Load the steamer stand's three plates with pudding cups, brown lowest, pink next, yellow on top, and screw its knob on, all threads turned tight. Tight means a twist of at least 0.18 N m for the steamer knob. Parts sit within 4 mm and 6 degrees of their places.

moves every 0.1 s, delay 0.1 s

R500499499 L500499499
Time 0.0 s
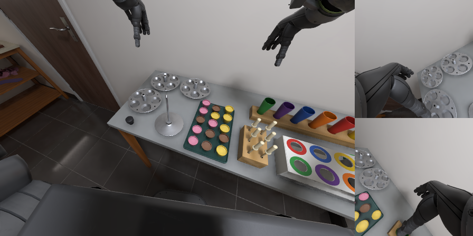C553 R568539340500600500513500599081t513490603i518589604m503590605r489590602l476588586e609505255 L470534357500600500488500401081t513510603i518411604m503410605r489410602l476412586e408497286

R500500499 L500500499
hold
Re501496501 Le499496502
Re502493502 Le498493502
R499500498e503490502 Le497489503
Re503488502 Le497487503
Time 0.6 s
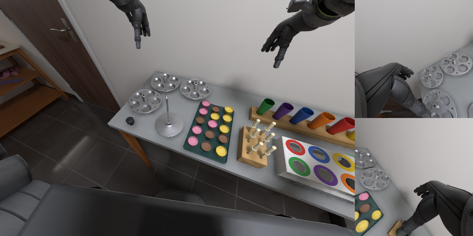C553 R568541340500600500513500599081t513490603i518589604m503590605r489590602l476588586e609506255 L470535357500600500488500401081t513510603i518411604m503410605r489410602l476412586e408498286

Re503486502 Le497485504
Re503484503 Le497484504
R500500499e504483503 L499500499e497482505
Re504482504 Le497481505
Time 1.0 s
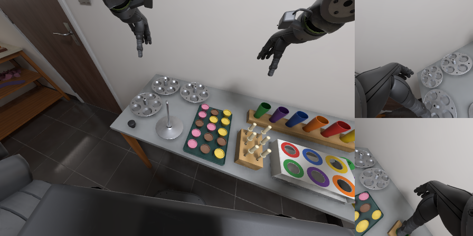C553 R568548340500600500513500599081t513490603i518589604m503590605r489590602l476588586e610508255 L470542357500600500488500401081t513510603i518411604m503410605r489410602l476412586e407500287

Re504481504 Le498480505
Re503481504 Le498480506
Re503481505 Le499480506
Re503481505 Le499480506
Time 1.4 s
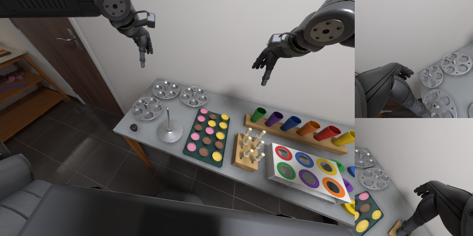C553 R568556340500600500513500599081t513490603i518589604m503590605r489590602l476588586e612511256 L470551357500600500488500401081t513510603i518411604m503410605r489410602l476412586e406503288

Re502481505 Le500480507
Re502481505 Le500481507
R500499499e502481506 Le500481507
Re501483506 Le501483507
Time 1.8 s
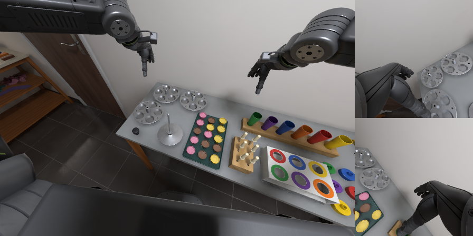C553 R568565340500600500513500599081t513490603i518589604m503590605r489590602l476588586e613513257 L470560357500600500488500401081t513510603i518411604m503410605r489410602l476412586e405505290

Re501485505 Le501485506
Re501488505 L500499498e501488505
R499498499e500490504 Le501490505
Re500493503 L500498499
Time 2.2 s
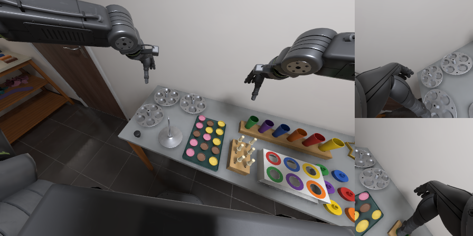C553 R568572340500600500513500599081t513490603i518589604m503590605r489590602l476588586e613515258 L470567357500600500488500401081t513510603i518411604m503410605r489410602l476412586e405507292

hold
hold
hold
B500501499
B500508491
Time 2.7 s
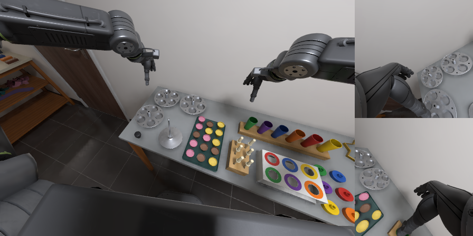C553 R568574340500600500513500599081t513490603i518589604m503590605r489590602l476588586e613515259 L470568357500600500487500401081t513510603i518411604m503410605r489410602l476412586e405507292

B499520477
B499534460
B499546447
B500554438
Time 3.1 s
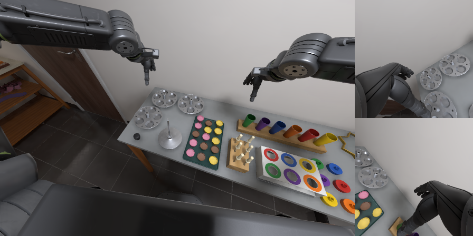C553 R567574340499600500513500599081t513490603i518589604m503590605r489590602l476588586e611515259 L469568357499600500488500401081t513510603i518411604m503410605r489410602l476412586e403507292

B500559432
B500561430
B500559431
B500553438
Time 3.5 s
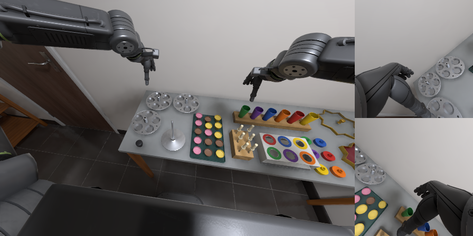C553 R568573340500600500513500599081t513490603i518589604m503590605r489590602l476588586e614515259 L470568357500600500488500401081t513510603i518411604m503410605r489410602l476412586e406507293

B500544448
B500533462
B500519477
hold
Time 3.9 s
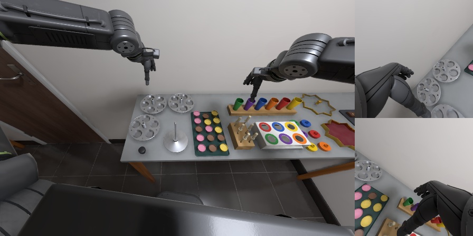C553 R568573340500600500513500599081t513490603i518589604m503590605r489590602l476588586e615515259 L470568357500600500488500401081t513510603i518411604m503410605r489410602l476412586e407507293

hold
hold
hold
hold
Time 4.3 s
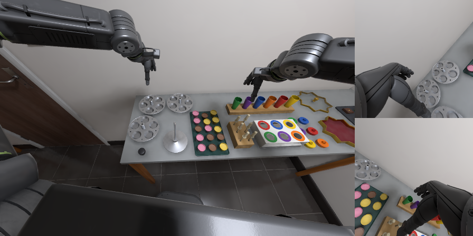C553 R568574340500600500513500599081t513490603i518589604m503590605r489590602l476588586e613515259 L470568357499600500487500401081t513510603i518411604m503410605r489410602l476412586e404507292

hold
hold
hold
hold
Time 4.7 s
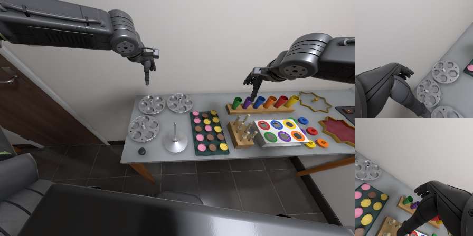C553 R568573340500600500513500599081t513490603i518589604m503590605r489590602l476588586e614515259 L470568357500600500488500401081t513510603i518411604m503410605r489410602l476412586e405507292

hold
Ri499500500m500489500r500496501
Ri497500500m500467492r500476499l501487505
Ri496500500m501453473r501450481l504461502
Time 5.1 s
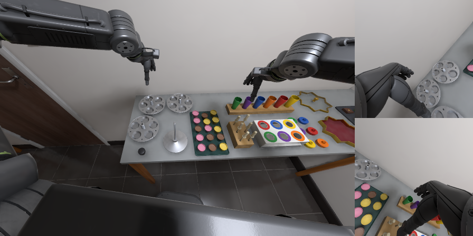C553 R568573340500600500513500599081t513490603i518589604m503587605r489589602l476588586e613515259 L470568357500600500488500401081t513510603i518411604m503410605r489410602l476412586e405507292

Ri496500500m502462461r502452459l506448481
Rm502482468r502473457l505462461
Rr501494474l502486467
Rl500499482
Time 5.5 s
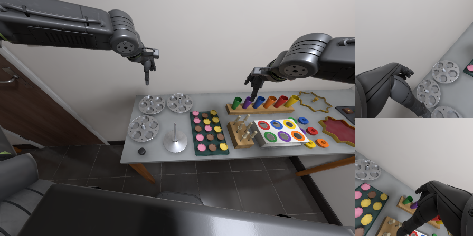C553 R568573340500600500513500599061t513490603i513589604m505537568r491534565l482533569e613515259 L470568357500600500488500401081t513510603i518411604m503410605r489410602l476412586e405507292

Rm500500498l500500496
R498503498500498500500t500504501i500491501r500500499l500500497 L501503501t500496501i500504501m500504500r500505500l500503502
R496514495500493499500t500510501i500486501e505512503 L506512507500499498500t500490501i500510501m500510500r500510500l500507504e502516513
R493529491500487497500t500512501i500485501e509525504 L512525515500498495500t500489501i500513501m500512500r500512500l500509504e504530523
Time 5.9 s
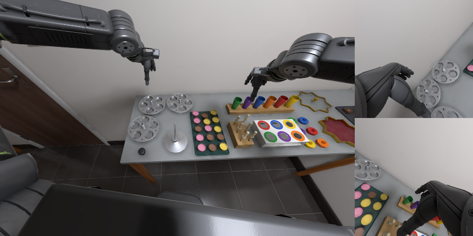C553 R568574340500600500512500599055t513492604i513583605m505537563r491534556l482532551e614516259 L470569357500600500487500401081t513508604i518414605m503413605r490413602l476414587e405508293

R490546488500479495500t500513500i500494500e513539505 L519540524499497492500t500488500i500512500m500512500r500512500l501510504e509539531
R488560485501473493500t500503500i500498500e513545505 L525553531499496489500t500489500i500511500m500512500r500512500l501509502e517541533
R485571481502468491500t500505500i500492500m500500499r500500499l501500499e512549505 L529562536499496485500t500489500i500510500m500512500r500512500l500509501e524542534
R483578478503465490500t500504500i500497500m500499500l501500500e508547506 L532567539500495483500t500496500i500501500m500501500r500506500
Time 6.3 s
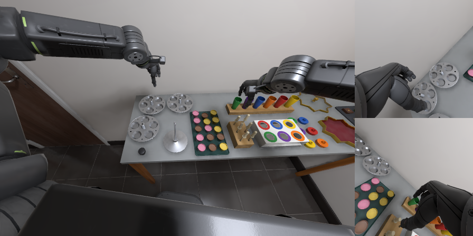C553 R565586337505600500493500600038t513504605i513573605m505537562r491534556l482532550e617525260 L475579364507600499490499400054t513494605i518428606m503427605r490427602l477425591e408517301

R482581476504463490500t500505500i500496500e505545507 L532568540500494481500t500500499i500501500m500501500r500501500l500501500
R482581476505463490500t500502500i500502500e503544507 L533569540500494480500t500497500i500503500m500503500r500501500l500503500
R483578477505464491500e500542509 L532570541500494480500m500502500
R484570479505468493500m500501500 L532570540501494481500t500499500i500501500m500501500l500502500
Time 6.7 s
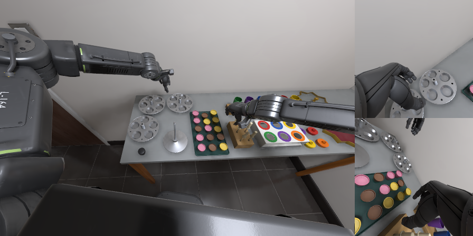C553 R560611331515599508455500589032t513508605i513568605m505536562r492534555l482532550e619540262 L486600377526597498496499400045t513490604i518433606m503432605r490433602l477431592e417531311

R487556483504474495500 L531567538502495483500t500498500i500502500m500501500r500501500
R491539487503482497500 L528559533502495485500t500493499i500504499m500503499
R495522491 L522547526502496489500t500499500i500501500m500501500
L515532518502497492500i500499500m500501500
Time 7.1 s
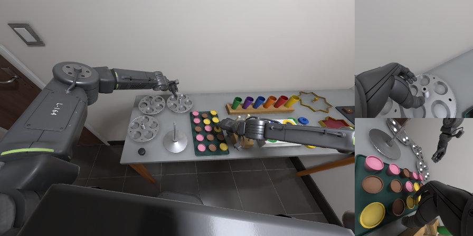C554 R556632325518597518428500570033t513508605i513570605m505537562r492534555l482532550e618551264 L498624390545589500502499400035t513484604i518437605m503435605r490435602l477433591e433555316

R499502497500498500500 L508517510
R499499499 Lt500501500
hold
hold
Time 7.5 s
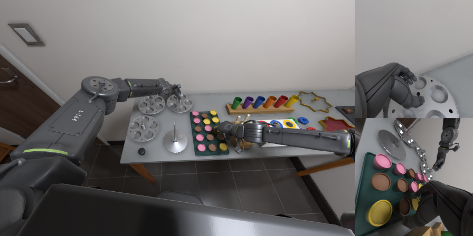C554 R556634324517597519427500568033t513508605i513570605m505537562r492534555l482532550e618552264 L501630394550587502503500400038t513486604i518436605m503435605r490435602l477433591e438560316

L499499499
hold
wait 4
R499499499 L499498496
hold
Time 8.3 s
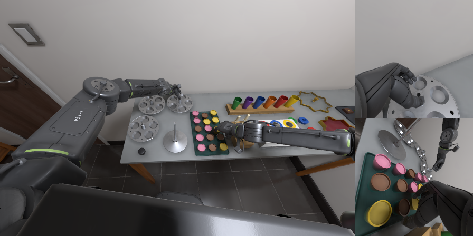C554 R556634324517597519426500568033t513508605i513570605m505537562r492534555l482532550e618552264 L501630395550587502504500400038t513486604i518436605m503435605r490435602l477433591e438560316

hold
hold
R499499499
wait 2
L499504498
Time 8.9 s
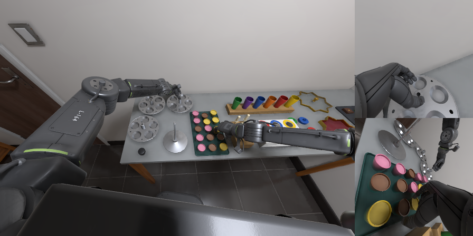C554 R555634324517597519427500568033t513508605i513570605m505537562r492534555l482532550e618552264 L501630394550587502504500400038t513486604i518436605m503435605r490435602l477433591e438560316

L498512498i500501500r500501500l500501500
L498518498t500495500i500505500m500505500r500505500l500506500e510513499
L499521498r500505500e512514498
L499518498i500505500m500505500r500505500l500506500
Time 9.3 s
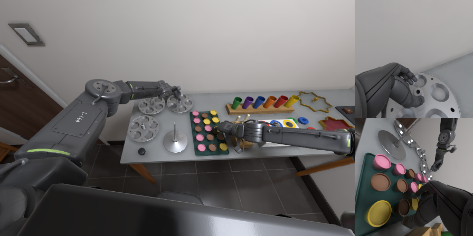C554 R555634324517597519427500568033t513508605i513570605m505537562r492534555l482532550e618552264 L501634394550587502504500400033t513484604i518439605m503438605r490438602l477436592e439562316

Lt500501500i500505500m500505500r500505500l500506500
L499504497500500500500i500505500m500505500r500505500l500505500
Li500506500m500505500r500505500l500505500
Li500506500m500505500r500505500l500505500
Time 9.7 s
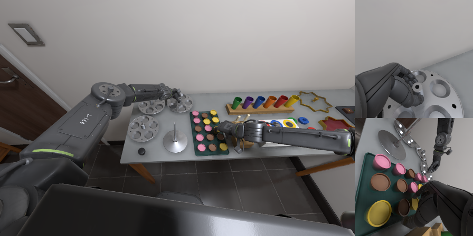C554 R555633324517597519427500568033t513508605i513570605m505537562r492534555l482532550e618551264 L501638394550587502504500400027t513484604i518445606m503444605r490444602l477443592e441565316

L499499498i500506500m500505500r500505500l500505500
Li500506500m500505500r500505500l500505500
Li500501499m500505500r500505500l500505500
Lm500505500r500505500l500505500
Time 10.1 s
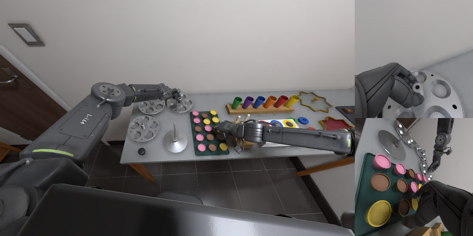C554 R555633324517597519427500568033t513508605i513570605m505537562r492534555l482532550e618551264 L501638394550587502504500400021t513484604i518451606m504450605r490450602l477450592e441565316

Lm500505500r500506500l500505500
Lt500497500m500501500
Lt501490499i500504500m500501499
Lt501486498i500506499m500502498
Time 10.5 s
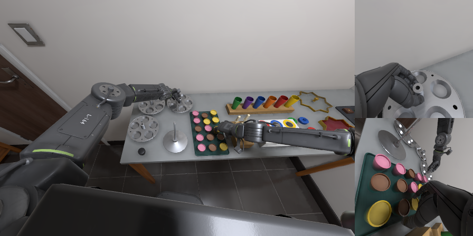C554 R555633324517597519427500568033t513508605i513570605m505537562r492534555l482532550e618551264 L501638394550587502504500400020t513484605i518450605m503453606r490456602l476455592e441565316

Lm500503498
L499497496t501487497i499507497m500505497
L499489492500502500500t501485496i499508496
L498477487500505500500t501484496i499509497
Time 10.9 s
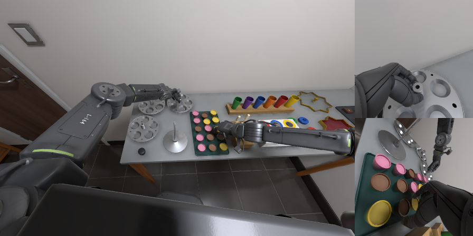C554 R555633324517597519427500568033t513508605i513570605m505537562r492534555l482532550e618551264 L501638394550587502503500400016t513481604i518451605m503453605r490457602l476455592e441565316

L497462479500508500500t501483496i500510497m501506498
L497449470500511500500t501482495i500511496m501507497e463459500
L497439462500514501500t502479494i499513495e458452496
L496433455500517501500t502478493i499513494m501508496e458448492
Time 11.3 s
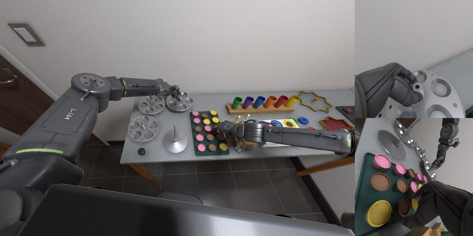C554 R555633324517597519426500568033t513508605i513570605m505537562r492534555l482532550e618551264 L501626388550587498495500400016t512480604i518451605m503453606r490457602l476455592e433557316

L496431449500520501500t503475492i499516494m501511496r500502500l500502500e459449488
L495431444500522501500r500503500l500503500e458454483
L494434439501523501500e458461479
L494439435501524501500e458470476
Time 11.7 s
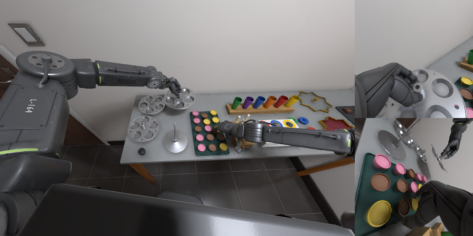C554 R555634324517597519426500568033t513508605i513570605m505537562r492534555l482532550e618551264 L499602371546588487472501404015t512480605i521452606m505453606r490459602l476458592e415537311

L493446432501525501500e460479475
L493455429500525501500e463487475
L493467427500525501500e466494476
L493479426500524500500e470500478
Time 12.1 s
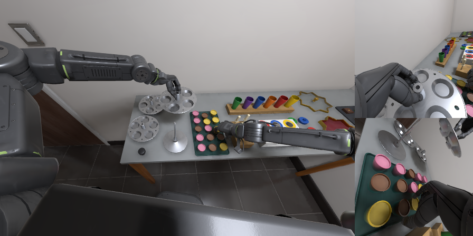C553 R556633324517597519426500568033t513508605i513570605m505537562r492534555l482532550e618551265 L497588352541589479451502413015t512480605i521452606m505454606r490460602l476458592e406531305

L493491429500522500500t505474492e473503480
L493500435500519500500
L494505448500514500500
L496507462500510500500
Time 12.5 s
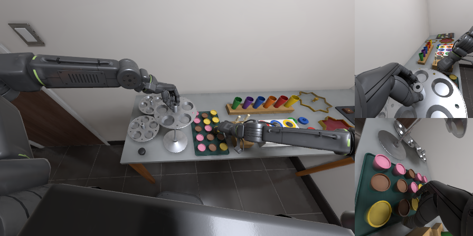C553 R556633325517597519426500568033t513508605i513570605m505537562r492534555l482532550e618551265 L495586330535589471432502427015t513480605i521452606m505454606r490460602l476458592e396531298

L498505477i496516493
hold
hold
hold
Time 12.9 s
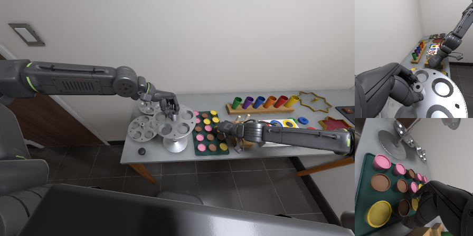C553 R556634325517597519427500568033t513508605i513570605m505537562r492534555l482532550e618551265 L494587323533589469428502431015t513480605i521452606m505454606r490460602l476458592e393533296

Lt505474492
L500499499500501500500
hold
hold
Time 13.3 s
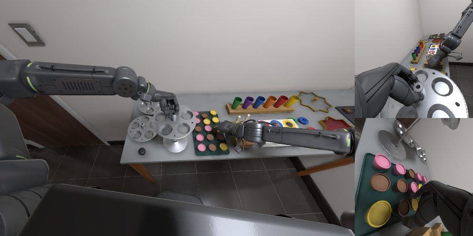C553 R556634325517597519427500568033t513508605i513570605m505537562r492534555l482532550e618551265 L494588323533589468427502432015t515480605i521452606m505454606r490460602l476458592e393533296

hold
Lt503474491i495517492
hold
hold
L500500499
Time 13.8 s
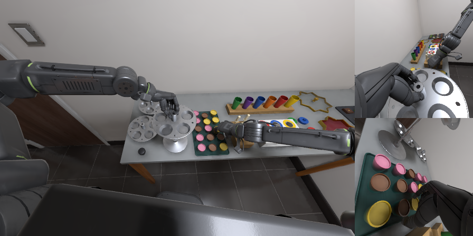C553 R556634325517597519427500568033t513508605i513570605m505537562r492534555l482532550e618551265 L494588323533589468427502432014t515480605i522452606m505455606r490460602l476458592e393533296

hold
hold
L500499499t504474491i494518491
hold
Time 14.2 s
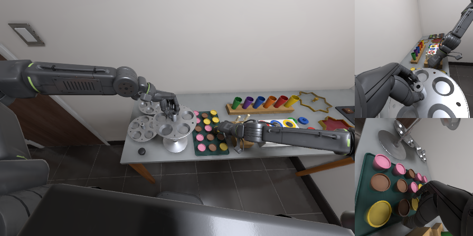C553 R556634325517597519427500568033t513508605i513570605m505537562r492534555l482532550e618551265 L494588323533589468427502432014t515480605i522452606m505455606r490460602l476458592e393533296

hold
L501500500503500504500
L501502501506500507500t502474491i496518492m499507496
L502506501506500507500
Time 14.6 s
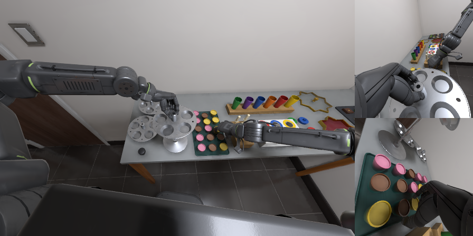C553 R556634325517597519427500568033t513508605i513570605m505537562r492534555l482532550e618551265 L494588323532589468427502432014t517480605i521452606m504456606r490460602l476458592e394533296

L501509500
L500513499t498475491i502516493
L499515498t495476492e504503504
L499512498
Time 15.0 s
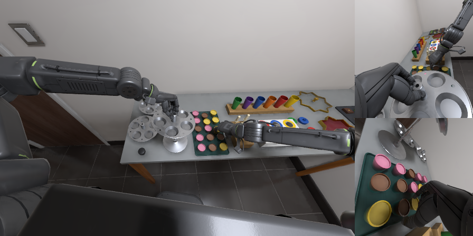C553 R555634325517597519427500568033t513508605i513570605m505537562r492534555l482532550e618551265 L494591324526593473427501432012t520479604i514451606m503458605r490460602l476458592e396532298

Lt493476492i500518492m501504498
hold
L501507500t492476492
hold
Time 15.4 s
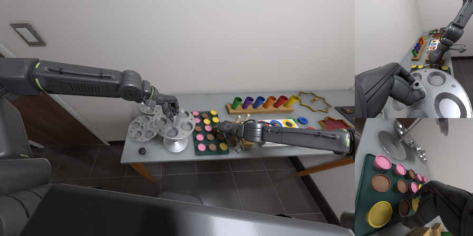C553 R556634325518597519427500568033t513508605i513570605m505537562r492534555l482532550e618552266 L494593324527593473427502432012t520479604i513451605m503458604r490460602l476458592e397532299

Lt490475492i503517494
hold
Lt490475491i503517493m501503499
hold
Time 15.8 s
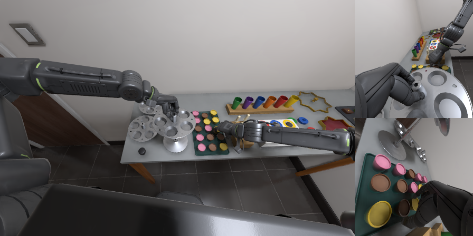C553 R556634325518597519427500568033t513508605i513570605m505537562r492534555l482532550e618552265 L494593324527593473427501432013t515480605i514451606m503457605r490460602l476458592e397532299

hold
L501500499t504475492m501508496
L499494498t510476493i500514494m500510495
L498490498
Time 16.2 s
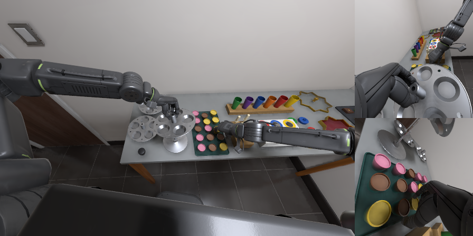C554 R555634325517597519427500568033t513508605i513570605m505537562r492534555l482532550e617551264 L494594323526593473427501432013t502479603i516453605m504454606r490460602l476458592e396532298

L498489498t512476493
L499489499
L500490499
Lm502506497
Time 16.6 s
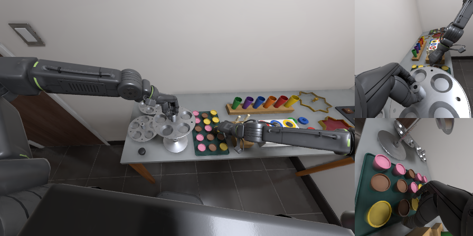C553 R556633325518597519427500568033t513508605i513570605m505537562r492534555l482532550e618551265 L494591324526593473427501432014t510480604i514452605m502456605r490460602l476458592e396531298

hold
L500498498t502474491i503516493
Lm500505497
hold
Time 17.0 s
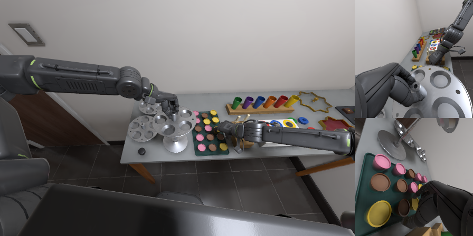C553 R556634325517597519427500568033t513508605i513570605m505537562r492534555l482532550e618551265 L494590324526593473427501432014t512480605i516451606m504456606r490460602l476458592e396531297

L500499499
Lt509479494i494517492m500506498
hold
Lt511479493i492518491
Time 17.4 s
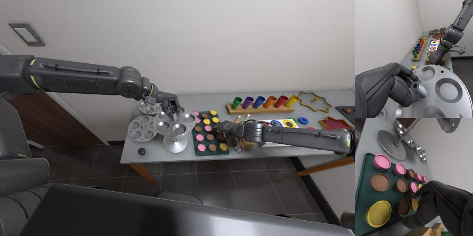C553 R556634325517597519427500568033t513508605i513570605m505537562r492534555l482532550e618551265 L494589324526593473427501432008t507476603i526454605m503457605r490460602l476458592e396531297

Lt512480493i491519490
hold
Lt511479493i495519491m501503498
L500499504500498500500t506477492i498519492m500500499
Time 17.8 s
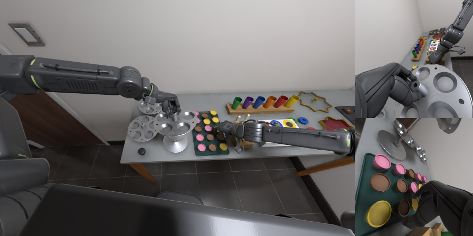C553 R556634325517597519427500568033t513508605i513570605m505537562r492534555l482532550e618551265 L494590324526593473427501432011t513478604i518450606m503460605r490460602l476458592e396531297

L500498514500495500500t502477492i498521491m500497501
L501498525500491500500i495521490m500502498
L502498535500488500500t505478492i495522489
L503499541500486500500e515496511
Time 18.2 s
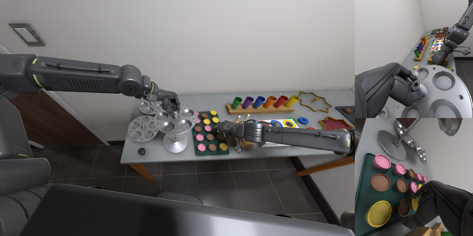C553 R556634325518597519427500568033t513508605i513570605m505537562r492534555l482532550e618551265 L494589327527593474430501429011t513477604i519449606m503460604r490460602l476458592e397531298

L503499544500485500500i497522490m500502499e517496512
L503501545501485500500i498521491m500501500e519496513
L503504545501484500500
L503509544501484500500i498522490
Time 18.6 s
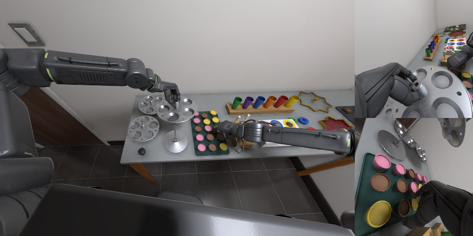C553 R556634325518597519427500568033t513508605i513570605m505537562r492534555l482532550e618551265 L496590341531593478442500419010t514478604i519449606m503461603r490460602l476458592e402530302

L503514543501483501500t502478493i500522490
L503519541502483501500
L503523540502483501500t499478493m500499501
L504526539502483501500e528514517
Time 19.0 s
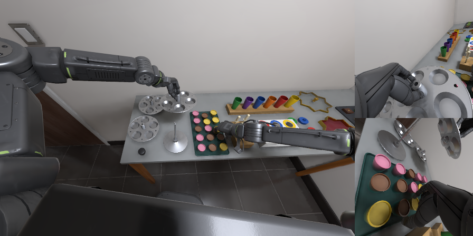C554 R556634324518597519427500568033t513508605i513570605m505537562r492534555l482532550e618552265 L497594356533593484457500410010t516478604i516449606m503462602r490460602l476458592e408531306

L504527538502483501500
L504528538502483501500
L504528538501483501500
L503529538501483502500
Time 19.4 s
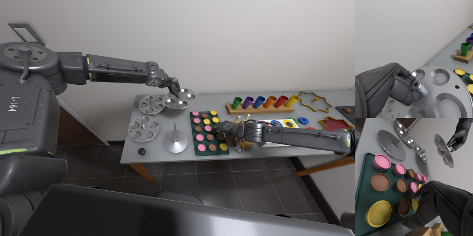C554 R556634324518597519427500568033t513508605i513570605m505537562r492534555l482532550e618551264 L498603369534594492474501403010t515478604i516449606m503461603r490460602l476458592e417536311

L504529538501483502500t499478492
L504529535502484503500e538523512
L504530531502486504500e537521509
L503528525502489505500
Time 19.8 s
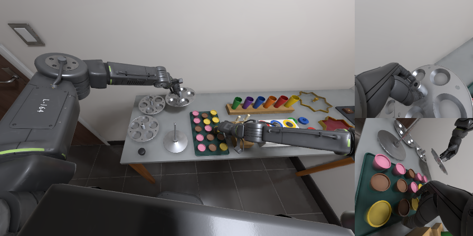C554 R556633324518597519427500568033t513508605i513570605m505537562r492534555l482532550e618551264 L499612381533594498492501400010t514477604i517449606m503461603r490460602l476458592e427543315

L502525519501492505500
L501522513501495505500t499479493
L500521509500497505500
L500520507501498506500
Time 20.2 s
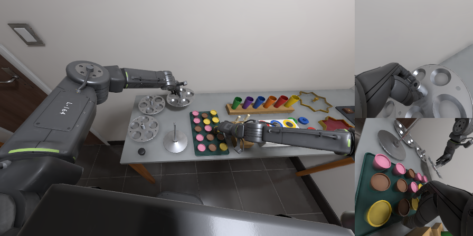C554 R555634324517597519427500568033t513508605i513570605m505537562r492534555l482532550e618551264 L500621389528596502502502400010t514477604i517449606m503461603r490460602l476458592e437549317

L500521505500499507500
L501520504500499507500
L500520503500500507500e518523498
L500516502500500505500e515519498
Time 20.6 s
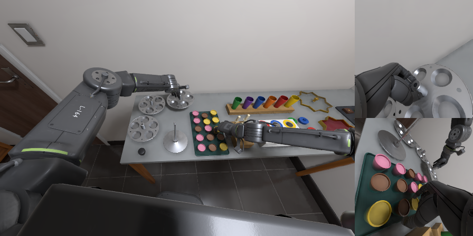C554 R555634324517597519427500568033t513508605i513570605m505537562r492534555l482532550e618551264 L500628392521598503504502400010t513477604i517449606m503461604r490460602l476458592e443554317

hold
hold
L499500499501500501500
hold
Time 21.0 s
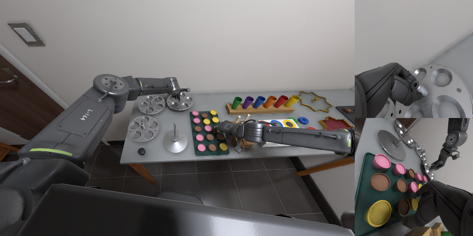C554 R555633324517597519427500568033t513508605i513570605m505537562r492534555l482532550e618551264 L500633392516599502504502400010t513477604i517449606m503461604r490460602l476458592e446559317

hold
L499498498
hold
hold
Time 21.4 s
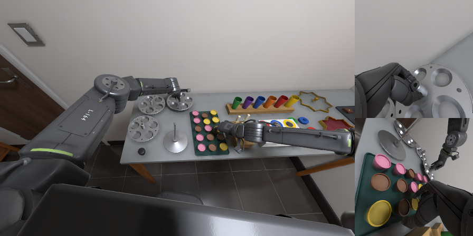C554 R555633324517597519427500568033t513508605i513570605m505537562r492534555l482532550e618551264 L500633393516599503504502400010t513477604i517449606m503461604r490460602l476458592e447559317

L499503499
L499508499
L499512498
L499512498
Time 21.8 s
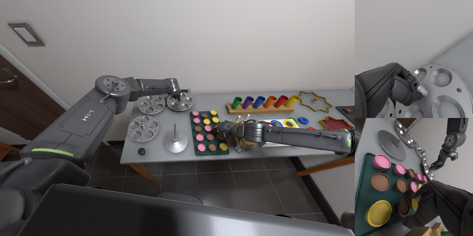C554 R555633324517597519427500568033t513508605i513570605m505537562r492534555l482532550e618551264 L500635393516599503504502400010t513477604i517449606m503461604r490460602l476458592e447560317

L498509498
L498507499t499484495i500517493m500499500
L499504498t500495499i500506498m501500500
Lt500501500i499499500m500499500r500499500
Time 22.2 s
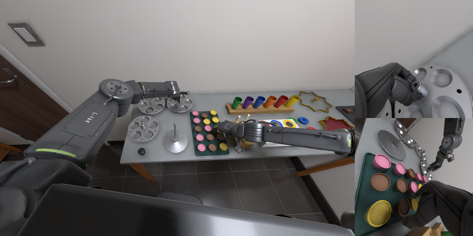C554 R555633324517597519427500568033t513508605i513570605m505537562r492534555l482532550e618551264 L500638393516599503504502400011t512478604i518449606m503460604r490460602l476458592e448562316

Lt500501500i499498500m500499500r500498500l500498500
Lt500501500i499498500m499498500r500497500l500497500
Lt500502499i500498499m500497500r500497500l500496500
Lt500504500i500495500m500491501r500493500l500495500
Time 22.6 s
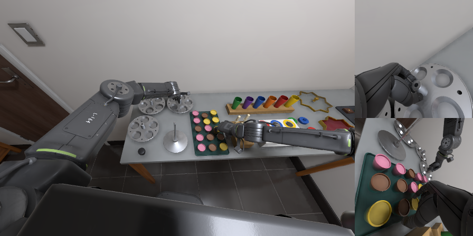C554 R555633324517597519427500568033t513508605i513570605m505537562r492534555l482532550e618551264 L500638393516599503504503400016t512480604i517446606m503458604r490457602l477456592e449563316

Lt500508500i500492499m500484501r500483500l500485500
Lt500509500i501490499m500481501r500479500l500480500
Lt500504500r500485500l500485500
Lt500499500i501497500m500492501l501491500
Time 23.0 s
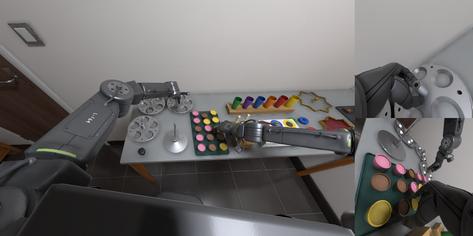C554 R555633324517597519427500568033t513508605i513570605m505537562r492534555l482532550e618551264 L500638393516599503504502400037t512488604i517437605m503441605r490439602l476439592e449563316

hold
L499498498500500499500
L499495498500500494500
L499490498500500488500
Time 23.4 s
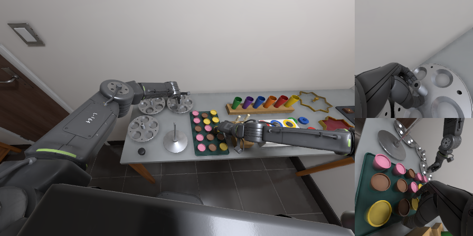C554 R555633324517597519427500568033t513508605i513570605m505537562r492534555l482532550e618551264 L501638393516599503504502400038t512486604i518435605m503436606r490435602l477433592e449563316

L498485498499500480500
L498482498499500475500
L498482498499501475500
L499484498500500479500e478502498
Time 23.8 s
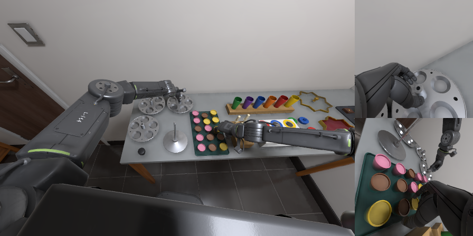C554 R555633324517597519427500568033t513508605i513570605m505537562r492534555l482532550e618551264 L501634392536593502504501400038t512486604i518435605m503436606r490435602l477433592e441562316

L499489498500500486500e488500499
hold
hold
hold
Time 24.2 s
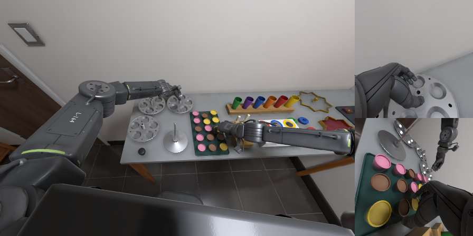C554 R555634324517597519427500568033t513508605i513570605m505537562r492534555l482532550e618551264 L502631392550587502504500400038t512486604i518435605m503436606r490435602l477433592e435562316

hold
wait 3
L499499497
hold
hold
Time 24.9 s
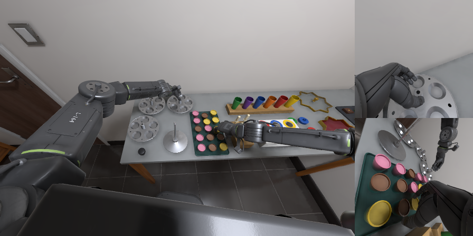C554 R555634324517597519427500568033t513508605i513570605m505537562r492534555l482532550e618552264 L501631392550586502504500400038t512486604i518435605m503436606r490435602l477433592e435562316

hold
L500506498
L500512499t500497500i500503500m500503500r500503500l500502500
L500518499t500495500i500505500m500506500r500505500l500504500
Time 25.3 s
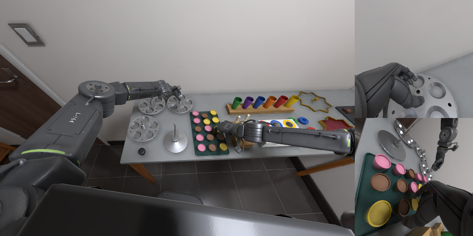C554 R555634324517597519427500568033t513508605i513570605m505537562r492534555l482532550e618551264 L501631392550586502504500400038t512486604i518435605m503436606r490435602l477433592e435563316

L500519499t500495500i500505500r500505500
L499513499t500496500i500505500m500506500r500506500l500504500
L499507498501500501500t500496500i500505500m500506500r500506500l500504500
Lt500496500i500505500m500506500r500506500l500504500
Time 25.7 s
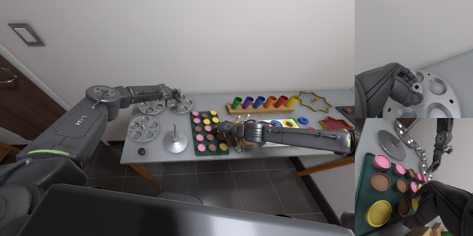C554 R555634324517597519427500568033t513508605i513570605m505537562r492534555l482532550e618551264 L502637392550586502504500400025t513480604i518442605m503443606r490442602l477438592e437566315

Lt500496500i500505500m500506500r500506500l500504500
L499499498500500500500t500501500i500505500m500506500r500506500l500505500
Lt500499500i500501500m500501499r500506500l500505500
Lt501490497i500504498m500502498l500508500
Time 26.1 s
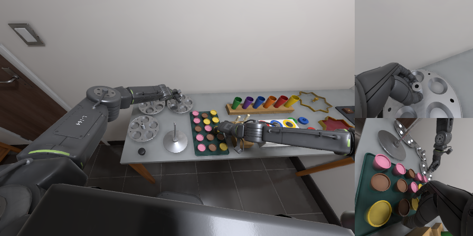C554 R555634324517597519427500568033t513508605i513570605m505537562r492534555l482532550e618552264 L502637392550587502504500400019t513480605i518447606m503449606r490451603l477445592e438567315

Lt502480494i499507497m501503498
Lt502475491i499511496m501506498
Lt502478492i499512496m501507497
Lm500509497r500501500l500501500
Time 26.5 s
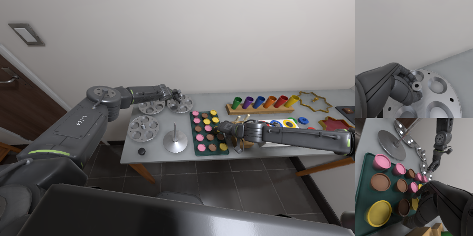C554 R555634324517597519427500568033t513508605i513570605m505537562r492534555l482532550e618551264 L502637392550587502504500400016t513476604i518447605m503448606r490453602l477451592e438567315

Li499513496
L499492495500502500500
L499479488500504500500
L497461479500508500500
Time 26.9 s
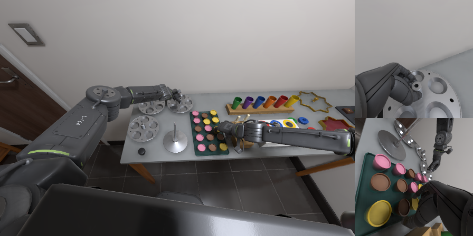C554 R555634324517597519427500568033t513508605i513570605m505537562r492534555l482532550e618551264 L501637392549587502503500400016t512475604i517446605m503448606r490454602l477451592e437567315

L494443468500511500500e457460499
L492431459500516501500e452450495
Re499500502 L490426452501520501500e452446490
L491427447501523501500e454449485
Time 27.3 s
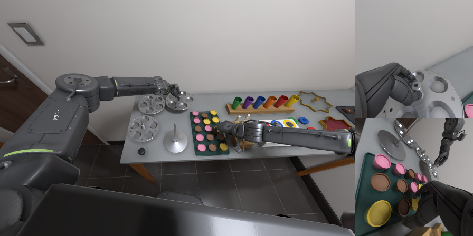C554 R556633324517597519426500568033t513508605i513570605m505537562r492534555l482532550e618551264 L500616381548587495488501401015t512475604i517446606m503448606r490454602l477451592e422551314

L491430443500526501500
L492434438500529501500
L493439432500531501500
L494448426501532501500
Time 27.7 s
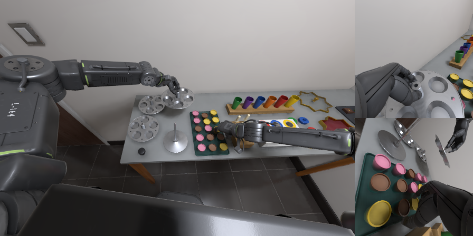C554 R556633324517597519426500568033t513508605i513570605m505537562r492534555l482532550e618551264 L497598365544588484464501407015t513475604i517446606m503448606r490454602l477451592e411541309

L494458420501533501500e466491476
L495472418501532501500e471495478
L496486419501530501500i500515495m501509496
L497499429500525501500
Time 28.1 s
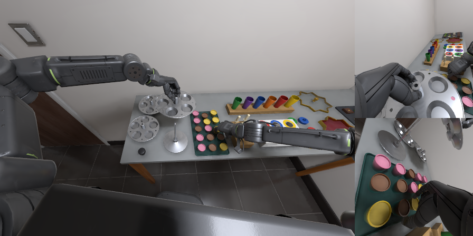C553 R556633324517597519426500568033t513508605i513570605m505537562r492534555l482532550e618551265 L495585341536589472435502424015t513475604i517446606m503448606r490454602l477451592e399537301

L497506443500519500500
L498508461499513500500t501480494
hold
hold
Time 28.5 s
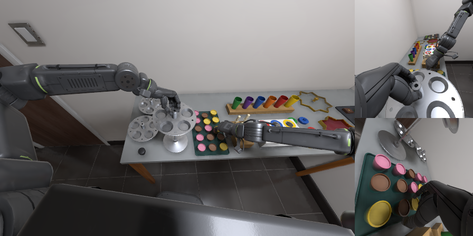C553 R556633325517597519426500568033t513508605i513570605m505537562r492534555l482532550e618551265 L494587323529589466421502439015t512475604i517446606m503449606r490454602l477451592e394538297

L500500496
Lt503479492i500513495
hold
hold
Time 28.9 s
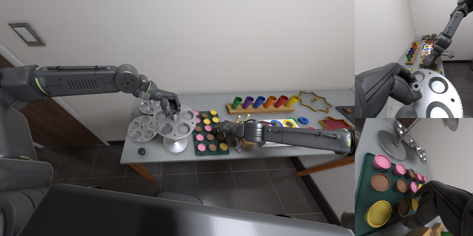C553 R556633325517597519427500568033t513508605i513570605m505537562r492534555l482532550e618551265 L494587322528589465420502441015t512475604i518447605m503448606r490454602l477451592e393539297

hold
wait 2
L500499500
hold
hold
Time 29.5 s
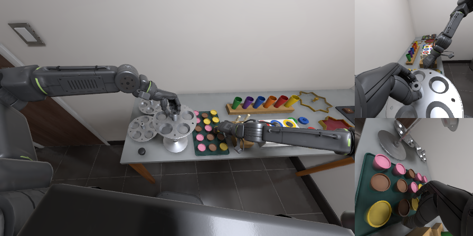C553 R556633325517597519427500568033t513508605i513570605m505537562r492534555l482532550e618551265 L494587322528589465420502441015t512475604i518447605m503448606r490454602l477451592e394539297

hold
L499501498502498501500
L499503498503497501500
L499506498503497501500
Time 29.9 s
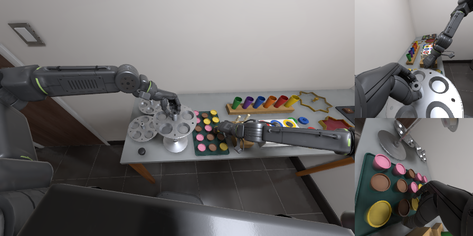C553 R556633325517597519427500568033t513508605i513570605m505537562r492534555l482532550e618551265 L494588322528590466420502440015t512475604i518447605m503448606r490454602l477451592e394539297

L499508498
L499512499
L499514499e501503502
L500512499
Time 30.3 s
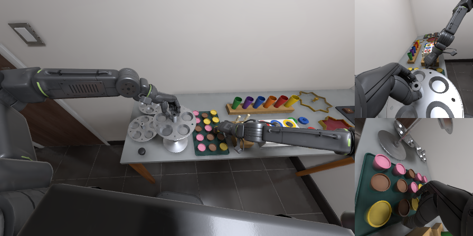C553 R556633325517597519427500568033t513508605i513570605m505537562r492534555l482532550e618551265 L494591322528590468421503438015t512475604i518447605m503448606r490454602l477451592e393539297

Lt504480493i499514495m501509495
hold
hold
hold
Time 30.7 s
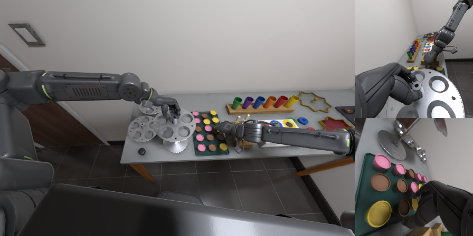C553 R556634325517597519427500568033t513508605i513570605m505537562r492534555l482532550e618552265 L494594322528590468421503438015t514475604i519447605m503449605r490454602l477451592e394540297

L499508499
L499520499
L500535499
L500545499
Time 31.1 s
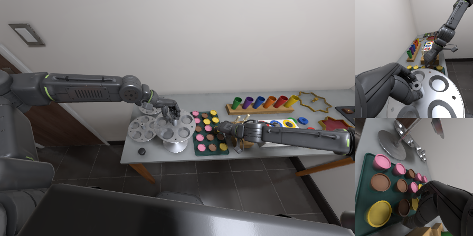C553 R556634325517597519427500568033t513508605i513570605m505537562r492534555l482532550e618552265 L494597322528590468421503438015t514475604i519447605m503449605r490454602l477451592e394541298

L500552499e510521509
R499500499 L500554499501500500500e511521509
R499505498 L499555499
R500511497501500500500t500503500i500497500 L499554499t501479492m501507497
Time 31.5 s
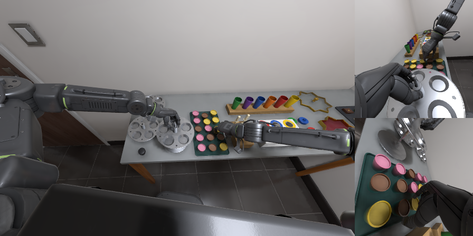C553 R556634325518597519427500568033t513508605i513570605m505537562r492534555l482532550e618551265 L494614322528590468421503438015t514475604i519447605m503450605r490454602l477451592e396548300

R500516497t500505500i500495500 L499547499
R500517496i500495500 L500538499t500484495i498511496m500505498
R500513497t500504500i500495500 L500524499t500495499i499504499m500502499
Rt500504500i500495500 L499513499t500501500i500499500m500499500r500499500l500499500
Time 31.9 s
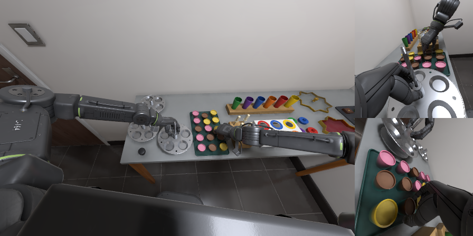C553 R556639324518597519427500568026t513512605i513565605m505537562r492534555l482532550e617555265 L494629322528591468421503439015t514476604i518446605m503450605r490454602l477451592e399556302

Rt500504500i500495500 L499505499t500501500i501499500r500498500l500498500
Rt500504500i500495500 Lt500501500i501498500m500498500r500497500l500497500
Rt500504499 Lt500502500i500498500m500497500r500497500l500497500
Rt500508498i501492498m500500498r500500498l500500498 Lt500505500i500495500m500493500r500493500l500493500
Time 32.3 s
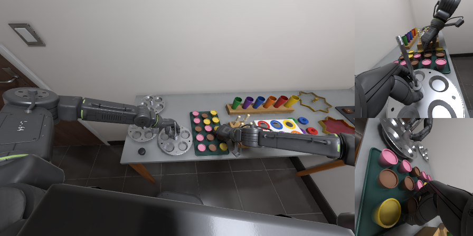C553 R556640324517597519426500568022t513514605i512562606m505537562r492534555l482532550e617556265 L494631322528591469421503438020t514478605i519444606m503448605r490451602l477449592e400558302

Rt501512498i502488497m500500497 Lt500510500i499490500m500488500r500487500l500488500
Rr500500497l501500498 Lt499508500i499492500l500489500
Rt501514498i501488498m500500497l501500498 Lm500494500r500491500l500490500
Rr500500498 L500499498r500494500
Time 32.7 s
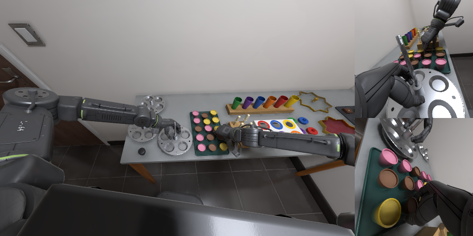C553 R556640324517597519427500568021t513515604i513560605m505537560r492534553l483533548e617556265 L494631322528591469421503438038t513486605i518435606m503436605r490439602l477437592e400558302

Ri501487497m500500497r500500498l500500498 Lm500499500
R498492500499497498500i502486497r500500498l500500498 L496498504
R496479500496491495500m500500497r500500498 L488496516499499500500
R488466503494483492500r500500498l500501498e491465520 L473494526
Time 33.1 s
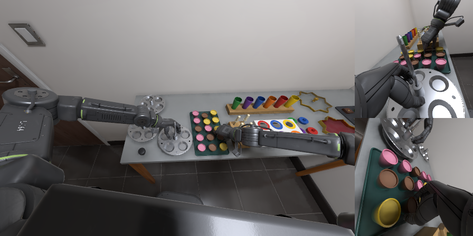C553 R555638324519596519425502566020t513516604i513561605m505537556r492533550l482533545e617554266 L493631324528591468421503438041t513488605i518434606m503435605r489434602l477433592e400557302

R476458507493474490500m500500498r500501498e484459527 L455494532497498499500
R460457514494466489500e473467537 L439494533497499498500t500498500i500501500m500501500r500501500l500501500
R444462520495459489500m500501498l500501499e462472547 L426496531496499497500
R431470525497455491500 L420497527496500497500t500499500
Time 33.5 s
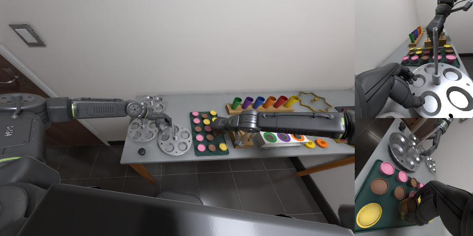C553 R546625328524595519408515537021t513516604i513561605m506537554r492534548l482534543e610542276 L476629334529589466423501437039t513486605i518435606m503435605r490435602l477433592e392559295

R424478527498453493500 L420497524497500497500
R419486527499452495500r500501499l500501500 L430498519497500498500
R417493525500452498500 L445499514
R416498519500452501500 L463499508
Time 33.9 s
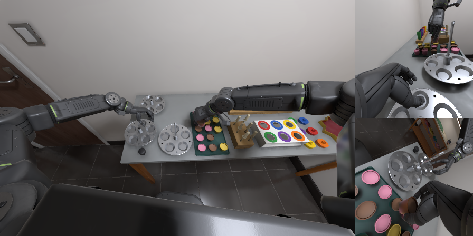C554 R525620336520594528403523493021t513516604i513561605m506538553r492535548l482535543e596540289 L455629341532587463423501436038t513486605i518435606m503436605r490435602l477433592e387561287

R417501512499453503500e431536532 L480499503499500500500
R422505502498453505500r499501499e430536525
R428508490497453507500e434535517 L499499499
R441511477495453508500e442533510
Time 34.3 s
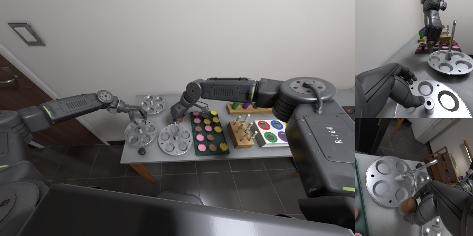C554 R498621341502595532419520445021t513516604i513561605m506538553r491536547l482535543e574550301 L448629342532587462423501436038t513486605i518435606m503436605r490435602l477433592e385562285

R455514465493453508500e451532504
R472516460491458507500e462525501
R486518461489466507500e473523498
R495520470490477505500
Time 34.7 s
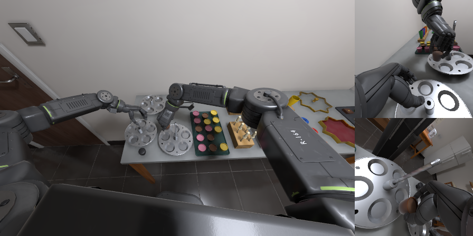C554 R483626330481596519455509411021t513516604i513561605m506538553r491536547l482535543e558560303 L448629342532587462423501436038t513486605i518435606m503436605r490435602l477433592e385562285

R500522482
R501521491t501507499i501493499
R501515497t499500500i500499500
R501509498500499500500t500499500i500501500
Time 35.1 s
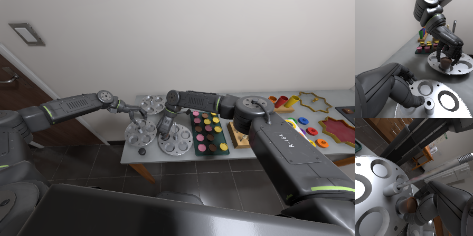C554 R481633324476597508469500405022t513516605i513561606m506538553r491536547l482535543e553566302 L448629343532587462423501436038t513486605i518435606m503436605r490435602l477433592e385562285

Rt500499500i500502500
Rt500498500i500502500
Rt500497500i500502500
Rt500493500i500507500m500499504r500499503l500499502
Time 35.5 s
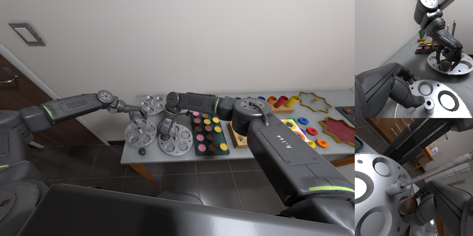C554 R481634324476597508470500405025t513513605i513564606m506538553r491536547l482535543e552568302 L448629342532587462423501436038t513486605i518435606m503436605r490435602l477433592e385562285

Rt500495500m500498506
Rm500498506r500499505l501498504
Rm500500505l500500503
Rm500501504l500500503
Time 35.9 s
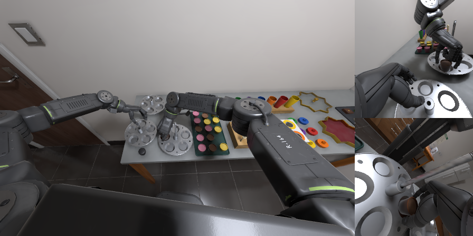C554 R481634324476597508470500405033t513508605i513570606m506536559r491534551l482533546e552568302 L448629343532587462423501436038t513486605i518435606m503436605r490435602l477433592e385562285

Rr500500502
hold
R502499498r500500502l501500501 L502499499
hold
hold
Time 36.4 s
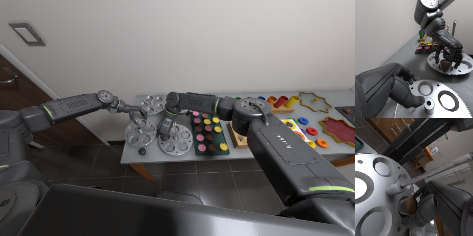C554 R482634324476597508470500405034t513508605i513570606m505537562r491534554l481534549e553568302 L448629343532587462423501436038t513486605i518435606m503436605r490435602l477433592e385562285

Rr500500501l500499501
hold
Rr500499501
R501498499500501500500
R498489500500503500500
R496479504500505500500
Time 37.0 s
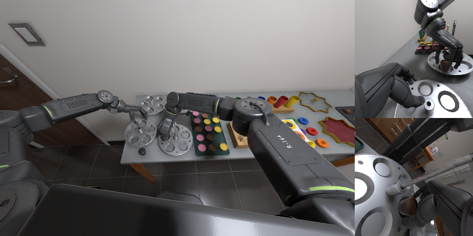C554 R482634324476597508469500405034t513508605i513570606m505537562r491534556l482533550e553568302 L449629343532587462423501436038t513486605i518435606m503436605r490435602l477433592e385562285

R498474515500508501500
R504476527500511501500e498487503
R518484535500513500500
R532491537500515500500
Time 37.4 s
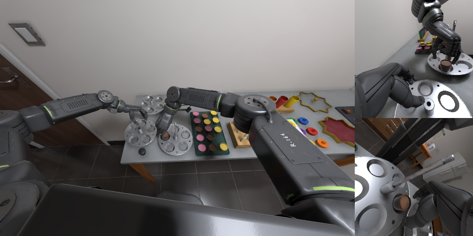C553 R481628328476597510462500407034t513508605i513570606m505537562r491533556l482533550e553564303 L449629343532587462423501436038t513486605i518435606m503436605r490435602l477433592e385562285

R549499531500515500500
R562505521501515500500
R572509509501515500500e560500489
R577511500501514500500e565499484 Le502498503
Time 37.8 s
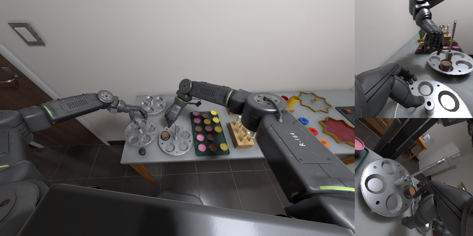C554 R497627340478597514446500416034t513508605i513570606m505537562r491533556l482533550e567563301 L449629342532587462423501436038t513486605i518435606m503436605r490435602l477433592e385562285

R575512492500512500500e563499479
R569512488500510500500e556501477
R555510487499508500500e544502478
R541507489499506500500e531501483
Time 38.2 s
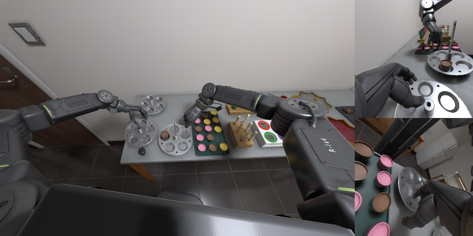C554 R517630339480596518436501423034t513508605i513570606m505537562r491533556l482533550e582563296 L448629343532587462423501436038t513486605i518435606m503436605r490435602l477433592e385561286

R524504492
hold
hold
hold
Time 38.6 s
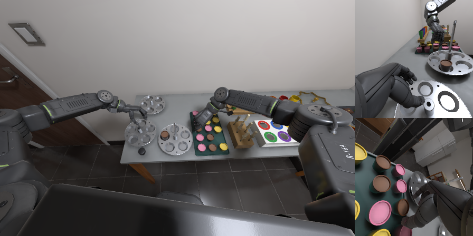C553 R527632336481597518432500427034t513508605i513570606m505537562r491533556l482533550e590563292 L448629343532587462423501436038t513486605i518435606m503436605r490435602l477433592e385561286

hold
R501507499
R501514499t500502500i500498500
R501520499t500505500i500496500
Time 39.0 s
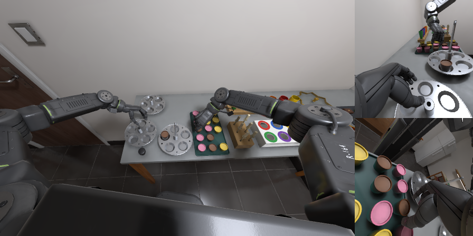C554 R528633336481597518432500427034t513508605i513570606m505537562r491533556l482533550e591563292 L448629343532587462423501436038t513486605i518435606m503436605r490435602l477433592e385561286

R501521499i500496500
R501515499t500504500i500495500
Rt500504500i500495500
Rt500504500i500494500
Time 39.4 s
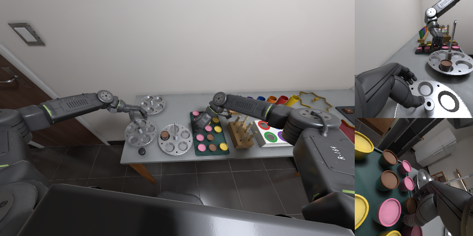C554 R528639336481597517432500427025t513513605i513564606m505537562r491533556l482533550e589567292 L448629343532587462423501436038t513486605i518435606m503436605r490435602l477433592e385561286

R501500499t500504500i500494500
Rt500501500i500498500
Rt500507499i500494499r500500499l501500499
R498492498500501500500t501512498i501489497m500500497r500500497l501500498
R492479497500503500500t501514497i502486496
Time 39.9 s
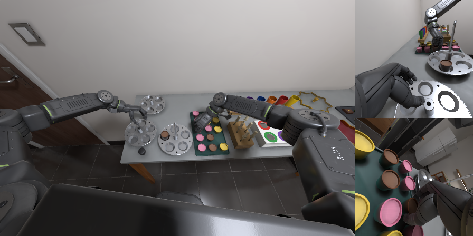C554 R528640336481597518432500427022t513515605i513562606m506537562r491533555l482533549e589568292 L448629343532587462423501436038t513486605i518435606m503436605r490435602l477433592e385561286

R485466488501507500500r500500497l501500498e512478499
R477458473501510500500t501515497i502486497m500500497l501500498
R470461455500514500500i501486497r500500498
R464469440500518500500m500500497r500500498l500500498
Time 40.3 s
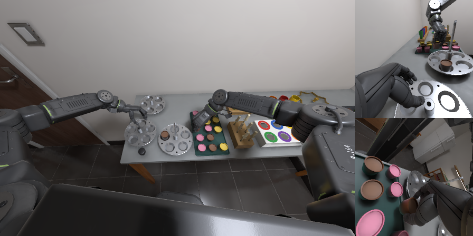C554 R523629332483597520426501432021t513515604i514561605m506537558r491533552l483533547e592562291 L448629342532587462423500436038t513486605i518435606m503436605r490435602l477433592e385561285

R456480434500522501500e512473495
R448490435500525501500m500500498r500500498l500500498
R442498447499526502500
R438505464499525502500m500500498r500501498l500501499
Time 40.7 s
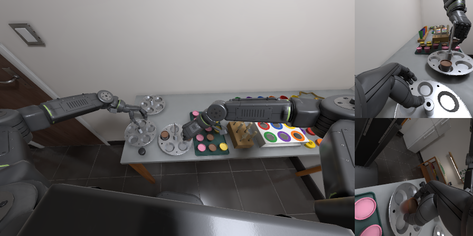C553 R509624313490596525412503452021t513515604i513561605m506537555r492533550l482533545e596553290 L448629343532587462423501436038t513486605i518435606m503436605r490435602l477433592e385561286

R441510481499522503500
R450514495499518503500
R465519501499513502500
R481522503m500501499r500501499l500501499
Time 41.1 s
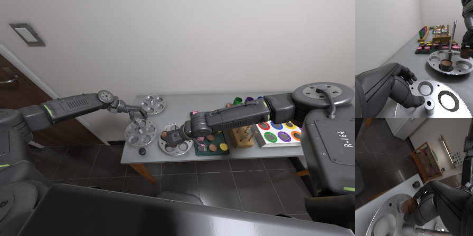C554 R492628307494597525403501474021t513515604i513561605m506537553r492534548l482534544e584551297 L449629343532587462423501436038t513486605i518435606m503436605r490435602l477433592e386561286

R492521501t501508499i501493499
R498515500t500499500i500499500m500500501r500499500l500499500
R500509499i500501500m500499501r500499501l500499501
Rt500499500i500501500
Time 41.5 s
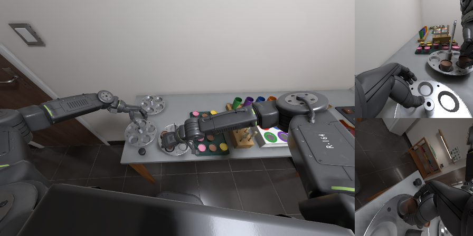C554 R488634308495597525402501479023t513514604i513561605m506538553r492534548l482534543e579558299 L448629343532587462423501436038t513486605i518435606m503436605r490435602l477433592e385561286

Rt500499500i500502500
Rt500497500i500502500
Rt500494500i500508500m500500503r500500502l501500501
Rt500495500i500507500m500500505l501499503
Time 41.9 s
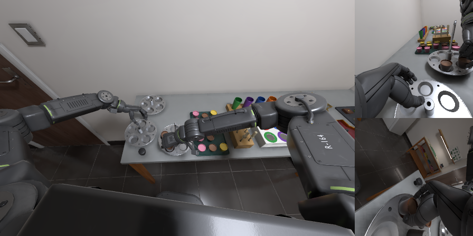C553 R488635309495597525402500479027t512512605i513564605m506537554r492534549l481534544e579559298 L448629343532587462423501436038t513486605i518435606m503436605r490435602l477433592e385561286

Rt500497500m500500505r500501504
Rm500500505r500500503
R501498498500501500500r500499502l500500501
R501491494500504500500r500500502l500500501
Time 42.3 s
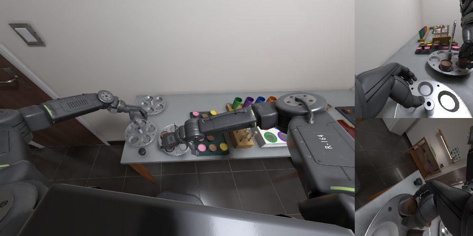C553 R488635308495597525402500479033t512508605i513570605m506537560r492534553l482533547e579559298 L448629343532587462423501436038t513486605i518435606m503436605r490435602l477433592e385561286

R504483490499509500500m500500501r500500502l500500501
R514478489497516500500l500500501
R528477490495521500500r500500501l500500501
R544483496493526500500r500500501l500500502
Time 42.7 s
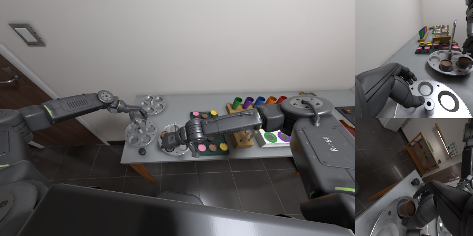C554 R490630306498597524401500490034t512507605i513570605m506537562r492533555l482533548e583560297 L449629343532587462423501436038t513486605i518435606m503436605r490435602l477433592e385561286

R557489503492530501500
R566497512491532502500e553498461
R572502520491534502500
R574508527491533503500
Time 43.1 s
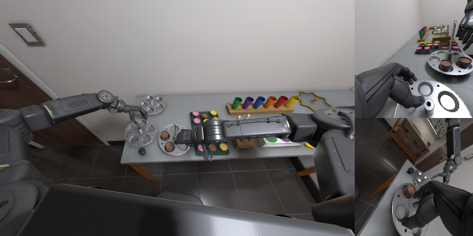C553 R508626307503599515403499522034t512507605i513570605m506537562r492533555l482533550e598561287 L448629343532587462423501436038t513486605i518435606m503436605r490435602l477433592e385561286

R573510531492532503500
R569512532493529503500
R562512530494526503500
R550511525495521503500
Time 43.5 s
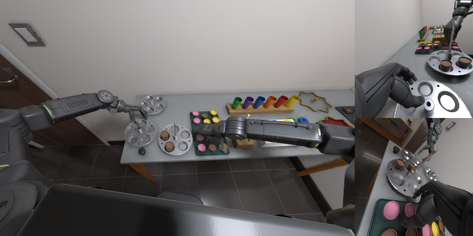C553 R533630318502600503418500557034t512507605i513570605m506537562r492533555l482533550e613560271 L448629343532587462423501436038t513486605i518435606m503436605r490435602l477433592e385561286

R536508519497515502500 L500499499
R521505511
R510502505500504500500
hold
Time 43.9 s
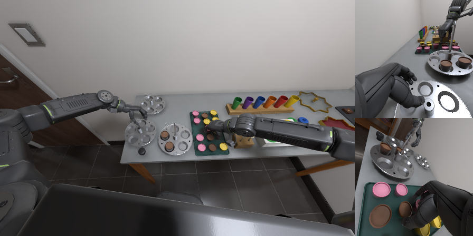C553 R542632323500600500426500567034t512507605i513570605m506537562r492533555l482533550e615560267 L448629343532587462423500436038t513486605i518435606m503436605r490435602l477433592e385561286

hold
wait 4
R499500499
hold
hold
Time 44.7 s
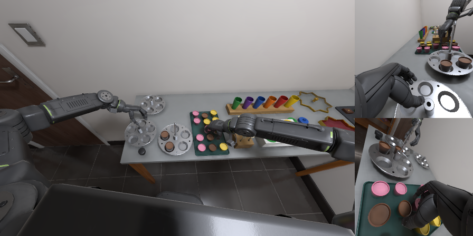C553 R542632323500600500427500568034t512507605i513570605m506537562r492533555l482533550e616560267 L448629343532587462423500436038t513486605i518435606m503436605r490435602l477433592e385561286

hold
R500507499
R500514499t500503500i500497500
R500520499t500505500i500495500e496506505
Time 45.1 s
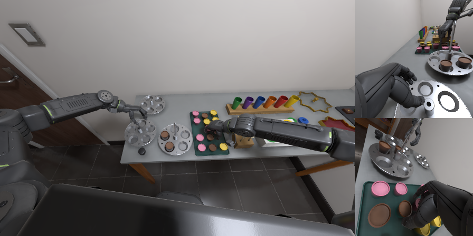C553 R542633323500600500427500568034t512508605i513570605m506537562r492533555l482533550e615560267 L448629343532587462423500436038t513486605i518435606m503436605r490435602l477433592e385561286

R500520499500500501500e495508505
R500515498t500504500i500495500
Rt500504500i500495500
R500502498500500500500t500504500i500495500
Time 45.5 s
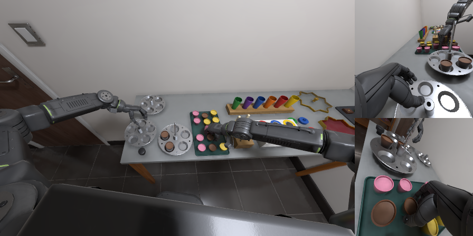C553 R542639323500600500427500568025t513513605i513564605m506537562r492533555l482533550e614562268 L448629343532587462423500436038t513486605i518435606m503436605r490435602l477433592e385561286

R500500499t500504500i500495500
Rt500502500i500497500
Rt501507499i501493499m500500499r500500499l501500499
Rt501511498i502489497m500500497r500500497l501500498 L498499495
Rt501512498i502488497 L495499487
R500492500500498500500t500514497i501487497m500500497r500500497l501500498 L491499481
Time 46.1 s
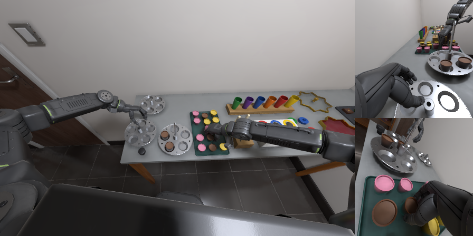C553 R542640323500600500427500568021t513515605i513560605m506537560r492533554l483533549e614563268 L448629342532587462423500436038t513486605i518435606m503436605r490435602l477433592e384561285

R500480502500495500500t501514497m500500497l500500498 L490499477
R494467505500490500500i501487497r500500498l500500498 L491499481
R483460509500486500500i502486497m500500497r500500498l500500498
R466461513500481500500r500500498
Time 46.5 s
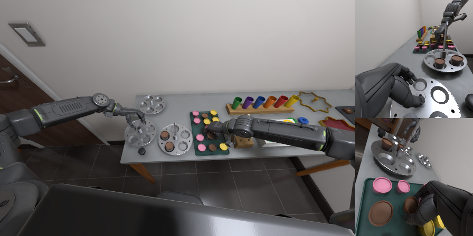C553 R542635324500600500424500565020t513516604i512561605m506537557r492533551l482533546e614560269 L445629337532587462423501436038t513486605i518435606m503436605r490435602l477433592e381560281

R448468516500478500500m500500498r500500498l500501498 L500500498
R433478517500476500500t501514498m500500498r500501498e456491550
R422488516500475500500e445499553
R418496515500476500500e436508551
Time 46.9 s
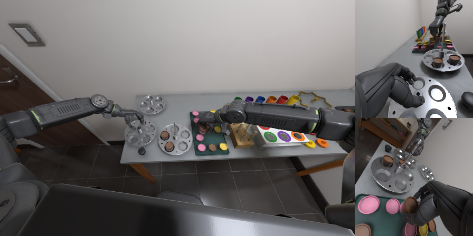C553 R525624330500600500410500543021t513516604i513561605m506537554r492534549l482534544e602553285 L445629335532587462423500436038t513486605i518435606m503436605r490435602l477433592e380559280

R420504513500478501500e435515543
R430510511500481501500t501514497m500501499r499501499l500501499e439520533
R446515508501486501500e450521522
R465519505501491501500e463521513
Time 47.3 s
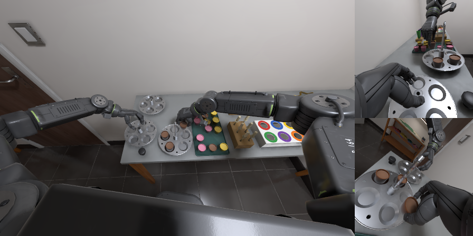C554 R503625334501600499402501522021t513516605i513561605m506537553r492534548l482534544e587557295 L445629335532587462423500436038t513486605i518435606m503436605r490435602l477433592e381559279

R482523501e477519506 L501499499500499501500
R494522500t501507499i501493499
R499516499t500500501i500499500
R501509499t500499500i500501500 L501499499500500500500
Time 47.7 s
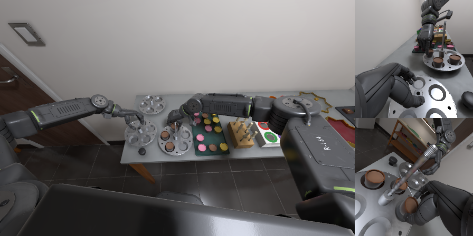C554 R494631336500600499401500514021t513516604i513561605m506538552r491535547l482535543e577563299 L445629335532587462423500436038t513486605i518435606m503436605r490435602l477433592e381559279

Rt500499500i500502500
Rt500499500i500502500
Rt500498500i500502500
Rt500494500i500507500m500499504r500499503l500499503
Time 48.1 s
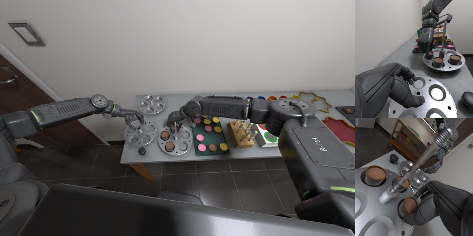C554 R494634336500600500401500514025t513513605i513563606m506538552r491535547l482535543e577564298 L445629335532587462423500436038t513486605i518435606m503436605r490435602l477433592e381559279

Rm500498506
Rm500499507l501498503
Rm500500505r500500504l501499503
Rm500501504r500500504l500500503
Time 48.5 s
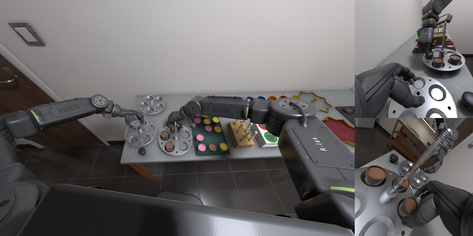C554 R494634336500600500401500514032t513508605i513570606m506536558r491534550l482533546e577564298 L445629335532587462423500436038t513486605i518435606m503436605r490435602l477433592e381559280

hold
Rr500500502
R502499498l501500501
Rt500501500r500500501
hold
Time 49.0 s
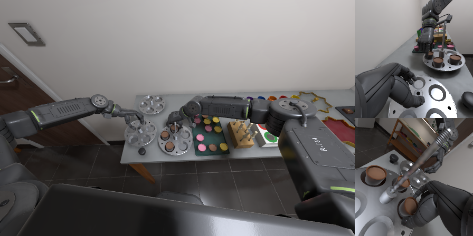C554 R494634336500600500401500514034t513507605i513570606m506537562r492534555l482533549e577564298 L445629335532587462423500436038t513486605i518435606m503436605r490435602l477433592e381559280

hold
hold
R500488499500503500500
R502478498500507500500
R516474492500513500500
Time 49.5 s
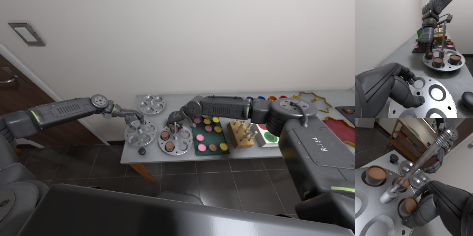C554 R494633336500600500401500515033t513508605i513570606m506537562r492534555l482533550e577564298 L445629335532587462423500436038t513486605i518435606m503436605r490435602l477433592e381559280

R533479484500517500500
R553488473500521500500
R567496465500523500500
R575504459500525500500
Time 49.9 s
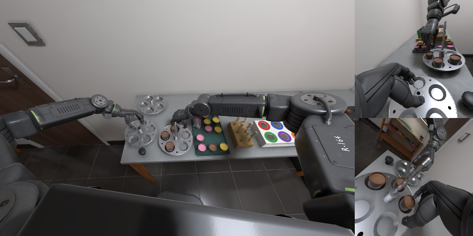C554 R502626332500600500405500531033t513508605i513570606m506537562r492534555l482533550e587556295 L445629335532587462423500436038t513486605i518435606m503436605r490435602l477433592e381559279

R576509456499525500500e567505441
R574512455499523500500e561507435
R570514457499520500500
R559513463500516500500
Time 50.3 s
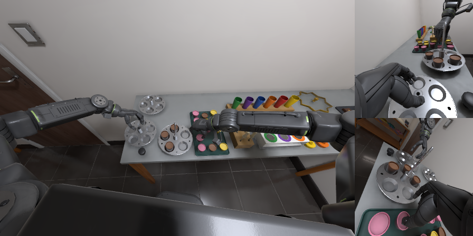C553 R525628319500600500417499555033t513508605i513570606m506537562r492534555l482533550e608557278 L445629335532587462423500436038t513486605i518435606m503436605r490435602l477433592e380559280

R545510471500512500500
R528507482
R514504490499503499500 L500499499
hold
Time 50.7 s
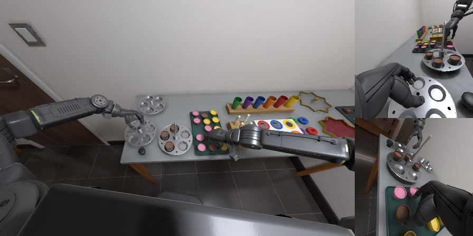C553 R541632310499600501426499567033t513508605i513570606m506537562r492534555l482533550e619558261 L445629336532587462423500436038t513486605i518435606m503436605r490435602l477433592e380559280

R501500498
hold
R500499499
hold
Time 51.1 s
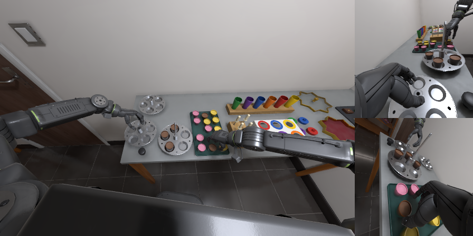C553 R543632309500600500427500568033t513508605i513570606m506537562r492534555l482533550e620558259 L445629336532587462423500436038t513486605i518435606m503436605r490435602l477433592e381559280

hold
hold
hold
R499500500
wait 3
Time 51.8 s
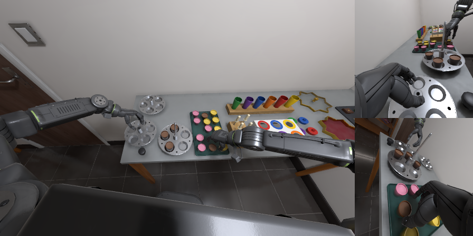C553 R543632309500600500427500568033t513508605i513570606m506537562r492534555l482533550e620558260 L445629336532587462423500436038t513486605i518435606m503436605r490435602l477433592e381559280

hold
R501507499
R501515498t500501500i500498500
R501521498t500503500i500495500
R501522498
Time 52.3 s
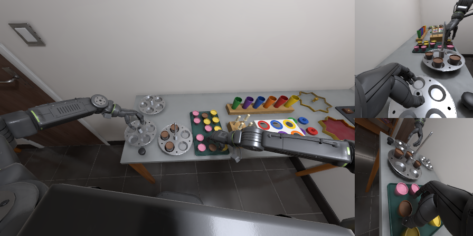C553 R543635309500600500427500568032t513509605i513569606m506537562r492534555l482533550e619560260 L445629336532587462423500436038t513486605i518435606m503436605r490435602l477433592e381559280

R500516498t500504500i500495500
Ri500495500
R500503499t500504500i500495500
Rt500504500i500494500
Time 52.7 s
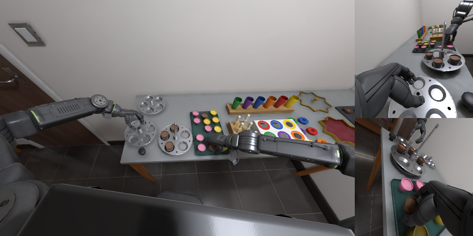C553 R543640309500600500427500568025t513512605i513563606m506537562r492534555l482533550e619562261 L445629335532587462423500436038t513486605i518435606m503436605r490435602l477433592e381559280

Rt500505500i500494500
Rt500504499i500496499
R500492499500499500500t500509498i501492498m500500499r500500499l500500499
R500479499500497500500t501514497i502487496m500500497r500500497l500500498
R493466499501494500500t501514497
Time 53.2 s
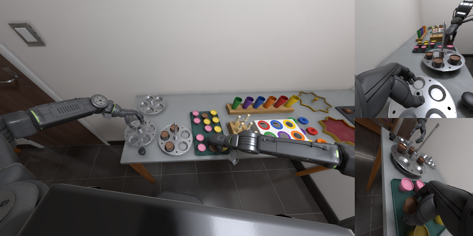C553 R543640309500600500426500568022t513514605i513560605m506537562r492534555l482533549e619562261 L445629336532587462423500436038t513486605i518435606m503436605r490435602l477433592e381559280

R480459499500492500500t501515497i501486496m500500497r500500498l501500498e497477514
R462462500500489500500i501486497m500500497r500500498l501500498
R444471502500488500500r500500498
R431484503500488500500m500500497r500500498l500500498
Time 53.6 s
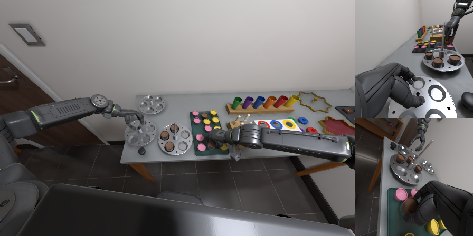C553 R535627309500600500420500560021t513515604i512560605m506537557r492534552l483533546e616556268 L445629336532587462423500436038t513486605i518435606m503436605r490435602l477433592e380559280

R424496503500488500500
R429506503500490501500m500500498r500500498l500500498e449515553
R441513501500492501500m500500498r500501498
R460518500501495501500
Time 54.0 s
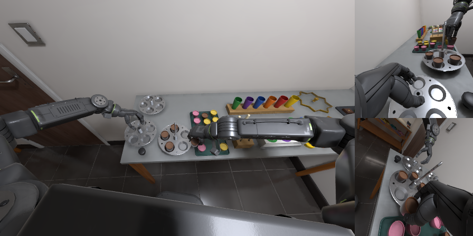C554 R515625310501600500414501551021t513515604i512560605m506537555r492533550l482533545e605559281 L445629335532587462423500436038t513486605i518435606m503436605r490435602l477433592e381559280

R478522499
R492521499t500507499i501493499
R499516499t500499500i500499500m500500501r500499500
R501509499i500501500
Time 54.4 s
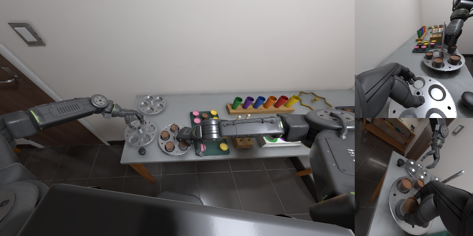C553 R505632311500600500412500547021t513515604i512560605m506537553r492534548l482533544e596564288 L445629335532587462423500436038t513486605i518435606m503436605r490435602l477433592e381559279

Rt500499500i500501500
Rt500499500i500502500
Rt500497500i500503500
R501500499t500493500i500509500m500500503r500500502l500500501
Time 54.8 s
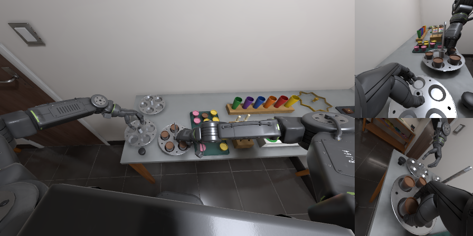C553 R505634311500600500412500547024t512513604i512562606m506537554r492533549l482533544e596566288 L445629335532587462423500436038t513486605i518435606m503436605r490435602l477433592e381559280

Rt500494500m500500505r500501504l500500503
Rt500498500m500500505l500500503
Rm500500504r500499503
Rm500500503r500500502l500500501
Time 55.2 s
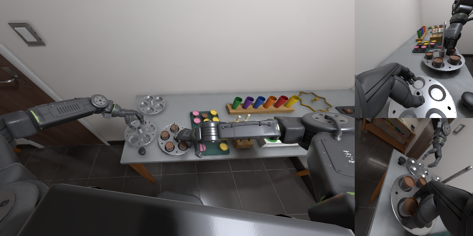C553 R505634311500600500412500547034t512507604i512570606m506537559r492534552l482533546e596566288 L445629335532587462423500436038t513486605i518435606m503436605r490435602l477433592e381559280

Rr500500502l500500501
Rl500500501
R501499498r500500502l500500501
Rl500500502
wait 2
R502489498
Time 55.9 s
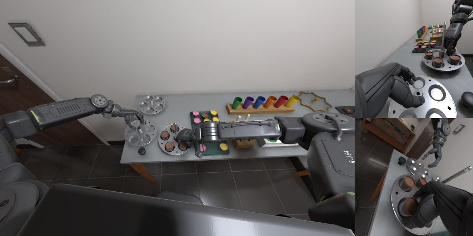C553 R505634311500600500412500547033t512508604i512571606m506537562r492534556l482533549e596566287 L445629335532587462423500436038t513486605i518435606m503436605r490435602l477433592e381559280

R505480499500502500500
R516474504500503500500
R529476512500505500500
R540483526500507500500
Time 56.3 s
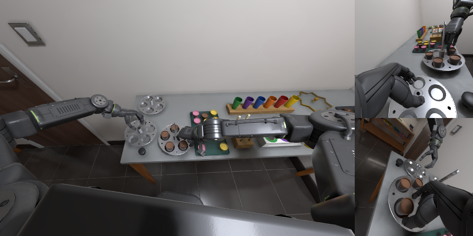C553 R508629311500600501413500549033t512508604i512571606m506537562r492534556l482533550e598563287 L445629335532587462423500436038t513486605i518435606m503436605r490435602l477433592e381559280

R546491541500508500500e518476488
R547499555500509500500e509478495
R547504566500509500500e503483500
R544508572500510500500e494491507
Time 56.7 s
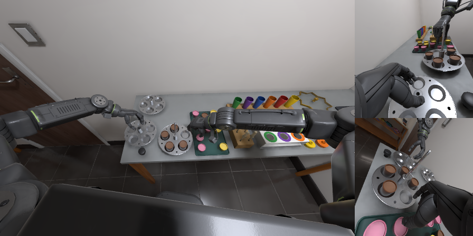C553 R523626328500600500418500557033t512508604i512571606m506537562r492534556l482533550e604554283 L445629335532587462423500436038t513486605i518435606m503436605r490435602l477433592e380559280

R542510574500510500500
R537511570501509500500
R533512563501508500500
R525510549501506500500
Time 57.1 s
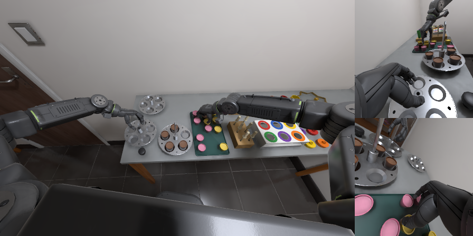C554 R536630351500600499424500565033t512508604i512571606m506537562r492534556l482533550e600555286 L445629335532587462423500436038t513486605i518435606m503436605r490435602l477433592e381559279

R518508536501505500500
R510505520
hold
hold
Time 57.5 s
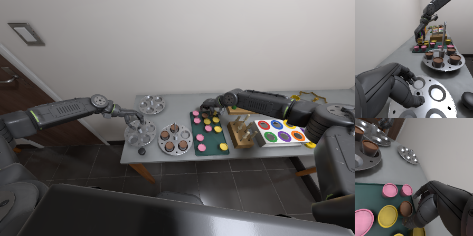C554 R540632360499600500427500568033t512508604i512571606m506537562r492534556l482533550e597559288 L445629335532587462423500436038t513486605i518435606m503436605r490435602l477433592e380559279

hold
hold
R500507499
R500515499t500503500i500499500
R500521499500500499500t500505500i500497500
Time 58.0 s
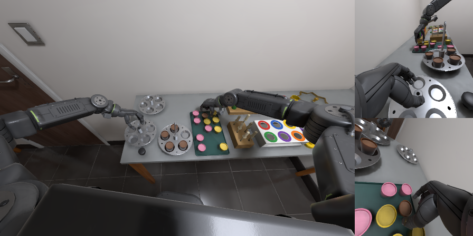C553 R540633360500600500427500568033t512508604i512571606m506537562r492534556l482533550e597560288 L445629335532587462423500436038t513486605i518435606m503436605r490435602l477433592e381559279

R500521499t500505500e491511504
R499515499t500504500i500496500e492506504
R500508499t500504500i500495500
Rt500504500i500494500
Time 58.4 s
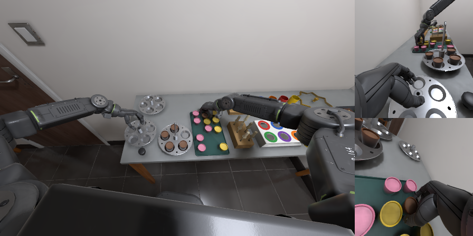C554 R540640360500600500427500568026t512514604i512567606m506537562r492534556l482533550e594563289 L445629335532587462423500436038t513486605i518435606m503436605r490435602l477433592e381559279

Rt500504500i500494500
Rt500504500i500493500
Rt500502500i501495499
R500494498500501500500t501508499i502491498m500500499r500500498l501500499
R498483498500504500500t501514497i502487497m500500497l501500498
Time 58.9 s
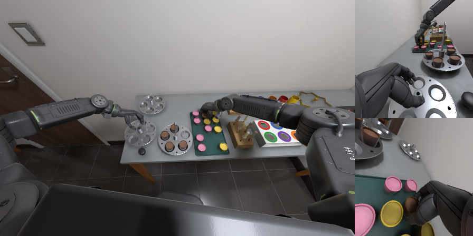C554 R540640360501600500427500568021t512515605i512561606m506537562r492534556l482533550e594563289 L445629335532587462423500436038t513486605i518435606m503436605r490435602l477433592e381559279

R494472493500507500500r500500497
R487464485501511500500t501515497i501486497m500500497l500500498
R477464474500514500500m500500497r500500498l500500498
R467468462500516500500r500500498
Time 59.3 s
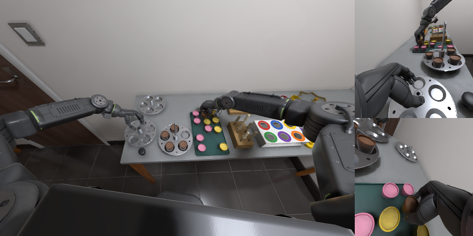C554 R538632358501600500433500574020t513517604i512561605m506537558r492534553l482533547e597554289 L445629335532587462423500436038t513486605i518435606m503436605r490435602l477433592e380559279

R458477453500517501500m500500497r500500498l500500498 L500504499
R452486447500518501500 L500512499
R450495446501518501500m500500498r500500498l500501498 L501520499500501500500t500495500i500506500m500505500r500505500l500503500
R451502448501516501500 L501524499
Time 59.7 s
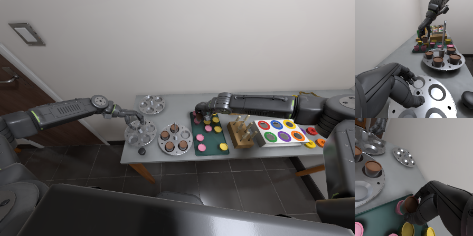C553 R526625346501600500445501584020t513517604i512561605m506537555r492534551l482533545e598552289 L445630335532587462423500436038t513486605i518435606m503436605r490435602l477433592e381560280

R457508455501513501500m500501498r500501498e478526511 L500521500t500495500i500506500m500505500r500506500l500503500
R466513464500510501500e479523510 L500513499t500496500i500507500m500505500r500506500l500503500
R477518475500507501500e483520507 Lt500496500i500507500m500505500r500506500l500504500
R488522485r499501499l500501499e487517504 Lt500496500i500507499m500505500r500506500
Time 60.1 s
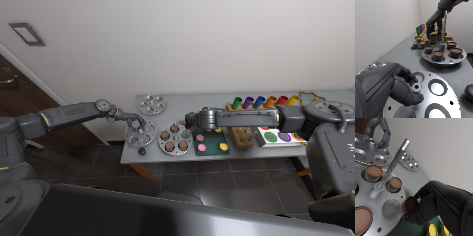C554 R512627331501600501459500591020t513517604i512561605m506538553r492534548l482534544e592560292 L445637335532586461423500437026t513481605i518443606m503442605r490442603l477437592e383563281

R496521493t500507499i501493499e493514501 Lt499495500i500503499m500505500r500506500l500504500
R500516497t499500500i500499500r500499500l500500501 Lt500500499m500505500r500506500l500505500
R501509499t500499500i500501500r501499501l500499501 Lm500505500r500506500l500505500
Rt500499500i500501500 Lt500493498i499503499m500500499r500503500l500508500
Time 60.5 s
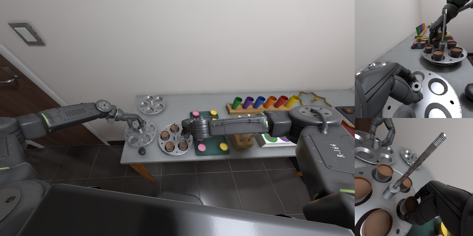C553 R509634327500600500463500593022t512515605i512562606m506538553r492534548l482535544e589566292 L445637335532587461423500437019t513479605i518447605m503448605r489451603l477443592e383563281

Rt500498500i500502500 Lt501483496i499507498m500501499l500507500
Rt500497500i500503500 Lt502475493i499511497m500504498
R501500499t500493500i500508500m500499504r500500502l500500501 Lt503475492i500513496m500506498
Rm500498506l500500503 Lt503477492i499515495m501508497
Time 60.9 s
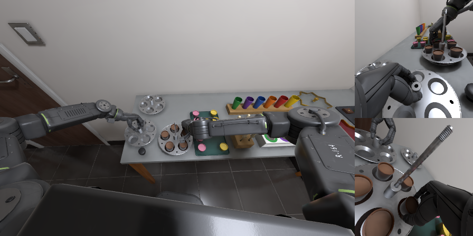C553 R509634328500600500462500593025t512513605i512564606m506538553r493534549l482534544e589566292 L445637335532587461423500437016t512476604i517446606m503447605r489453603l476451592e383563281

Rt501496500i501504500m500499506r499500504l500499502
Rm499500505r499500505l500499504
R502499499499499499500r499500502l500500501 L501498499
R509495504496494496500m500500502r500500502l500500501 L503488499
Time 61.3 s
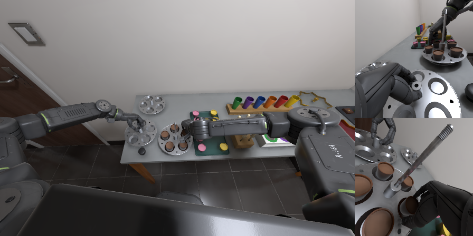C553 R509635328500600500462500593033t513508605i513570606m506536560r492534553l482533547e588566292 L445637335532587461423500437016t513475604i517446606m503447606r489453603l477451592e383563281

R517491511493488493500l501500501 L506475499
R524489524492480489500m500500501 L511457499e494479497
R528489538495474487500r500500501 L515443498501500501500
R527491552500469487500l500500501 L521430497
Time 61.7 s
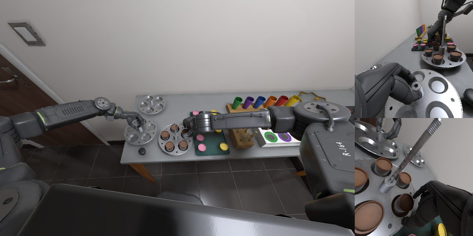C554 R513633330507600495453508588033t513507605i513570606m505536562r492534555l482533549e590560293 L446631335532587462423500436016t513475604i517446606m504447606r489453603l477451592e382561280

R526494561505466489500 L525423495501500500500
R523498563510466493500 L530420492501500500500
R521500560514468497500e489499506 L536421489502500500500
R517502549515474503500e495507502 L544429486
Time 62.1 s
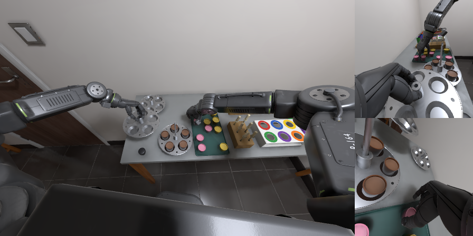C554 R522631349521598501427515566033t513507605i513570606m505537562r492534556l482533550e586551296 L453608335531587463423500436016t513475604i517446606m504447606r489453603l477451592e379552278

R514502537515481507500 L551438483502501501500
R509502521511489507500 L559454480
R506502510 L565470478e521487531
L568487477501500500500e526487535
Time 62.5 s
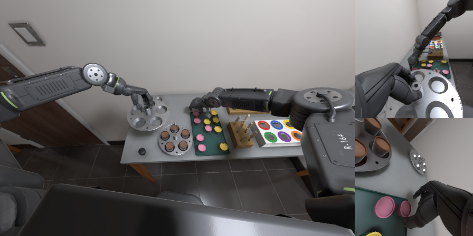C554 R526632363514597520412502548034t513507605i513570606m505537562r492534556l482533550e586554296 L468588330530589465423501437016t513475604i517446606m504447606r489453603l477451592e381547282

L566498477
L555505480t502479492i500516494m500509496
L542507484
L526506490
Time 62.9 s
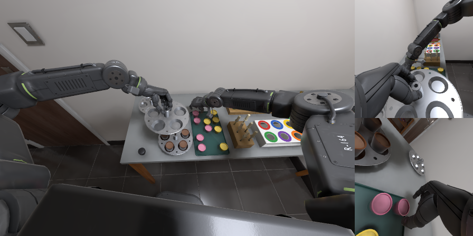C554 R526632364512597523411500547034t513507605i513570606m505537562r492534556l482533550e586555295 L489585324529589465422501437016t513475604i517446606m503447606r489453603l477451592e389543293

hold
L504501497
hold
hold
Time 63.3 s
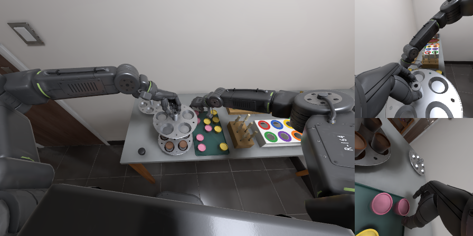C554 R526632364512597523411500547034t513507605i513570606m505537562r492534556l482533550e586555295 L495586321530589465423501437016t512475604i517446606m503448605r489453603l477451592e393542297

hold
L500502499502500500500
L499504500503500501500
L499507500
L500509499
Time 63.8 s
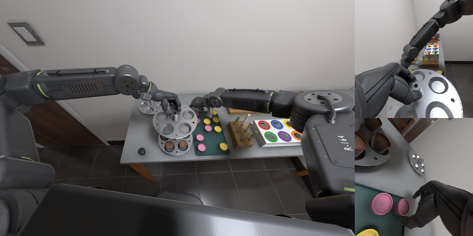C554 R526632364512597523412500547034t513507605i513570606m505537562r492534556l482533550e586555295 L495587321530589467423502437016t512475604i517446606m503448605r489453603l477451592e393543296

L500513499
L501515499
L500512499
hold
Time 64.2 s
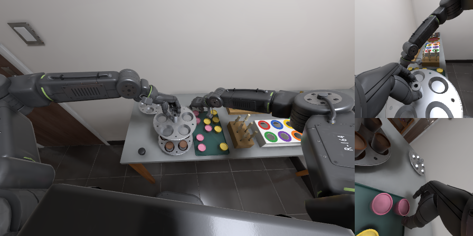C554 R526632364512597523412500547034t513507605i513570606m505537562r492534556l482533550e586555296 L495591322529590468422502437016t512475604i517446606m503448605r489453603l477451592e393544297

hold
hold
hold
L501508498
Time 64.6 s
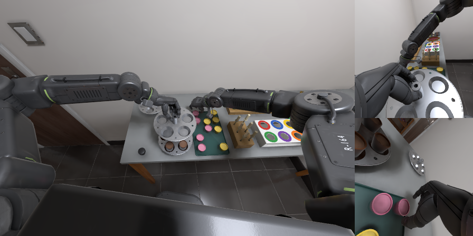C554 R526632364512597523411500547034t513507605i513570606m505537562r492534556l482533550e586555296 L495593322529590468422502437016t512475604i518446606m503448605r489453603l477451592e393545297

L501517499
L501530499
R500501498 L500539499e505516504
R500507498 L500546499501501500500e507519505
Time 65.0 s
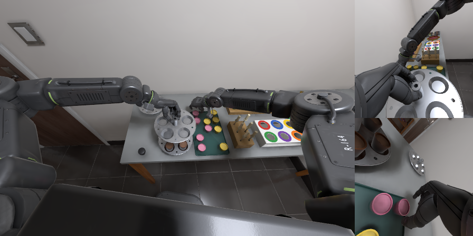C554 R526632364512597523412500547034t513507605i513570606m505537562r492534556l482533550e586555296 L495598322529590468422502437015t512475604i518446606m503448605r489453603l477451592e394547297

R500514498t500502500i500498500 L500548499e507518505
R500519498t500505500i500496500 L500542499
R500520499i500496500 L500533499t501483494i500511496m501505497
R500515498t500504500i500495500 L500521499t500494499i500504499m500502499
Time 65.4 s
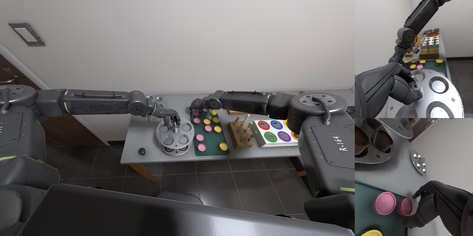C554 R526637364512597523412500547029t513510605i513568606m505537562r492534556l482533550e585559296 L495615322529590468422503438015t513476604i518447606m503449605r489453603l477451592e396555299

Rt500504500i500495500 L500511499t500501500i500499500m500499500l500499500
Rt500504500i500494500 L501504499t500501500i499499500m500499500r500498500l500498500
Rt500504500i500494500 Lt500501500i499498500m500498501r500497500l500497500
Rt500504500i500496500 Lt500502500i500498500m500497500r500497500l500497500
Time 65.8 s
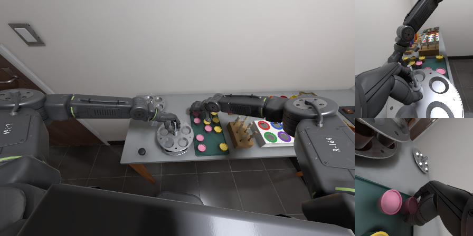C554 R526640364512597523412500547023t513514605i513563606m505537562r492534556l482533550e584560296 L495619322529590468422503438019t513478605i518445606m503447605r489452603l477450592e396556299

Rt500504499i500495499 Lt500505500i500495500m500494500r500493500l500493500
Rt500510498i501490497m500500498r500500498l500500498 Lt500510500i500490500m500489500r500487500l500484500
Rt501514497i502486496m500500497 Lt500508499m500490500
Rr500500497l501500498 Lt500505500r500491500
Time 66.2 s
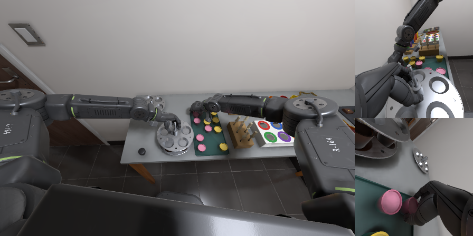C554 R526640364512597523411500547021t513515604i513560605m505537562r492534555l482533549e584560296 L495619322529590468422503438030t512483605i518439606m503441605r489444603l476441593e396556299

Rt501515497i501487497m500500497l501501498 Lt500501500r500494499
R499498498r500500498
Rt501514497m500500497r500500498l500500498
hold
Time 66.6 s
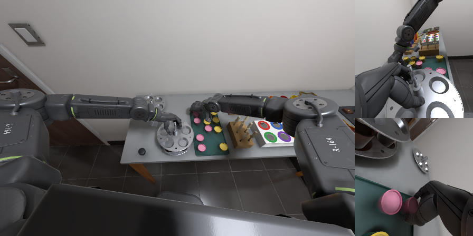C554 R526640364512597523412500547020t513516604i513560605m505537558r492534552l483534547e584560296 L495619322529590468422503438041t512487605i517434606m503434605r489434602l476432592e396556299

Rm500500497r500500498l500500498
hold
Ri502486497m500500498r500500498l500501498
hold
L496498505500498500500
Rm500501499r500501499 L488496515499496500500
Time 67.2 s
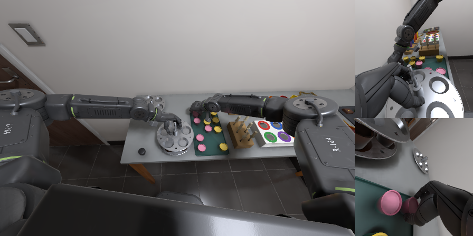C554 R526640364512597523411500547020t513516604i512560605m505537554r492534549l482535543e584560296 L495619322529590468422503438041t512487605i517434606m503434605r489434602l476432592e396556299

R497492496500496500500 L477495531499491500500
R492479493500488500500 L467494546499487499500
R483466488500477500500 L459496558499483499500t500499500i500501500m500501500r500501500l500501500
R472457481500466500500t500514498r499501499 L454499566498480499500
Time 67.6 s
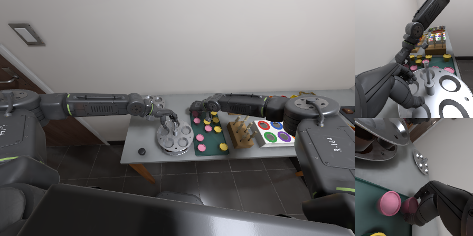C554 R525638363511597524410500543020t513516604i512560605m505538553r492534548l482535543e585559296 L489618330531590469427502432041t512487605i517434606m503434605r489434602l476432592e394555297

R460454473500459500500 L453502570498478499500e499502499
R450454466500454500500 L453506573498477498500
R444458461500453500500e478498511 L454509574499477498500
R440463456499452500500e469498514 L455513574499477498500
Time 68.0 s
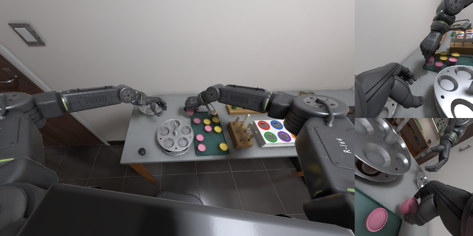C554 R514624357502596526400501504021t513516605i512560605m505538553r491535547l482535543e585558296 L475618353539588475444501417039t512486605i517435606m503435605r489434602l476433592e393556296

R440471453499452500500e463499515 L458516572499478499500
R443478450499452501500e460502514 L461520570499479499500
R450487449499452501500e457506513 L467521560500482499500
R459495449499453501500e459508510 L475520547500487499500
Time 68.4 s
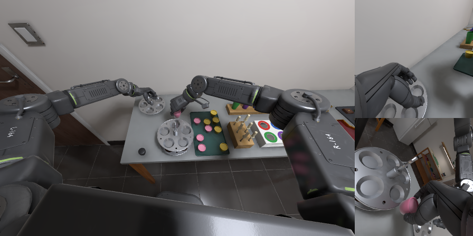C554 R495614343489597524412501453021t512516605i512560605m505538553r491535547l482535543e576557300 L461623377546587483465500406039t512486605i517435606m503435605r489434602l476433592e399561300

R470505453499457500500e463510507 L485516530501491500500
R480512461499465500500 L493509515
R489518472500476500500 L498504505
R495522483500487500500
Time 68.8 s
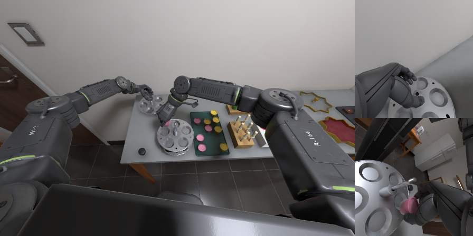C554 R483614328479597515443501418021t512516605i512560605m505538553r491535547l482535543e564560302 L454628389549586489477500403039t512486605i517435606m503435605r489434602l476433592e407567304

R499520492t501507499i501493499
R501515497t501500500i500499500
R501509499t500499500i500501500 L501499499500500500500
Rt500499500i500501500
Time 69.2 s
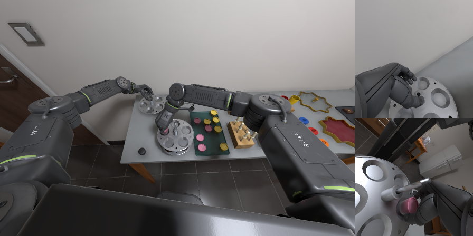C554 R482621324477597513453500412022t513515605i512561605m505538553r491535547l482535543e561564302 L454629390549587490478501403039t512486605i517435606m503435605r489434602l476433592e407567304

Rt499498500i500502500 L501499498
Rt499497500i500503500
Rt500493500i500508500m500499503r500499503l500500501
Rt500495500m500499506l500498505
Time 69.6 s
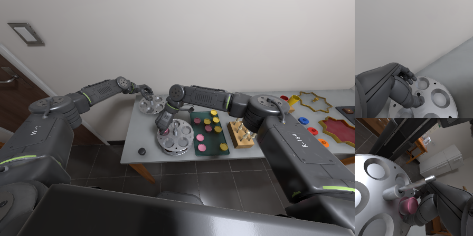C554 R481622324477597513453501412026t512512605i512563606m505538553r491535547l482535543e561564302 L454629390549587489478501403039t512486605i517435606m503435605r489434602l476433592e407567304

Rm500499506r501498504
Rm500500505r500500505l500500502
Rm500500504l501500501
Rr500501503l501500501
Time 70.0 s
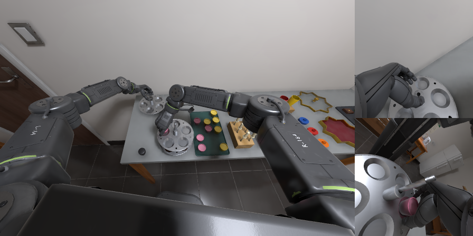C554 R481622324477597513453501412033t512508605i512570606m505536559r492533552l482533547e561564302 L454629390549587489478501403039t512486605i517435606m503435605r489434602l476433592e407567304

R502499499r500500502l501499502 L501498498
Rt500501500
Rl500500501
Rl500500501
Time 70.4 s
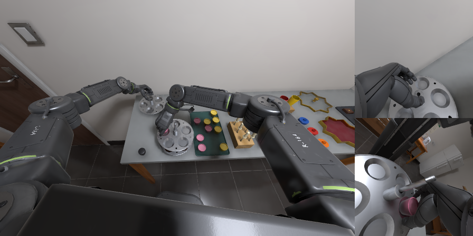C554 R482622324477597513453501412033t512508605i512570606m505536562r492534556l482532550e561564302 L454629390549587489478501403039t512486605i517435606m503435605r489434602l476433592e407567304

R501500498
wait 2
R500488500500504500500
R498478499500508500500
R492473487500515500500e513482501
R488476471500520500500e519479500
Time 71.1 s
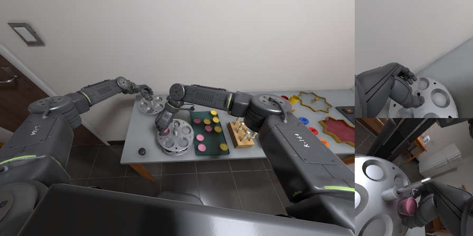C554 R482620324478597513450501413033t512508605i512570606m505536562r492534556l482532550e562563302 L454629390549587489478501403039t512486605i517435606m503435605r489434602l476433592e407567304

R494484455500525500500
R508493445500528501500
R530502442500529501500
R550509445500530501500
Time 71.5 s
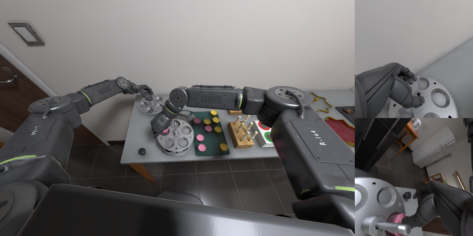C554 R480614314483597519430502429033t512508605i512570606m505536562r492534556l482532550e571556302 L454629390549587489478501403039t512486605i517435606m503435605r489434602l476433592e407567304

R567515453499530501500e570483468
R575518464499530502500
R578523479499529502500
R577526493499528501500
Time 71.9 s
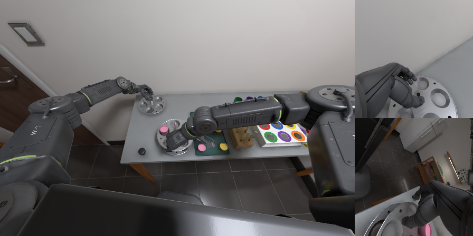C554 R498618299490596524410501456033t512508605i512570606m505536562r492534556l482532550e592550293 L454628390549587489478501403039t512486605i517435606m503435605r489434602l476433592e407567304

R570530510499526500500
R560530522499523499500
R545527528500518499500
R531521527500513499500
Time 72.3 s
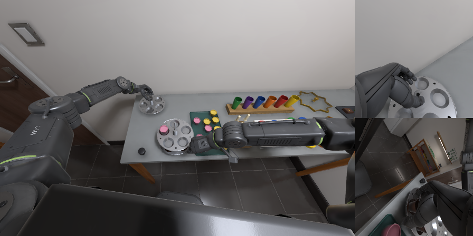C553 R520626300495597526401499484033t512508605i512570606m505536562r492534556l482532550e610555276 L454628390549587489478501403039t512486605i517435606m503435605r489434602l476433592e407567304

R517513519500508499500
R508506510
hold
hold
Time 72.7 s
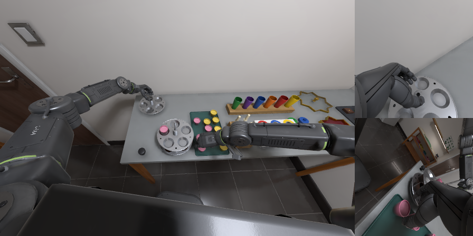C554 R529632307499597526400500496033t512508605i512570606m505536562r492534556l482532550e613556272 L454628390549587489478501403039t512486605i517435606m503435605r489434602l476433592e407567304

hold
hold
hold
R499500499
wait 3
R499507499
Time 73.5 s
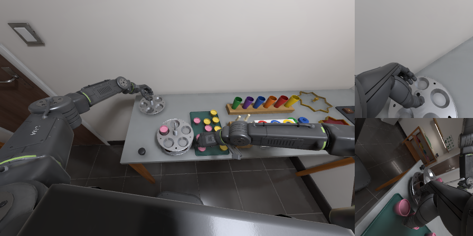C554 R529632308499597526400500496033t512508605i512570606m505536562r492534556l482532550e613556272 L454628390549587489478501403039t512486605i517435606m503435605r489434602l476433592e407567304

R499514499t500501500i500498500
R499520499501501501500t500504500i500496500e495508505
R500520499i500496500e495509504
R500514499t500504500i500495500e496507503
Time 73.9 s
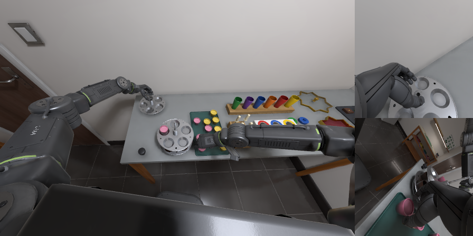C554 R528638308499597526400500497028t512511605i512567606m505536562r492534556l482532550e611559273 L454629390549587489478501403039t512486605i517435606m503435605r489434602l476433592e407567304

R500508499500500500500t500504500i500495500e498504502
Rt500504500i500494500
Rt500504500i500494500
Rt500501500i500498500
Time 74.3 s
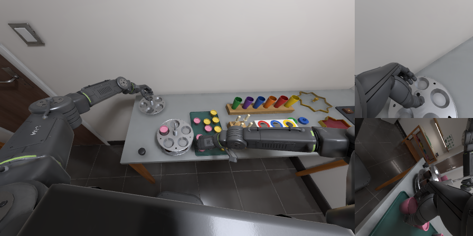C554 R528640308499597526400500497023t513514605i512562606m505536562r492534556l482532550e611560274 L454629390549587489478501403039t512486605i517435606m503435605r489434602l476433592e407567304

Rt501506499i501494499r500500499
R499493496t501511498i502490498m500500498r500500497l500500498
R496481491t501513497i502488497m500500497l501500498
R491465486i501488497l501500498
R484451482t501514498i501486497m500500497r500500498l501500498
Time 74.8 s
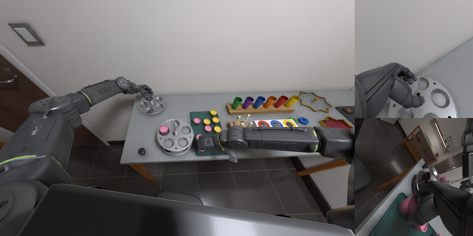C554 R528637307499597526400500497020t513516604i513561605m505536560r492534553l483532548e611560273 L454629390549587489478501403039t512486605i517435606m503435605r489434602l476433592e407567304

R474444482t501515498i501486497r500500498
R463443485m500500497r500500498l500500498
R450452492r500500498l500500498
R439464501m500500497r500500498
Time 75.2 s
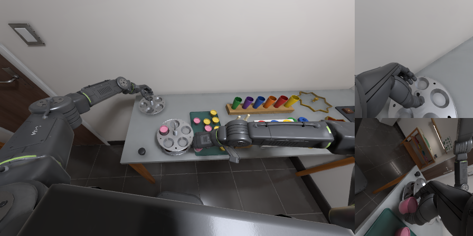C553 R519620302499596526400500497020t513516605i513561605m505536556r492534551l483533546e612555274 L454629390549587489478501403039t512486605i517435606m503435605r489434602l476433592e407567304

R433478508e445499552
R431491515r500501498l500501499
R438502516t500514497m500501499
R450511515
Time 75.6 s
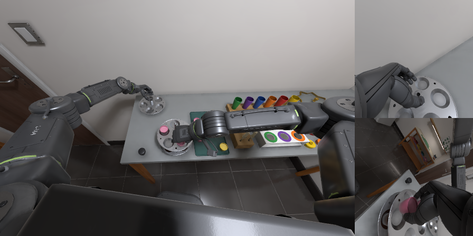C554 R496613306500597526400501497020t513516605i513561605m505537554r492534549l482533544e592555292 L454629390549587489478501403039t512486605i517435606m503435605r489434602l476433592e407567304

R466517511
R482522506t501514497m500501499r500501499l500501499
R494522502t501507499i501492499
R499516500t501500500i500499500m500499500r500499500l500500501
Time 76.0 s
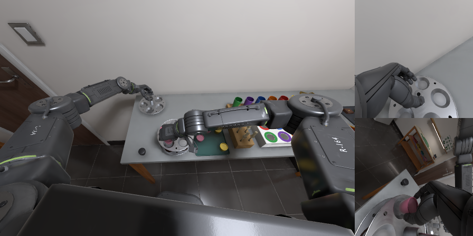C554 R487618309500597526400500497021t513516605i513561605m505538553r492535548l482534543e584559296 L454629390549587489478501403039t512486605i517435606m503435605r489434602l476433592e407567304

R501509499t500499500i500501500m500499501r500499501l500499501
R501504500t500499500i500501500
Rt499498500i500502500
Rt499497500i500502500
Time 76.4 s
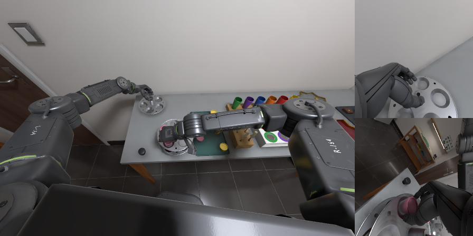C554 R487621309499597526400500497024t513514605i512563606m505537554r492534549l482533544e583562296 L454629390549587489478501403039t512486605i517435606m503435605r489434602l476433592e407567304

Rt500493500i500508500m500500503r500500502l500500501
Rt500495500m500500505r500500503
Rm500500505r500499503l501499504
Rm500500505r500499503
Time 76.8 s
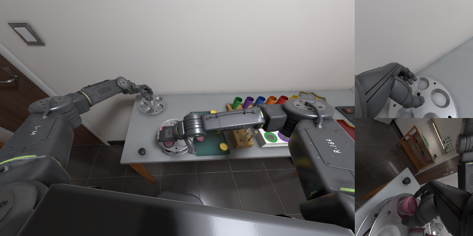C554 R487622309499597526400500497033t513508605i512570606m505537557r492534551l482533545e583562296 L454629390549587489478501403039t512486605i517435606m503435605r489434602l476433592e407567304

Rr500500502
Rm500500503r500500502l500500502
R501499498
R502499498r500500502
hold
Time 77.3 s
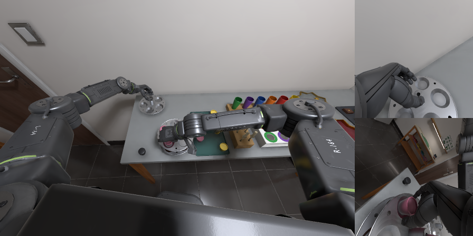C554 R487622309499597526400500497034t512508605i512571606m505537562r492533554l482532549e583562296 L454629390549587489478501403039t512486605i517435606m503435605r489434602l476433592e407567304

hold
hold
R500490494500503500500
R502480489499507500500
R511474484497512500500
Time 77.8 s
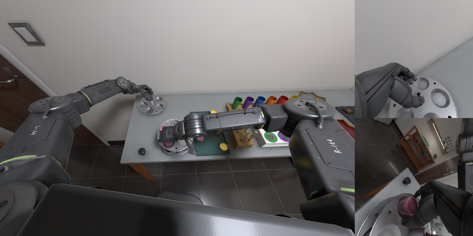C554 R487621309499597526400500497034t512508605i512571606m505537563r492533555l482532550e583562296 L454629390549587489478501403039t512486605i517435606m503435605r489434602l476433592e407567304

R524474484496517501500
R539480491495521501500e535493481
R550488501494525502500e541493474
R555497519493527502500e543495470
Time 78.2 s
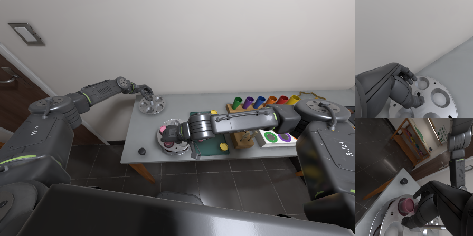C554 R493613304503597522401500513034t512508605i512571606m505537563r492533555l482532550e590560293 L454629390549587489478501403039t512486605i517435606m503435605r489434602l476433592e407567304

R555505536492528503500e539497470
R552512553492528503500
R548518564492528503500
R543524571493527504500
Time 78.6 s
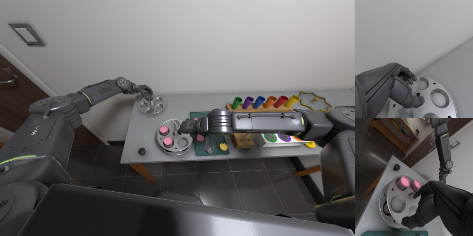C553 R510614314505599513409499542034t512508605i512571606m505537563r492533555l482532550e602559284 L454629390549587489478501403039t512486605i517435606m503435605r489434602l476433592e407567304

R537530573494526504500
R530534569495523504500
R523535562496520504500e482515512
R515531549498515503500
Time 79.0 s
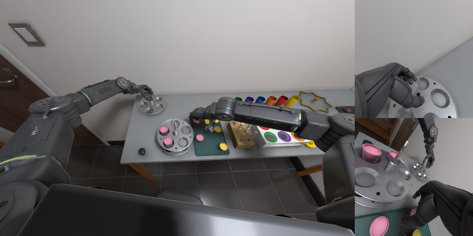C554 R523623336503600503426500567034t512508605i512571606m505537563r492533555l482532550e602562282 L454629390549587489478501403039t512486605i517435606m503435605r489434602l476433592e407567304

R510524535499511502500
R505515520
hold
hold
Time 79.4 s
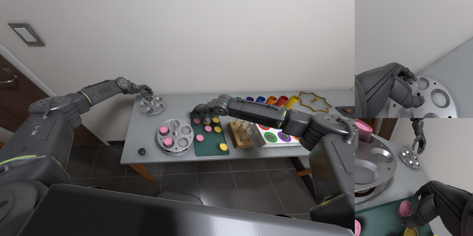C554 R527631349500600500436500577034t512508605i512571606m505537563r492533555l482532550e598566285 L454629390549587489478501403039t512486605i517435606m503435605r489434602l476433592e407567304

hold
hold
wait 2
R499499499
hold
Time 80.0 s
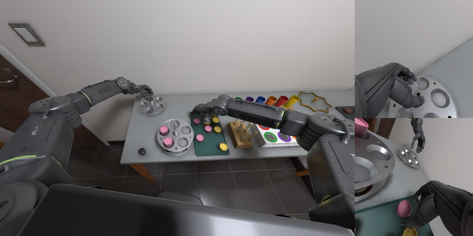C554 R527632350500600500436500577034t512508605i512571606m505537563r492533555l482532550e597567286 L454629390549587489478501403039t512486605i517435606m503435605r489434602l476433592e407567304

hold
hold
R500507498
R500515498t500501500i500499500
R500521498t500504500i500497500
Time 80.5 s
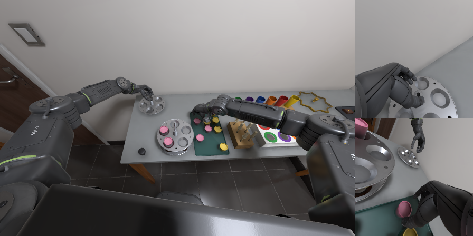C554 R527632350500600500436500577034t512508605i512571606m505537563r492533555l482532550e597567286 L454629390549587489478501403039t512486605i517435606m503435605r489434602l476433592e407567304

R500522499
R500516499t500504500i500496500
Rt500503500i500495500
R500503498t500504500i500495500
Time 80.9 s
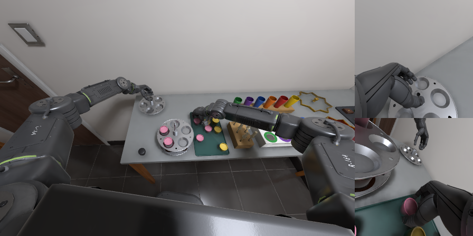C554 R527640350500600500436500577028t513512605i512567606m505537563r492533555l482532550e595571286 L454629390549587489478501403039t512486605i517435606m503435605r489434602l476433592e407567304

Rt500504500i500494500
Rt500504500i500493500
Rt500505500i500493500
R497492499500498500500t500504499i500495499
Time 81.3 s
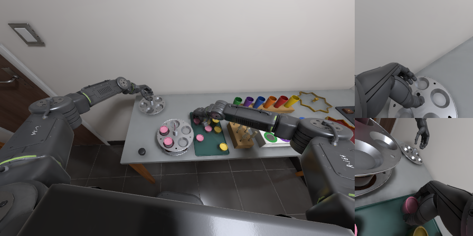C554 R527640350500600500436500577022t513515605i512561606m505537563r492533555l482532550e595571286 L454629390549587489478501403039t512486605i517435606m503435605r489434602l476433592e407567304

R491479498500494500500t500510498i501491498m500500498r500501498l500501499
R481462497500488500500t501515497i502486496m500500497r500500497l501500498
R471448494500482500500l501500498e493470515
R460442489500477500500t501516497i502485496m500500497r500500498l501500498
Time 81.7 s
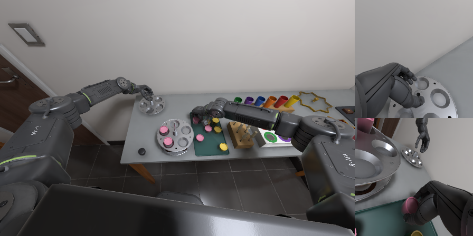C554 R524635350500600500432500574021t512515605i512560606m505537561r492534554l482533549e595568287 L454629390549587489478501403039t512486605i517435606m503435605r489434602l476433592e407567304

R452443482500474500500r500500498l500500498
R447453475500473500500m500500497r500500498l500500498
R446468469500473500500
R450485467500477501500m500500497r499500498l500500498
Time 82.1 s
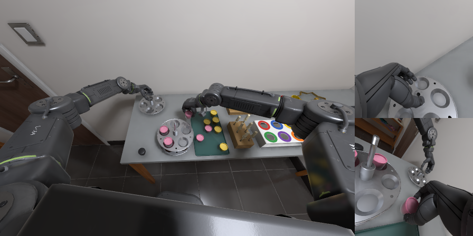C554 R510617346500600501415500553020t512515605i513560605m505537557r492533551l483533546e591559292 L454629390549587489478501403039t512486605i517435606m503435605r489434602l476433592e407567304

R459502470500482501500
R472513478499488501500
R485520487t502516497m500501498r500501498l500501499
R494520494t501508499i501493499m500500499r500500499
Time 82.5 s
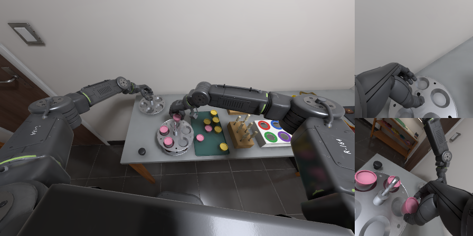C554 R496615337500600501406500533020t512515605i512560605m505537555r492533549l482533544e584560296 L454629390549587489478501403039t512486605i517435606m503435605r489434602l476433592e407567304

R499515497t499500500i500499500m500500501r500500501l500500501
R500509498t500499500i500501500l500499501
R501504499501500500500t500498500i500501500r500500501
R501501499t500498500i500502500
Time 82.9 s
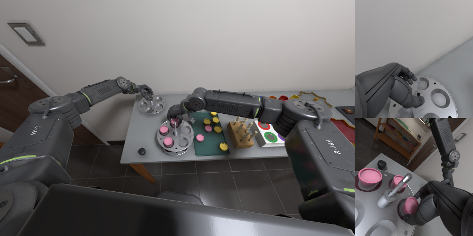C554 R494621335500600500405500531023t512514605i512562606m505537555r492533550l482533545e582563296 L454629390549587489478501403039t512486605i517435606m503435605r489434602l476433592e407567304

Rt500498500i500502500
Rt500493500i500509500m500499503r500500502l501500501
Rt500495500m500499505l501500503
Rm500500505r500501504
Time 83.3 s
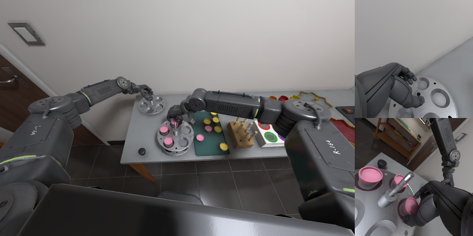C554 R494621336500600500405500531028t512511605i512565606m505537556r492533550l482533545e582563296 L454629390549587489478501403039t512486605i517435606m503435605r489434602l476433592e407567304

Rm500500504
Rr500500503l500500501
Rt500501500r500500502l500500502
hold
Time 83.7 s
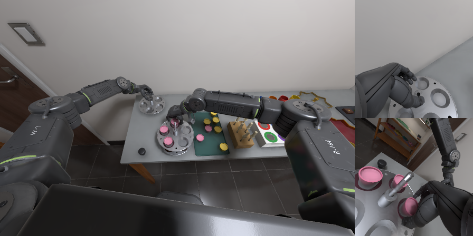C554 R494621336500600500405500531034t512507605i512571606m505536562r492534555l482533548e582563296 L454629390549587489478501403039t512486605i517435606m503435605r489434602l476433592e407567304

R502499498
Rl500500501
Rm500500501
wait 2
R504497508500505500500e498495502
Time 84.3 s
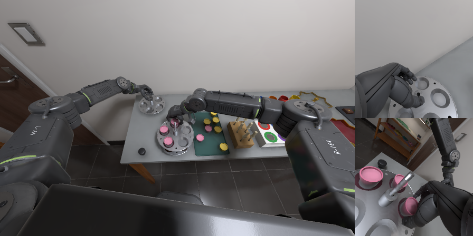C554 R495621335500600500405500531033t512508605i512571606m505536563r492534555l482533550e582563296 L454629390549587489478501403039t512486605i517435606m503435605r489434602l476433592e407567304

R509494516500510500500
R520492521500517500500
R532493519500522500500
R545498509500526500500
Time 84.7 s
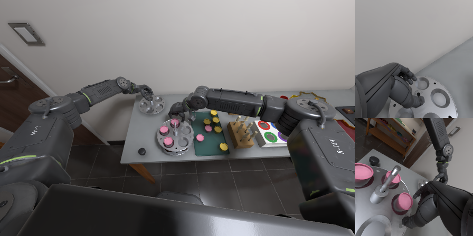C554 R498620340500600500409500542033t512508605i512571606m505536563r492534555l482533550e583562296 L454629390549587489478501403039t512486605i517435606m503435605r489434602l476433592e407567304

R554505497500528500500
R558513482500529500500
R556520469500528500500
R548524459500525500500
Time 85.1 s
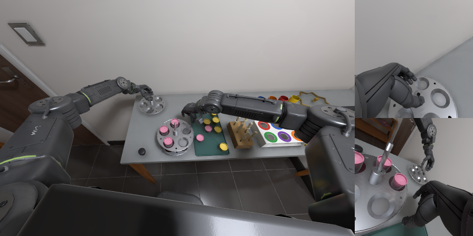C554 R515622339500600500426500567033t512508605i512571606m505536563r492534555l482533550e594562289 L454629390549587489478501403039t512486605i517435606m503435605r489434602l476433592e407567304

R539527454500521500500
R527524457500516500500
R517519465500512500500
R508511478
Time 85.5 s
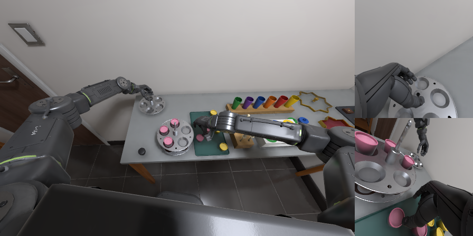C553 R527630326500600500443500582033t512508605i512571606m505536563r492534555l482533550e606568277 L454629390549587489478501403039t512486605i517435606m503435605r489434602l476433592e407567304

R503506488
R501502495
hold
hold
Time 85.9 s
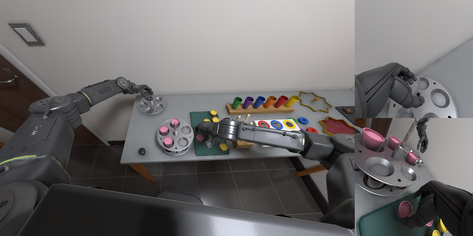C554 R528632322500600500447500585033t512508605i512571606m505536563r492534555l482533550e608571273 L454629390549587489478501403039t512486605i517435606m503435605r489434602l476433592e407567304

hold
R500507499e499500502
R500514499t500501500i500499500
R500520500t500503500i500496500
R500521499
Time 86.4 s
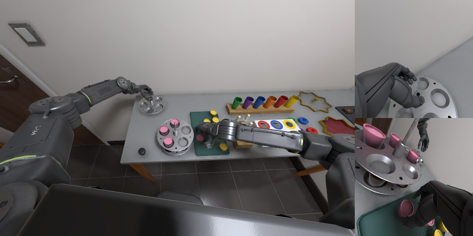C554 R528635322500600500447500585032t512509605i512570606m505536563r492534555l482533550e608571273 L454629390549587489478501403039t512486605i517435606m503435605r489434602l476433592e407567304

R501515499t500504500i500496500
Ri500495500
R500502499t500504500i500495500
R500501499t500504500i500494500
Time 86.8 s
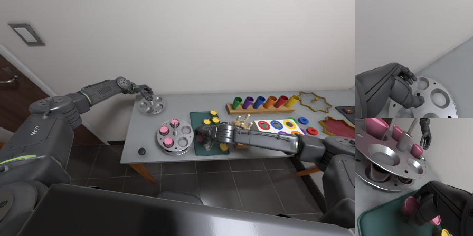C554 R528640322500600500447500585024t512513605i512564606m505536563r492534555l482533550e607574273 L454629390549587489478501403039t512486605i517435606m503435605r489434602l476433592e407567304

Rt500504500i500494500
Rt500501500i500498500
Rt501506499i501494499m500500499l500500499
R501498498500499500500t501511498i502489497m500500497r500500498l500500498
R502489495500497500500t501515497i502485496l501500498
R502478491500494500500t501514497i501486497m500500497r500500497l501501498
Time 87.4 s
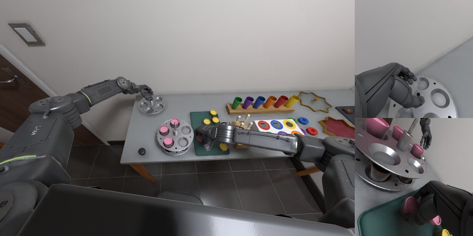C554 R528640322500600500447500585020t513515605i513560605m505536561r492534554l482533549e607574273 L454629390549587489478501403039t512486605i517435606m503435605r489434602l476433592e407567304

R501464486500489500500t501515497i501486497m500500497l501501498
R499455482500485500500r500500498
R493449479500482500500m500500497r500500498l500500498e510465501
R485449477500480500500
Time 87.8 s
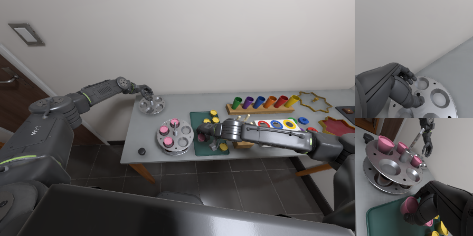C554 R528629318500600500437500578020t513516605i512560605m505536557r492534552l483534547e610568271 L454629390549587489478501403039t512486605i517435606m503435605r489434602l476433592e407567304

R474455478500479500500m500500497r500500498l500500498
R463465481500478500500
R454478485500480500500m500501498r500500498l500501498
R451490490500482500500
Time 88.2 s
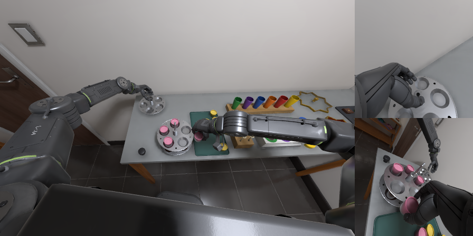C553 R520615312500600501421500561020t513516605i512560605m505536554r492534549l482534544e610559275 L454629390549587489478501403039t512486605i517435606m503435605r489434602l476433592e407567304

R456502493499486500500
R465510496500490500500m500501499r500501499l500501499
R478517497500494500500
R489521497t500511498i502489498
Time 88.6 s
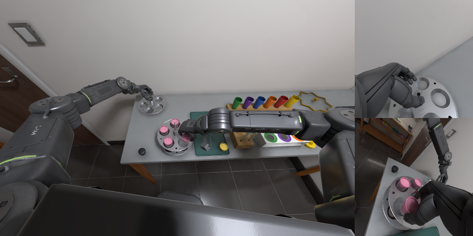C554 R506616310500600500412500548021t513516605i512560605m505538553r492534548l482535543e601560285 L454629390549587489478501403039t512486605i517435606m503435605r489434602l476433592e407567304

R497518498t500504500i501496500
R500512498t500499500i500501500m500499501r500499501l500499501
R501506499t500499500
Rt500498500i499501500
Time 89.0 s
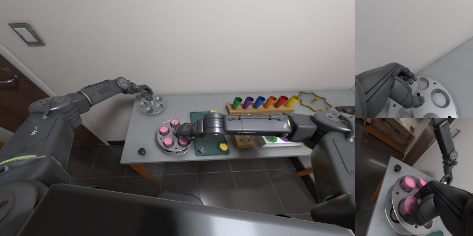C554 R505621310500600500412500547023t512514605i513562606m505538553r492534548l482535543e598564286 L454629390549587489478501403039t512486605i517435606m503435605r489434602l476433592e407567304

Rt500498500i500502500
Rt500495500i500507500m500500501r500500501l500500501
Rt500493500i500508500m500499505r500500503l501499503
Rt500496500m500500505l500499502
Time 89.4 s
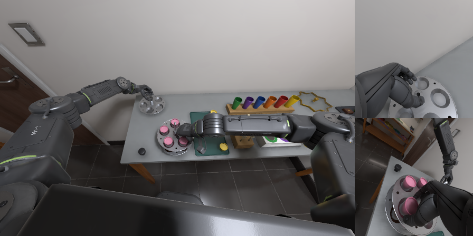C554 R505622310500600500412500547031t512510605i512568606m505537555r492534550l482534545e598564286 L454629390549587489478501403039t512486605i517435606m503435605r489434602l476433592e407567304

Rm500500505r500499503
Rm500500504r500500502l501499502
R502494498m500500503e501493501
R503484498500501500500m500500502r500500502l501499502
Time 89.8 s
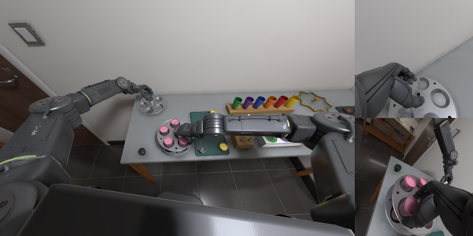C554 R505621310500600500412500547033t512508605i512571606m505536561r492533553l483532547e598564286 L454629390549587489478501403039t512486605i517435606m503435605r489434602l476433592e407567304

R511478501500504500500
R521479507500506500500l500500501
R534488516500508500500r499500501
R546501527500509500500l500500501
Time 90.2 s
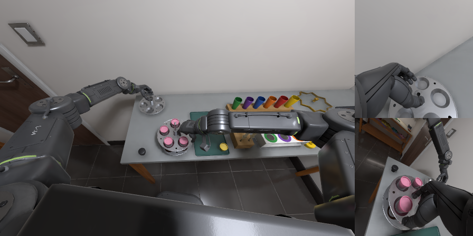C554 R509616311500600500414500551033t512508605i512571606m505537562r492533554l483532549e601560285 L454629390549587489478501403039t512486605i517435606m503435605r489434602l476433592e407567304

R554514537500510500500r500501501
R558525544500511500500
R558532546500511500500l500501501e513503484
R554535544500510500500e508503490
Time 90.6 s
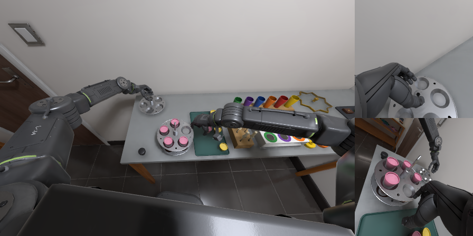C554 R527622325500600499421500561033t512508605i512571606m505537562r492534555l482532550e609559276 L454629390549587489478501403039t512486605i517435606m503435605r489434602l476433592e407567304

R546533538501509500500
R536527529501507499500
R524519519
hold
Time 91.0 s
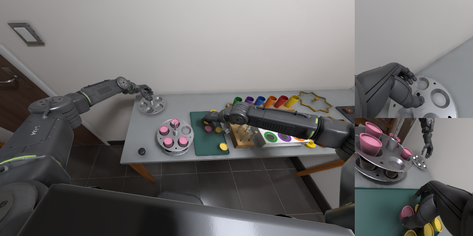C554 R539630335500600499426500567033t512508605i512571606m505537562r492534556l482533550e610560274 L454629390549587489478501403039t512486605i517435606m503435605r489434602l476433592e407567304

R505504503
hold
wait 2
R500499499
R500500499
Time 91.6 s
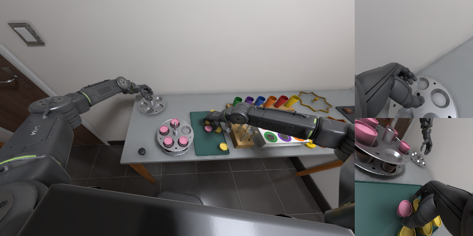C554 R542632337500600500426500568033t512508605i512571606m505537562r492534556l482533550e610561275 L454628390549587489478501403039t512486605i517435606m503435605r489434602l476433592e407567304

R499506499
R499514499500501501500t500502500i500499500
R499520499t500504500i500497500
R500520499t500504500
R500515499t500504500i500497500
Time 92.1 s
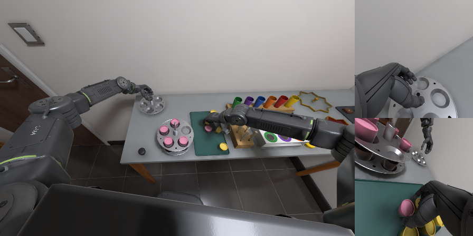C554 R541636337500600500427500568031t512509605i512570606m505537562r492534556l482533550e609563275 L454628390549587489478501403039t512486605i517435606m503435605r489434602l476433592e407567304

R500508499t500504500i500495500
Rt500504500
Rt500504500i500493500
Rt500504500i500493500
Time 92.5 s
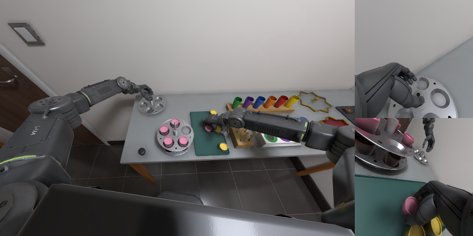C554 R541640337500600500427500568024t512514605i512565606m505537562r492534556l482533550e608565275 L454628390549587489478501403039t512486605i517435606m503435605r489434602l476433592e407567304

Rt500501500i500497500
Rt500505499i501493499
R499497498t501511498i502489497m500500498r500500498l500500498
R495487497500503500500t501515497i502485496m500500497
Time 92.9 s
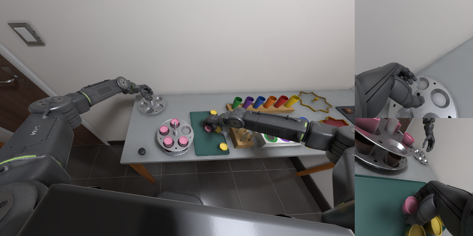C554 R541640337500600500427500568021t512515605i512561606m505537562r492534555l482533550e608565275 L454628390549587489478501403039t512486605i517435606m503435605r489434602l476433592e407567304

R488474495500507500500r500500497l501500498
R478460492500512500500t501515497i502486497m500500497l501500498
R468450489500516500500r500500498 L500500498
R458446486500519500500m500500497r500500498l500500498 L500507498
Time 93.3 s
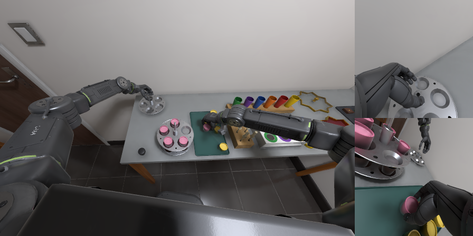C554 R536629335500600499435500576020t513516605i513560605m505537558r492534552l483533547e609563275 L454628390549587489478501403039t512486605i517435606m503435605r489434602l476433592e407567304

R451448484501520500500e481494523 L500516498t500497500i500504499m500503500r500502500l500501500
R446459482500520500500m500500497r500500498l500500498e472498530 L500523497499500500500t500495500i500506499m500505500r500505500l500503500
R445472481500519500500e463503534 L500524497t500495500i500506500
R451489483500516501500m500500498r499500498l500501498e462510530 L500518497t500496500i500504500m500505500r500504500l500503500
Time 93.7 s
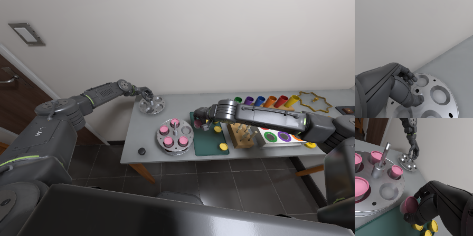C554 R519616330500600500453500588020t513516605i513561606m506537554r492534550l483533545e601562284 L454635390549586489477500403030t512482605i517440605m503439605r489438602l476436592e409571304

R461504485500512501500 Lt500496500i500504500m500505500r500504500l500503500
R476515490 Lt500496500i500505500m500505500r500504500l501504500
R488520494500504500500t501511498i501489498m500501499r500501499 Lt500495500m500505500r500504500l501504500
R497518497t500504499i500496499m500501500r500501500 Lt500495500i500505500m500505500r500504500l500504500
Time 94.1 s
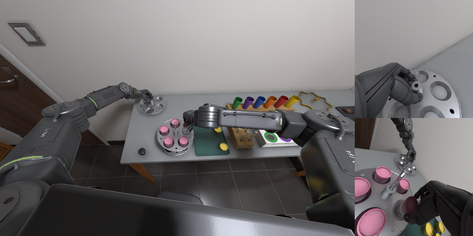C554 R510617327500600500462500592020t513516605i513561606m506537553r491534549l482534544e594566289 L454637389549586488478500403021t513478605i517444605m503445605r489443602l477439592e411573304

R500513498t500499500i500501500m500500501r500500501 Lt500501500i500499500m500505500r500504500l500504500
Rt500499500i500501500m500499501 Lt501494498i500503499m500501499r500507500l500508500
Rt500498500i500502500 L501499499t501484495i500508497m501502498
Rt500498500i500502500 Lt502478493i500511497m501504498
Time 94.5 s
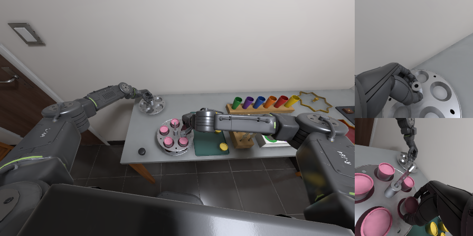C554 R509622326500600500463500593023t512514605i513563606m506537554r492534549l482534544e592569289 L454637389549587488478500403018t513477604i518446605m503446605r489450602l477448592e411573304

Rt500495500i500506500m500500501r500500501l500500501
Rt500494500i500507500m500500504r500499502l500498502 Li499511497m500506498l500501500
Rm500500505r500499503l500499504 Li499512496m500507497
Rm500500505r500500502 Lt501485495i499510497m500506498
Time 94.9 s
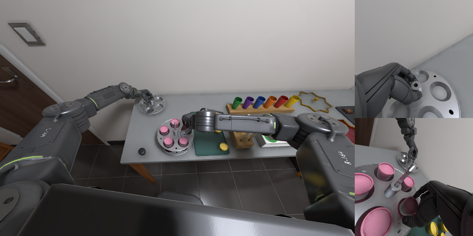C554 R509622327500600500463500593031t512509605i513569606m506536557r492533551l482533545e592569289 L454637389549587489478500403017t513475604i518446605m503446605r489451602l477449592e411573304

Rm500500504r500500502l501500502
R506497502501499500500m500500503r500500502l500500501 L502492496
R515493507501498500500l500500501 L505482491500501500500
R528493515500496500500r500500502l500500502 L509467484500503500500
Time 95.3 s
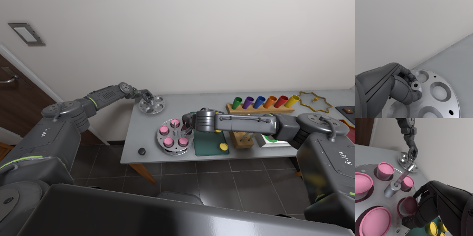C554 R510621327500600500462500593033t512508605i513570606m506536562r492533553l482533548e592569288 L454637389549587489478500403017t512475604i518446605m503446605r489451602l477450592e411573304

R539496522500494500500 L514455475500506501500
R548504529500493500500e528485481 L519444467501507501500t502483494i499511496m501507497e469460490
R553514533500492500500r500501501e525488482 L524438459501509501500t503481493i499512496m501508497e470456487
R553522535500492501500e518493485 L528435452501510501500t503479492i499513496
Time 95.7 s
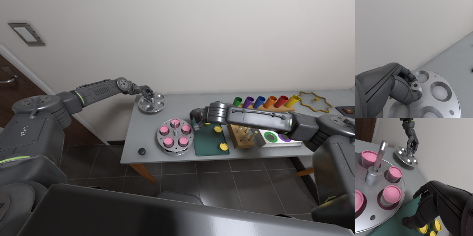C554 R522621334500600500456500590033t512508604i513570606m506536562r492533555l482533550e600565284 L459623382547587487472500404017t512475604i518446605m503446605r489451602l477450592e402564302

R550526535501492501500e512497489 L531436447500511501500
R543525530501493500500 L533438444500512501500
R534521523501495500500 L534440441500512501500i500514495
R522515515 L536444437500512501500
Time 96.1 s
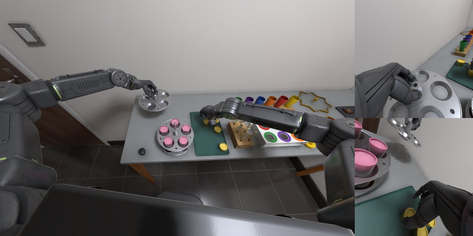C554 R538630346500600499448500585033t512508604i513570606m506536562r492534556l482533550e605564280 L469601363544588482460501408016t513474604i518445606m504446605r489451602l477450592e391548295

R512508508 L538449434501512501500
R505503502 L541458432501512501500
L542468432501512501500e501483499
L541480434500511501500
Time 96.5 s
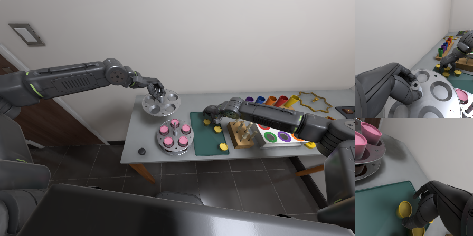C554 R541632349499600500447500585033t512508604i513570606m506536562r492534556l482533550e605564280 L480588345541589478450502413016t513474604i518446605m504446605r489451602l477450592e389543292

L539492438500510500500
L533502446500508500500
L526507458500506500500m500509496
L517507472
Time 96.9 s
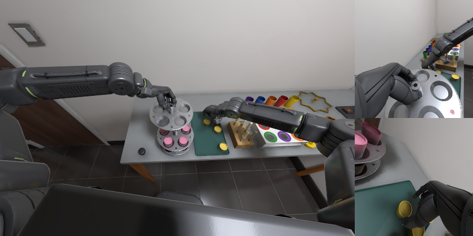C553 R541632349499600500447500585033t512508604i513570606m506536562r492534556l482533550e605564280 L492585327538589475442502419016t513474604i518446605m504446605r489451602l477450592e390539293

L509504484
hold
L501500497
hold
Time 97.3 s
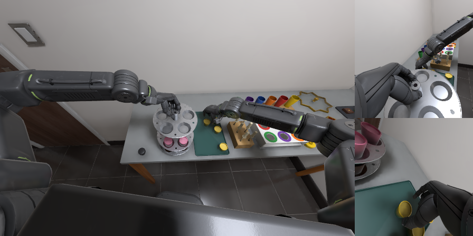C554 R541632349500600500447500585033t512508604i513570606m506536562r492534556l482533550e605564280 L495587321537589474440502420016t513474604i518446605m503446605r489451602l477450592e392540295

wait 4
R499499499 L499500499
hold
hold
hold
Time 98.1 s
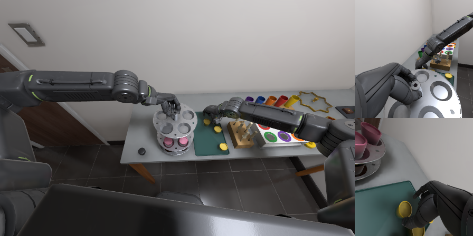C554 R541632349500600500447500585033t512508604i513570606m506536562r492534556l482533550e605564280 L495587322537589474440502420016t513474604i518446605m503446605r489451602l477450592e392540295

L500499499
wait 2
L500501498500498500500
L499504497500495500500
L499507497
L500509498
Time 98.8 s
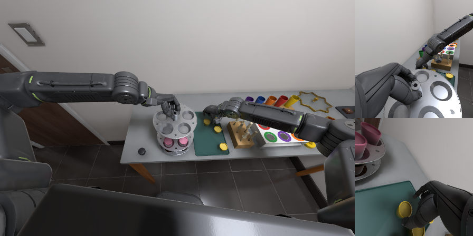C554 R541632349500600500447500585033t512508604i513570606m506536562r492534556l482533550e605564280 L495588321538589475442501418016t513474604i518446605m503446605r489451602l477450592e392540295

L500513498
R500500499 L500515499
L500512499
hold
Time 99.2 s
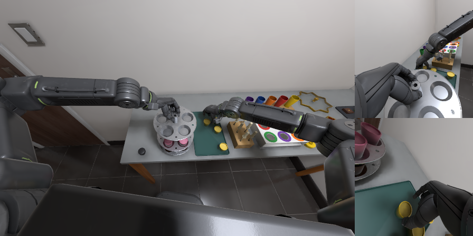C553 R541632349500600500447500585033t512508604i513570606m506536562r492534556l482533550e605564280 L495592321538589475443501418016t513474604i518446605m503446605r489451602l477450592e392543295

hold
hold
hold
R500507499500499500500 L500511498e502503502
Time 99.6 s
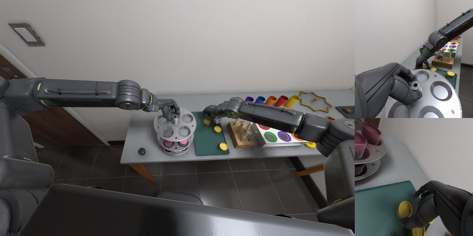C553 R541632349500600500447500585033t512508604i513570606m506536562r492534556l482533550e605564280 L495594321538589475443501418016t513474604i518446605m503446605r489451602l477450592e392544296

R500514498t500503500i500498500 L500523499500499500500e504510504
R500521498t500505500i500496500e496507501 L500533499e504515504
R501521498501499499500i500496500e495511501 L500535499t502485495i499510497m500507497
R501516499t500504500i500495500e496508501 L500526499t501495499i500503499m500502499
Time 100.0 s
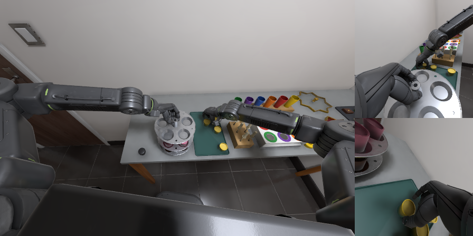C553 R541637349500600500447500585029t512511605i513568606m506536562r492534556l482533550e604566280 L495601321538589475444501417016t513475604i518446605m503446605r489451602l477450592e392546296

R501508499t500504500i500495500 L500516499t500501500i500499500m500499500r500499500l500499500
R500502499500500500500t500504500i500494500 Li500498500m500498500r500498500l500498500
Rt500504500i500494500 Lt500501500i500498500m500498500r500497500l500497500
Rt500501500i500499500 Lt500501500i500498500m500497500r500497500l500497500
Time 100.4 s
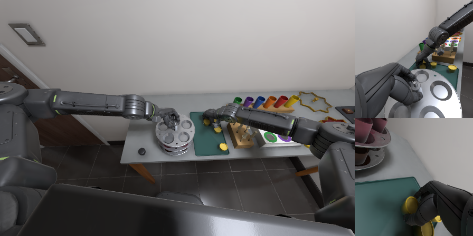C553 R541640349500600500446500584022t512515605i513562606m506536562r492534556l482533550e603568280 L495607321538589475444501417020t513477604i518444605m503445605r489450602l477448592e393550297

Rt501505499i501494499r500500499 Lt500505500i500495500m500494500r500493500l500493500
Rt501510498i501489497m500500498r500500497l500500498 Lt500510500i500491500m500491500r500489500l500485500
Rt501514497i501486496m500500497l501500498 Lr500490500l500488500
Rr500500498 Li499496500r500491500l500492499
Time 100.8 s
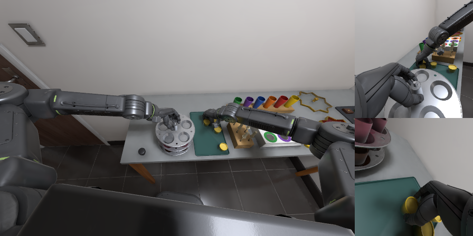C554 R541640349500600500446500584021t513515604i513560605m506536561r492534554l482533549e603568280 L495607321538589475444501417034t513484604i518437605m503437605r489441602l477436593e393550297

Rt501515497i502487497m500500497r500500498l501501498
R498494498r500500498 L495497502501502501500
R493483499m500500497r500500498l500500498 L486494508501504502500
R485469499 L473491511502509505500
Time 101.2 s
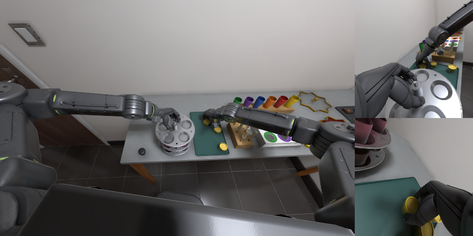C553 R541639349500600500446500584020t513516604i513560605m506536557r492534551l483534546e603567280 L494606322538589475443501418040t513487604i518435605m503435605r489434602l477432592e393550297

R476455498t500514498m500500497r500500498l500500498 L459489509503514508500
R465444497 L448490500505519510500t500504500i500496500m500496500r500496500l500497500
R457437495e487474519 L440494490506524512500
R448436493t501514497m500501499r500501498l500501499 L438504479508527513500l500497500
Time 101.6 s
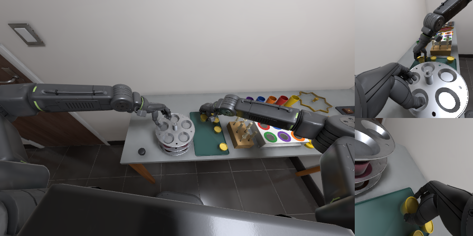C554 R531623348500600500446500584020t512516605i513560605m506536554r492534549l482533544e601561284 L478604324523594474429498430046t513490604i518432605m503432605r489431602l477429592e385543288

R441438490 L440515471510530514500
R434445486 L448528466511531514500
R429454481 L457541464512531514500
R426465475e451486530 L468551465512529513500e491511483
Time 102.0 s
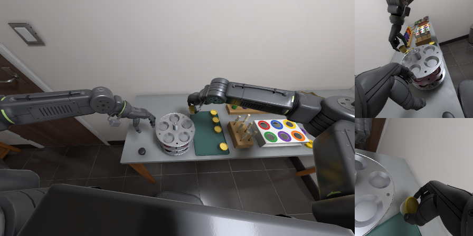C553 R514606346500600500446500584020t512516604i513560605m506537553r492535548l482534544e595555290 L462609316505598480412494452048t513491604i518431605m503431605r489430602l477428592e379545278

R426477469t502514497m500501499r499501499l500501499e449490527 L478557467512526511500
R432488464e449494523 L486553472510522508500
R443500459 L493544478507517505500
R458509458 L498530485505511503500
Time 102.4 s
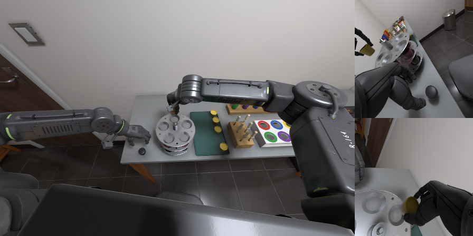C553 R491599336501600500446500584021t513516604i513560605m506538553r491535547l482535543e580551299 L454627307490599494403488477048t513491604i518431605m503431605r489430602l477428592e377549273

R474516462 L500517491
R487521471500500501500
R495524483
R499522492t500507499i500493499
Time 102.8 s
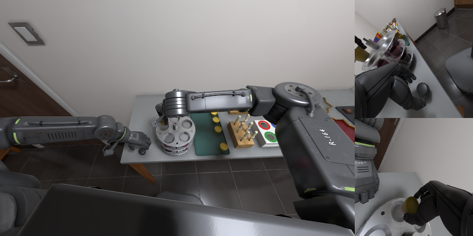C553 R482604325500600500446500584021t513516604i513560605m506538552r491536547l482535543e571554302 L453632304488599498402487484048t513491604i518431605m503431605r489430602l477428592e377551274

R500516497t500501500i500499500
R501509499t500499500i500501500 L501499499
R501504499t500498500i500501500
Rt500498500i500502500
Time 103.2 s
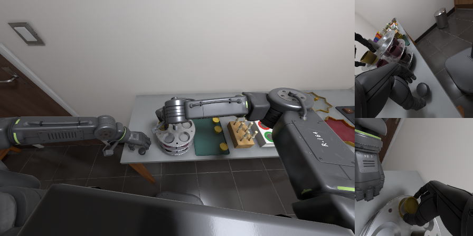C553 R481609324500600500446500584023t513514605i513562605m506538552r491536547l482535543e570558302 L453632304488599498402487484048t513491604i518431605m503431605r489430602l477428592e377551274

Rt500497500i500502500
Rt500494500i500507500m500499504r500500502l500498502
Ri500507500m500499505r500499503l500499502
Rt500497500m500500505r501498504l501498505
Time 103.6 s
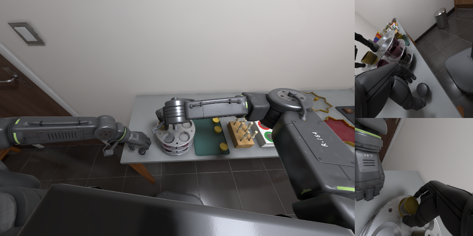C553 R482609324500600500446500584030t513510605i513567605m506538555r491535548l482534544e570558302 L453632304488599498402487484048t513491604i518431605m503431605r489430602l477428592e377551274

Rm500500505r500499505l500500503
Rm500499504l500500502
Rm500499503r500500503l500500501
R502499499m500500502l500500501
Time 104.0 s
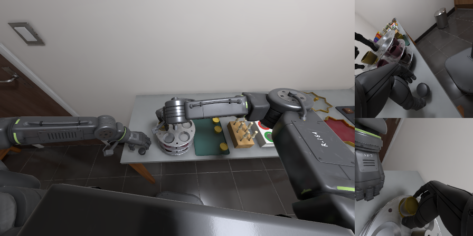C553 R482609324500600500446500584033t513508604i513570605m506537561r491534554l481533548e570558302 L453632304488599498402487484048t513491604i518431605m503431605r489430602l477428592e377551274

Rr500500502l500500501
Rl501500501
hold
Rl501500501
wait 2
Rl500499501 Li500499500
Lt500504501i499494501m500508498r500505499l500502500
Lt499511500i497487500m501525483r501522491l502515499
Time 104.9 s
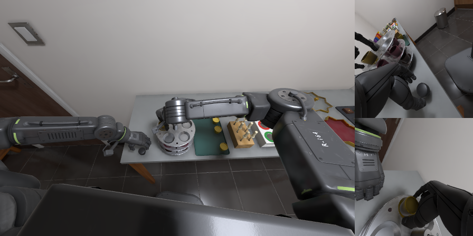C553 R482609324500600500446500584033t513508604i513570605m506537562r492534556l482533550e570558302 L453632304488599498402487484048t513491604i518431605m503431605r489430602l477428592e377551274

Lt500516499i496484498m502530468r502535471l505534487
Lt500515498i496487497m502521466r502528459l505535470
Li498493498l503520464
Ll501505474
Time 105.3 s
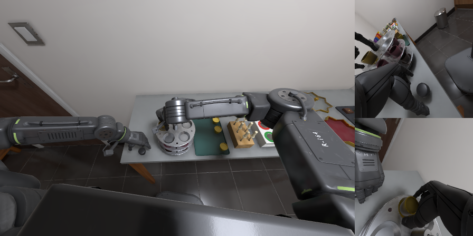C553 R482609324500600500446500584033t513508604i513570605m506537562r492534556l482532550e570558302 L453632304488599498402487484057t513507604i514414604m505462574r491465573l481462577e377551274

Lm500501495l500500488
Lm500500496r500499496l500500495
Lr500499497l500500498
Lr500500498
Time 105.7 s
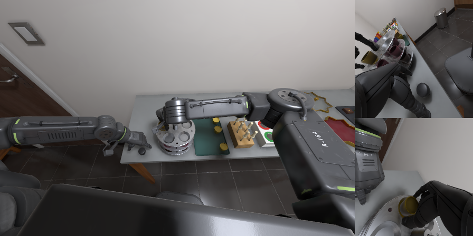C553 R482609324500600500446500584033t513508604i513570605m506537562r492534556l482532550e570558302 L453632304488599498402487484061t513511603i513411603m505464564r492467557l482468551e377551274

hold
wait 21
R501487499500499500500 Lt500492502i500508502
R501475502500498500500e500481502 Lt500487502i500515502
R502471516500496500500 Lt500485501i500517501
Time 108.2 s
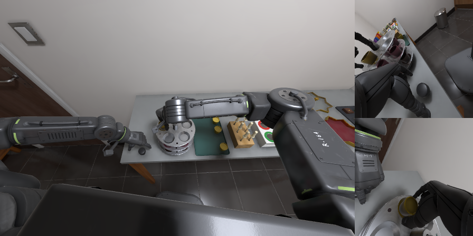C553 R482608324500600500446500584033t513508605i513570605m506537562r492534556l482532550e571558302 L453632304488599498402487484055t513507604i513416605m505464563r492467556l482467550e377551274

R506476531500495500500 Lt500489500
R520489545500492500500 Lt500492500
R536502552500489500500 Lt500498500i500505500
R553514551500487500500 Lt500493500i500509500m500500498r500499498l500499498
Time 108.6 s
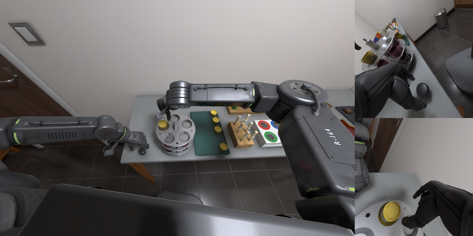C553 R487602337501600499439501579033t513508605i513570605m506537562r492534556l482532550e575552301 L453632304488599498402487484033t513492605i513431605m505464563r492467556l482467550e377551275

R565522546501486501500 Lt500502499i499500500m500499500r500499500l501500500
R572528539501485501500e541510480 Lt500500499i500496500m500500501
R576532534501484500500 Lt500501500i500495500m500500501r500500501l500500501e500501500
R577534529501484500500
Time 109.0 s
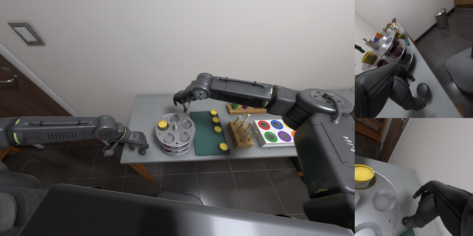C553 R507610351500600499427501568033t513508605i513570605m506537562r492534556l482532550e587556295 L453632304488599498402487484032t513492604i513431605m505463563r492466555l482467550e377551274

R578534527501485500500
R578535524501486500500
R578536523501487500500
R574535521501488500500
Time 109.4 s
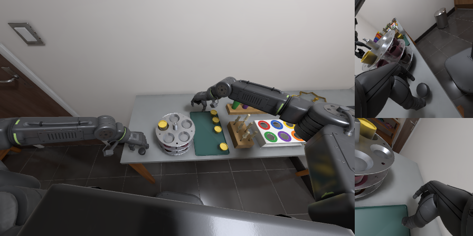C553 R532621359500600499417500556033t513508605i513570605m506537562r492534556l482532550e595563289 L453632304488599498402487484032t513491605i513430605m505463563r492466556l482467550e377551274

R569533519501490500500
R555526515501492499500
R541519510501494499500
R524511505
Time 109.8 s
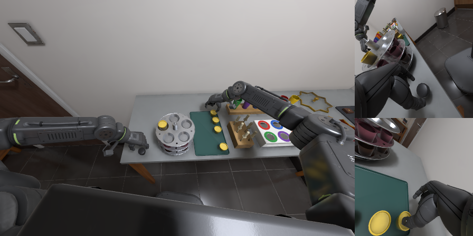C553 R550630365500600500412500548033t513508605i513570605m506537562r492534556l482532550e594569287 L453632304488599498402487484032t513491605i513430605m505463563r492466556l482467550e376551274

hold
hold
hold
hold
hold
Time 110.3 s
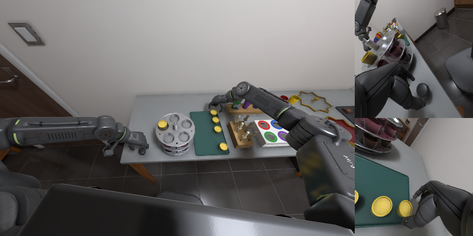C553 R555632366500600500411500546033t513508605i513570605m506537562r492534556l482532550e593571287 L453632304488599498402487484032t513491605i513430605m505463563r492466556l482467550e377551274

hold
hold
R499499499
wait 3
R500507499
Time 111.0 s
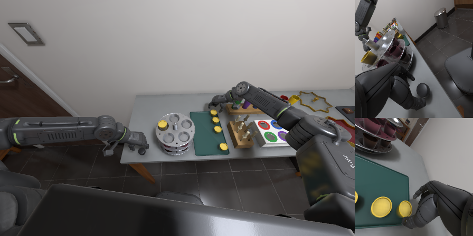C553 R554632366500600500411500546033t513508605i513570605m506537562r492534556l482532550e593571288 L453632304488599498402487484032t513491605i513430605m505463563r492466556l482467550e377551274

R501514499500501500500t500503500i500497500e493504503
R501520499t500505500i500495500
R501521499500501501500t500505500
R501516499t500504500i500495500
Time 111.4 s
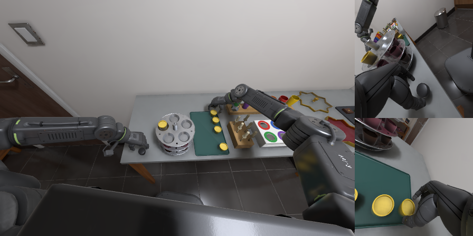C553 R554637366500600500412500547028t513511605i513567605m506537562r492534556l482532550e592572288 L453633304488599498402487484032t513491605i513430605m505463563r492466556l482467550e377552274

R500508499t500504500i500495500
Rt500504500i500495500
R500500498t500504500i500495500
Rt500502500i500497500
Rt500507499i501493499m500500499r500500498l500501499
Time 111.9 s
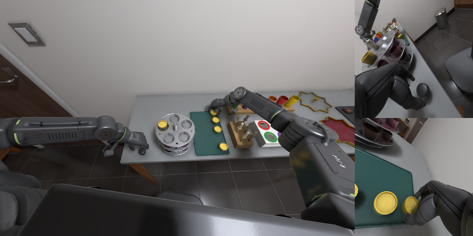C553 R554640366499600500412499547022t513515605i512562606m506537562r492534556l482532550e590574288 L453633304488599498402487484032t513491605i513430605m505463563r492466556l482467550e377552274

R497493497t501512498i502488497m500500497l501500498
R492480495500499500500r500500497l501500498
R484465488500498500500t501514497i501486497m500500497l501500498
R476454476500496500500i501487497m500500497r500500498l501500498
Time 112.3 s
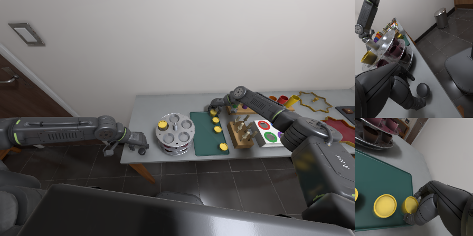C554 R553637365500600500411500547021t513516605i513560605m506537559r492534553l483533548e591573288 L453633304488599498402487484032t513491605i513430605m505463563r492466556l482467550e377551274

R469448463500495500500t501515497i501486497r500500498l500500498e529471488
R465446451500493500500m500500497r500500498l500500498
R461448442499492500500r500500498l500500498
R459452437499491500500m500500498r500500498
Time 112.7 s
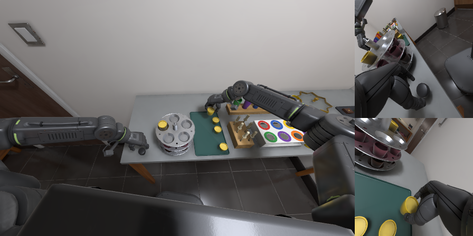C553 R543621355500600501409500541020t513516604i512561605m506537556r492534551l482533546e600565284 L453633304488599498402487484032t513491605i513430605m505463563r492466556l482467550e377551274

R456456434499491501500m500500498r500500498l500501498
R454461433499490501500e511479493
R450466434499490501500e503482500
R445471435499489500500m500501499r500501499l500501499
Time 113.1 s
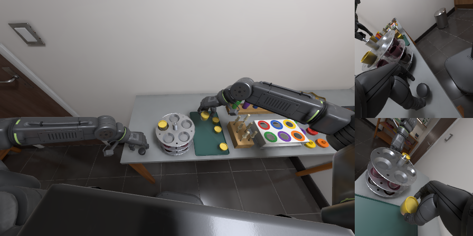C553 R529607334500600501405500532020t513516604i512561605m506537554r492533549l482534544e607557280 L453632304488599498402487484032t513491605i513430605m505463563r492466556l482467550e377551274

R440477440499489500500
R435484446499490500500
R433492457499491501500
R433499468499492501500r500501499e455502535
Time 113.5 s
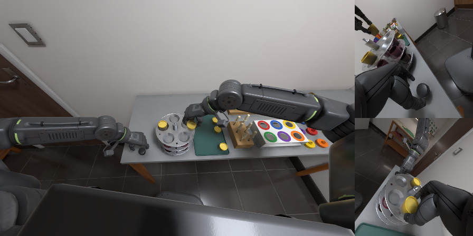C553 R510600316501600500402500521021t513516604i512561605m506538553r492534548l482535543e603554284 L453633305488599498402487484032t513491605i513430605m505463563r492466556l482467550e377552275

R440506479500494501500e453504532
R452512488500496501500
R467517494500497501500
R482521497
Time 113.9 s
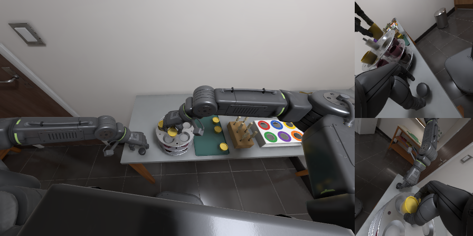C553 R490603309500600500401500515021t513516604i512561605m506538553r492535547l482535543e587555296 L453633304488599498402487484032t513491605i513430605m505463563r492466556l482467550e377551274

R493519498t500507499i501493499
R499515499t500499500i500499500
R501509499i500501500
Rt500499500i500502500
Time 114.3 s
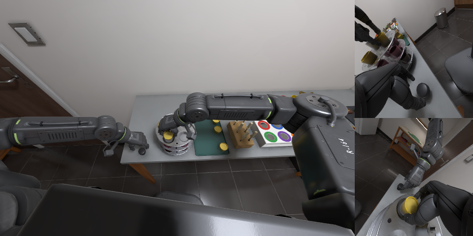C553 R488608309500600499401500514023t512515605i512561605m506538553r492535547l482535543e585558296 L453632304488599498402487484032t513491605i513430605m505463563r492466556l482467550e377551274

Rt500499500i500502500
Rt500498500i500502500
Rt500493500i500508500m500499503r500499503l500500502
Rt500494500m500498506l500499503
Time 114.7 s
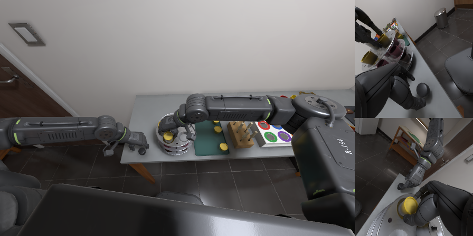C553 R488609309500600500401500514026t512513605i512564606m506538553r492535547l482535543e585559296 L453633304488599498402487484032t513491605i513430605m505463563r492466556l482467550e377551274

Rt500496500m500498506r500499506l500499505
Ri501501500m500500505l500499504
Rm500501504l500500502
Rr500500502l500500501
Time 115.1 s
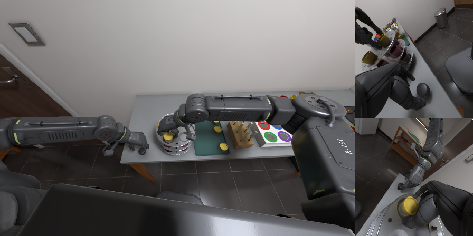C553 R488609309500600500401500514033t512508605i512571606m506536560r492534553l482533548e585559296 L453633304488599498402487484032t513491605i513430605m505463563r492466556l482467550e377551274

Rl501499502
R502500498
hold
hold
hold
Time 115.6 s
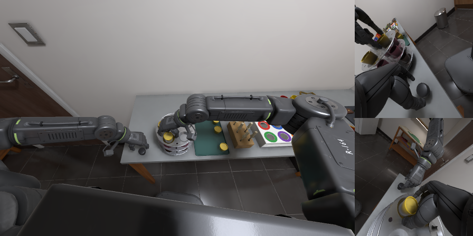C553 R488609309500600500401500514034t512508605i513571606m506537562r492534555l482532550e585559296 L453633304488599498402487484032t513491605i513430605m505463563r492466556l482467550e377551274

hold
R501488499501502500500
R504477500502504500500
R519472501503508499500
R538475502504510499500
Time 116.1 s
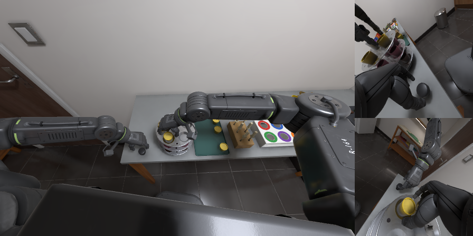C553 R490604310500600501402500517034t512508605i513571606m506537562r492534555l482532550e587556296 L453633304488599498402487484032t513491605i513430605m505463563r492466556l482467550e377551274

R558485504505513499500e549486469
R572495507506515498500
R579508513507517497500
R580518519507519496500
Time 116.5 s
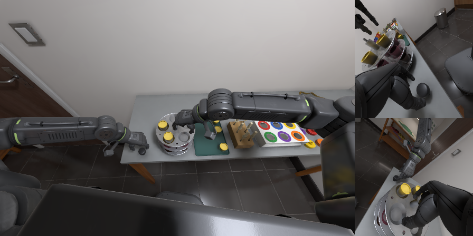C553 R507601312501600507405499530034t512508605i513571606m506537562r492534555l482532550e599553288 L453633304488599498402487484032t513491605i513430605m505463563r492466556l482467550e377552274

R577529526507520496500
R573537531508520496500
R568546534507519495500
R564551535507518495500
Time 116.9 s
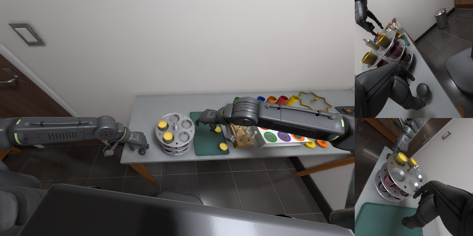C553 R531610321507599514413499550034t512508605i513571606m506537562r492534555l482532550e613556272 L453633305488599498402487484032t513491605i513430605m505463563r492466556l482467550e377552275

R557552534506516495500e507516484
R551551531505514495500e502516491
R539543525504510496500e499513497
R528532518503507497500
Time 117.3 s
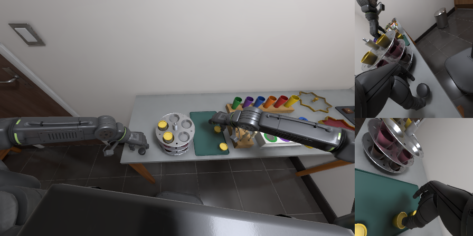C553 R549626332514597517423500564034t512508605i513571606m506537562r492534555l482532550e616561265 L453633305488599498402487484032t513491605i513430605m505463563r492466556l482467550e377551275

R516520510502504498500
R508510504
R503503501
hold
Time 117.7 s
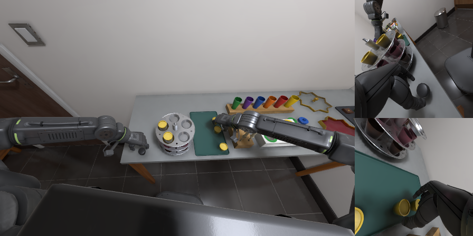C553 R554633335517597518427500568034t512508605i513571606m506537562r492534555l482532550e616564265 L453633305488599498402487484032t513491605i513430605m505463563r492466556l482467550e377552274

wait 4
R499499500
hold
hold
R500500499
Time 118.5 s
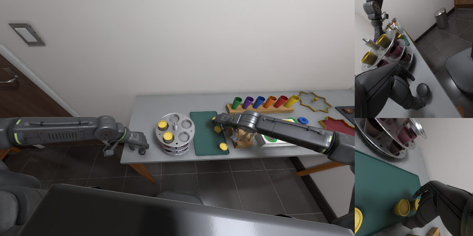C553 R554633336517597518427500568034t512508605i513571606m506537562r492534555l482532550e616564265 L453633305488599498402487484032t513491605i513430605m505463563r492466556l482467550e377552275

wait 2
R500507499
R500514499501500500500t500503500i500498500
R500520498t500505500i500496500
R501521498i500496500
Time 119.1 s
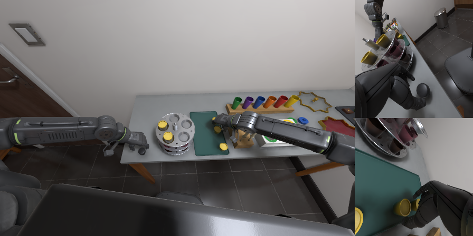C553 R554634336517597519427500568033t512508605i513570606m506537562r492534555l482532550e616565265 L453633305488599498402487484032t513491605i513430605m505463563r492466556l482467550e377552275

R500515498t500504500i500495500
R500508499t500504500i500495500
Rt500504500i500495500
Rt500504500i500494500
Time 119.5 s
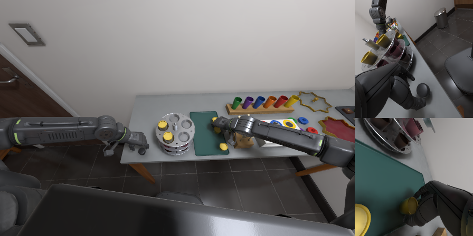C553 R554640336517597519427500568025t512514605i513564606m506537562r492534555l482532550e615568265 L453633305488599498402487484032t513491605i513430605m505463563r492466556l482467550e377552275

R500500499t500500499i500499500
Rt501505499i501495499
R497494499t501510499i501490498m500500497r500500498l500500498
R492483499500499500500t501513498i501488497
R483467500500498500500i501488497r500500497l501500498
R473454500500497500500t501514497i502486497m500500497l501500498
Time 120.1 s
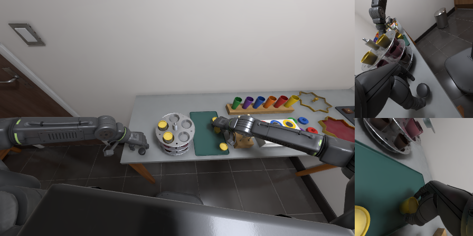C553 R553639336517597519427500568021t513516604i513561605m506537560r492534554l482532549e614567266 L453633305488599498402487484032t513491605i513430605m505463563r492466556l482467550e377552274

R462444501500496500500r500500498
R452439502500494500500m500500497r500500498l500500498e487477528
R444438502500493500500m500500497r500500498l500500498
R436441501500492500500r499500498
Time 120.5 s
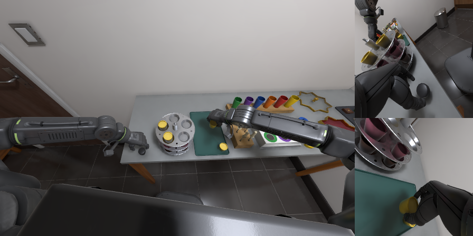C553 R541620337516597520423500564020t513517604i513561605m506537556r492533551l483533546e611560274 L453633305487599498402487484032t513491605i513430605m505463563r492466556l482467550e377552275

R430449500500491500500m500500498r499500498l500501498
R425459498500490500500
R423471497500490500500e451489544
R424483495500490500500m500501499r500501499l500501499e445495541
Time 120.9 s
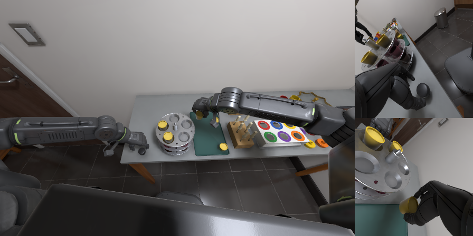C553 R522606337515597521418500557020t513517604i513561605m506537554r492533549l482533544e602556284 L453633304487599498402487484032t513491605i513430605m505463563r492466556l482467550e377552274

R433495494500491500500e449500533
R447506494501493501500e459505523
R465513495501496501500e470510514
R482519497r500501499l500501499e484513506
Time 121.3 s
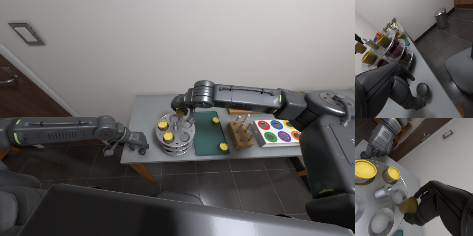C553 R499602336513597522413501549021t513517604i513561605m506538553r492534548l482534543e587555296 L453633304488599498402487484032t513491605i513430605m505463563r492466556l482467550e377551274

R493520498t500507499i500493499r500501500
R499516499t500499500i500499500r500499500l500499500
Ri500501500r500499501l500499501
Rt500499500i500501500
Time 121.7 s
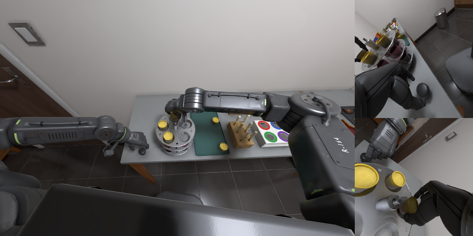C553 R494608336512597523412500547022t513516604i513562606m506538553r492535547l482535543e582559297 L453633304488599498402487484032t513491605i513430605m505463563r492466556l482467550e377551274

Rt500499500i500502500
R501500498t500497500i500503500
Rt500493500i500507500m500499503r500500502l501499502
Rt500494500m500498506r500501504l501499503
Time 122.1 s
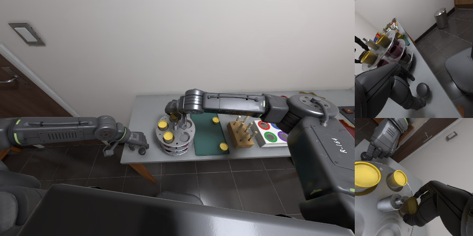C553 R494609336512596523412500547026t513513604i513565606m506538553r492534548l481534544e582560297 L453633304488599498402487484032t513491605i513430605m505463563r492466556l482467550e377551274

Rm500498506r500500504
Rt500499500m500500505l500500504
Rm500500504r500500502
Rr500500502l500500503
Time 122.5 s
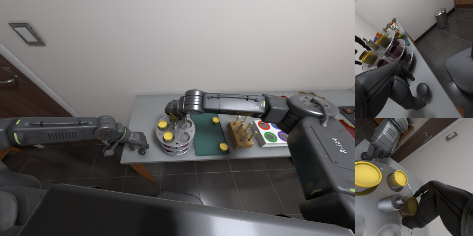C553 R494610335512596523412500547033t513508604i513570606m506536560r492534552l482533547e582560297 L453633304488599498402487484032t513491605i513430605m505463563r492466556l482467550e377551274

hold
R502499499r500500502
hold
hold
hold
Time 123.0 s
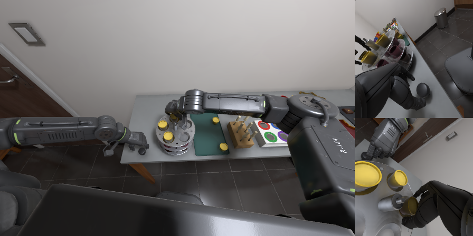C553 R494609335512596523412500547033t513508604i513570606m506536562r492534555l482533550e582560297 L453633304488599498402487484032t513491605i513430605m505463563r492466556l482467550e377551274

hold
R506496507499504500500
R513492516498508501500
R527491525497515502500
R541493528496520503500
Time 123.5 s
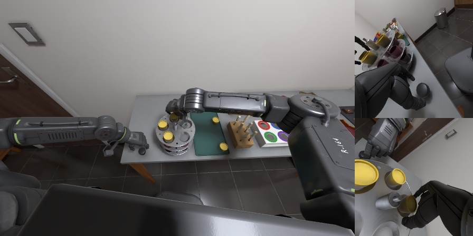C553 R496609337513597522413500550033t513508604i513570606m506536562r492534555l482533550e583559297 L453633304488599498402487484032t513491605i513430605m505463563r492466556l482467550e377551274

R555502526495525505500
R566511522495529506500e533507479
R573522518494531507500e538510473
R577530515495532507500e536513471
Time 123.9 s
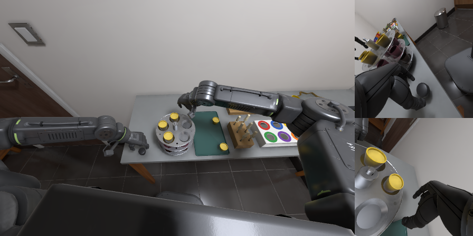C553 R511609346513598513429500570033t513508604i513570606m506536562r492534555l482533550e591560293 L453633304488599498402487484032t513491605i513430605m505463563r492466556l482467550e377551274

R578538511495531508500e534517468
R577541509496530508500e531518467
R572541506497528507500
R565539504498525506500
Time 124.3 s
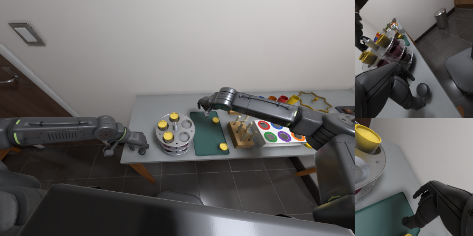C553 R535620350507600504457499590033t513508604i513570606m506536562r492534555l482533550e602564283 L453633304488599498402487484032t513491605i513430605m505463563r492466556l482467550e377551274

R551532502498520505500
R537523501499514504500
R522513500500508502500
hold
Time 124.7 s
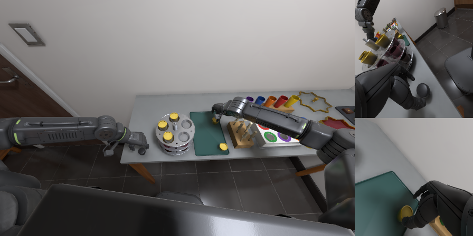C553 R552631352500600500480500598033t513508604i513570606m506536562r492534555l482533550e607569275 L453633304488599498402487484032t513491605i513430605m505463563r492466556l482467550e377551274

hold
hold
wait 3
R499500499
hold
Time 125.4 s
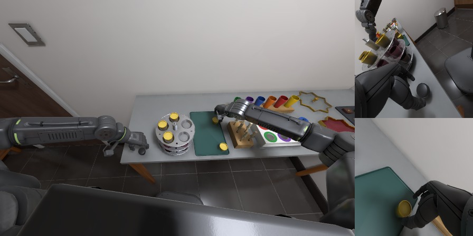C553 R555632352500600501483499599033t513508604i513570606m506536562r492534555l482533550e608570274 L453633304488599498402487484032t513491605i513430605m505463563r492466556l482467550e377551274

hold
R500499499
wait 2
R500506499
R500514499499500500500t500503500i500498500
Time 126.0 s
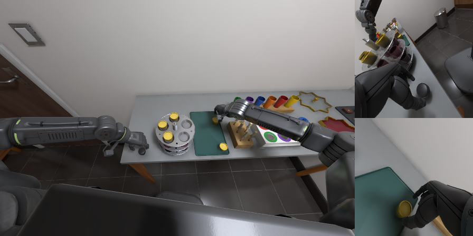C553 R555632352500600501483499599033t513508604i513570606m506536562r492534555l482533550e608570274 L453633304488599498402487484032t513491605i513430605m505463563r492466556l482467550e377551274

R500520499t500505500i500496500
R500521499t500505500i500496500
R499515499t500505500i500495500
R500508499t500504500i500495500
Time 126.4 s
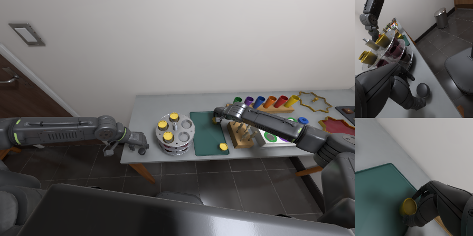C553 R555639352500600500483500599025t513513604i513566606m506536562r492534555l482533550e606573274 L453633304488599498402487484032t513491605i513430605m505463563r492466556l482467550e377551274

Rt500504500i500494500
Rt500504500i500494500
Rt500502500i500497499
Rt501507499i501492498m500500499r500500499l500500499
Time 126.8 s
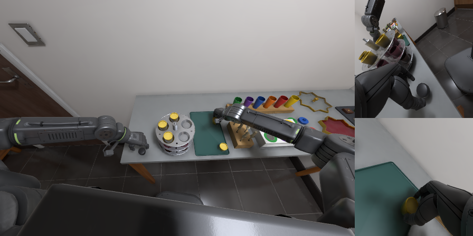C553 R555640352500600500483500599022t513515605i513562606m506536562r492534555l482533550e606573274 L453633304488599498402487484032t513491605i513430605m505463563r492466556l482467550e377552274

Rt501513498i501488497m500500497r500500497l501500498
R499497498t501514497i501487497
R495486495500496500500t500515497i501486497m500500497r500500498l501500498
R489472490500490500500m500500497r500500498l500500498e507483500
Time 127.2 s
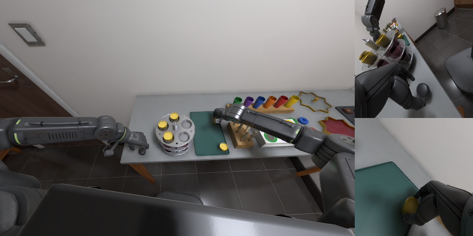C553 R555640352500600500483500599020t513516604i512561605m506536559r492534553l483533548e606573274 L453633304488599498402487484032t513491605i513430605m505463563r492466556l482467550e377551274

R478457481500483500500i502486497r500500498l500500498e510477499
R468446472500476500500m500500497r500500498l500500498e512471498
R459441464500470500500e510471499
R453440458500466500500m500500497r500500498l500501498e507470502
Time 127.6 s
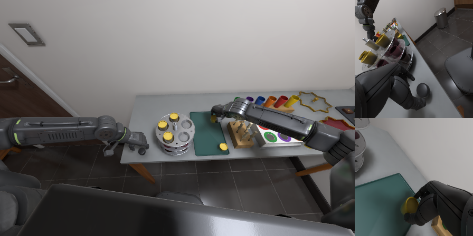C553 R548626346500600500465500594020t512516604i512561605m506536556r492534550l482533546e609567274 L453633304488599498402487484032t513491605i513430605m505463563r492466556l482467550e377552274

R448444454500463501500
R445448452499461501500
R441455449499461501500m500501499r500501498l500501499
R438463448499462500500
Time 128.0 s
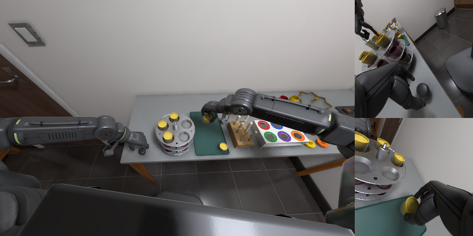C553 R531609332500600500431500573020t512516604i513561605m506536554r492534549l482534544e611558275 L453632305488599498402487484032t513491605i513430605m505463563r492466556l482467550e377551274

R439475448499465500500
R442487452499469500500
R453499460499476501500t502514497m500501500r499501499l500500499
R465509470500482501500
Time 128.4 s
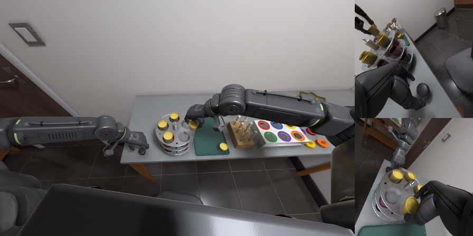C553 R512601317501600500409501542020t512516604i513561605m506537553r492535547l482535543e605555282 L453632305488599498402487484032t513491605i513430605m505463563r492466556l482467550e377551274

R479517481
R490521490t500510498i501489498e491510505
R497518496t500503500i501496500
R500512498t500499500i500501500
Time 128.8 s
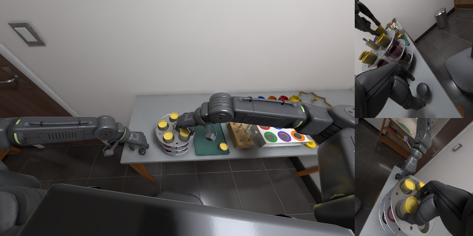C553 R505607311500600500405500531021t513516604i512562605m506538553r491536547l482535542e600559286 L453633304488599498402487484032t513491605i513430605m505463563r492466556l482467550e377551274

Rt500499500i500501500
Rt500499500i500502500
Rt500498500i500502500
Rt500495500i500505500m500499501r500500501l500500501
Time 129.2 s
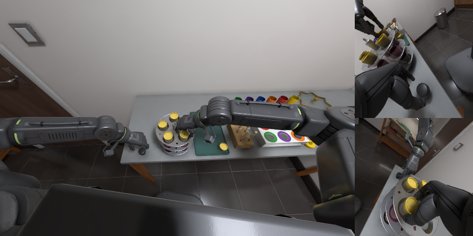C553 R505609311500600500405500531024t513514605i513564605m506538553r491536547l482535542e600560286 L453633304488599498402487484032t513491605i513430605m505463563r492466556l482467550e377552274

Rt500494500i500506500m500499504r500499503l500499503
Ri500505500m500500505r500499506l501498505
Rm500500505r500499505l500499503
Rm500500505r500500502l500500501
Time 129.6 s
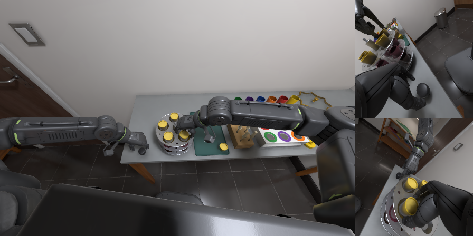C553 R505609311500600500405500531033t513509605i512570605m506537557r491534551l482533546e600560286 L453633304488599498402487484032t513491605i513430605m505463563r492466556l482467550e377552274

Rr500500502l500500501
Rm499499503
R501500499
Rm500500501r500500502l501500501
Rl501500501
Rl500500501
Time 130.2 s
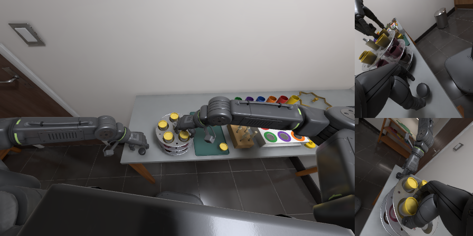C553 R505609311500600500405500531033t513508605i512570605m505537563r491534555l482533549e600560286 L453633304488599498402487484032t513491605i513430605m505463563r492466556l482467550e377552274

Rl500500501
Rl500500501
hold
R501494500500502500500
R502483501500506500500
R509476503500511500500
R522476504500517500500
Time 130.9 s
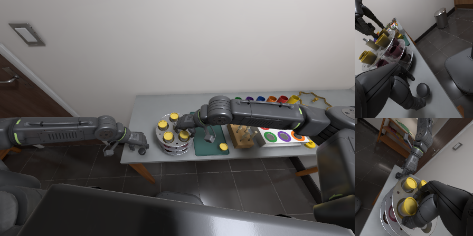C553 R505606311500600500406500534033t513508605i512570605m505537563r491534555l482533550e600558286 L453633304488599498402487484032t513491605i513430605m505463563r492466556l482467550e377552274

R538485504500522500500
R553499502500526500500
R562515500500528500500
R568530498500528500500
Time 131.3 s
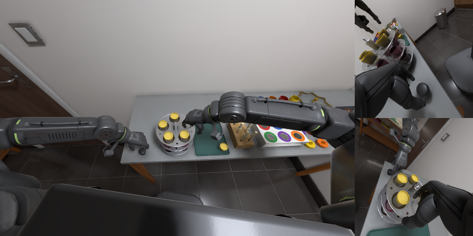C553 R515602313500600500415500553033t513508605i512570605m505537563r491534555l482533550e607556280 L453633304488599498402487484032t513491605i513430605m505463563r492466556l482467550e377552274

R569542496500528500500
R568550494500527499500
R565553493500526499500e522508448
R559552492500523499500
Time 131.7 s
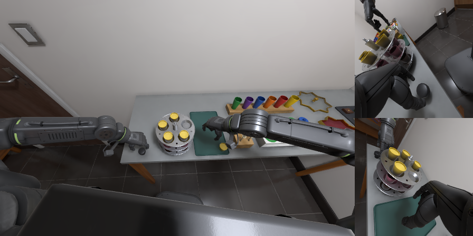C553 R536613312499600500435499576033t513508605i512570605m505537563r491534555l482533550e619561261 L453633305488599498402487484032t513491605i513430605m505463563r492466556l482467550e377552275

R550546493500519499500
R538537494500514499500
R525525495500509499500
R513513497
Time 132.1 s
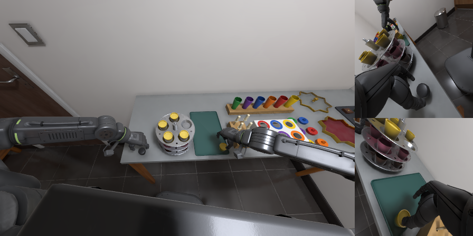C553 R553629310500600500455500589033t513508605i512570605m505537563r491534555l482533550e623562248 L453633305488599498402487484032t513491605i513430605m505463563r492466556l482467550e377552275

hold
hold
hold
hold
hold
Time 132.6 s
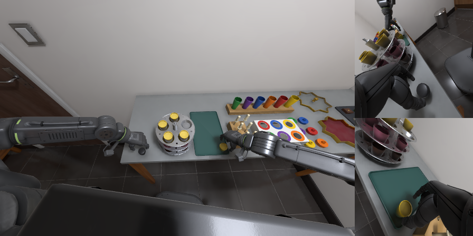C553 R557632310500600500458500591033t513508605i512570605m505537563r491534555l482533550e624563246 L453633305488599498402487484032t513491605i513430605m505463563r492466556l482467550e377552275

hold
R499499500
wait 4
R500507499
R500515499t500503500i500498500
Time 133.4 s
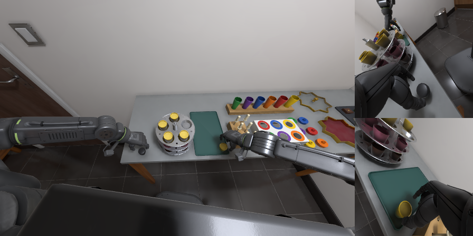C553 R557632310500600500458500591033t513508605i512570605m505537563r491534555l482533550e623563247 L453633305488599498402487484032t513491605i513430605m505463563r492466556l482467550e377552275

R500521499500500501500t500505500i500495500
R500522499
R500516498t500504500i500495500
Rt500504500i500495500
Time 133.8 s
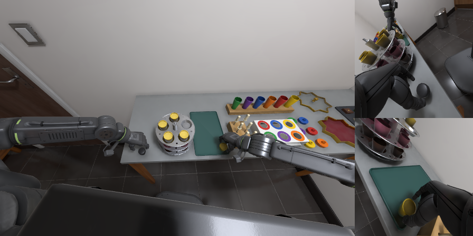C553 R557638310500600500458500591027t513512605i512566605m505537563r491534555l482533550e623565247 L453633305488599498402487484032t513491605i513430605m505463563r492466556l482467550e377552275

Rt500504500i500495500
Rt500504500i500494500
Rt500502500i500497500
Rt500507499i501493499m500500498r500500499l501500499
R497493501t501513497i502488497m500500497r500500497l501500498
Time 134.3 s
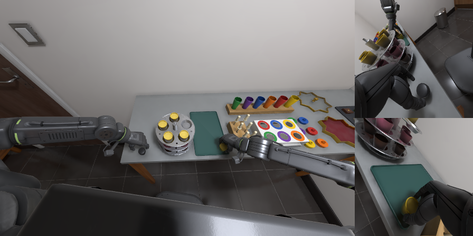C553 R557640310499600500458500591022t513514605i512562606m505537563r491534555l482533550e622566248 L453633305488599498402487484032t513491605i513430605m505463563r492466556l482467550e377552275

R491481503t501514497i502486496
R481464507500501500500t501515497i502485496m500500497l500500498
R470449511r500500498l500500498
R460439515500501500500i501486497m500500497r500500498e489492536
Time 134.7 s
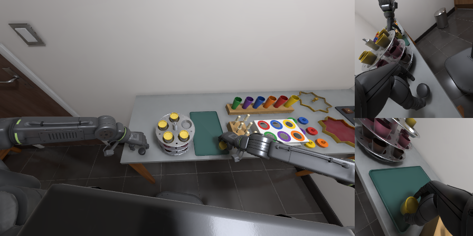C553 R554635311499600500459500591020t513516604i513560605m505537559r492534553l482533547e622566249 L453633305487599498402487484032t513491605i513430605m505463563r492466556l482467550e377552275

R452434518500501500500r500500498l501501498e483490548
R445436520e474489559
R439441521500502500500m500500498r500500498l500500498e463490567
R433451522e454486571
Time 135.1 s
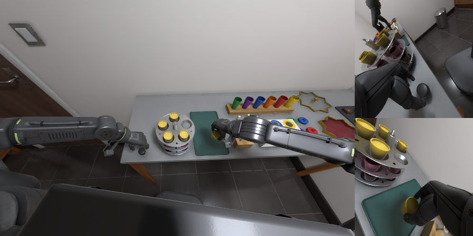C553 R540616317500600500460500592020t513516604i512561605m506537556r492534550l483534545e618563262 L453633305487599498402487484032t513491605i513430605m505463563r492466556l482467550e377552275

R430464523500502500500e447478570
R434480520m500500498r500501498l500501499e444470562 L500504499
R445496516501501500500e451474547 L501511499
R462509511501501500500e464487530 L501518499500500501500t500494500i500505500
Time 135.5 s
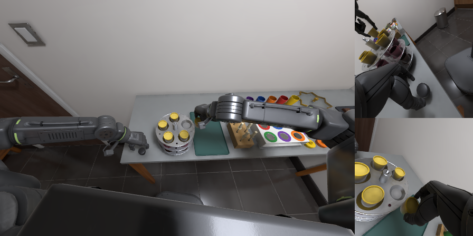C553 R516602325500600499462501592020t513516604i512561605m506537554r492535548l482534543e598554288 L453633305488599498402487484032t513491605i513430605m505463563r492466556l482467550e377552275

R480518505e479500515 L502521498
R493520501t500508499i501493499 L503518498501500501500i500505500
R499516499t501500500i500499500 Lt500496500i500505500
R501509499t500499500i500501500 Lt500496500i500505500
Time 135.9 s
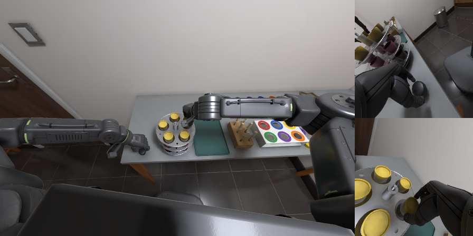C553 R509607327500600500462500593021t513516604i512561605m506537553r492535548l482535543e593554292 L454639304487599498402486484024t513486605i513435605m505463563r492466556l482467550e379553278

Rt500498500i500501500 Lt500496500i500505500
Rt500498500i500502500 Lt500499500i500501500
Rt500498500i500502500 L500500499t500494499i501505499m500500499r500500499l500500499
R501500499t500494500i500508500m500500504r500499503l500499503 Lt500489498i501510498m500500497r500500497l500500498
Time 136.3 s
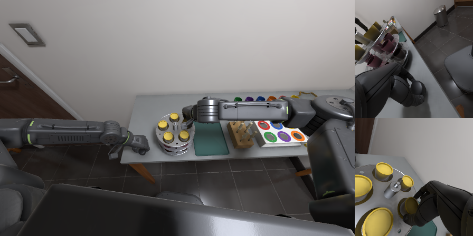C553 R509609327500600500462500593024t513513605i512563605m506537553r492535548l482535543e593556292 L454640304487599498402487483021t513484605i513439605m505463563r492466556l482467550e379554278

Rt500495500m500500505 Lt501486497i502513497l501500498
Rt500497500i501505500m500499506l501498503 Li501513497m500500497r500500498l501499498
Rm500500505r500500504l501499503 Lt501486497i501514497m500500497r500500498l501499498
Rm500500504r500500504l500500503 Lr500500498l500500498
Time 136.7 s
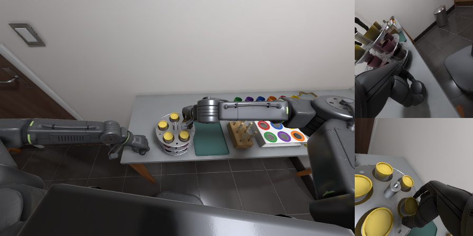C553 R509609327500600500462500593033t513508605i512570605m506536558r492534550l482533546e593556292 L453640305487599498402487483018t513482604i513440605m505463559r492466553l482467548e379554278

Lm500500497r500500498l500500498
Rr500500502
R502499498l500500501 Lm500500498r500500498l500500498
Lm500500498r500500498
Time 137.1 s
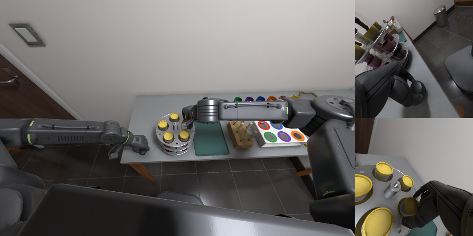C553 R509609327500600500462500593033t513508605i513571605m506536562r492534555l482533549e593556292 L453640305487599498402487483018t513482605i512440605m505463556r492466550l482466545e379554278

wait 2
R500500499 Lm500499499r500499499l500499499
hold
R502499500500499500500 L501498499500499501500
R509495503500492500500 L502492501498492507500
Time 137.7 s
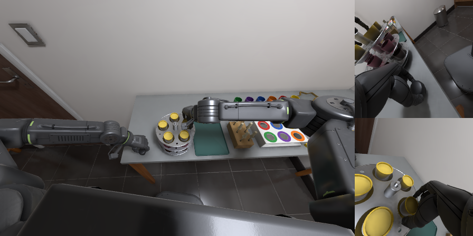C553 R509609327500600500462500593033t513508605i513571605m506536562r492534555l482533550e593556292 L453640305487599498402487483019t513482605i512440605m505462553r492465548l482465543e379554278

R518492509500484500500 L505482504497484513500m500500499r499499499
R528493518500473500500 L508469509495472516500
R536499528500465500500 L511457513494463517500
R541510537500459501500 L515448516493458515500
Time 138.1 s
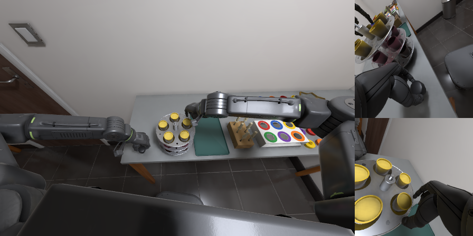C553 R516608332501600499441502581033t513508605i513571605m506536562r492534555l482533550e600552287 L455632307474596488412471461019t513482605i512440605m505462552r491464547l482465543e382552283

R542520545501457501500 L519443517493456512500
R542531550501456501500 L526440518494455508500
R541539552502455501500 L532439518495454505500e531470535
R538544548502455501500 L541441518498453502500e538457537
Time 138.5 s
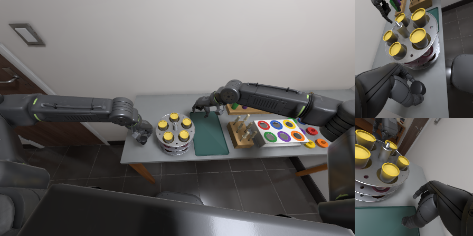C553 R530617347502600498410502544033t513508605i513571605m506536562r492534555l482533550e600556286 L462614312475591468444459428019t513482605i512440605m505462552r491464547l482465543e388546292

R534545543502457502500t500497500i500502500 L547443517501453500500e547440535
R526539532501464502500t500492500i500508500 L551448515505453499500e557432531
R518530522501473502500t500491500i500509500 L553454513509452498500e566427523
R509518511501483501500t500493500 L552463511513453499500e575427516
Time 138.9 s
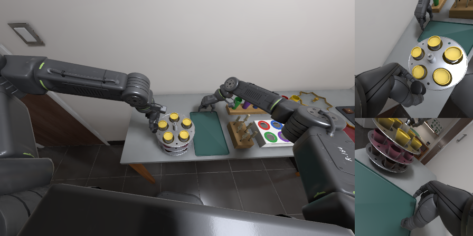C554 R539629359500600499400500507041t513503605i513576606m506536562r492534555l482533550e589566292 L476598316491592461482460410019t513482604i512440605m505462552r491464547l482465543e400532300

L550473509516456500500e584430507
L542484507519463502500e586438498
L533493504520472504500e580453494
L520498502516482503500e557473494
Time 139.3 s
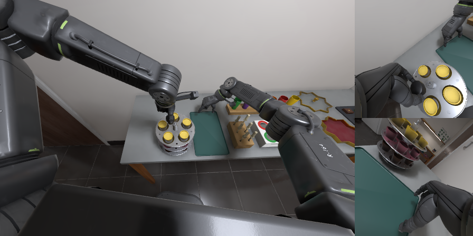C554 R540632361499600500400499497048t513498605i513580606m506536562r492534555l482533550e580569296 L493590321505598480529479407019t513482604i512440605m505462552r491464547l482465543e431505303

L509500501509491502500
L502500500
hold
hold
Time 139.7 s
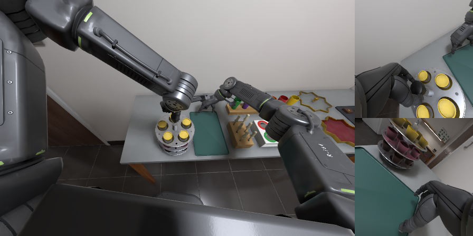C554 R540632361499600500400499497048t513498605i513580606m506536562r492534555l482533550e579569296 L495590321504599488537487408019t513482604i512440605m505462552r491464547l482465543e439502303

R500499498
hold
hold
hold
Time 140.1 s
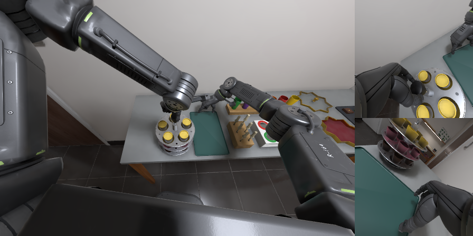C554 R540632361499600500400499497048t513498605i513580606m506536562r492534555l482533550e580569296 L495590321505599488537487408019t513482604i512440605m505462552r491464547l482465543e439501303

hold
R498499498 L498500499
hold
hold
L499499499
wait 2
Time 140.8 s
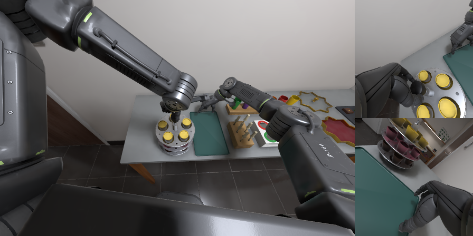C554 R540632361499600500400499497048t513498605i513580606m506536562r492534555l482533550e580569295 L495590321505599488537487408019t513482604i512440605m505462552r491464547l482465543e439502303

L499501499
L499504499t500487497
L498507499
L499510499
L499511499
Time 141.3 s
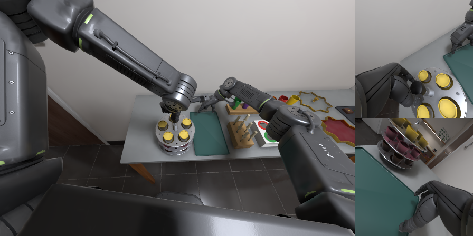C554 R540632361499600500400499497048t513498605i513580606m506536562r492534555l482533550e580569296 L495592321505599488537487408019t512482604i512440605m505462552r491464547l482465543e439503303

L500512499
L499509499
hold
hold
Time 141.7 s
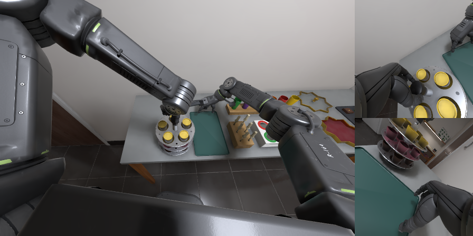C554 R540632361499600500400499497048t513498605i513580606m506536562r492534555l482533550e580569295 L495595321505599488537487408019t512482604i512440605m505462552r491464547l482465543e440504304

hold
L500500499500515500500
L500500500500532500500e481500498
L500500500500549500500
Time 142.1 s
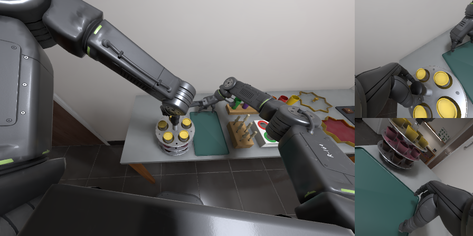C553 R540632361499600500400499497048t513498605i513580606m506536562r492534555l482533550e580569296 L495596321504599488535487407019t512483604i512440605m505462552r491464547l482465543e440505305

L501500499500559500500e456511498
L501500499500565500500e447522499
L501500498500567500500e445530500
L500500498500568499500e449531498
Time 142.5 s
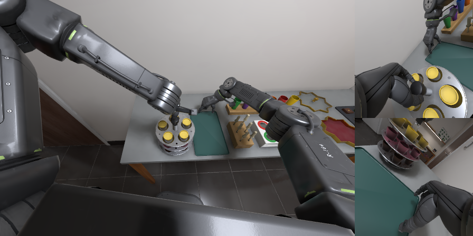C553 R540632361499600500400499497048t513498605i513580606m506536562r492534555l482533550e580569296 L495596322496599487477487404019t512483604i512441605m505462552r491464547l482465543e428507304

L500500498500568499500e459529498
L500500498500568499500
L500500498500568499500
L500500498500568499500
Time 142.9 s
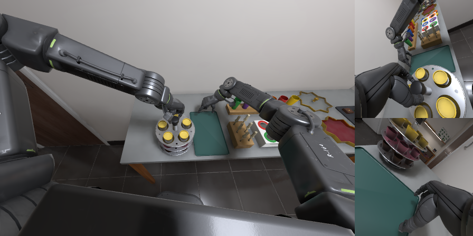C554 R540632361499600500400499497048t513498605i513580606m506536562r492534555l482533550e580569295 L495596321488599493417486446019t513482604i512440605m505462552r491464547l482465543e414515303

L500500498499568499500
L499500498499568499500
L499500498498569499500e514538518
L499500498498569499500t498487497e524527518
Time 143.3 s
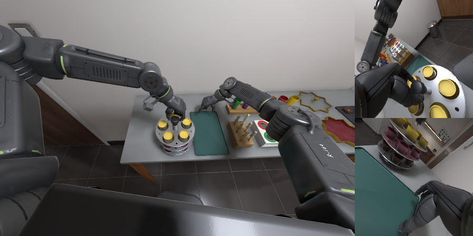C553 R540632361500600500400500497048t513498605i513580606m506536562r492534555l482533550e580569296 L495596322486599504402485516019t514482604i512439605m505462552r491464547l482465543e411527307

L499500497498569499500e533517518
L499500498498565499500e539504516
L499500498499559500500t498491498i502512498e541489512
L499500498499545501500t500497500i501504500e536484508
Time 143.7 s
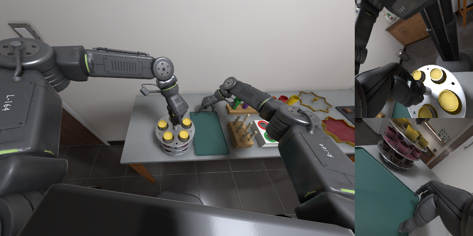C553 R540632361500600500400500497048t513498605i513580606m506536562r492534555l482533550e580569296 L495596321493599511440487579018t513481604i512439605m505462552r491464547l482465543e419533312

L500499498500528501500t501501500i500499500
L500499499501501501500t501501500i500499500e508488499
L500500499502475502500t500502500i500498500e493489495
L500499499503452503500t499502500i500498500e482483490
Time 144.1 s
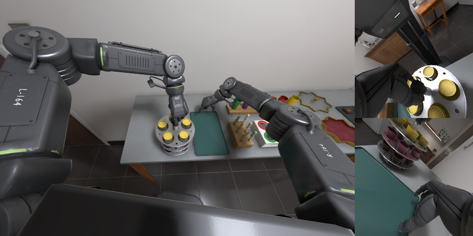C554 R540632361499600500400499497048t513498605i513580606m506536562r492534555l482533550e580569295 L495596321496599513470486595021t515483604i512437605m505462552r491464547l482465543e426528313

L501499498504438503500t499506500i500495500m500500502r500501501l500500501
L501499499504430504500t499507500i500494500m500501505r500502503l500501503e483468483
L502499499504427504500i501496500m500502506r500501505e490464482
L501498500502426503500t499503500m500501506l501501504e494468483
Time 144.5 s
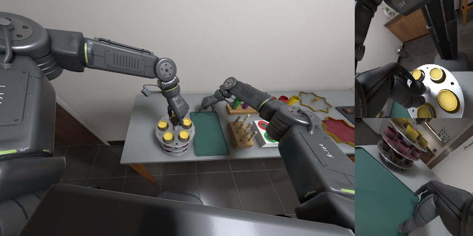C554 R540632361500600500400500497048t513498605i513580606m506536562r492534555l482533550e580569295 L495596321483598511419480555030t513489605i512431606m505463556r491466549l481466545e421519308

L501498501501426502500m500500505r500500502l501501503e494476486
L500499501500426500500r500500502l501501503e495487491
L500499501500426499500e496496496
L500499501500426499500r500500502e503496499
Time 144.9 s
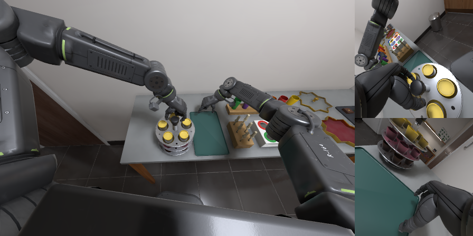C554 R540632361499600500400499497048t513498605i513580606m506536562r492534555l482533550e580569296 L495596321477597495405476479031t513491605i513430606m505464562r491466553l482467549e419512304

L500499501501425499500r500500502l500500501
L500499502502425499500
L499499501502425499500
L499499501502425499500e535489505
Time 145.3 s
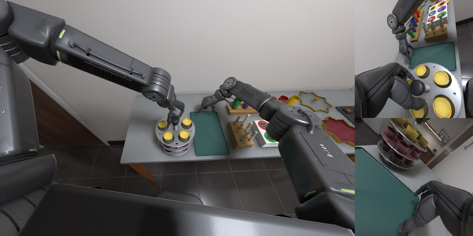C554 R540632361500600500400500497048t513498605i513580606m506536562r492534555l482533550e580569295 L495596321486597481443476422032t513491605i513430606m505464562r491466555l482468550e422510304

L498499500501425500500
L497499499501425500500e545487502
L497499498501428501500t500497500i500502500m500500501
L497499498501439501500t500495500i500504500e535493500
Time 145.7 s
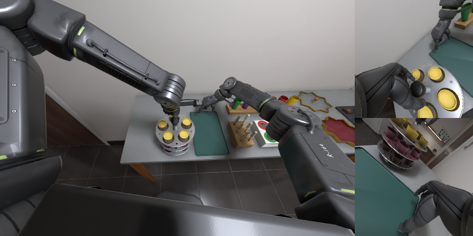C554 R540632361500600500400500497048t513498605i513580606m506536562r492534555l482533550e580569295 L495596322507597478528477407031t513491605i513430606m505464562r491466555l482467550e436506305

L498499498500453501500t500495500i500504500
L499499498500471500500t500496500i500505500
R499499499 Lt500496500i500505500
L499500498t500496500i500506500
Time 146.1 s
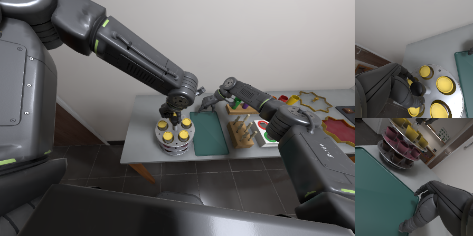C554 R540632361499600500400499497048t513498605i513580606m506536562r492534555l482533550e580569295 L495595322516597485570478432023t513486605i513436606m505464563r491466555l482467550e442505305

Lt500496500i500506500
Lt500498500i500503500
Lt500493499i501507499m500500499r500500499l500500499
L500500499500508500500t500488497i501512497m500500497r500500497l501500498
L500500499500523500500t501486497i502514496
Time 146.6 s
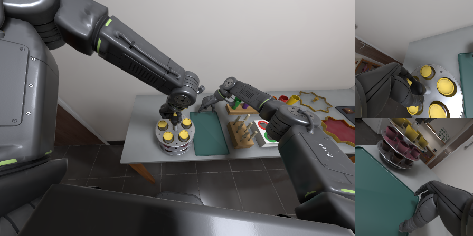C554 R540632361499600500400499497048t513498605i513580606m506536562r492534555l482533550e580569295 L495595321517597485572478434020t513484605i513439606m505464562r491466555l482467550e442505305

L501500500500540500500t501485497i502515496m500500497r500500498l501500498e483500499
L501500500500555500500m500500497r500500498l501500498
L501500500500564500500t500485497r500500498
L502499499500569500500m500500497r500500498l500500498e464506497
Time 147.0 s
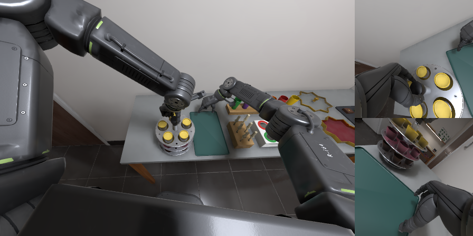C554 R540632361499600500400499497048t513498605i513580606m506536562r492534555l482533550e580569296 L495596322510597480544477413019t514483604i513440605m505464558r492466552l483467547e438505305

L502499499500570500500
L502499498500570500500m500500497r500500498l500500498
L501500498500570499500e461524501
L501500498500570499500
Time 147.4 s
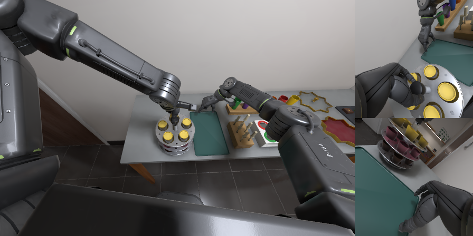C554 R540632361499600500400499497048t513498605i513580606m506536562r492534555l482533550e580569296 L495596321493597478472477407019t514483605i513440605m505464555r492466550l482467545e427508304

L500500498500571499500m500499499r500499498l500499499
L500500498500571499500
L500500497500570499500
L500500497500570499500
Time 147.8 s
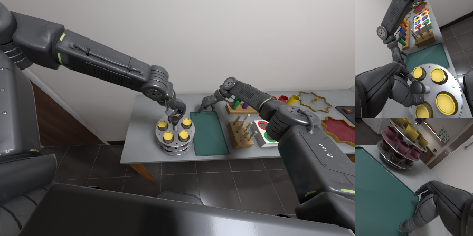C554 R540632361499600500400499497048t513498605i513580606m506536562r492534555l482533550e580569296 L495596321479597489414476454019t514483605i513439605m505463553r492466548l482467544e417516305

L499500498499570499500e499537513
L498500498499571499500
L498500498498571500500e517527515
L498500498499571500500t497487497m500499499r500499499l500499499e522519514
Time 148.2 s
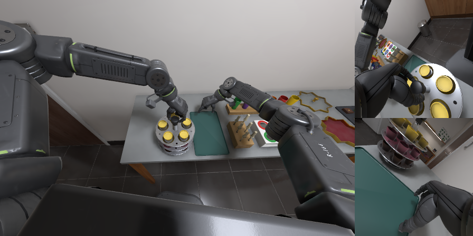C553 R540632362500600500400500497048t513498605i513580606m506536562r492534555l482533550e580569296 L495596321478597508407476527019t515482605i513439605m505463553r492465548l482466544e415527309

L498500498499571500500e530508513
L498500498499571500500e536492510
L498499499499569501500e542477506
L498499499499564501500e545466501
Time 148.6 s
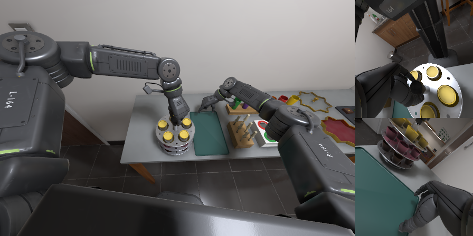C553 R540632362500600500400500497048t513498605i513580606m506536562r492534555l482533550e580569296 L495596321490597521453477585019t514482604i513438605m505462552r492465547l482465543e423530313

L499499499499553501500t499494499i500508499e540467498
L499499499499537501500t501500500i500499500e530476497
L500499499500514501500t500501500
L500500499500487501500t499501500i500499500e503491497
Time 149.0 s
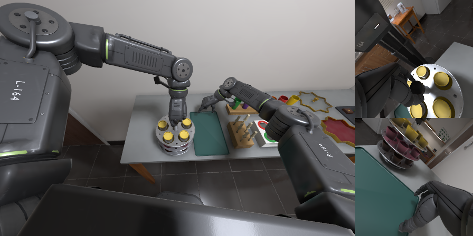C554 R540632361500600500400500497048t513498605i513580606m506536562r492534555l482533550e579569296 L495596321503597522513478597020t515482605i513438605m505462552r492465547l482465543e434521312

L501500499500463500500t499502500i500498500
L501499499501444500500t499503500i500498500
L502499499500433500500t499507500i500493500m500501504r500500501l500500502e467509496
L502499500500428500500i500495500m500501505r500501505l500501503
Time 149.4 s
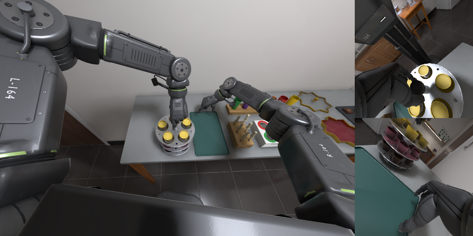C554 R540632361499600500400499497048t513498605i513580606m506536562r492534555l482533550e579569295 L495596321497597523487477596024t514485605i513435605m505462552r492465547l482465543e433518311

L502499500500426499500i500497500m500500505r500501504l501502505e467502491
L501499501500425499500m500500505l500500503
L501499501500425499500m500501504r500501504l500500503e481484486
L501499501500425499500m500501503e486483487
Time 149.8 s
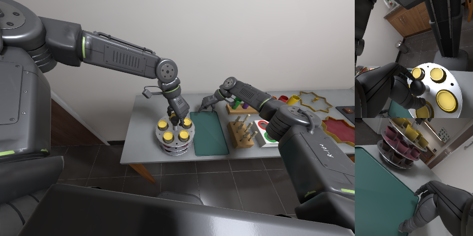C554 R540632361500600500400500497048t513498605i513580606m506536562r492534555l482533550e580569295 L495596321481597514421476556032t513490605i513430605m505463559r492466551l482467547e423517308

L500499501500426499500m500500502r500500504e490487490
L500499500500426499500l501501502e492494494
L500499501500426498500m500500501e498497498
L500499501501425498500
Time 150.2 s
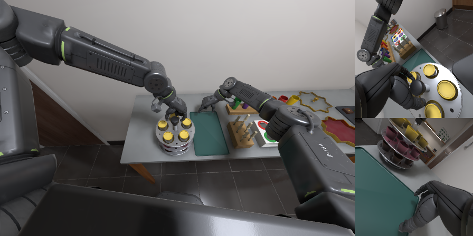C554 R540632361499600500400499497048t513498605i513580606m506536562r492534555l482533550e580569296 L495596321476597495405476480032t513491605i513430605m505463562r492466555l482467549e419513304

L500498502502424499500
L499499501502424499500
L499499501501424499500e533489504
L498499501501425499500
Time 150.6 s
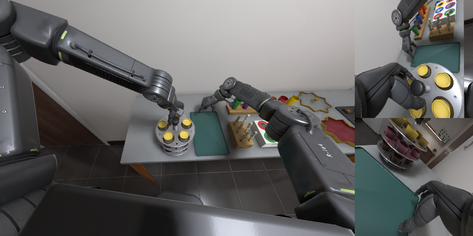C554 R540632361500600500400500497048t513498605i513580606m506536562r492534555l482533550e580569296 L495596321490597479459477412032t513491605i513430605m505463562r492466556l482468550e425509305

L497499500501425500500e541489503
L497499499501425501500e544489502
L497499498501432501500t500495500i500505500
L498499497500444501500
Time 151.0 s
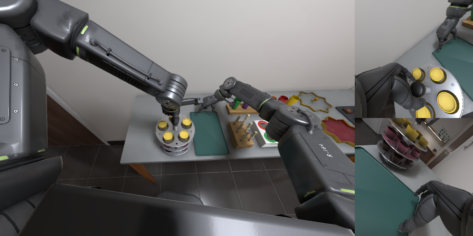C554 R540632361500600500400500497048t513498605i513580606m506536562r492534555l482533550e580569296 L495596322507597478528477407032t513491605i513430605m505463562r492466556l482468550e434506305

L498500497500462501500i500505500
L498500498500479501500t500496500i500505500
Lt500496500i500505500
Lt500496500i500505500
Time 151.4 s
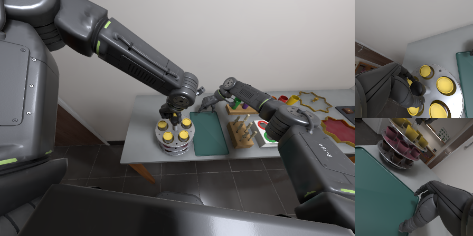C554 R540632361499600500400499497048t513498605i513580606m506536562r492534555l482533550e579569296 L495596321516597484570478432023t513486605i513436605m505463562r492466556l482468550e442506306

Lt500501500i500505500
Lt500495499i500505499r500500499l500499499
L500500499500503500500t500490498i501509498m500500498r500500498l500500498
L500500499500516500500t501485497i502513497m500500497r500500497e496498498
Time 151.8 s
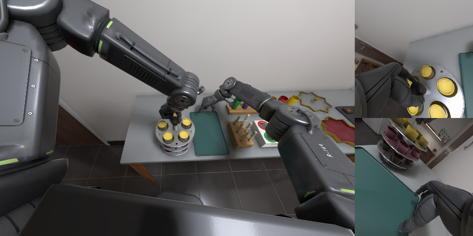C554 R540632361499600500400499497048t513498605i513580606m506536562r492534555l482533550e579569295 L494596321516598485572478434021t513485605i513440606m505463562r492466555l482467550e442506306

L501499499500531500500l500500498
L501499500500548499500t500485497i501514497m500500497r500500498l501500498
L502499500500560499500r500500498e470503498
L502500500500567500500m500500497r500500498l501500498
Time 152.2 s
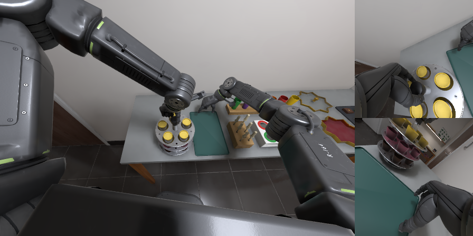C554 R540632361499600500400499497048t513498605i513580606m506536562r492534555l482533550e579569296 L495596322510597480544478413019t514483604i512440605m505463559r492466552l483467547e439505305

L502499499500569500500e464507497
L501500498500570500500m500500497r499500498l500500498
L501500498500570499500e459521500
L501500498500571499500m500500498r500500498
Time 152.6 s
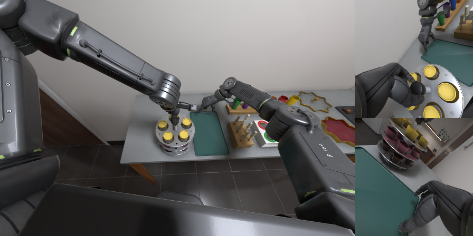C554 R540632361499600500400499497048t513498605i513580606m506536562r492534555l482533550e579569296 L495596321493597478472477407019t514483605i512440605m506463555r492466550l483467545e428507304

L501500498500571499500
L500499497500571499500t499486497m500499498r500499498l500499499
L500499497500570499500
L499500497499570499500
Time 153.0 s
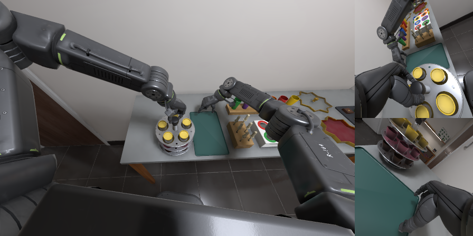C554 R540632361499600500400499497048t513498605i513580606m506536562r492534555l482533550e579569296 L495596321479597490414477454019t515483605i512440606m506463553r492466548l482467544e418514305

L499500497499570500500
L499500497499571500500t497487497i503515496r500499499l500499499
L498500497499571500500e512533515
L498500498498571500500e520522514
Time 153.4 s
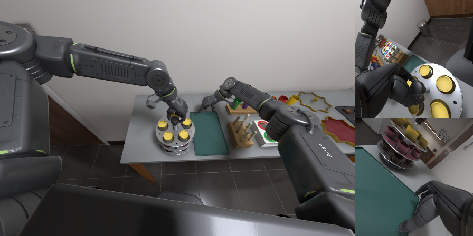C553 R540632362500600500400500497048t513498605i513580606m506536562r492534555l482533550e579569296 L495596321478597510410476536019t514482604i513439605m506462553r492465547l482466543e416528309

L498499498498571500500e525514513
L498499498498571500500e532499511
L498500498499570500500e539484508
L498500499499566500500e543469503
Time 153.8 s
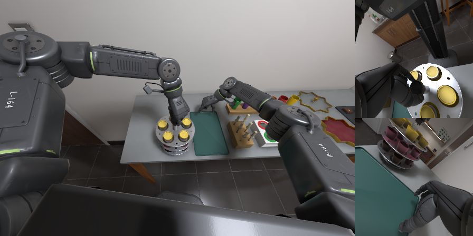C553 R540632362500600500400500497048t513498605i513580606m506536562r492534555l482533550e580569296 L495596321489597520454477586019t513482604i513438605m506462553r492465547l482465543e421531312

L498499499500560501500t498491498i501512497r500499500e543465499
L498499499500545501500t499497500i500504500r500499500e535471497
L499499499500527501500t500501500i500499500r500501500
L500499499500500501500t500501500i500499500r500501500e509489497
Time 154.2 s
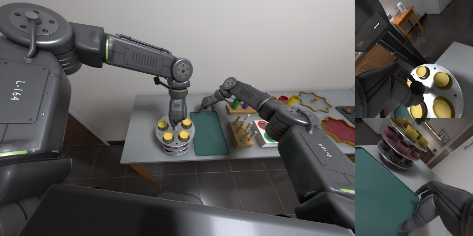C553 R540632361499600500400499497048t513498605i513580606m506536562r492534555l482533550e579569296 L495596321503597523512477597020t513483605i512438605m506462553r492464547l482465543e433521312

L501499499500475501500t500502500i501498500e498493497
L501499499500452500500t500502500i501498500
L501499499500438500500t500506500i500495500m500500501r500500501l500500501e471507497
L501500500500430500500t500506500i500494500m500501505r500502502l501502502e464511496
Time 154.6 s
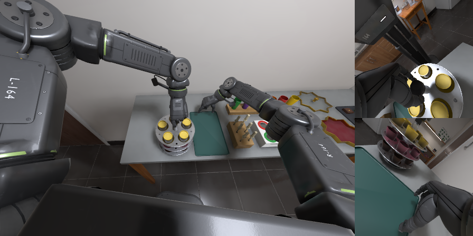C554 R540632361499600500400499497048t513498605i513580606m506536562r492534555l482533550e579569295 L495596321496597523486477596024t513485605i513435605m506462553r492465547l482465543e434518311

L501499500500427500500t499505500i499496500m500502506r500501505l500501504
L501500501500426499500m500501506l500501503e471495489
L502499501500425499500m500500505r500500502
L502499501500425499500r500500502l500500503e485482486
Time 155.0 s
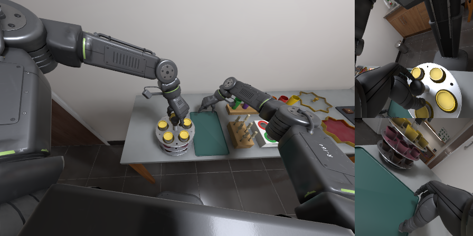C554 R540632361500600500400500497048t513498605i513580606m506536562r492534555l482533550e580569295 L495596321481597514421476557031t513491605i512430605m506464559r492466552l482467546e424519309

L501499501500425499500e489483488
L500499500500426499500e491490491
L500499500500426498500r500500502l500500501e494497496
L500499501501425498500m500500501e502496499
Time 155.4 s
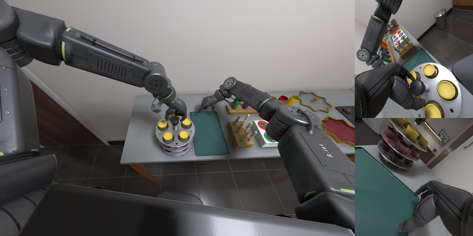C554 R540632361499600500400499497048t513498605i513580606m506536562r492534555l482533550e580569296 L495596321477597493407476471032t513491605i512430605m506464562r492466554l482467549e419512304

L500498502501425499500
L500498502501424499500
L499499501501425499500e531488503
L498499501502424500500
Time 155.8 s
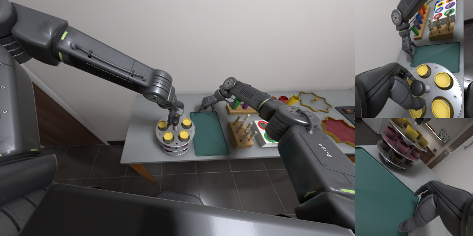C554 R540632361500600500400500497048t513498605i513580606m506536562r492534555l482533550e580569296 L495596321490597478459476412032t513491605i512430605m506464563r492466555l482467549e424510305

L498499500502425500500
L497499499501425501500e544489502
L497499498501427500500t500497500i500502500
L497499498501438501500t500495500i500505500
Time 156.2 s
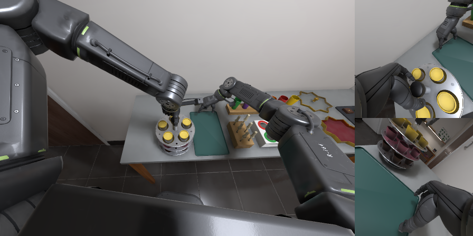C554 R540632361500600500400500497048t513498605i513580606m506536562r492534555l482533550e580569296 L495596322507597478528477407032t513491605i512430605m506464563r492466555l482467550e433507305

L498499498501453501500e525498502
L499500498500471501500t500496500i500505500
Lt500496500i500506500
Lt500496500i500506500
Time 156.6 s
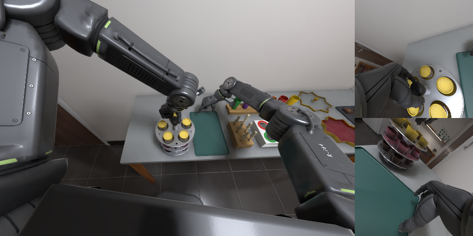C554 R540632361499600500400499497048t513498605i513580606m506536562r492534555l482533550e579569296 L495596322516598485571478433023t513485605i512437605m506464563r492466555l482467550e442506306

Lt500496500i500506500
Lt500498499i500504499
Lt500492498i501508498m500500498r500500499l501500499
L499500499500508500500t501487498i502513497m500500497r500500497l501500498
L500499499500523500500t501486498i502513497
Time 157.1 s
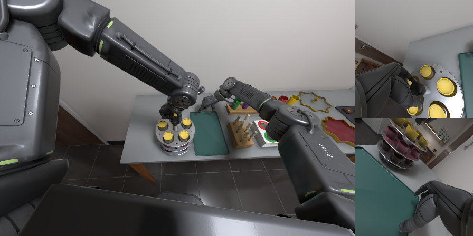C554 R540632361499600500400499497048t513498605i513580606m506536562r492534555l482533550e580569295 L495596322516598485572478434020t512484604i512440605m506464562r492466554l482467549e443506306

L500499500500541500500i502514497m500500497r500500498l500500498e482500498
L501499500500555499500t500486497m500500497r500500498l500500498
L501500500500564500500r500500498e468503497
L502500499500568500500m500500497r500500498l500499498
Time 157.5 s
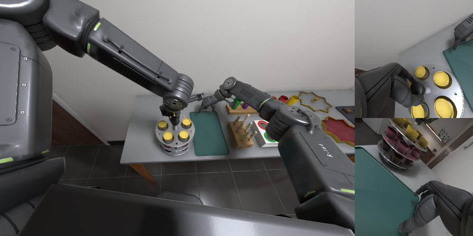C554 R540632361499600500400499497048t513498605i513580606m506536562r492534555l482533550e579569296 L495596322506597478528477407019t513484605i513440605m506464557r492466551l482467546e435506305

L502500499500570500500e464508497
L502499498500571499500m500500497r499500498l500499498e461516499
L501499498500571499500e460522500
L501500497500571499500
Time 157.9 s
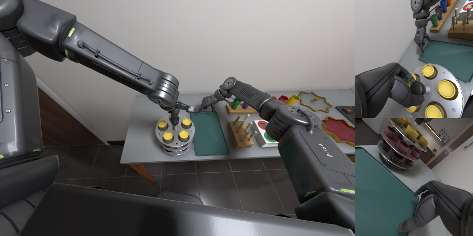C554 R540632361499600500400499497048t513498605i513580606m506536562r492534555l482533550e579569296 L495596321490597479463477410019t513483604i513440605m506463554r492467549l482466544e427508304

L500500497500570499500m500499499r500499499l500499499
L500500497500570499500
L500500497500570499500
L499499498499571499500
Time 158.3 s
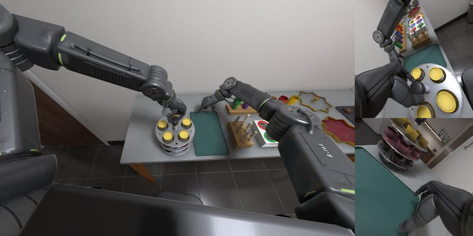C554 R540632361499600500400499497048t513498605i513580606m506536562r492534555l482533550e579569296 L495596321478597492410477462019t514483604i513440605m506463553r492466548l482465543e417515305

L499499498499571499500t498487497r500499499
L499500497499571500500e506534514
L498500497499571500500e515526514
L498500498499571500500e524517514
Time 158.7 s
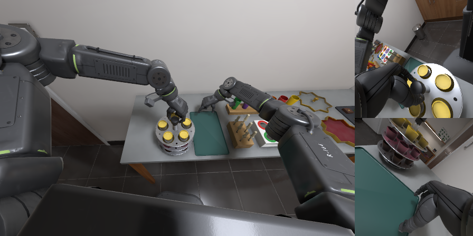C553 R540632362500600500400500497048t513498605i513580606m506536562r492534555l482533550e580569296 L495596321478597510410476536019t514482604i513439605m506463553r492465547l482465543e415527309

L498500498498571500500e529509513
L498500498498571500500e536492510
L498499499499569500500e541476505
L498499499500564501500e544465500
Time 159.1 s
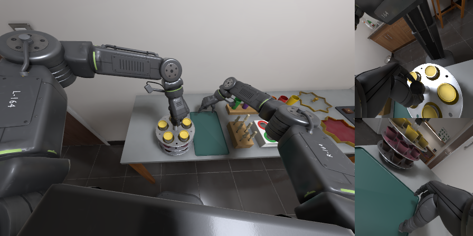C553 R540632362500600500400500497048t513498605i513580606m506536562r492534555l482533550e580569296 L495597321492597521462477590019t514482604i512439605m506463553r492465547l482465543e423531313

L498499499500553501500t499494499i501508499e539467497
L499499500500537501500t501500500i500500501e529476497
L499499499500514501500t500501500i500499500
L500500499500487500500t499502500i500499500e503491497
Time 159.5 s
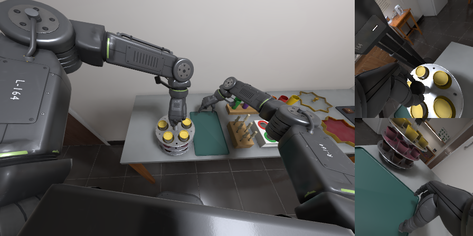C553 R540632361499600500400499497048t513498605i513580606m506536562r492534555l482533550e579569296 L495596321504597522515477596021t515483604i512437606m506463553r492465547l482465543e434520312

L500500499500463500500t499502500i500499499
L501500500500444500500t499503500i500498500e477503497
L502499500500433500500t499506500i500493500m500501503r500501503l500502502e467511497
L502499500500428500500m500500505l500501502
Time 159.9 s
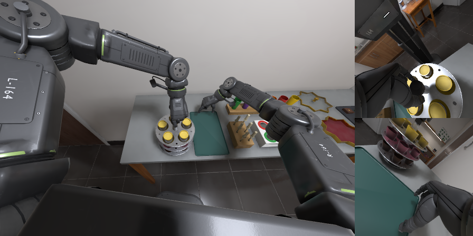C554 R540632361499600500400499497048t513498605i513580606m506536562r492534555l482533550e580569295 L495596321494597522477477595025t514486604i512434606m506463553r492465547l482465543e433518311

L501499500500426500500t499504500i500497499m500500505r500501506l500501504
L501499500500426499500m500500505e475490488
L501499500500425499500m500501504e478487487
L501499501500425499500r500500502l500500501e481491489
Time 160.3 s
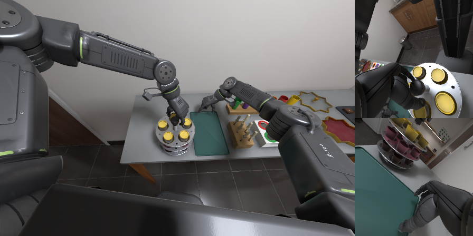C554 R540632361500600500400500497048t513498605i513580606m506536562r492534555l482533550e580569295 L495596321479597512416476548031t513490604i512430605m506463560r492466553l482466547e423518308

L501499501500425499500m500500502r500500502l501501503e486494492
L500499501500426499500e489501496
L501499501500426498500l500500501e497498498
L500499501501425498500
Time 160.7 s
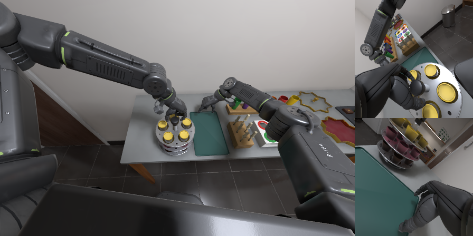C554 R540632361500600500400500497048t513498605i513580606m506536562r492534555l482533550e580569296 L495597321477597493408475471031t513491604i512430605m506464562r492466555l482467550e418515305

L500499502502424499500
L499498502502424499500l501500501
L499499501502424499500e533489505
L498499500501425500500e538489505
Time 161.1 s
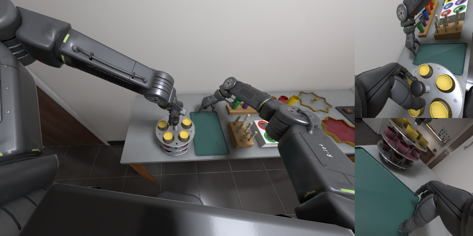C554 R540632361500600500400500497048t513498605i513580606m506536562r492534555l482533550e580569296 L495596321490597479459477412031t513491604i512430605m506464562r492466555l482467550e421512305

L497499500501425500500e544486503
L497499499501425501500e544487502
L497499498501432501500t500495500i500506500e542487499
L498499497501445501500e536488497
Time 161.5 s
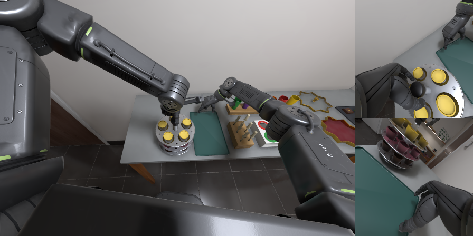C554 R540632361500600500400500497048t513498605i513580606m506536562r492534555l482533550e580569296 L495596322509597479537477410031t513491604i512430605m506464562r492466555l483467550e434508306

L498499498500462501500t500495500i500505500
L499499498500479500500t500496500i500505500
Lt500496500
Lt500496500i500504500
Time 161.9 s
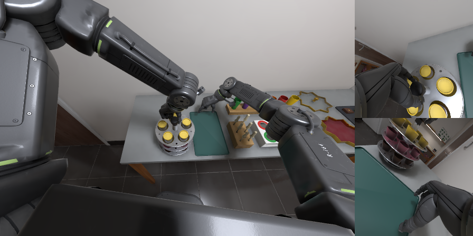C554 R540632361499600500400499497048t513498605i513580606m506536562r492534555l482533550e579569296 L495596322516597485571478433022t513485604i512438605m506464562r492466555l483467550e442505305

L499500499t500498500i500501500
Lt500493499i501506499m500500499r500500499l500500499
L499500499500503500500t501488498i502511498m500500497r500500497l500500498
L500500499500515500500t501487497i502512497
L500500500500531500500t501486497i501513497m500500497l500500498e489499498
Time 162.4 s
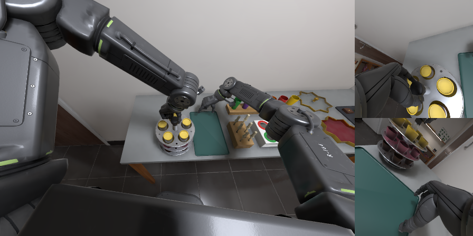C554 R540632361499600500400499497048t513498605i513580606m506536562r492534555l482533550e579569296 L495596322516597484570478433019t513483605i513440605m506463560r492466554l482467549e442505305

L501500500500548500500m500500497r500500498l500500498
L501500500500560500500r500500498
L502499500500567500500m500500497r500500498l501500498e466505498
L501500499500570500500
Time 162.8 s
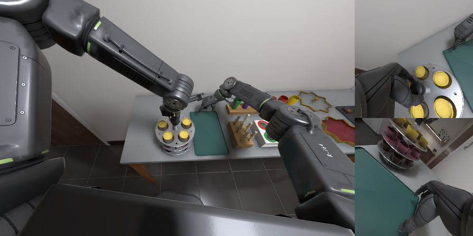C553 R540632361499600500400499497048t513498605i513580606m506536562r492534555l482533550e579569296 L495596322508597479536477410019t513483604i512440605m506463557r492466552l482467547e437505305

L502500499500570500500m500500497r500500498l500500498e458518501
L502500498500570500500
L501500498500570499500
L501500498500571499500t499486497i502513498m500499499r500499498l500499499
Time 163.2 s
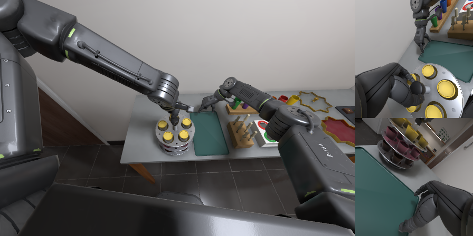C553 R540632361499600500400499497048t513498605i513580606m506536562r492534555l482533550e580569296 L495596322490597479463477410019t514483604i512440605m506463554r492467549l482467545e425509305

L501500497500571499500
L500499497500570499500
L500500497500570499500
L499500497499570499500t498487497r499499499l500499499e494537512
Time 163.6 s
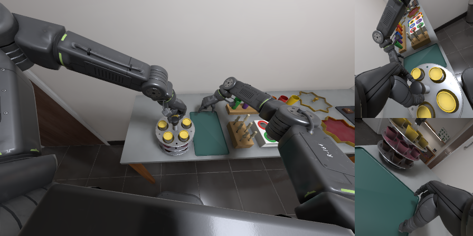C553 R540632361499600500400499497048t513498605i513580606m506536562r492534555l482533550e580569296 L495596321478597492410476463019t514483604i512439605m506462553r492466548l482466544e417516305

L499500497499571500500
L499500497498571500500
L498500497498571500500e520524515
L498500498498571500500e526516514
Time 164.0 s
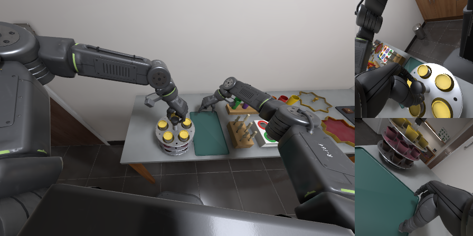C553 R540632362500600500400500497048t513498605i513580606m506536562r492534555l482533550e580569296 L495596321478597510410476536019t514482604i512439605m506462553r491465547l482465543e416527309

L498500498499571500500t497488497r500499500e532499511
L498500498499570500500e540484508
L498500499499567501500e544470503
L498500499499560501500t498491499i502511498e544465499
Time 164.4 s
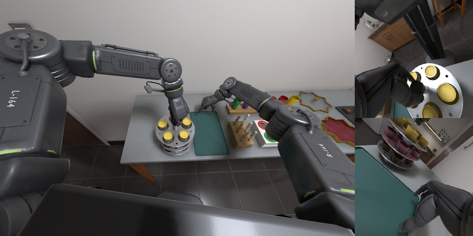C553 R540632362500600500400500497048t513498605i513580606m506536562r492534555l482533550e580569296 L495596321492597521462477590019t514482604i512438605m506462553r491464547l482465543e424529313

L499500500500545501500t500497500i501504500
L499500500500527501500t501500500i500499500
L500500500500500501500t500501500e507492498
L500500499500475501500t500502500i500498500e496494497
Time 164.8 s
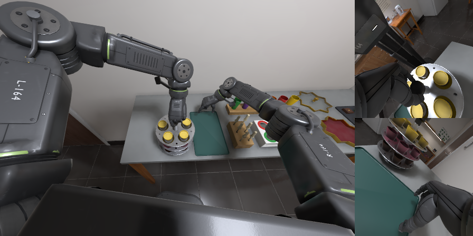C553 R540632362499600500400499497048t513498605i513580606m506536562r492534555l482533550e579569296 L495596321504597522515478596020t514483605i512437606m506462553r491464547l482465543e435521313

L501500499500452500500t499503500i500498500
L501499499501438500500t500506500i500495500m500500501r500501501l500501501e473502495
L502499499500430500500t499506500i500494500m500501505r500500503l500500502e467507495
L502499500500427500500t499505500i500496500m500501506r500501503l500501503
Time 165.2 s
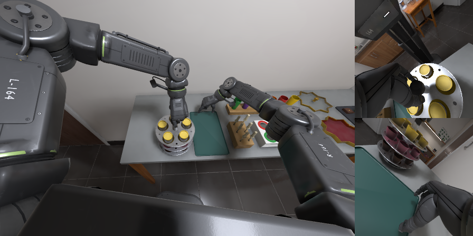C554 R540632361499600500400499497048t513498605i513580606m506536562r492534555l482533550e580569295 L495597321494597522477477595026t514486605i512434606m506462553r491464547l482465543e431519311

L502499500500426499500m500501506r500501506l501502503e471494489
L501499501500425499500m500500504l501502504e478486487
L501499501500425499500i501501500r500501504e481487487
L500499501500426499500m499500502r500500502l500500502e485489489
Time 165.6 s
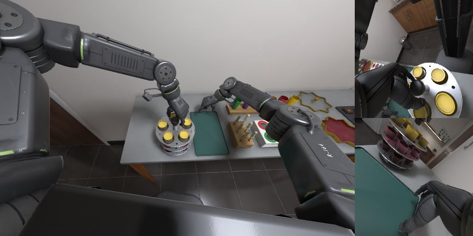C554 R540632361500600500400500497048t513498605i513580606m506536562r492534555l482533550e580569295 L495597321478597510411476539032t513491605i512430606m506464561r492466554l482467548e421516307

L500499500500426499500e488496493
L500499500500426499500m500500501r500500501l500500501e494498497
L500499501501425498500
L500499502501424498500
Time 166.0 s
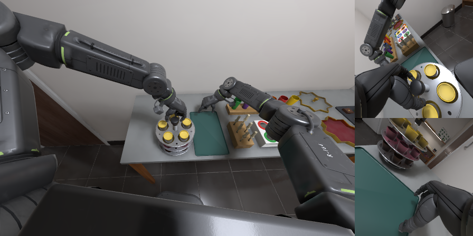C554 R540632361500600500400500497048t513498605i513580606m506536562r492534555l482533550e580569296 L495597321477597490411475462031t513491605i513431606m505464562r492466555l482467550e418514305

L500498502502424499500
L499499501501425499500e530489504
L499499501501425500500
L498499500501425500500e540489504
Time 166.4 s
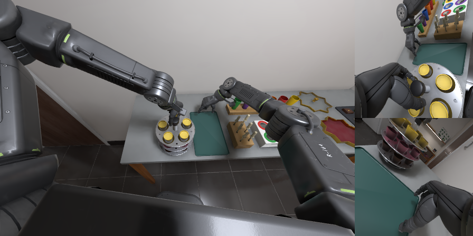C554 R540632361500600500400500497048t513498605i513580606m506536562r492534555l482533550e580569296 L495597321490597479459476412031t513491605i513431606m505464562r492466556l482467550e423512305

L497499499501424500500e544488503
L497499498501427501500t500498500i500502500e545487500
L497499498501438501500t500495500i500504500
L498499498501453501500i500505500e528495500
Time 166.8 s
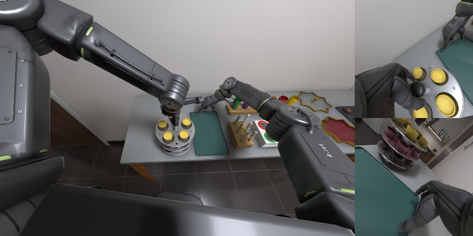C554 R540632361500600500400500497048t513498605i513580606m506536562r492534555l482533550e580569296 L495597322509597479537477410031t513491605i513431606m505464562r492466556l482467550e435507306

L498499498500471501500t500496500i500505500
Lt500496500i500506500
Lt500496500i500506500
Lt500496500i500506500
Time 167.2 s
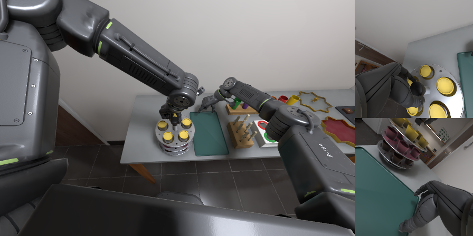C554 R540632361499600500400499497048t513498605i513580606m506536562r492534555l482533550e579569296 L494597322516597485571478433022t513486605i513438606m505464562r492466556l482467550e442506306

Li500504499
Lt500492499i501509498m500500498r500500498l501500499
L500500499500508500500t500486497i501513496m500500497l501500498
L501500499500523500500i501514497r500500497
L501500500500540500500t501485497i502515497m500500497l501500498
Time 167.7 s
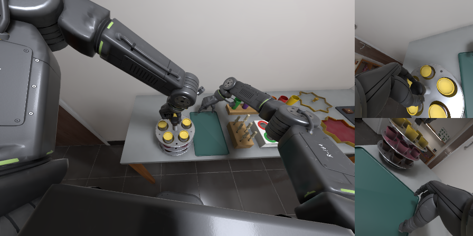C554 R540633361499600500400499497048t513498605i513580606m506536562r492534555l482533550e579569295 L495597322516597484571478433020t513484605i513440605m505464561r492466554l482467549e442506306

L501500500500555499500t500486497r500500498l501500498e475501497
L501500500500564499500m500500497r500500498l500500498
L502500499500569499500i502515496r500500498l500500498
L502500498500570500500e464509497
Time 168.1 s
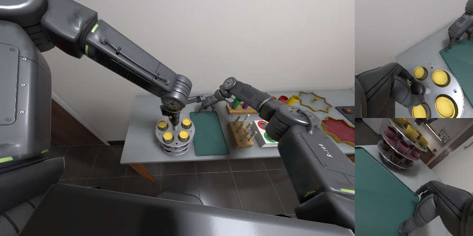C553 R540632361499600500400499497048t513498605i513580606m506536562r492534555l482533550e579569296 L495597322504597477519477404019t514484605i513441606m506464557r492466551l483467546e432507305

L502500498500570500500m500500497r500500498l500499498e460518500
L501500497500570500500
L501500497500570499500
L500500497500571499500t499485497m500499499r500499498l500499499
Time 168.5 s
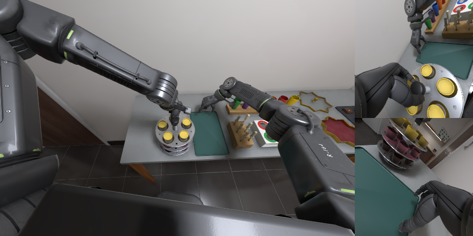C554 R540632361499600500400499497048t513498605i513580606m506536562r492534555l482533550e579569295 L495597321488597480454477414019t514484605i512440605m506463554r492466549l482466544e424510305

L500500497500571499500
L499500497500570499500
L499500497499570499500
L499500497499570499500
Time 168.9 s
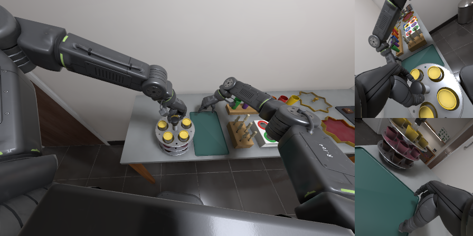C553 R540632361499600500400499497048t513498605i513580606m506536562r492534555l482533550e579569296 L495597321477597494407476471019t514483605i512440605m506463553r492466548l482465543e416518306

L498500497498571500500t497487497r500499499l500499500e506535514
L498500498498571500500e514528514
L498500498498571500500e523518514
L498500498499571500500e529509513
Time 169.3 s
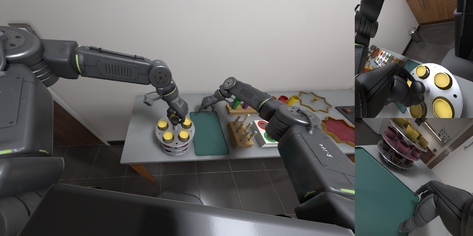C553 R540632362499600500400499497048t513498605i513580606m506536562r492534555l482533550e579569296 L495597321480597513419476553019t514482604i512439605m506463553r492465547l482465543e418530311

L497500498499571500500e537492510
L497500499499569500500e541476505
L498500500499564501500e544467501
L498500500500553501500t499494499i501509499e540467498
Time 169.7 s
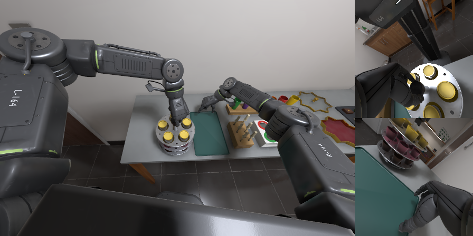C553 R540632362500600500400500497048t513498605i513580606m506536562r492534555l482533550e580569296 L495597321494597522471477593019t513482604i512439605m506463553r492465547l482465543e426528313

L499499500500537501500t501500500i500500501e530475497
L500499500500514501500t500501500i500499500
L501500500500487501500t500502500i500499500e503492497
L501500499500463500500t499502500i500499499
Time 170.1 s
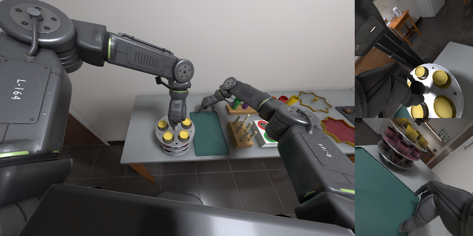C553 R540632361499600500400499497048t513498605i513580606m506536562r492534555l482533550e579569296 L495597321504597522517477596021t514483605i512437606m506463553r492465547l482465543e436520312

L501500499500445500500t499503500i500498500e477503497
L501499499500435500500t499507500i500494500m500501503r500500502l500502502e467511497
L501499499500431500500i501494500m500500505r500501503l500501502
L501499500500429500500i501497500m500500505r500501506l500502504
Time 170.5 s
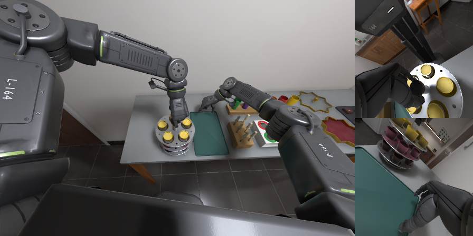C554 R540632361499600500400499497048t513498605i513580606m506536562r492534555l482533550e580569295 L495597321490597521460477589029t513489605i512432606m506463555r492465548l482466544e427520310

L502499501500429499500m500500505l500500503e475490488
L502499501500429499500m500500504l500500502e480487488
L501499501500429499500r500500503l501501503e482489489
L500499501500429499500m500500502e486492491
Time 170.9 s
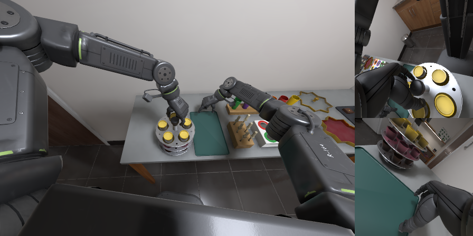C554 R540632361500600500400500497048t513498605i513580606m506536562r492534555l482533550e580569295 L495597321479597511413476543032t512491605i513430606m506463561r492466553l481466547e422517307

L500499500500428499500l500500501e487499494
L500499500500428499500l500500501e494500497
L500499501501428499500
L500499502501428499500
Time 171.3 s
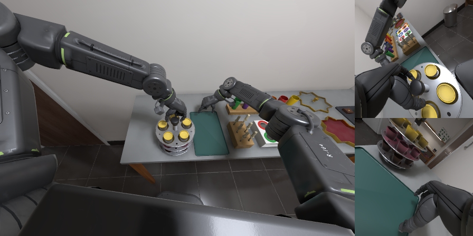C554 R540632361500600500400500497048t513498605i513580606m506536562r492534555l482533550e580569296 L495597321477597492408476469032t512491605i513430606m506463562r492466555l482467549e418515305

L500499502502428499500
L499499501502428499500
L498499501502427499500e533491506
L498499500501427500500e536490506
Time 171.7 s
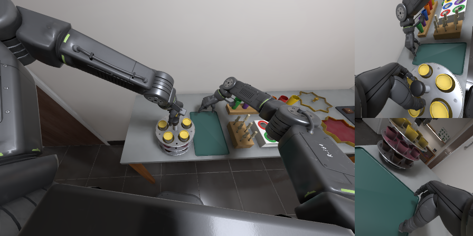C554 R540632361500600500400500497048t513498605i513580606m506536562r492534555l482533550e580569296 L495597321489597479458476412032t512491605i513430606m506463563r492466555l482467550e423512305

L497499499501428500500e542487503
L498499498501435500500t500495500i499504500
L498499498501447501500e535487498
L499499498500463501500t500495500e529487495
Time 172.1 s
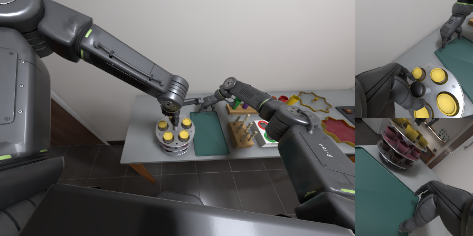C554 R540632361500600500400500497048t513498605i513580606m506536562r492534555l482533550e580569296 L495597322508597479532477408031t512490605i513431606m506463563r492466555l482467550e434509306

L499499498500479501500t500496500i500506500
L499499499t500496500i500507500
L499500499500497500500t500496500i500507500
Lt500499500i500503500
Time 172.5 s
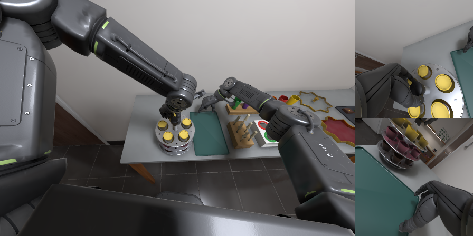C554 R540632361499600500400499497048t513498605i513580606m506536562r492534555l482533550e579569296 L495596321513597482560478423022t512485605i512438606m506463563r492466555l482467550e441505305

L499500499t500495499i501508498m500500499
L499500499500502500500t501488498i502514497m500500498r500500498l500500498
L500499499500514500500t502477494i503523493m500500497l501500498
L501499499500528500500t504466488i506532486m500500497r500500497l501500498
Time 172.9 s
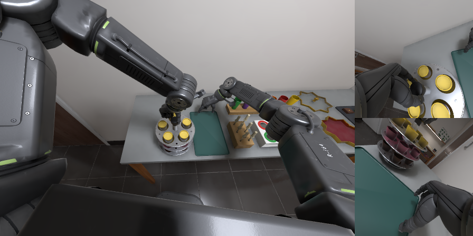C554 R540632361499600500400499497048t513498605i513580606m506536562r492534555l482533550e580569295 L495597322513597482560478423020t512484605i512441606m506463561r492466554l482467549e442505305

L501499499500545500500t503466487i506532486m500500497l501500498e479501499
L501499499500557500500t503465487i506533485m500500497r500500498
L502500499500565500500r499500498l500500498
L502500499500568500500m500500497r499500498l500500498e457518501
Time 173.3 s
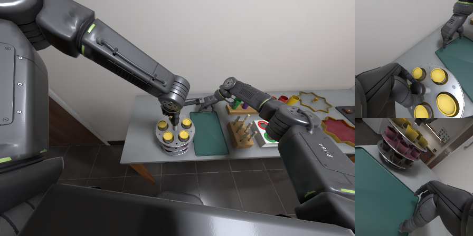C554 R540632361499600500400499497048t513498605i513580606m506536562r492534555l482533550e580569296 L495597322503597478517478404018t513483605i513441605m506463557r492466552l483467547e436505305

L502501499499567499500
L501501498499565499500m500500498r500499498l500499498
L501502498500560499500
L500502498500555500500m500499498r500499498
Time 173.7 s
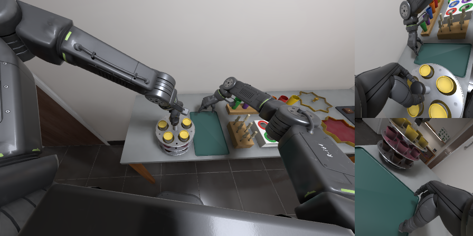C554 R540632361500600500400500497048t513498605i513580606m506536562r492534555l482533550e580569296 L495597322487597481448477418018t514483605i513441605m506463554r492466549l482467544e424510305

L500503498500551500500e486514502
L500503498500549500500
L499503498499548500500
L499503498499547500500
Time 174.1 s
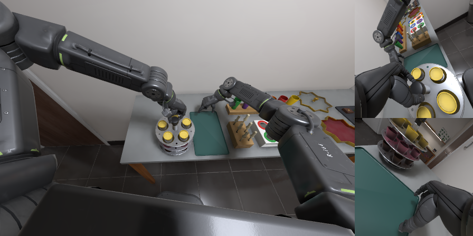C553 R540632362499600500400499497048t513498605i513580606m506536562r492534555l482533550e579569296 L495597322479597492411478459019t514483605i513441605m506462553r492465548l482466544e418515305

L499503498499547500500
L498503498499547500500e498528510
L498503497499547500500
L498502498499546501500
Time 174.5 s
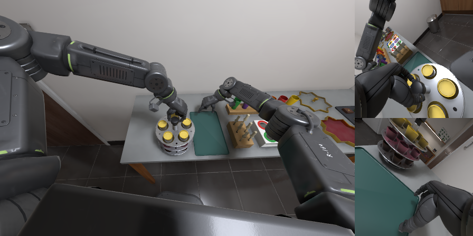C553 R540632362499600500400499497048t513498605i513580606m506536562r492534555l482533550e579569296 L496597322478597503403478509019t516483605i513441605m506462553r492465548l482466544e415523308

L498502498499542501500t499466486r500499499l500499499
L497502498499536501500
L498502499499525500500e509510506
hold
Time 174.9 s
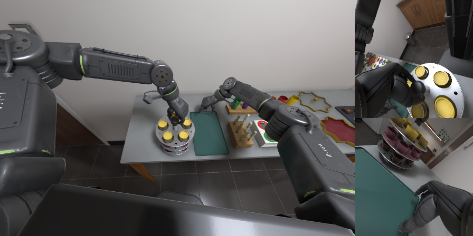C553 R540632362499600500400499497048t513498605i513580606m506536562r492534555l482533550e579569296 L495597321481597512417478550018t516482604i513441605m506462553r492464547l482465543e416530310

hold
hold
hold
Lt498467487i506534484
L498502500500506501500
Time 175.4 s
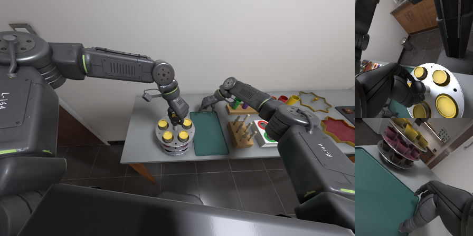C553 R540632362500600500400500497048t513498605i513580606m506536562r492534555l482533550e579569296 L496597321483598513421478557018t516482604i513441605m506462553r492464547l482465543e418530311

L498502499500517501500
L498502500500524501500
L498502500500524501500
L498502500500524501500t497467487
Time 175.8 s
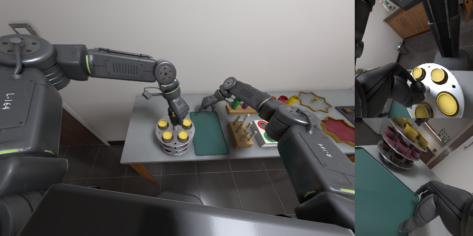C553 R540632362499600500400499497048t513498605i513580606m506536562r492534555l482533550e579569296 L495597321485598516432478569018t516482604i512441605m506462553r492464547l482465543e419532312

L498502499500527501500e514501505
L498502500500525501500
hold
hold
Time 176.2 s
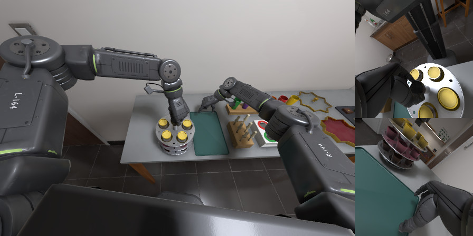C553 R540632362500600500400500497048t513498605i513580606m506536562r492534555l482533550e579569296 L495597321490598520453478585018t516482604i512441605m506462553r492464547l482465543e422533313

L499502499500503501500t495467487i506535484
hold
hold
L500500500500494502500t498475492i505527490e502496500
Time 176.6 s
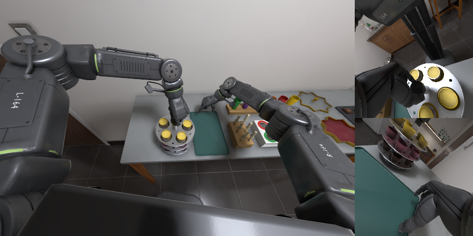C553 R540632362500600500400500497048t513498605i513580606m506536562r492534555l482533550e579569296 L495597321491598520456478587018t516482604i512441605m506462553r492464547l482465543e423533313

L500499500500488502500t498491498i501510498
L500498500500488501500t500501500i500499500
L500496499t500501500i500499500
L499487499t500502500i500499500
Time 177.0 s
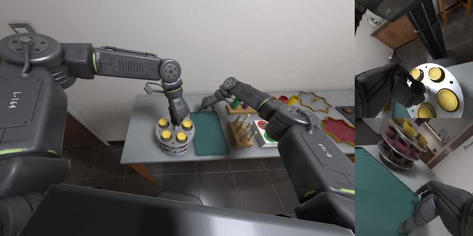C553 R540632362500600500400500497048t513498605i513580606m506536562r492534555l482533550e579569296 L495597321488597519448478582021t515484604i512438605m506462553r492464547l482465543e422532313

L497477498500498501500t500502500
L483468498500493501500t500506500i501497500m500500501r500500501l500500501e482484489
L465466497500488501500t499509500i501490500m500501504l500500502e464483480
L444473497500481500500t498512500i501486500m500500505r500502505l500501502e444489469
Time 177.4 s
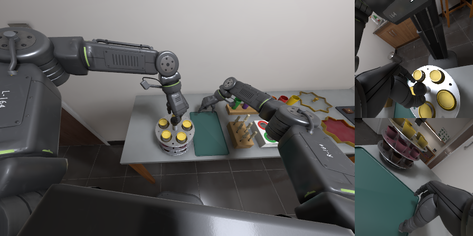C554 R540632361499600500400499497048t513498605i513580606m506536562r492534555l482533550e579569295 L492590321487597519444477580026t515488604i512435606m506462553r492464548l482465543e420529311

L429482497500476500500t498514500i500484500m500500505r500501503l501502505e433498460
L422490497500473500500t498512500m500500505l500501503e431506453
L423494497499473500500t499507500r500500502l500500503e435512449
L435496496499477500500m499501503e449512454
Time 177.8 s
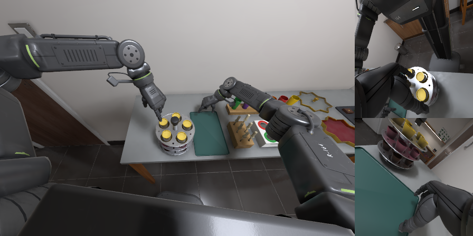C554 R540632361500600500400500497048t513498605i513580606m506536562r492534555l482533550e580569295 L471584321483597515425477563051t513504605i512417606m506463560r492465551l482467548e401526299

L451497497499482501500e463513464
L471498497m500500501r500500502l501500501e480508479
hold
L496500499500498501500r500500502
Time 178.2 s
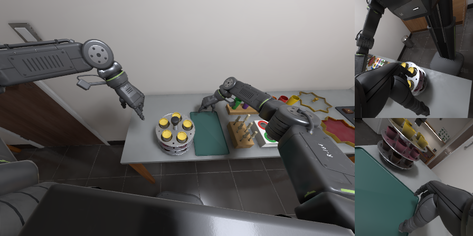C553 R540632362500600500400500497048t513498605i513580606m506536562r492534555l482533550e580569296 L456583320481598511415478548052t513505605i512417606m505463562r492466554l482467549e386530286

Ll500500501
hold
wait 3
L501499499
L502499499
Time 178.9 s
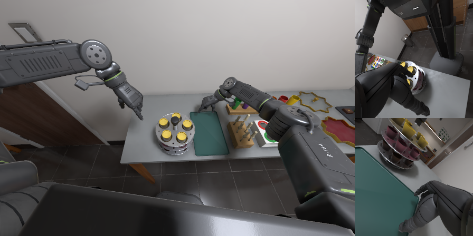C554 R540632361500600500400500497048t513498605i513580606m506536562r492534555l482533550e580569296 L455583320480597511415477547052t513505605i512417606m505463562r492466555l482467550e385531285

hold
hold
hold
L510500499500499500500t500498500i500501500
L522500499500498500500t500492500i500507500
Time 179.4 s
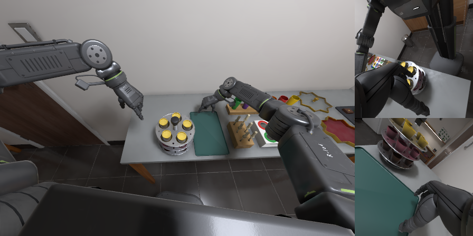C554 R540632361500600500400500497048t513498605i513580606m506536562r492534555l482533550e580569296 L455583320480597511415477547052t513505605i512417606m505463562r492466555l482467550e386531285

L540501500500496500500t500489500i500510500
L555502500500495500500t500489500i500510500e535486533
L565502500500494500500t500498500i500501500e544483537
L569502500500493500500t500493500i500506500m500500498r500500499l500500499e550483537
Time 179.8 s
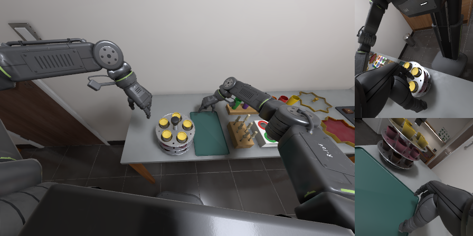C554 R540632361500600500400500497048t513498605i513580606m506536562r492534555l482533550e580569296 L465583320479597510413477544036t513494605i512427606m505463562r492466555l482467550e392528292

L568503500500493499500t500498500i500502500m499500500r500501500l500501500e552486534
L564506500501493499500m500500501e552489530
L551512500t500498500i500502500m500500501
L536519499501496499500t500492499i501508499m500500498r500500498l500499498
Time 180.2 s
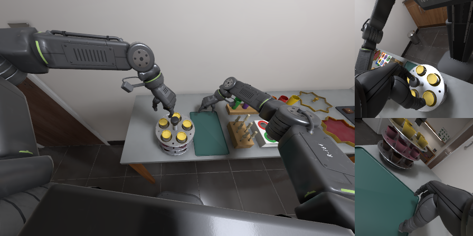C554 R540632361500600500400500497048t513498605i513580606m506536562r492534555l482533550e580569295 L489585321478597508410477537031t513491605i512430606m505463562r492467555l482468550e411522305

L520525499t500500499i500500499m500501500r500499500l500499500
L508527499t500503500i500497500m500500501r500500501
L502524499m500500501
L500519499
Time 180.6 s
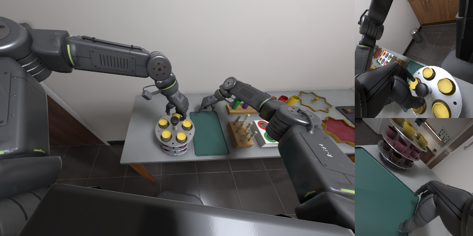C554 R540632361500600500400500497048t513498605i513580606m506536562r492534555l482533550e580569295 L495592321478597508409477534028t513489604i513432605m505464562r492466555l482467550e416524308

L500512499
hold
hold
Lt500496500i500502500
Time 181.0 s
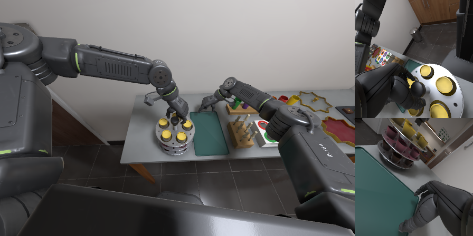C554 R540632361500600500400500497048t513498605i513580606m506536562r492534555l482533550e580569295 L496597321479597508409477534031t513491605i513431606m505463562r492467556l482467550e416527309

Lt500494500i500504500
Li500505500
Lt500495500i500505500
Lt500496500i500506500
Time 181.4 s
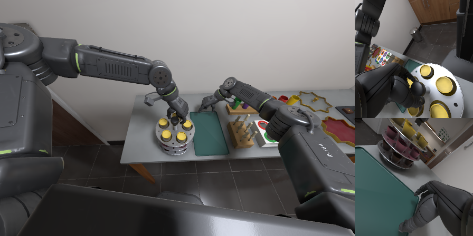C554 R540632361500600500400500497048t513498605i513580606m506536562r492534555l482533550e580569295 L496597321479597508409477534025t513486605i513434606m505463562r492467556l482467550e416527309

Lt500501500i500506500
L500499498i500506500
Lt500497499i500503499
Lt501491499i501508498m500500499r500500499l501500499
Lt501486498i502512497m500500497r500500497l501500498
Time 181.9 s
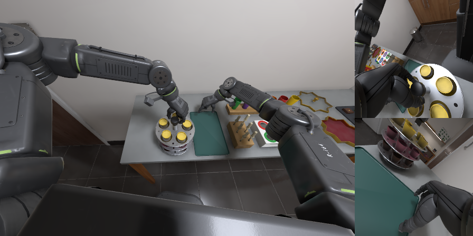C554 R540632361499600500400499497048t513498605i513580606m506536562r492534555l482533550e580569295 L496597321479597508409477534021t513486605i513440605m505464562r492467556l482467550e416527309

Lt501485497i502514496
Lt501485497m500500497r500500497l500500498
Lm500500497l500500498
Lr500500498
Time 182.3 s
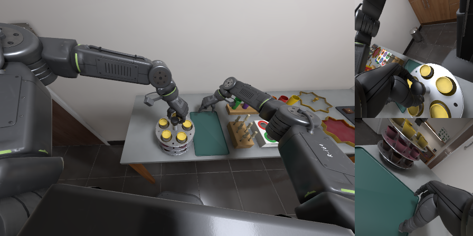C554 R540632361500600500400500497048t513498605i513580606m506536562r492534555l482533550e580569295 L496597321479597508409477534019t513484605i513441605m505463559r492467552l482467548e416527309

Lm500500497r500500498l500500498
hold
Lm500500498r500500498l500499498
Lm500500498r500499498
hold
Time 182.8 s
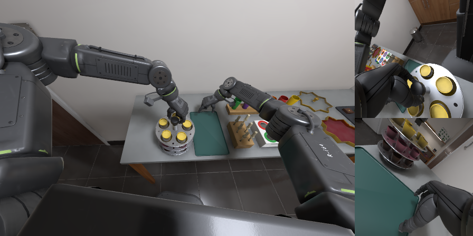C554 R540632361500600500400500497048t513498605i513580606m506536562r492534555l482533550e580569295 L496597321479597508409477534019t513484605i513441605m505463555r492467549l482466545e416527309

L500500498500506500500t502477494i503522493m500499499l500499499
L500502498500518500500t504467488i505531487r500499499e507507505
L500504498500526500500t503466487i505532486
L499504498500528500500t503465487l500500499
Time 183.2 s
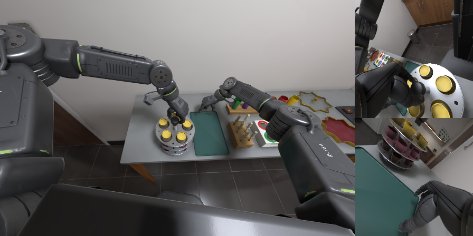C554 R540632361500600500400500497048t513498605i513580606m506536562r492534555l482533550e580569295 L496597321480597510413478543019t514484604i512442605m505463553r492465548l482465544e417528309

L499504498500526500500t500465487m500500499r499499499
L498504497500525501500
L498504497500527501500e512508506
L498504497500530501500t495466487r500499500e513506506
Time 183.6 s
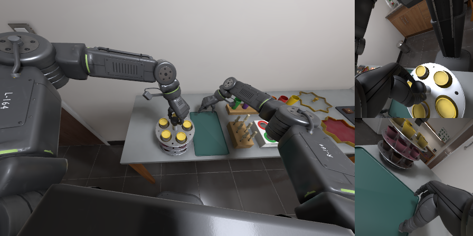C554 R540632361499600500400499497048t513498605i513580606m506536562r492534555l482533550e579569296 L496597321484597516428477566018t520483605i512442605m505463553r491464547l482465543e419531311

L498503498499527501500
L498503498499519501500t492466487i506531486
hold
Lt490466487
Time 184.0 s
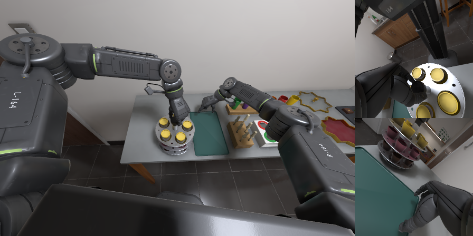C553 R540632361499600500400499497048t513498605i513580606m506536562r492534555l482533550e579569296 L496597321488597519448478582018t521483604i512442605m505463553r491464547l482465543e422532313

hold
hold
L499502499500494500500t496473492i505525491
L500500499500488500500t497491498i502509498
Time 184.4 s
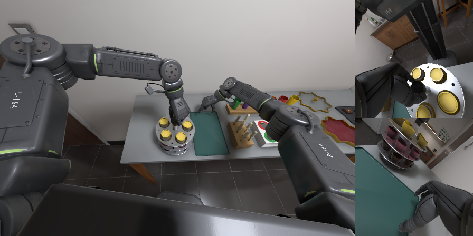C553 R540632361500600500400500497048t513498605i513580606m506536562r492534555l482533550e580569296 L496597321488598519448478582018t520483604i516442605m505463553r491464547l482465543e423532313

L499499499500488500500t501500500i497500500
L499497499t501501500i491498500
L500488500t502501500i496498500
L497477500501498500500
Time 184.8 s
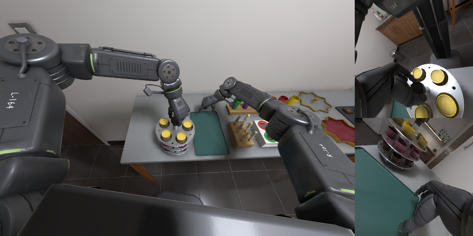C554 R540632361500600500400500497048t513498605i513580606m506536562r492534555l482533550e580569296 L496596321486598517440478577022t520485605i513439606m505463553r491464547l482465543e421532312

L483469499501494501500t500504499i498496499
L465466498500488501500t497508500i499489499m500501505r500500503l500501501e464483480
L444473497500481500500t495512500i500485500r500502505l500502504e446488469
L430482497500476500500t495515500i501483500m500500505r500501503l500501503e434496459
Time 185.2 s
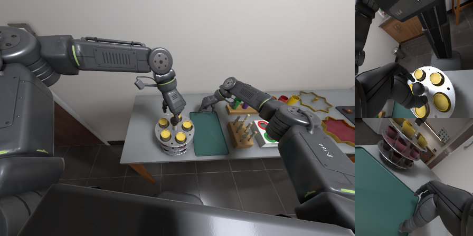C554 R540632361499600500400499497048t513498605i513580606m506536562r492534555l482533550e579569295 L489587321485597517434477572031t518491604i512432605m505463555r492464549l481466543e415528309

L422490497500473500500t496512500m500500505r500501504e430506451
L422494497499473500500i500494500m500500504r500501504l501500504e436512448
L435496496499477500500m500500503
L451497497499482501500t499500500l501501502
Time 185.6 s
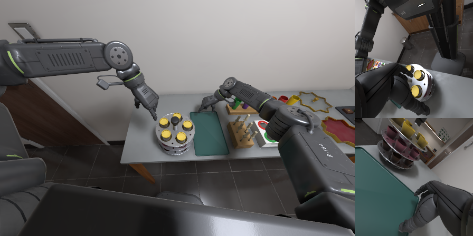C554 R540632361500600500400500497048t513498605i513580606m506536562r492534555l482533550e580569296 L465584320481598512416478550052t513505604i512417605m505464561r492466554l482467548e394528294

L471499497500489501500m500500501l500500501
hold
L496500499l500500501
hold
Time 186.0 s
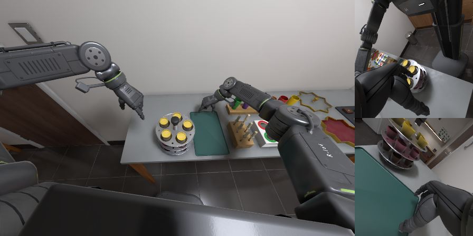C553 R540632361500600500400500497048t513498605i513580606m506536562r492534555l482533550e580569296 L455583320480598509411478539052t513504605i512417605m505464562r492466555l482467550e385531285

hold
hold
hold
hold
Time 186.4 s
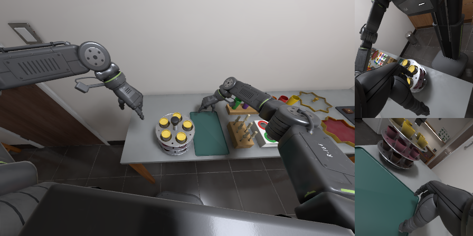C554 R540632361500600500400500497048t513498605i513580606m506536562r492534555l482533550e580569296 L455583320480597509411477539052t513504605i512417605m505464562r492466555l482467550e385531284

hold
hold
hold
hold
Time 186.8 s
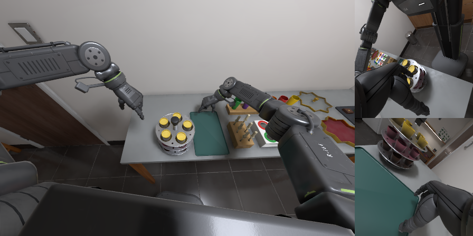C554 R540632361500600500400500497048t513498605i513580606m506536562r492534555l482533550e580569296 L455583320479597509411477539052t513504605i512417605m505464562r492466555l482467550e385531284

done
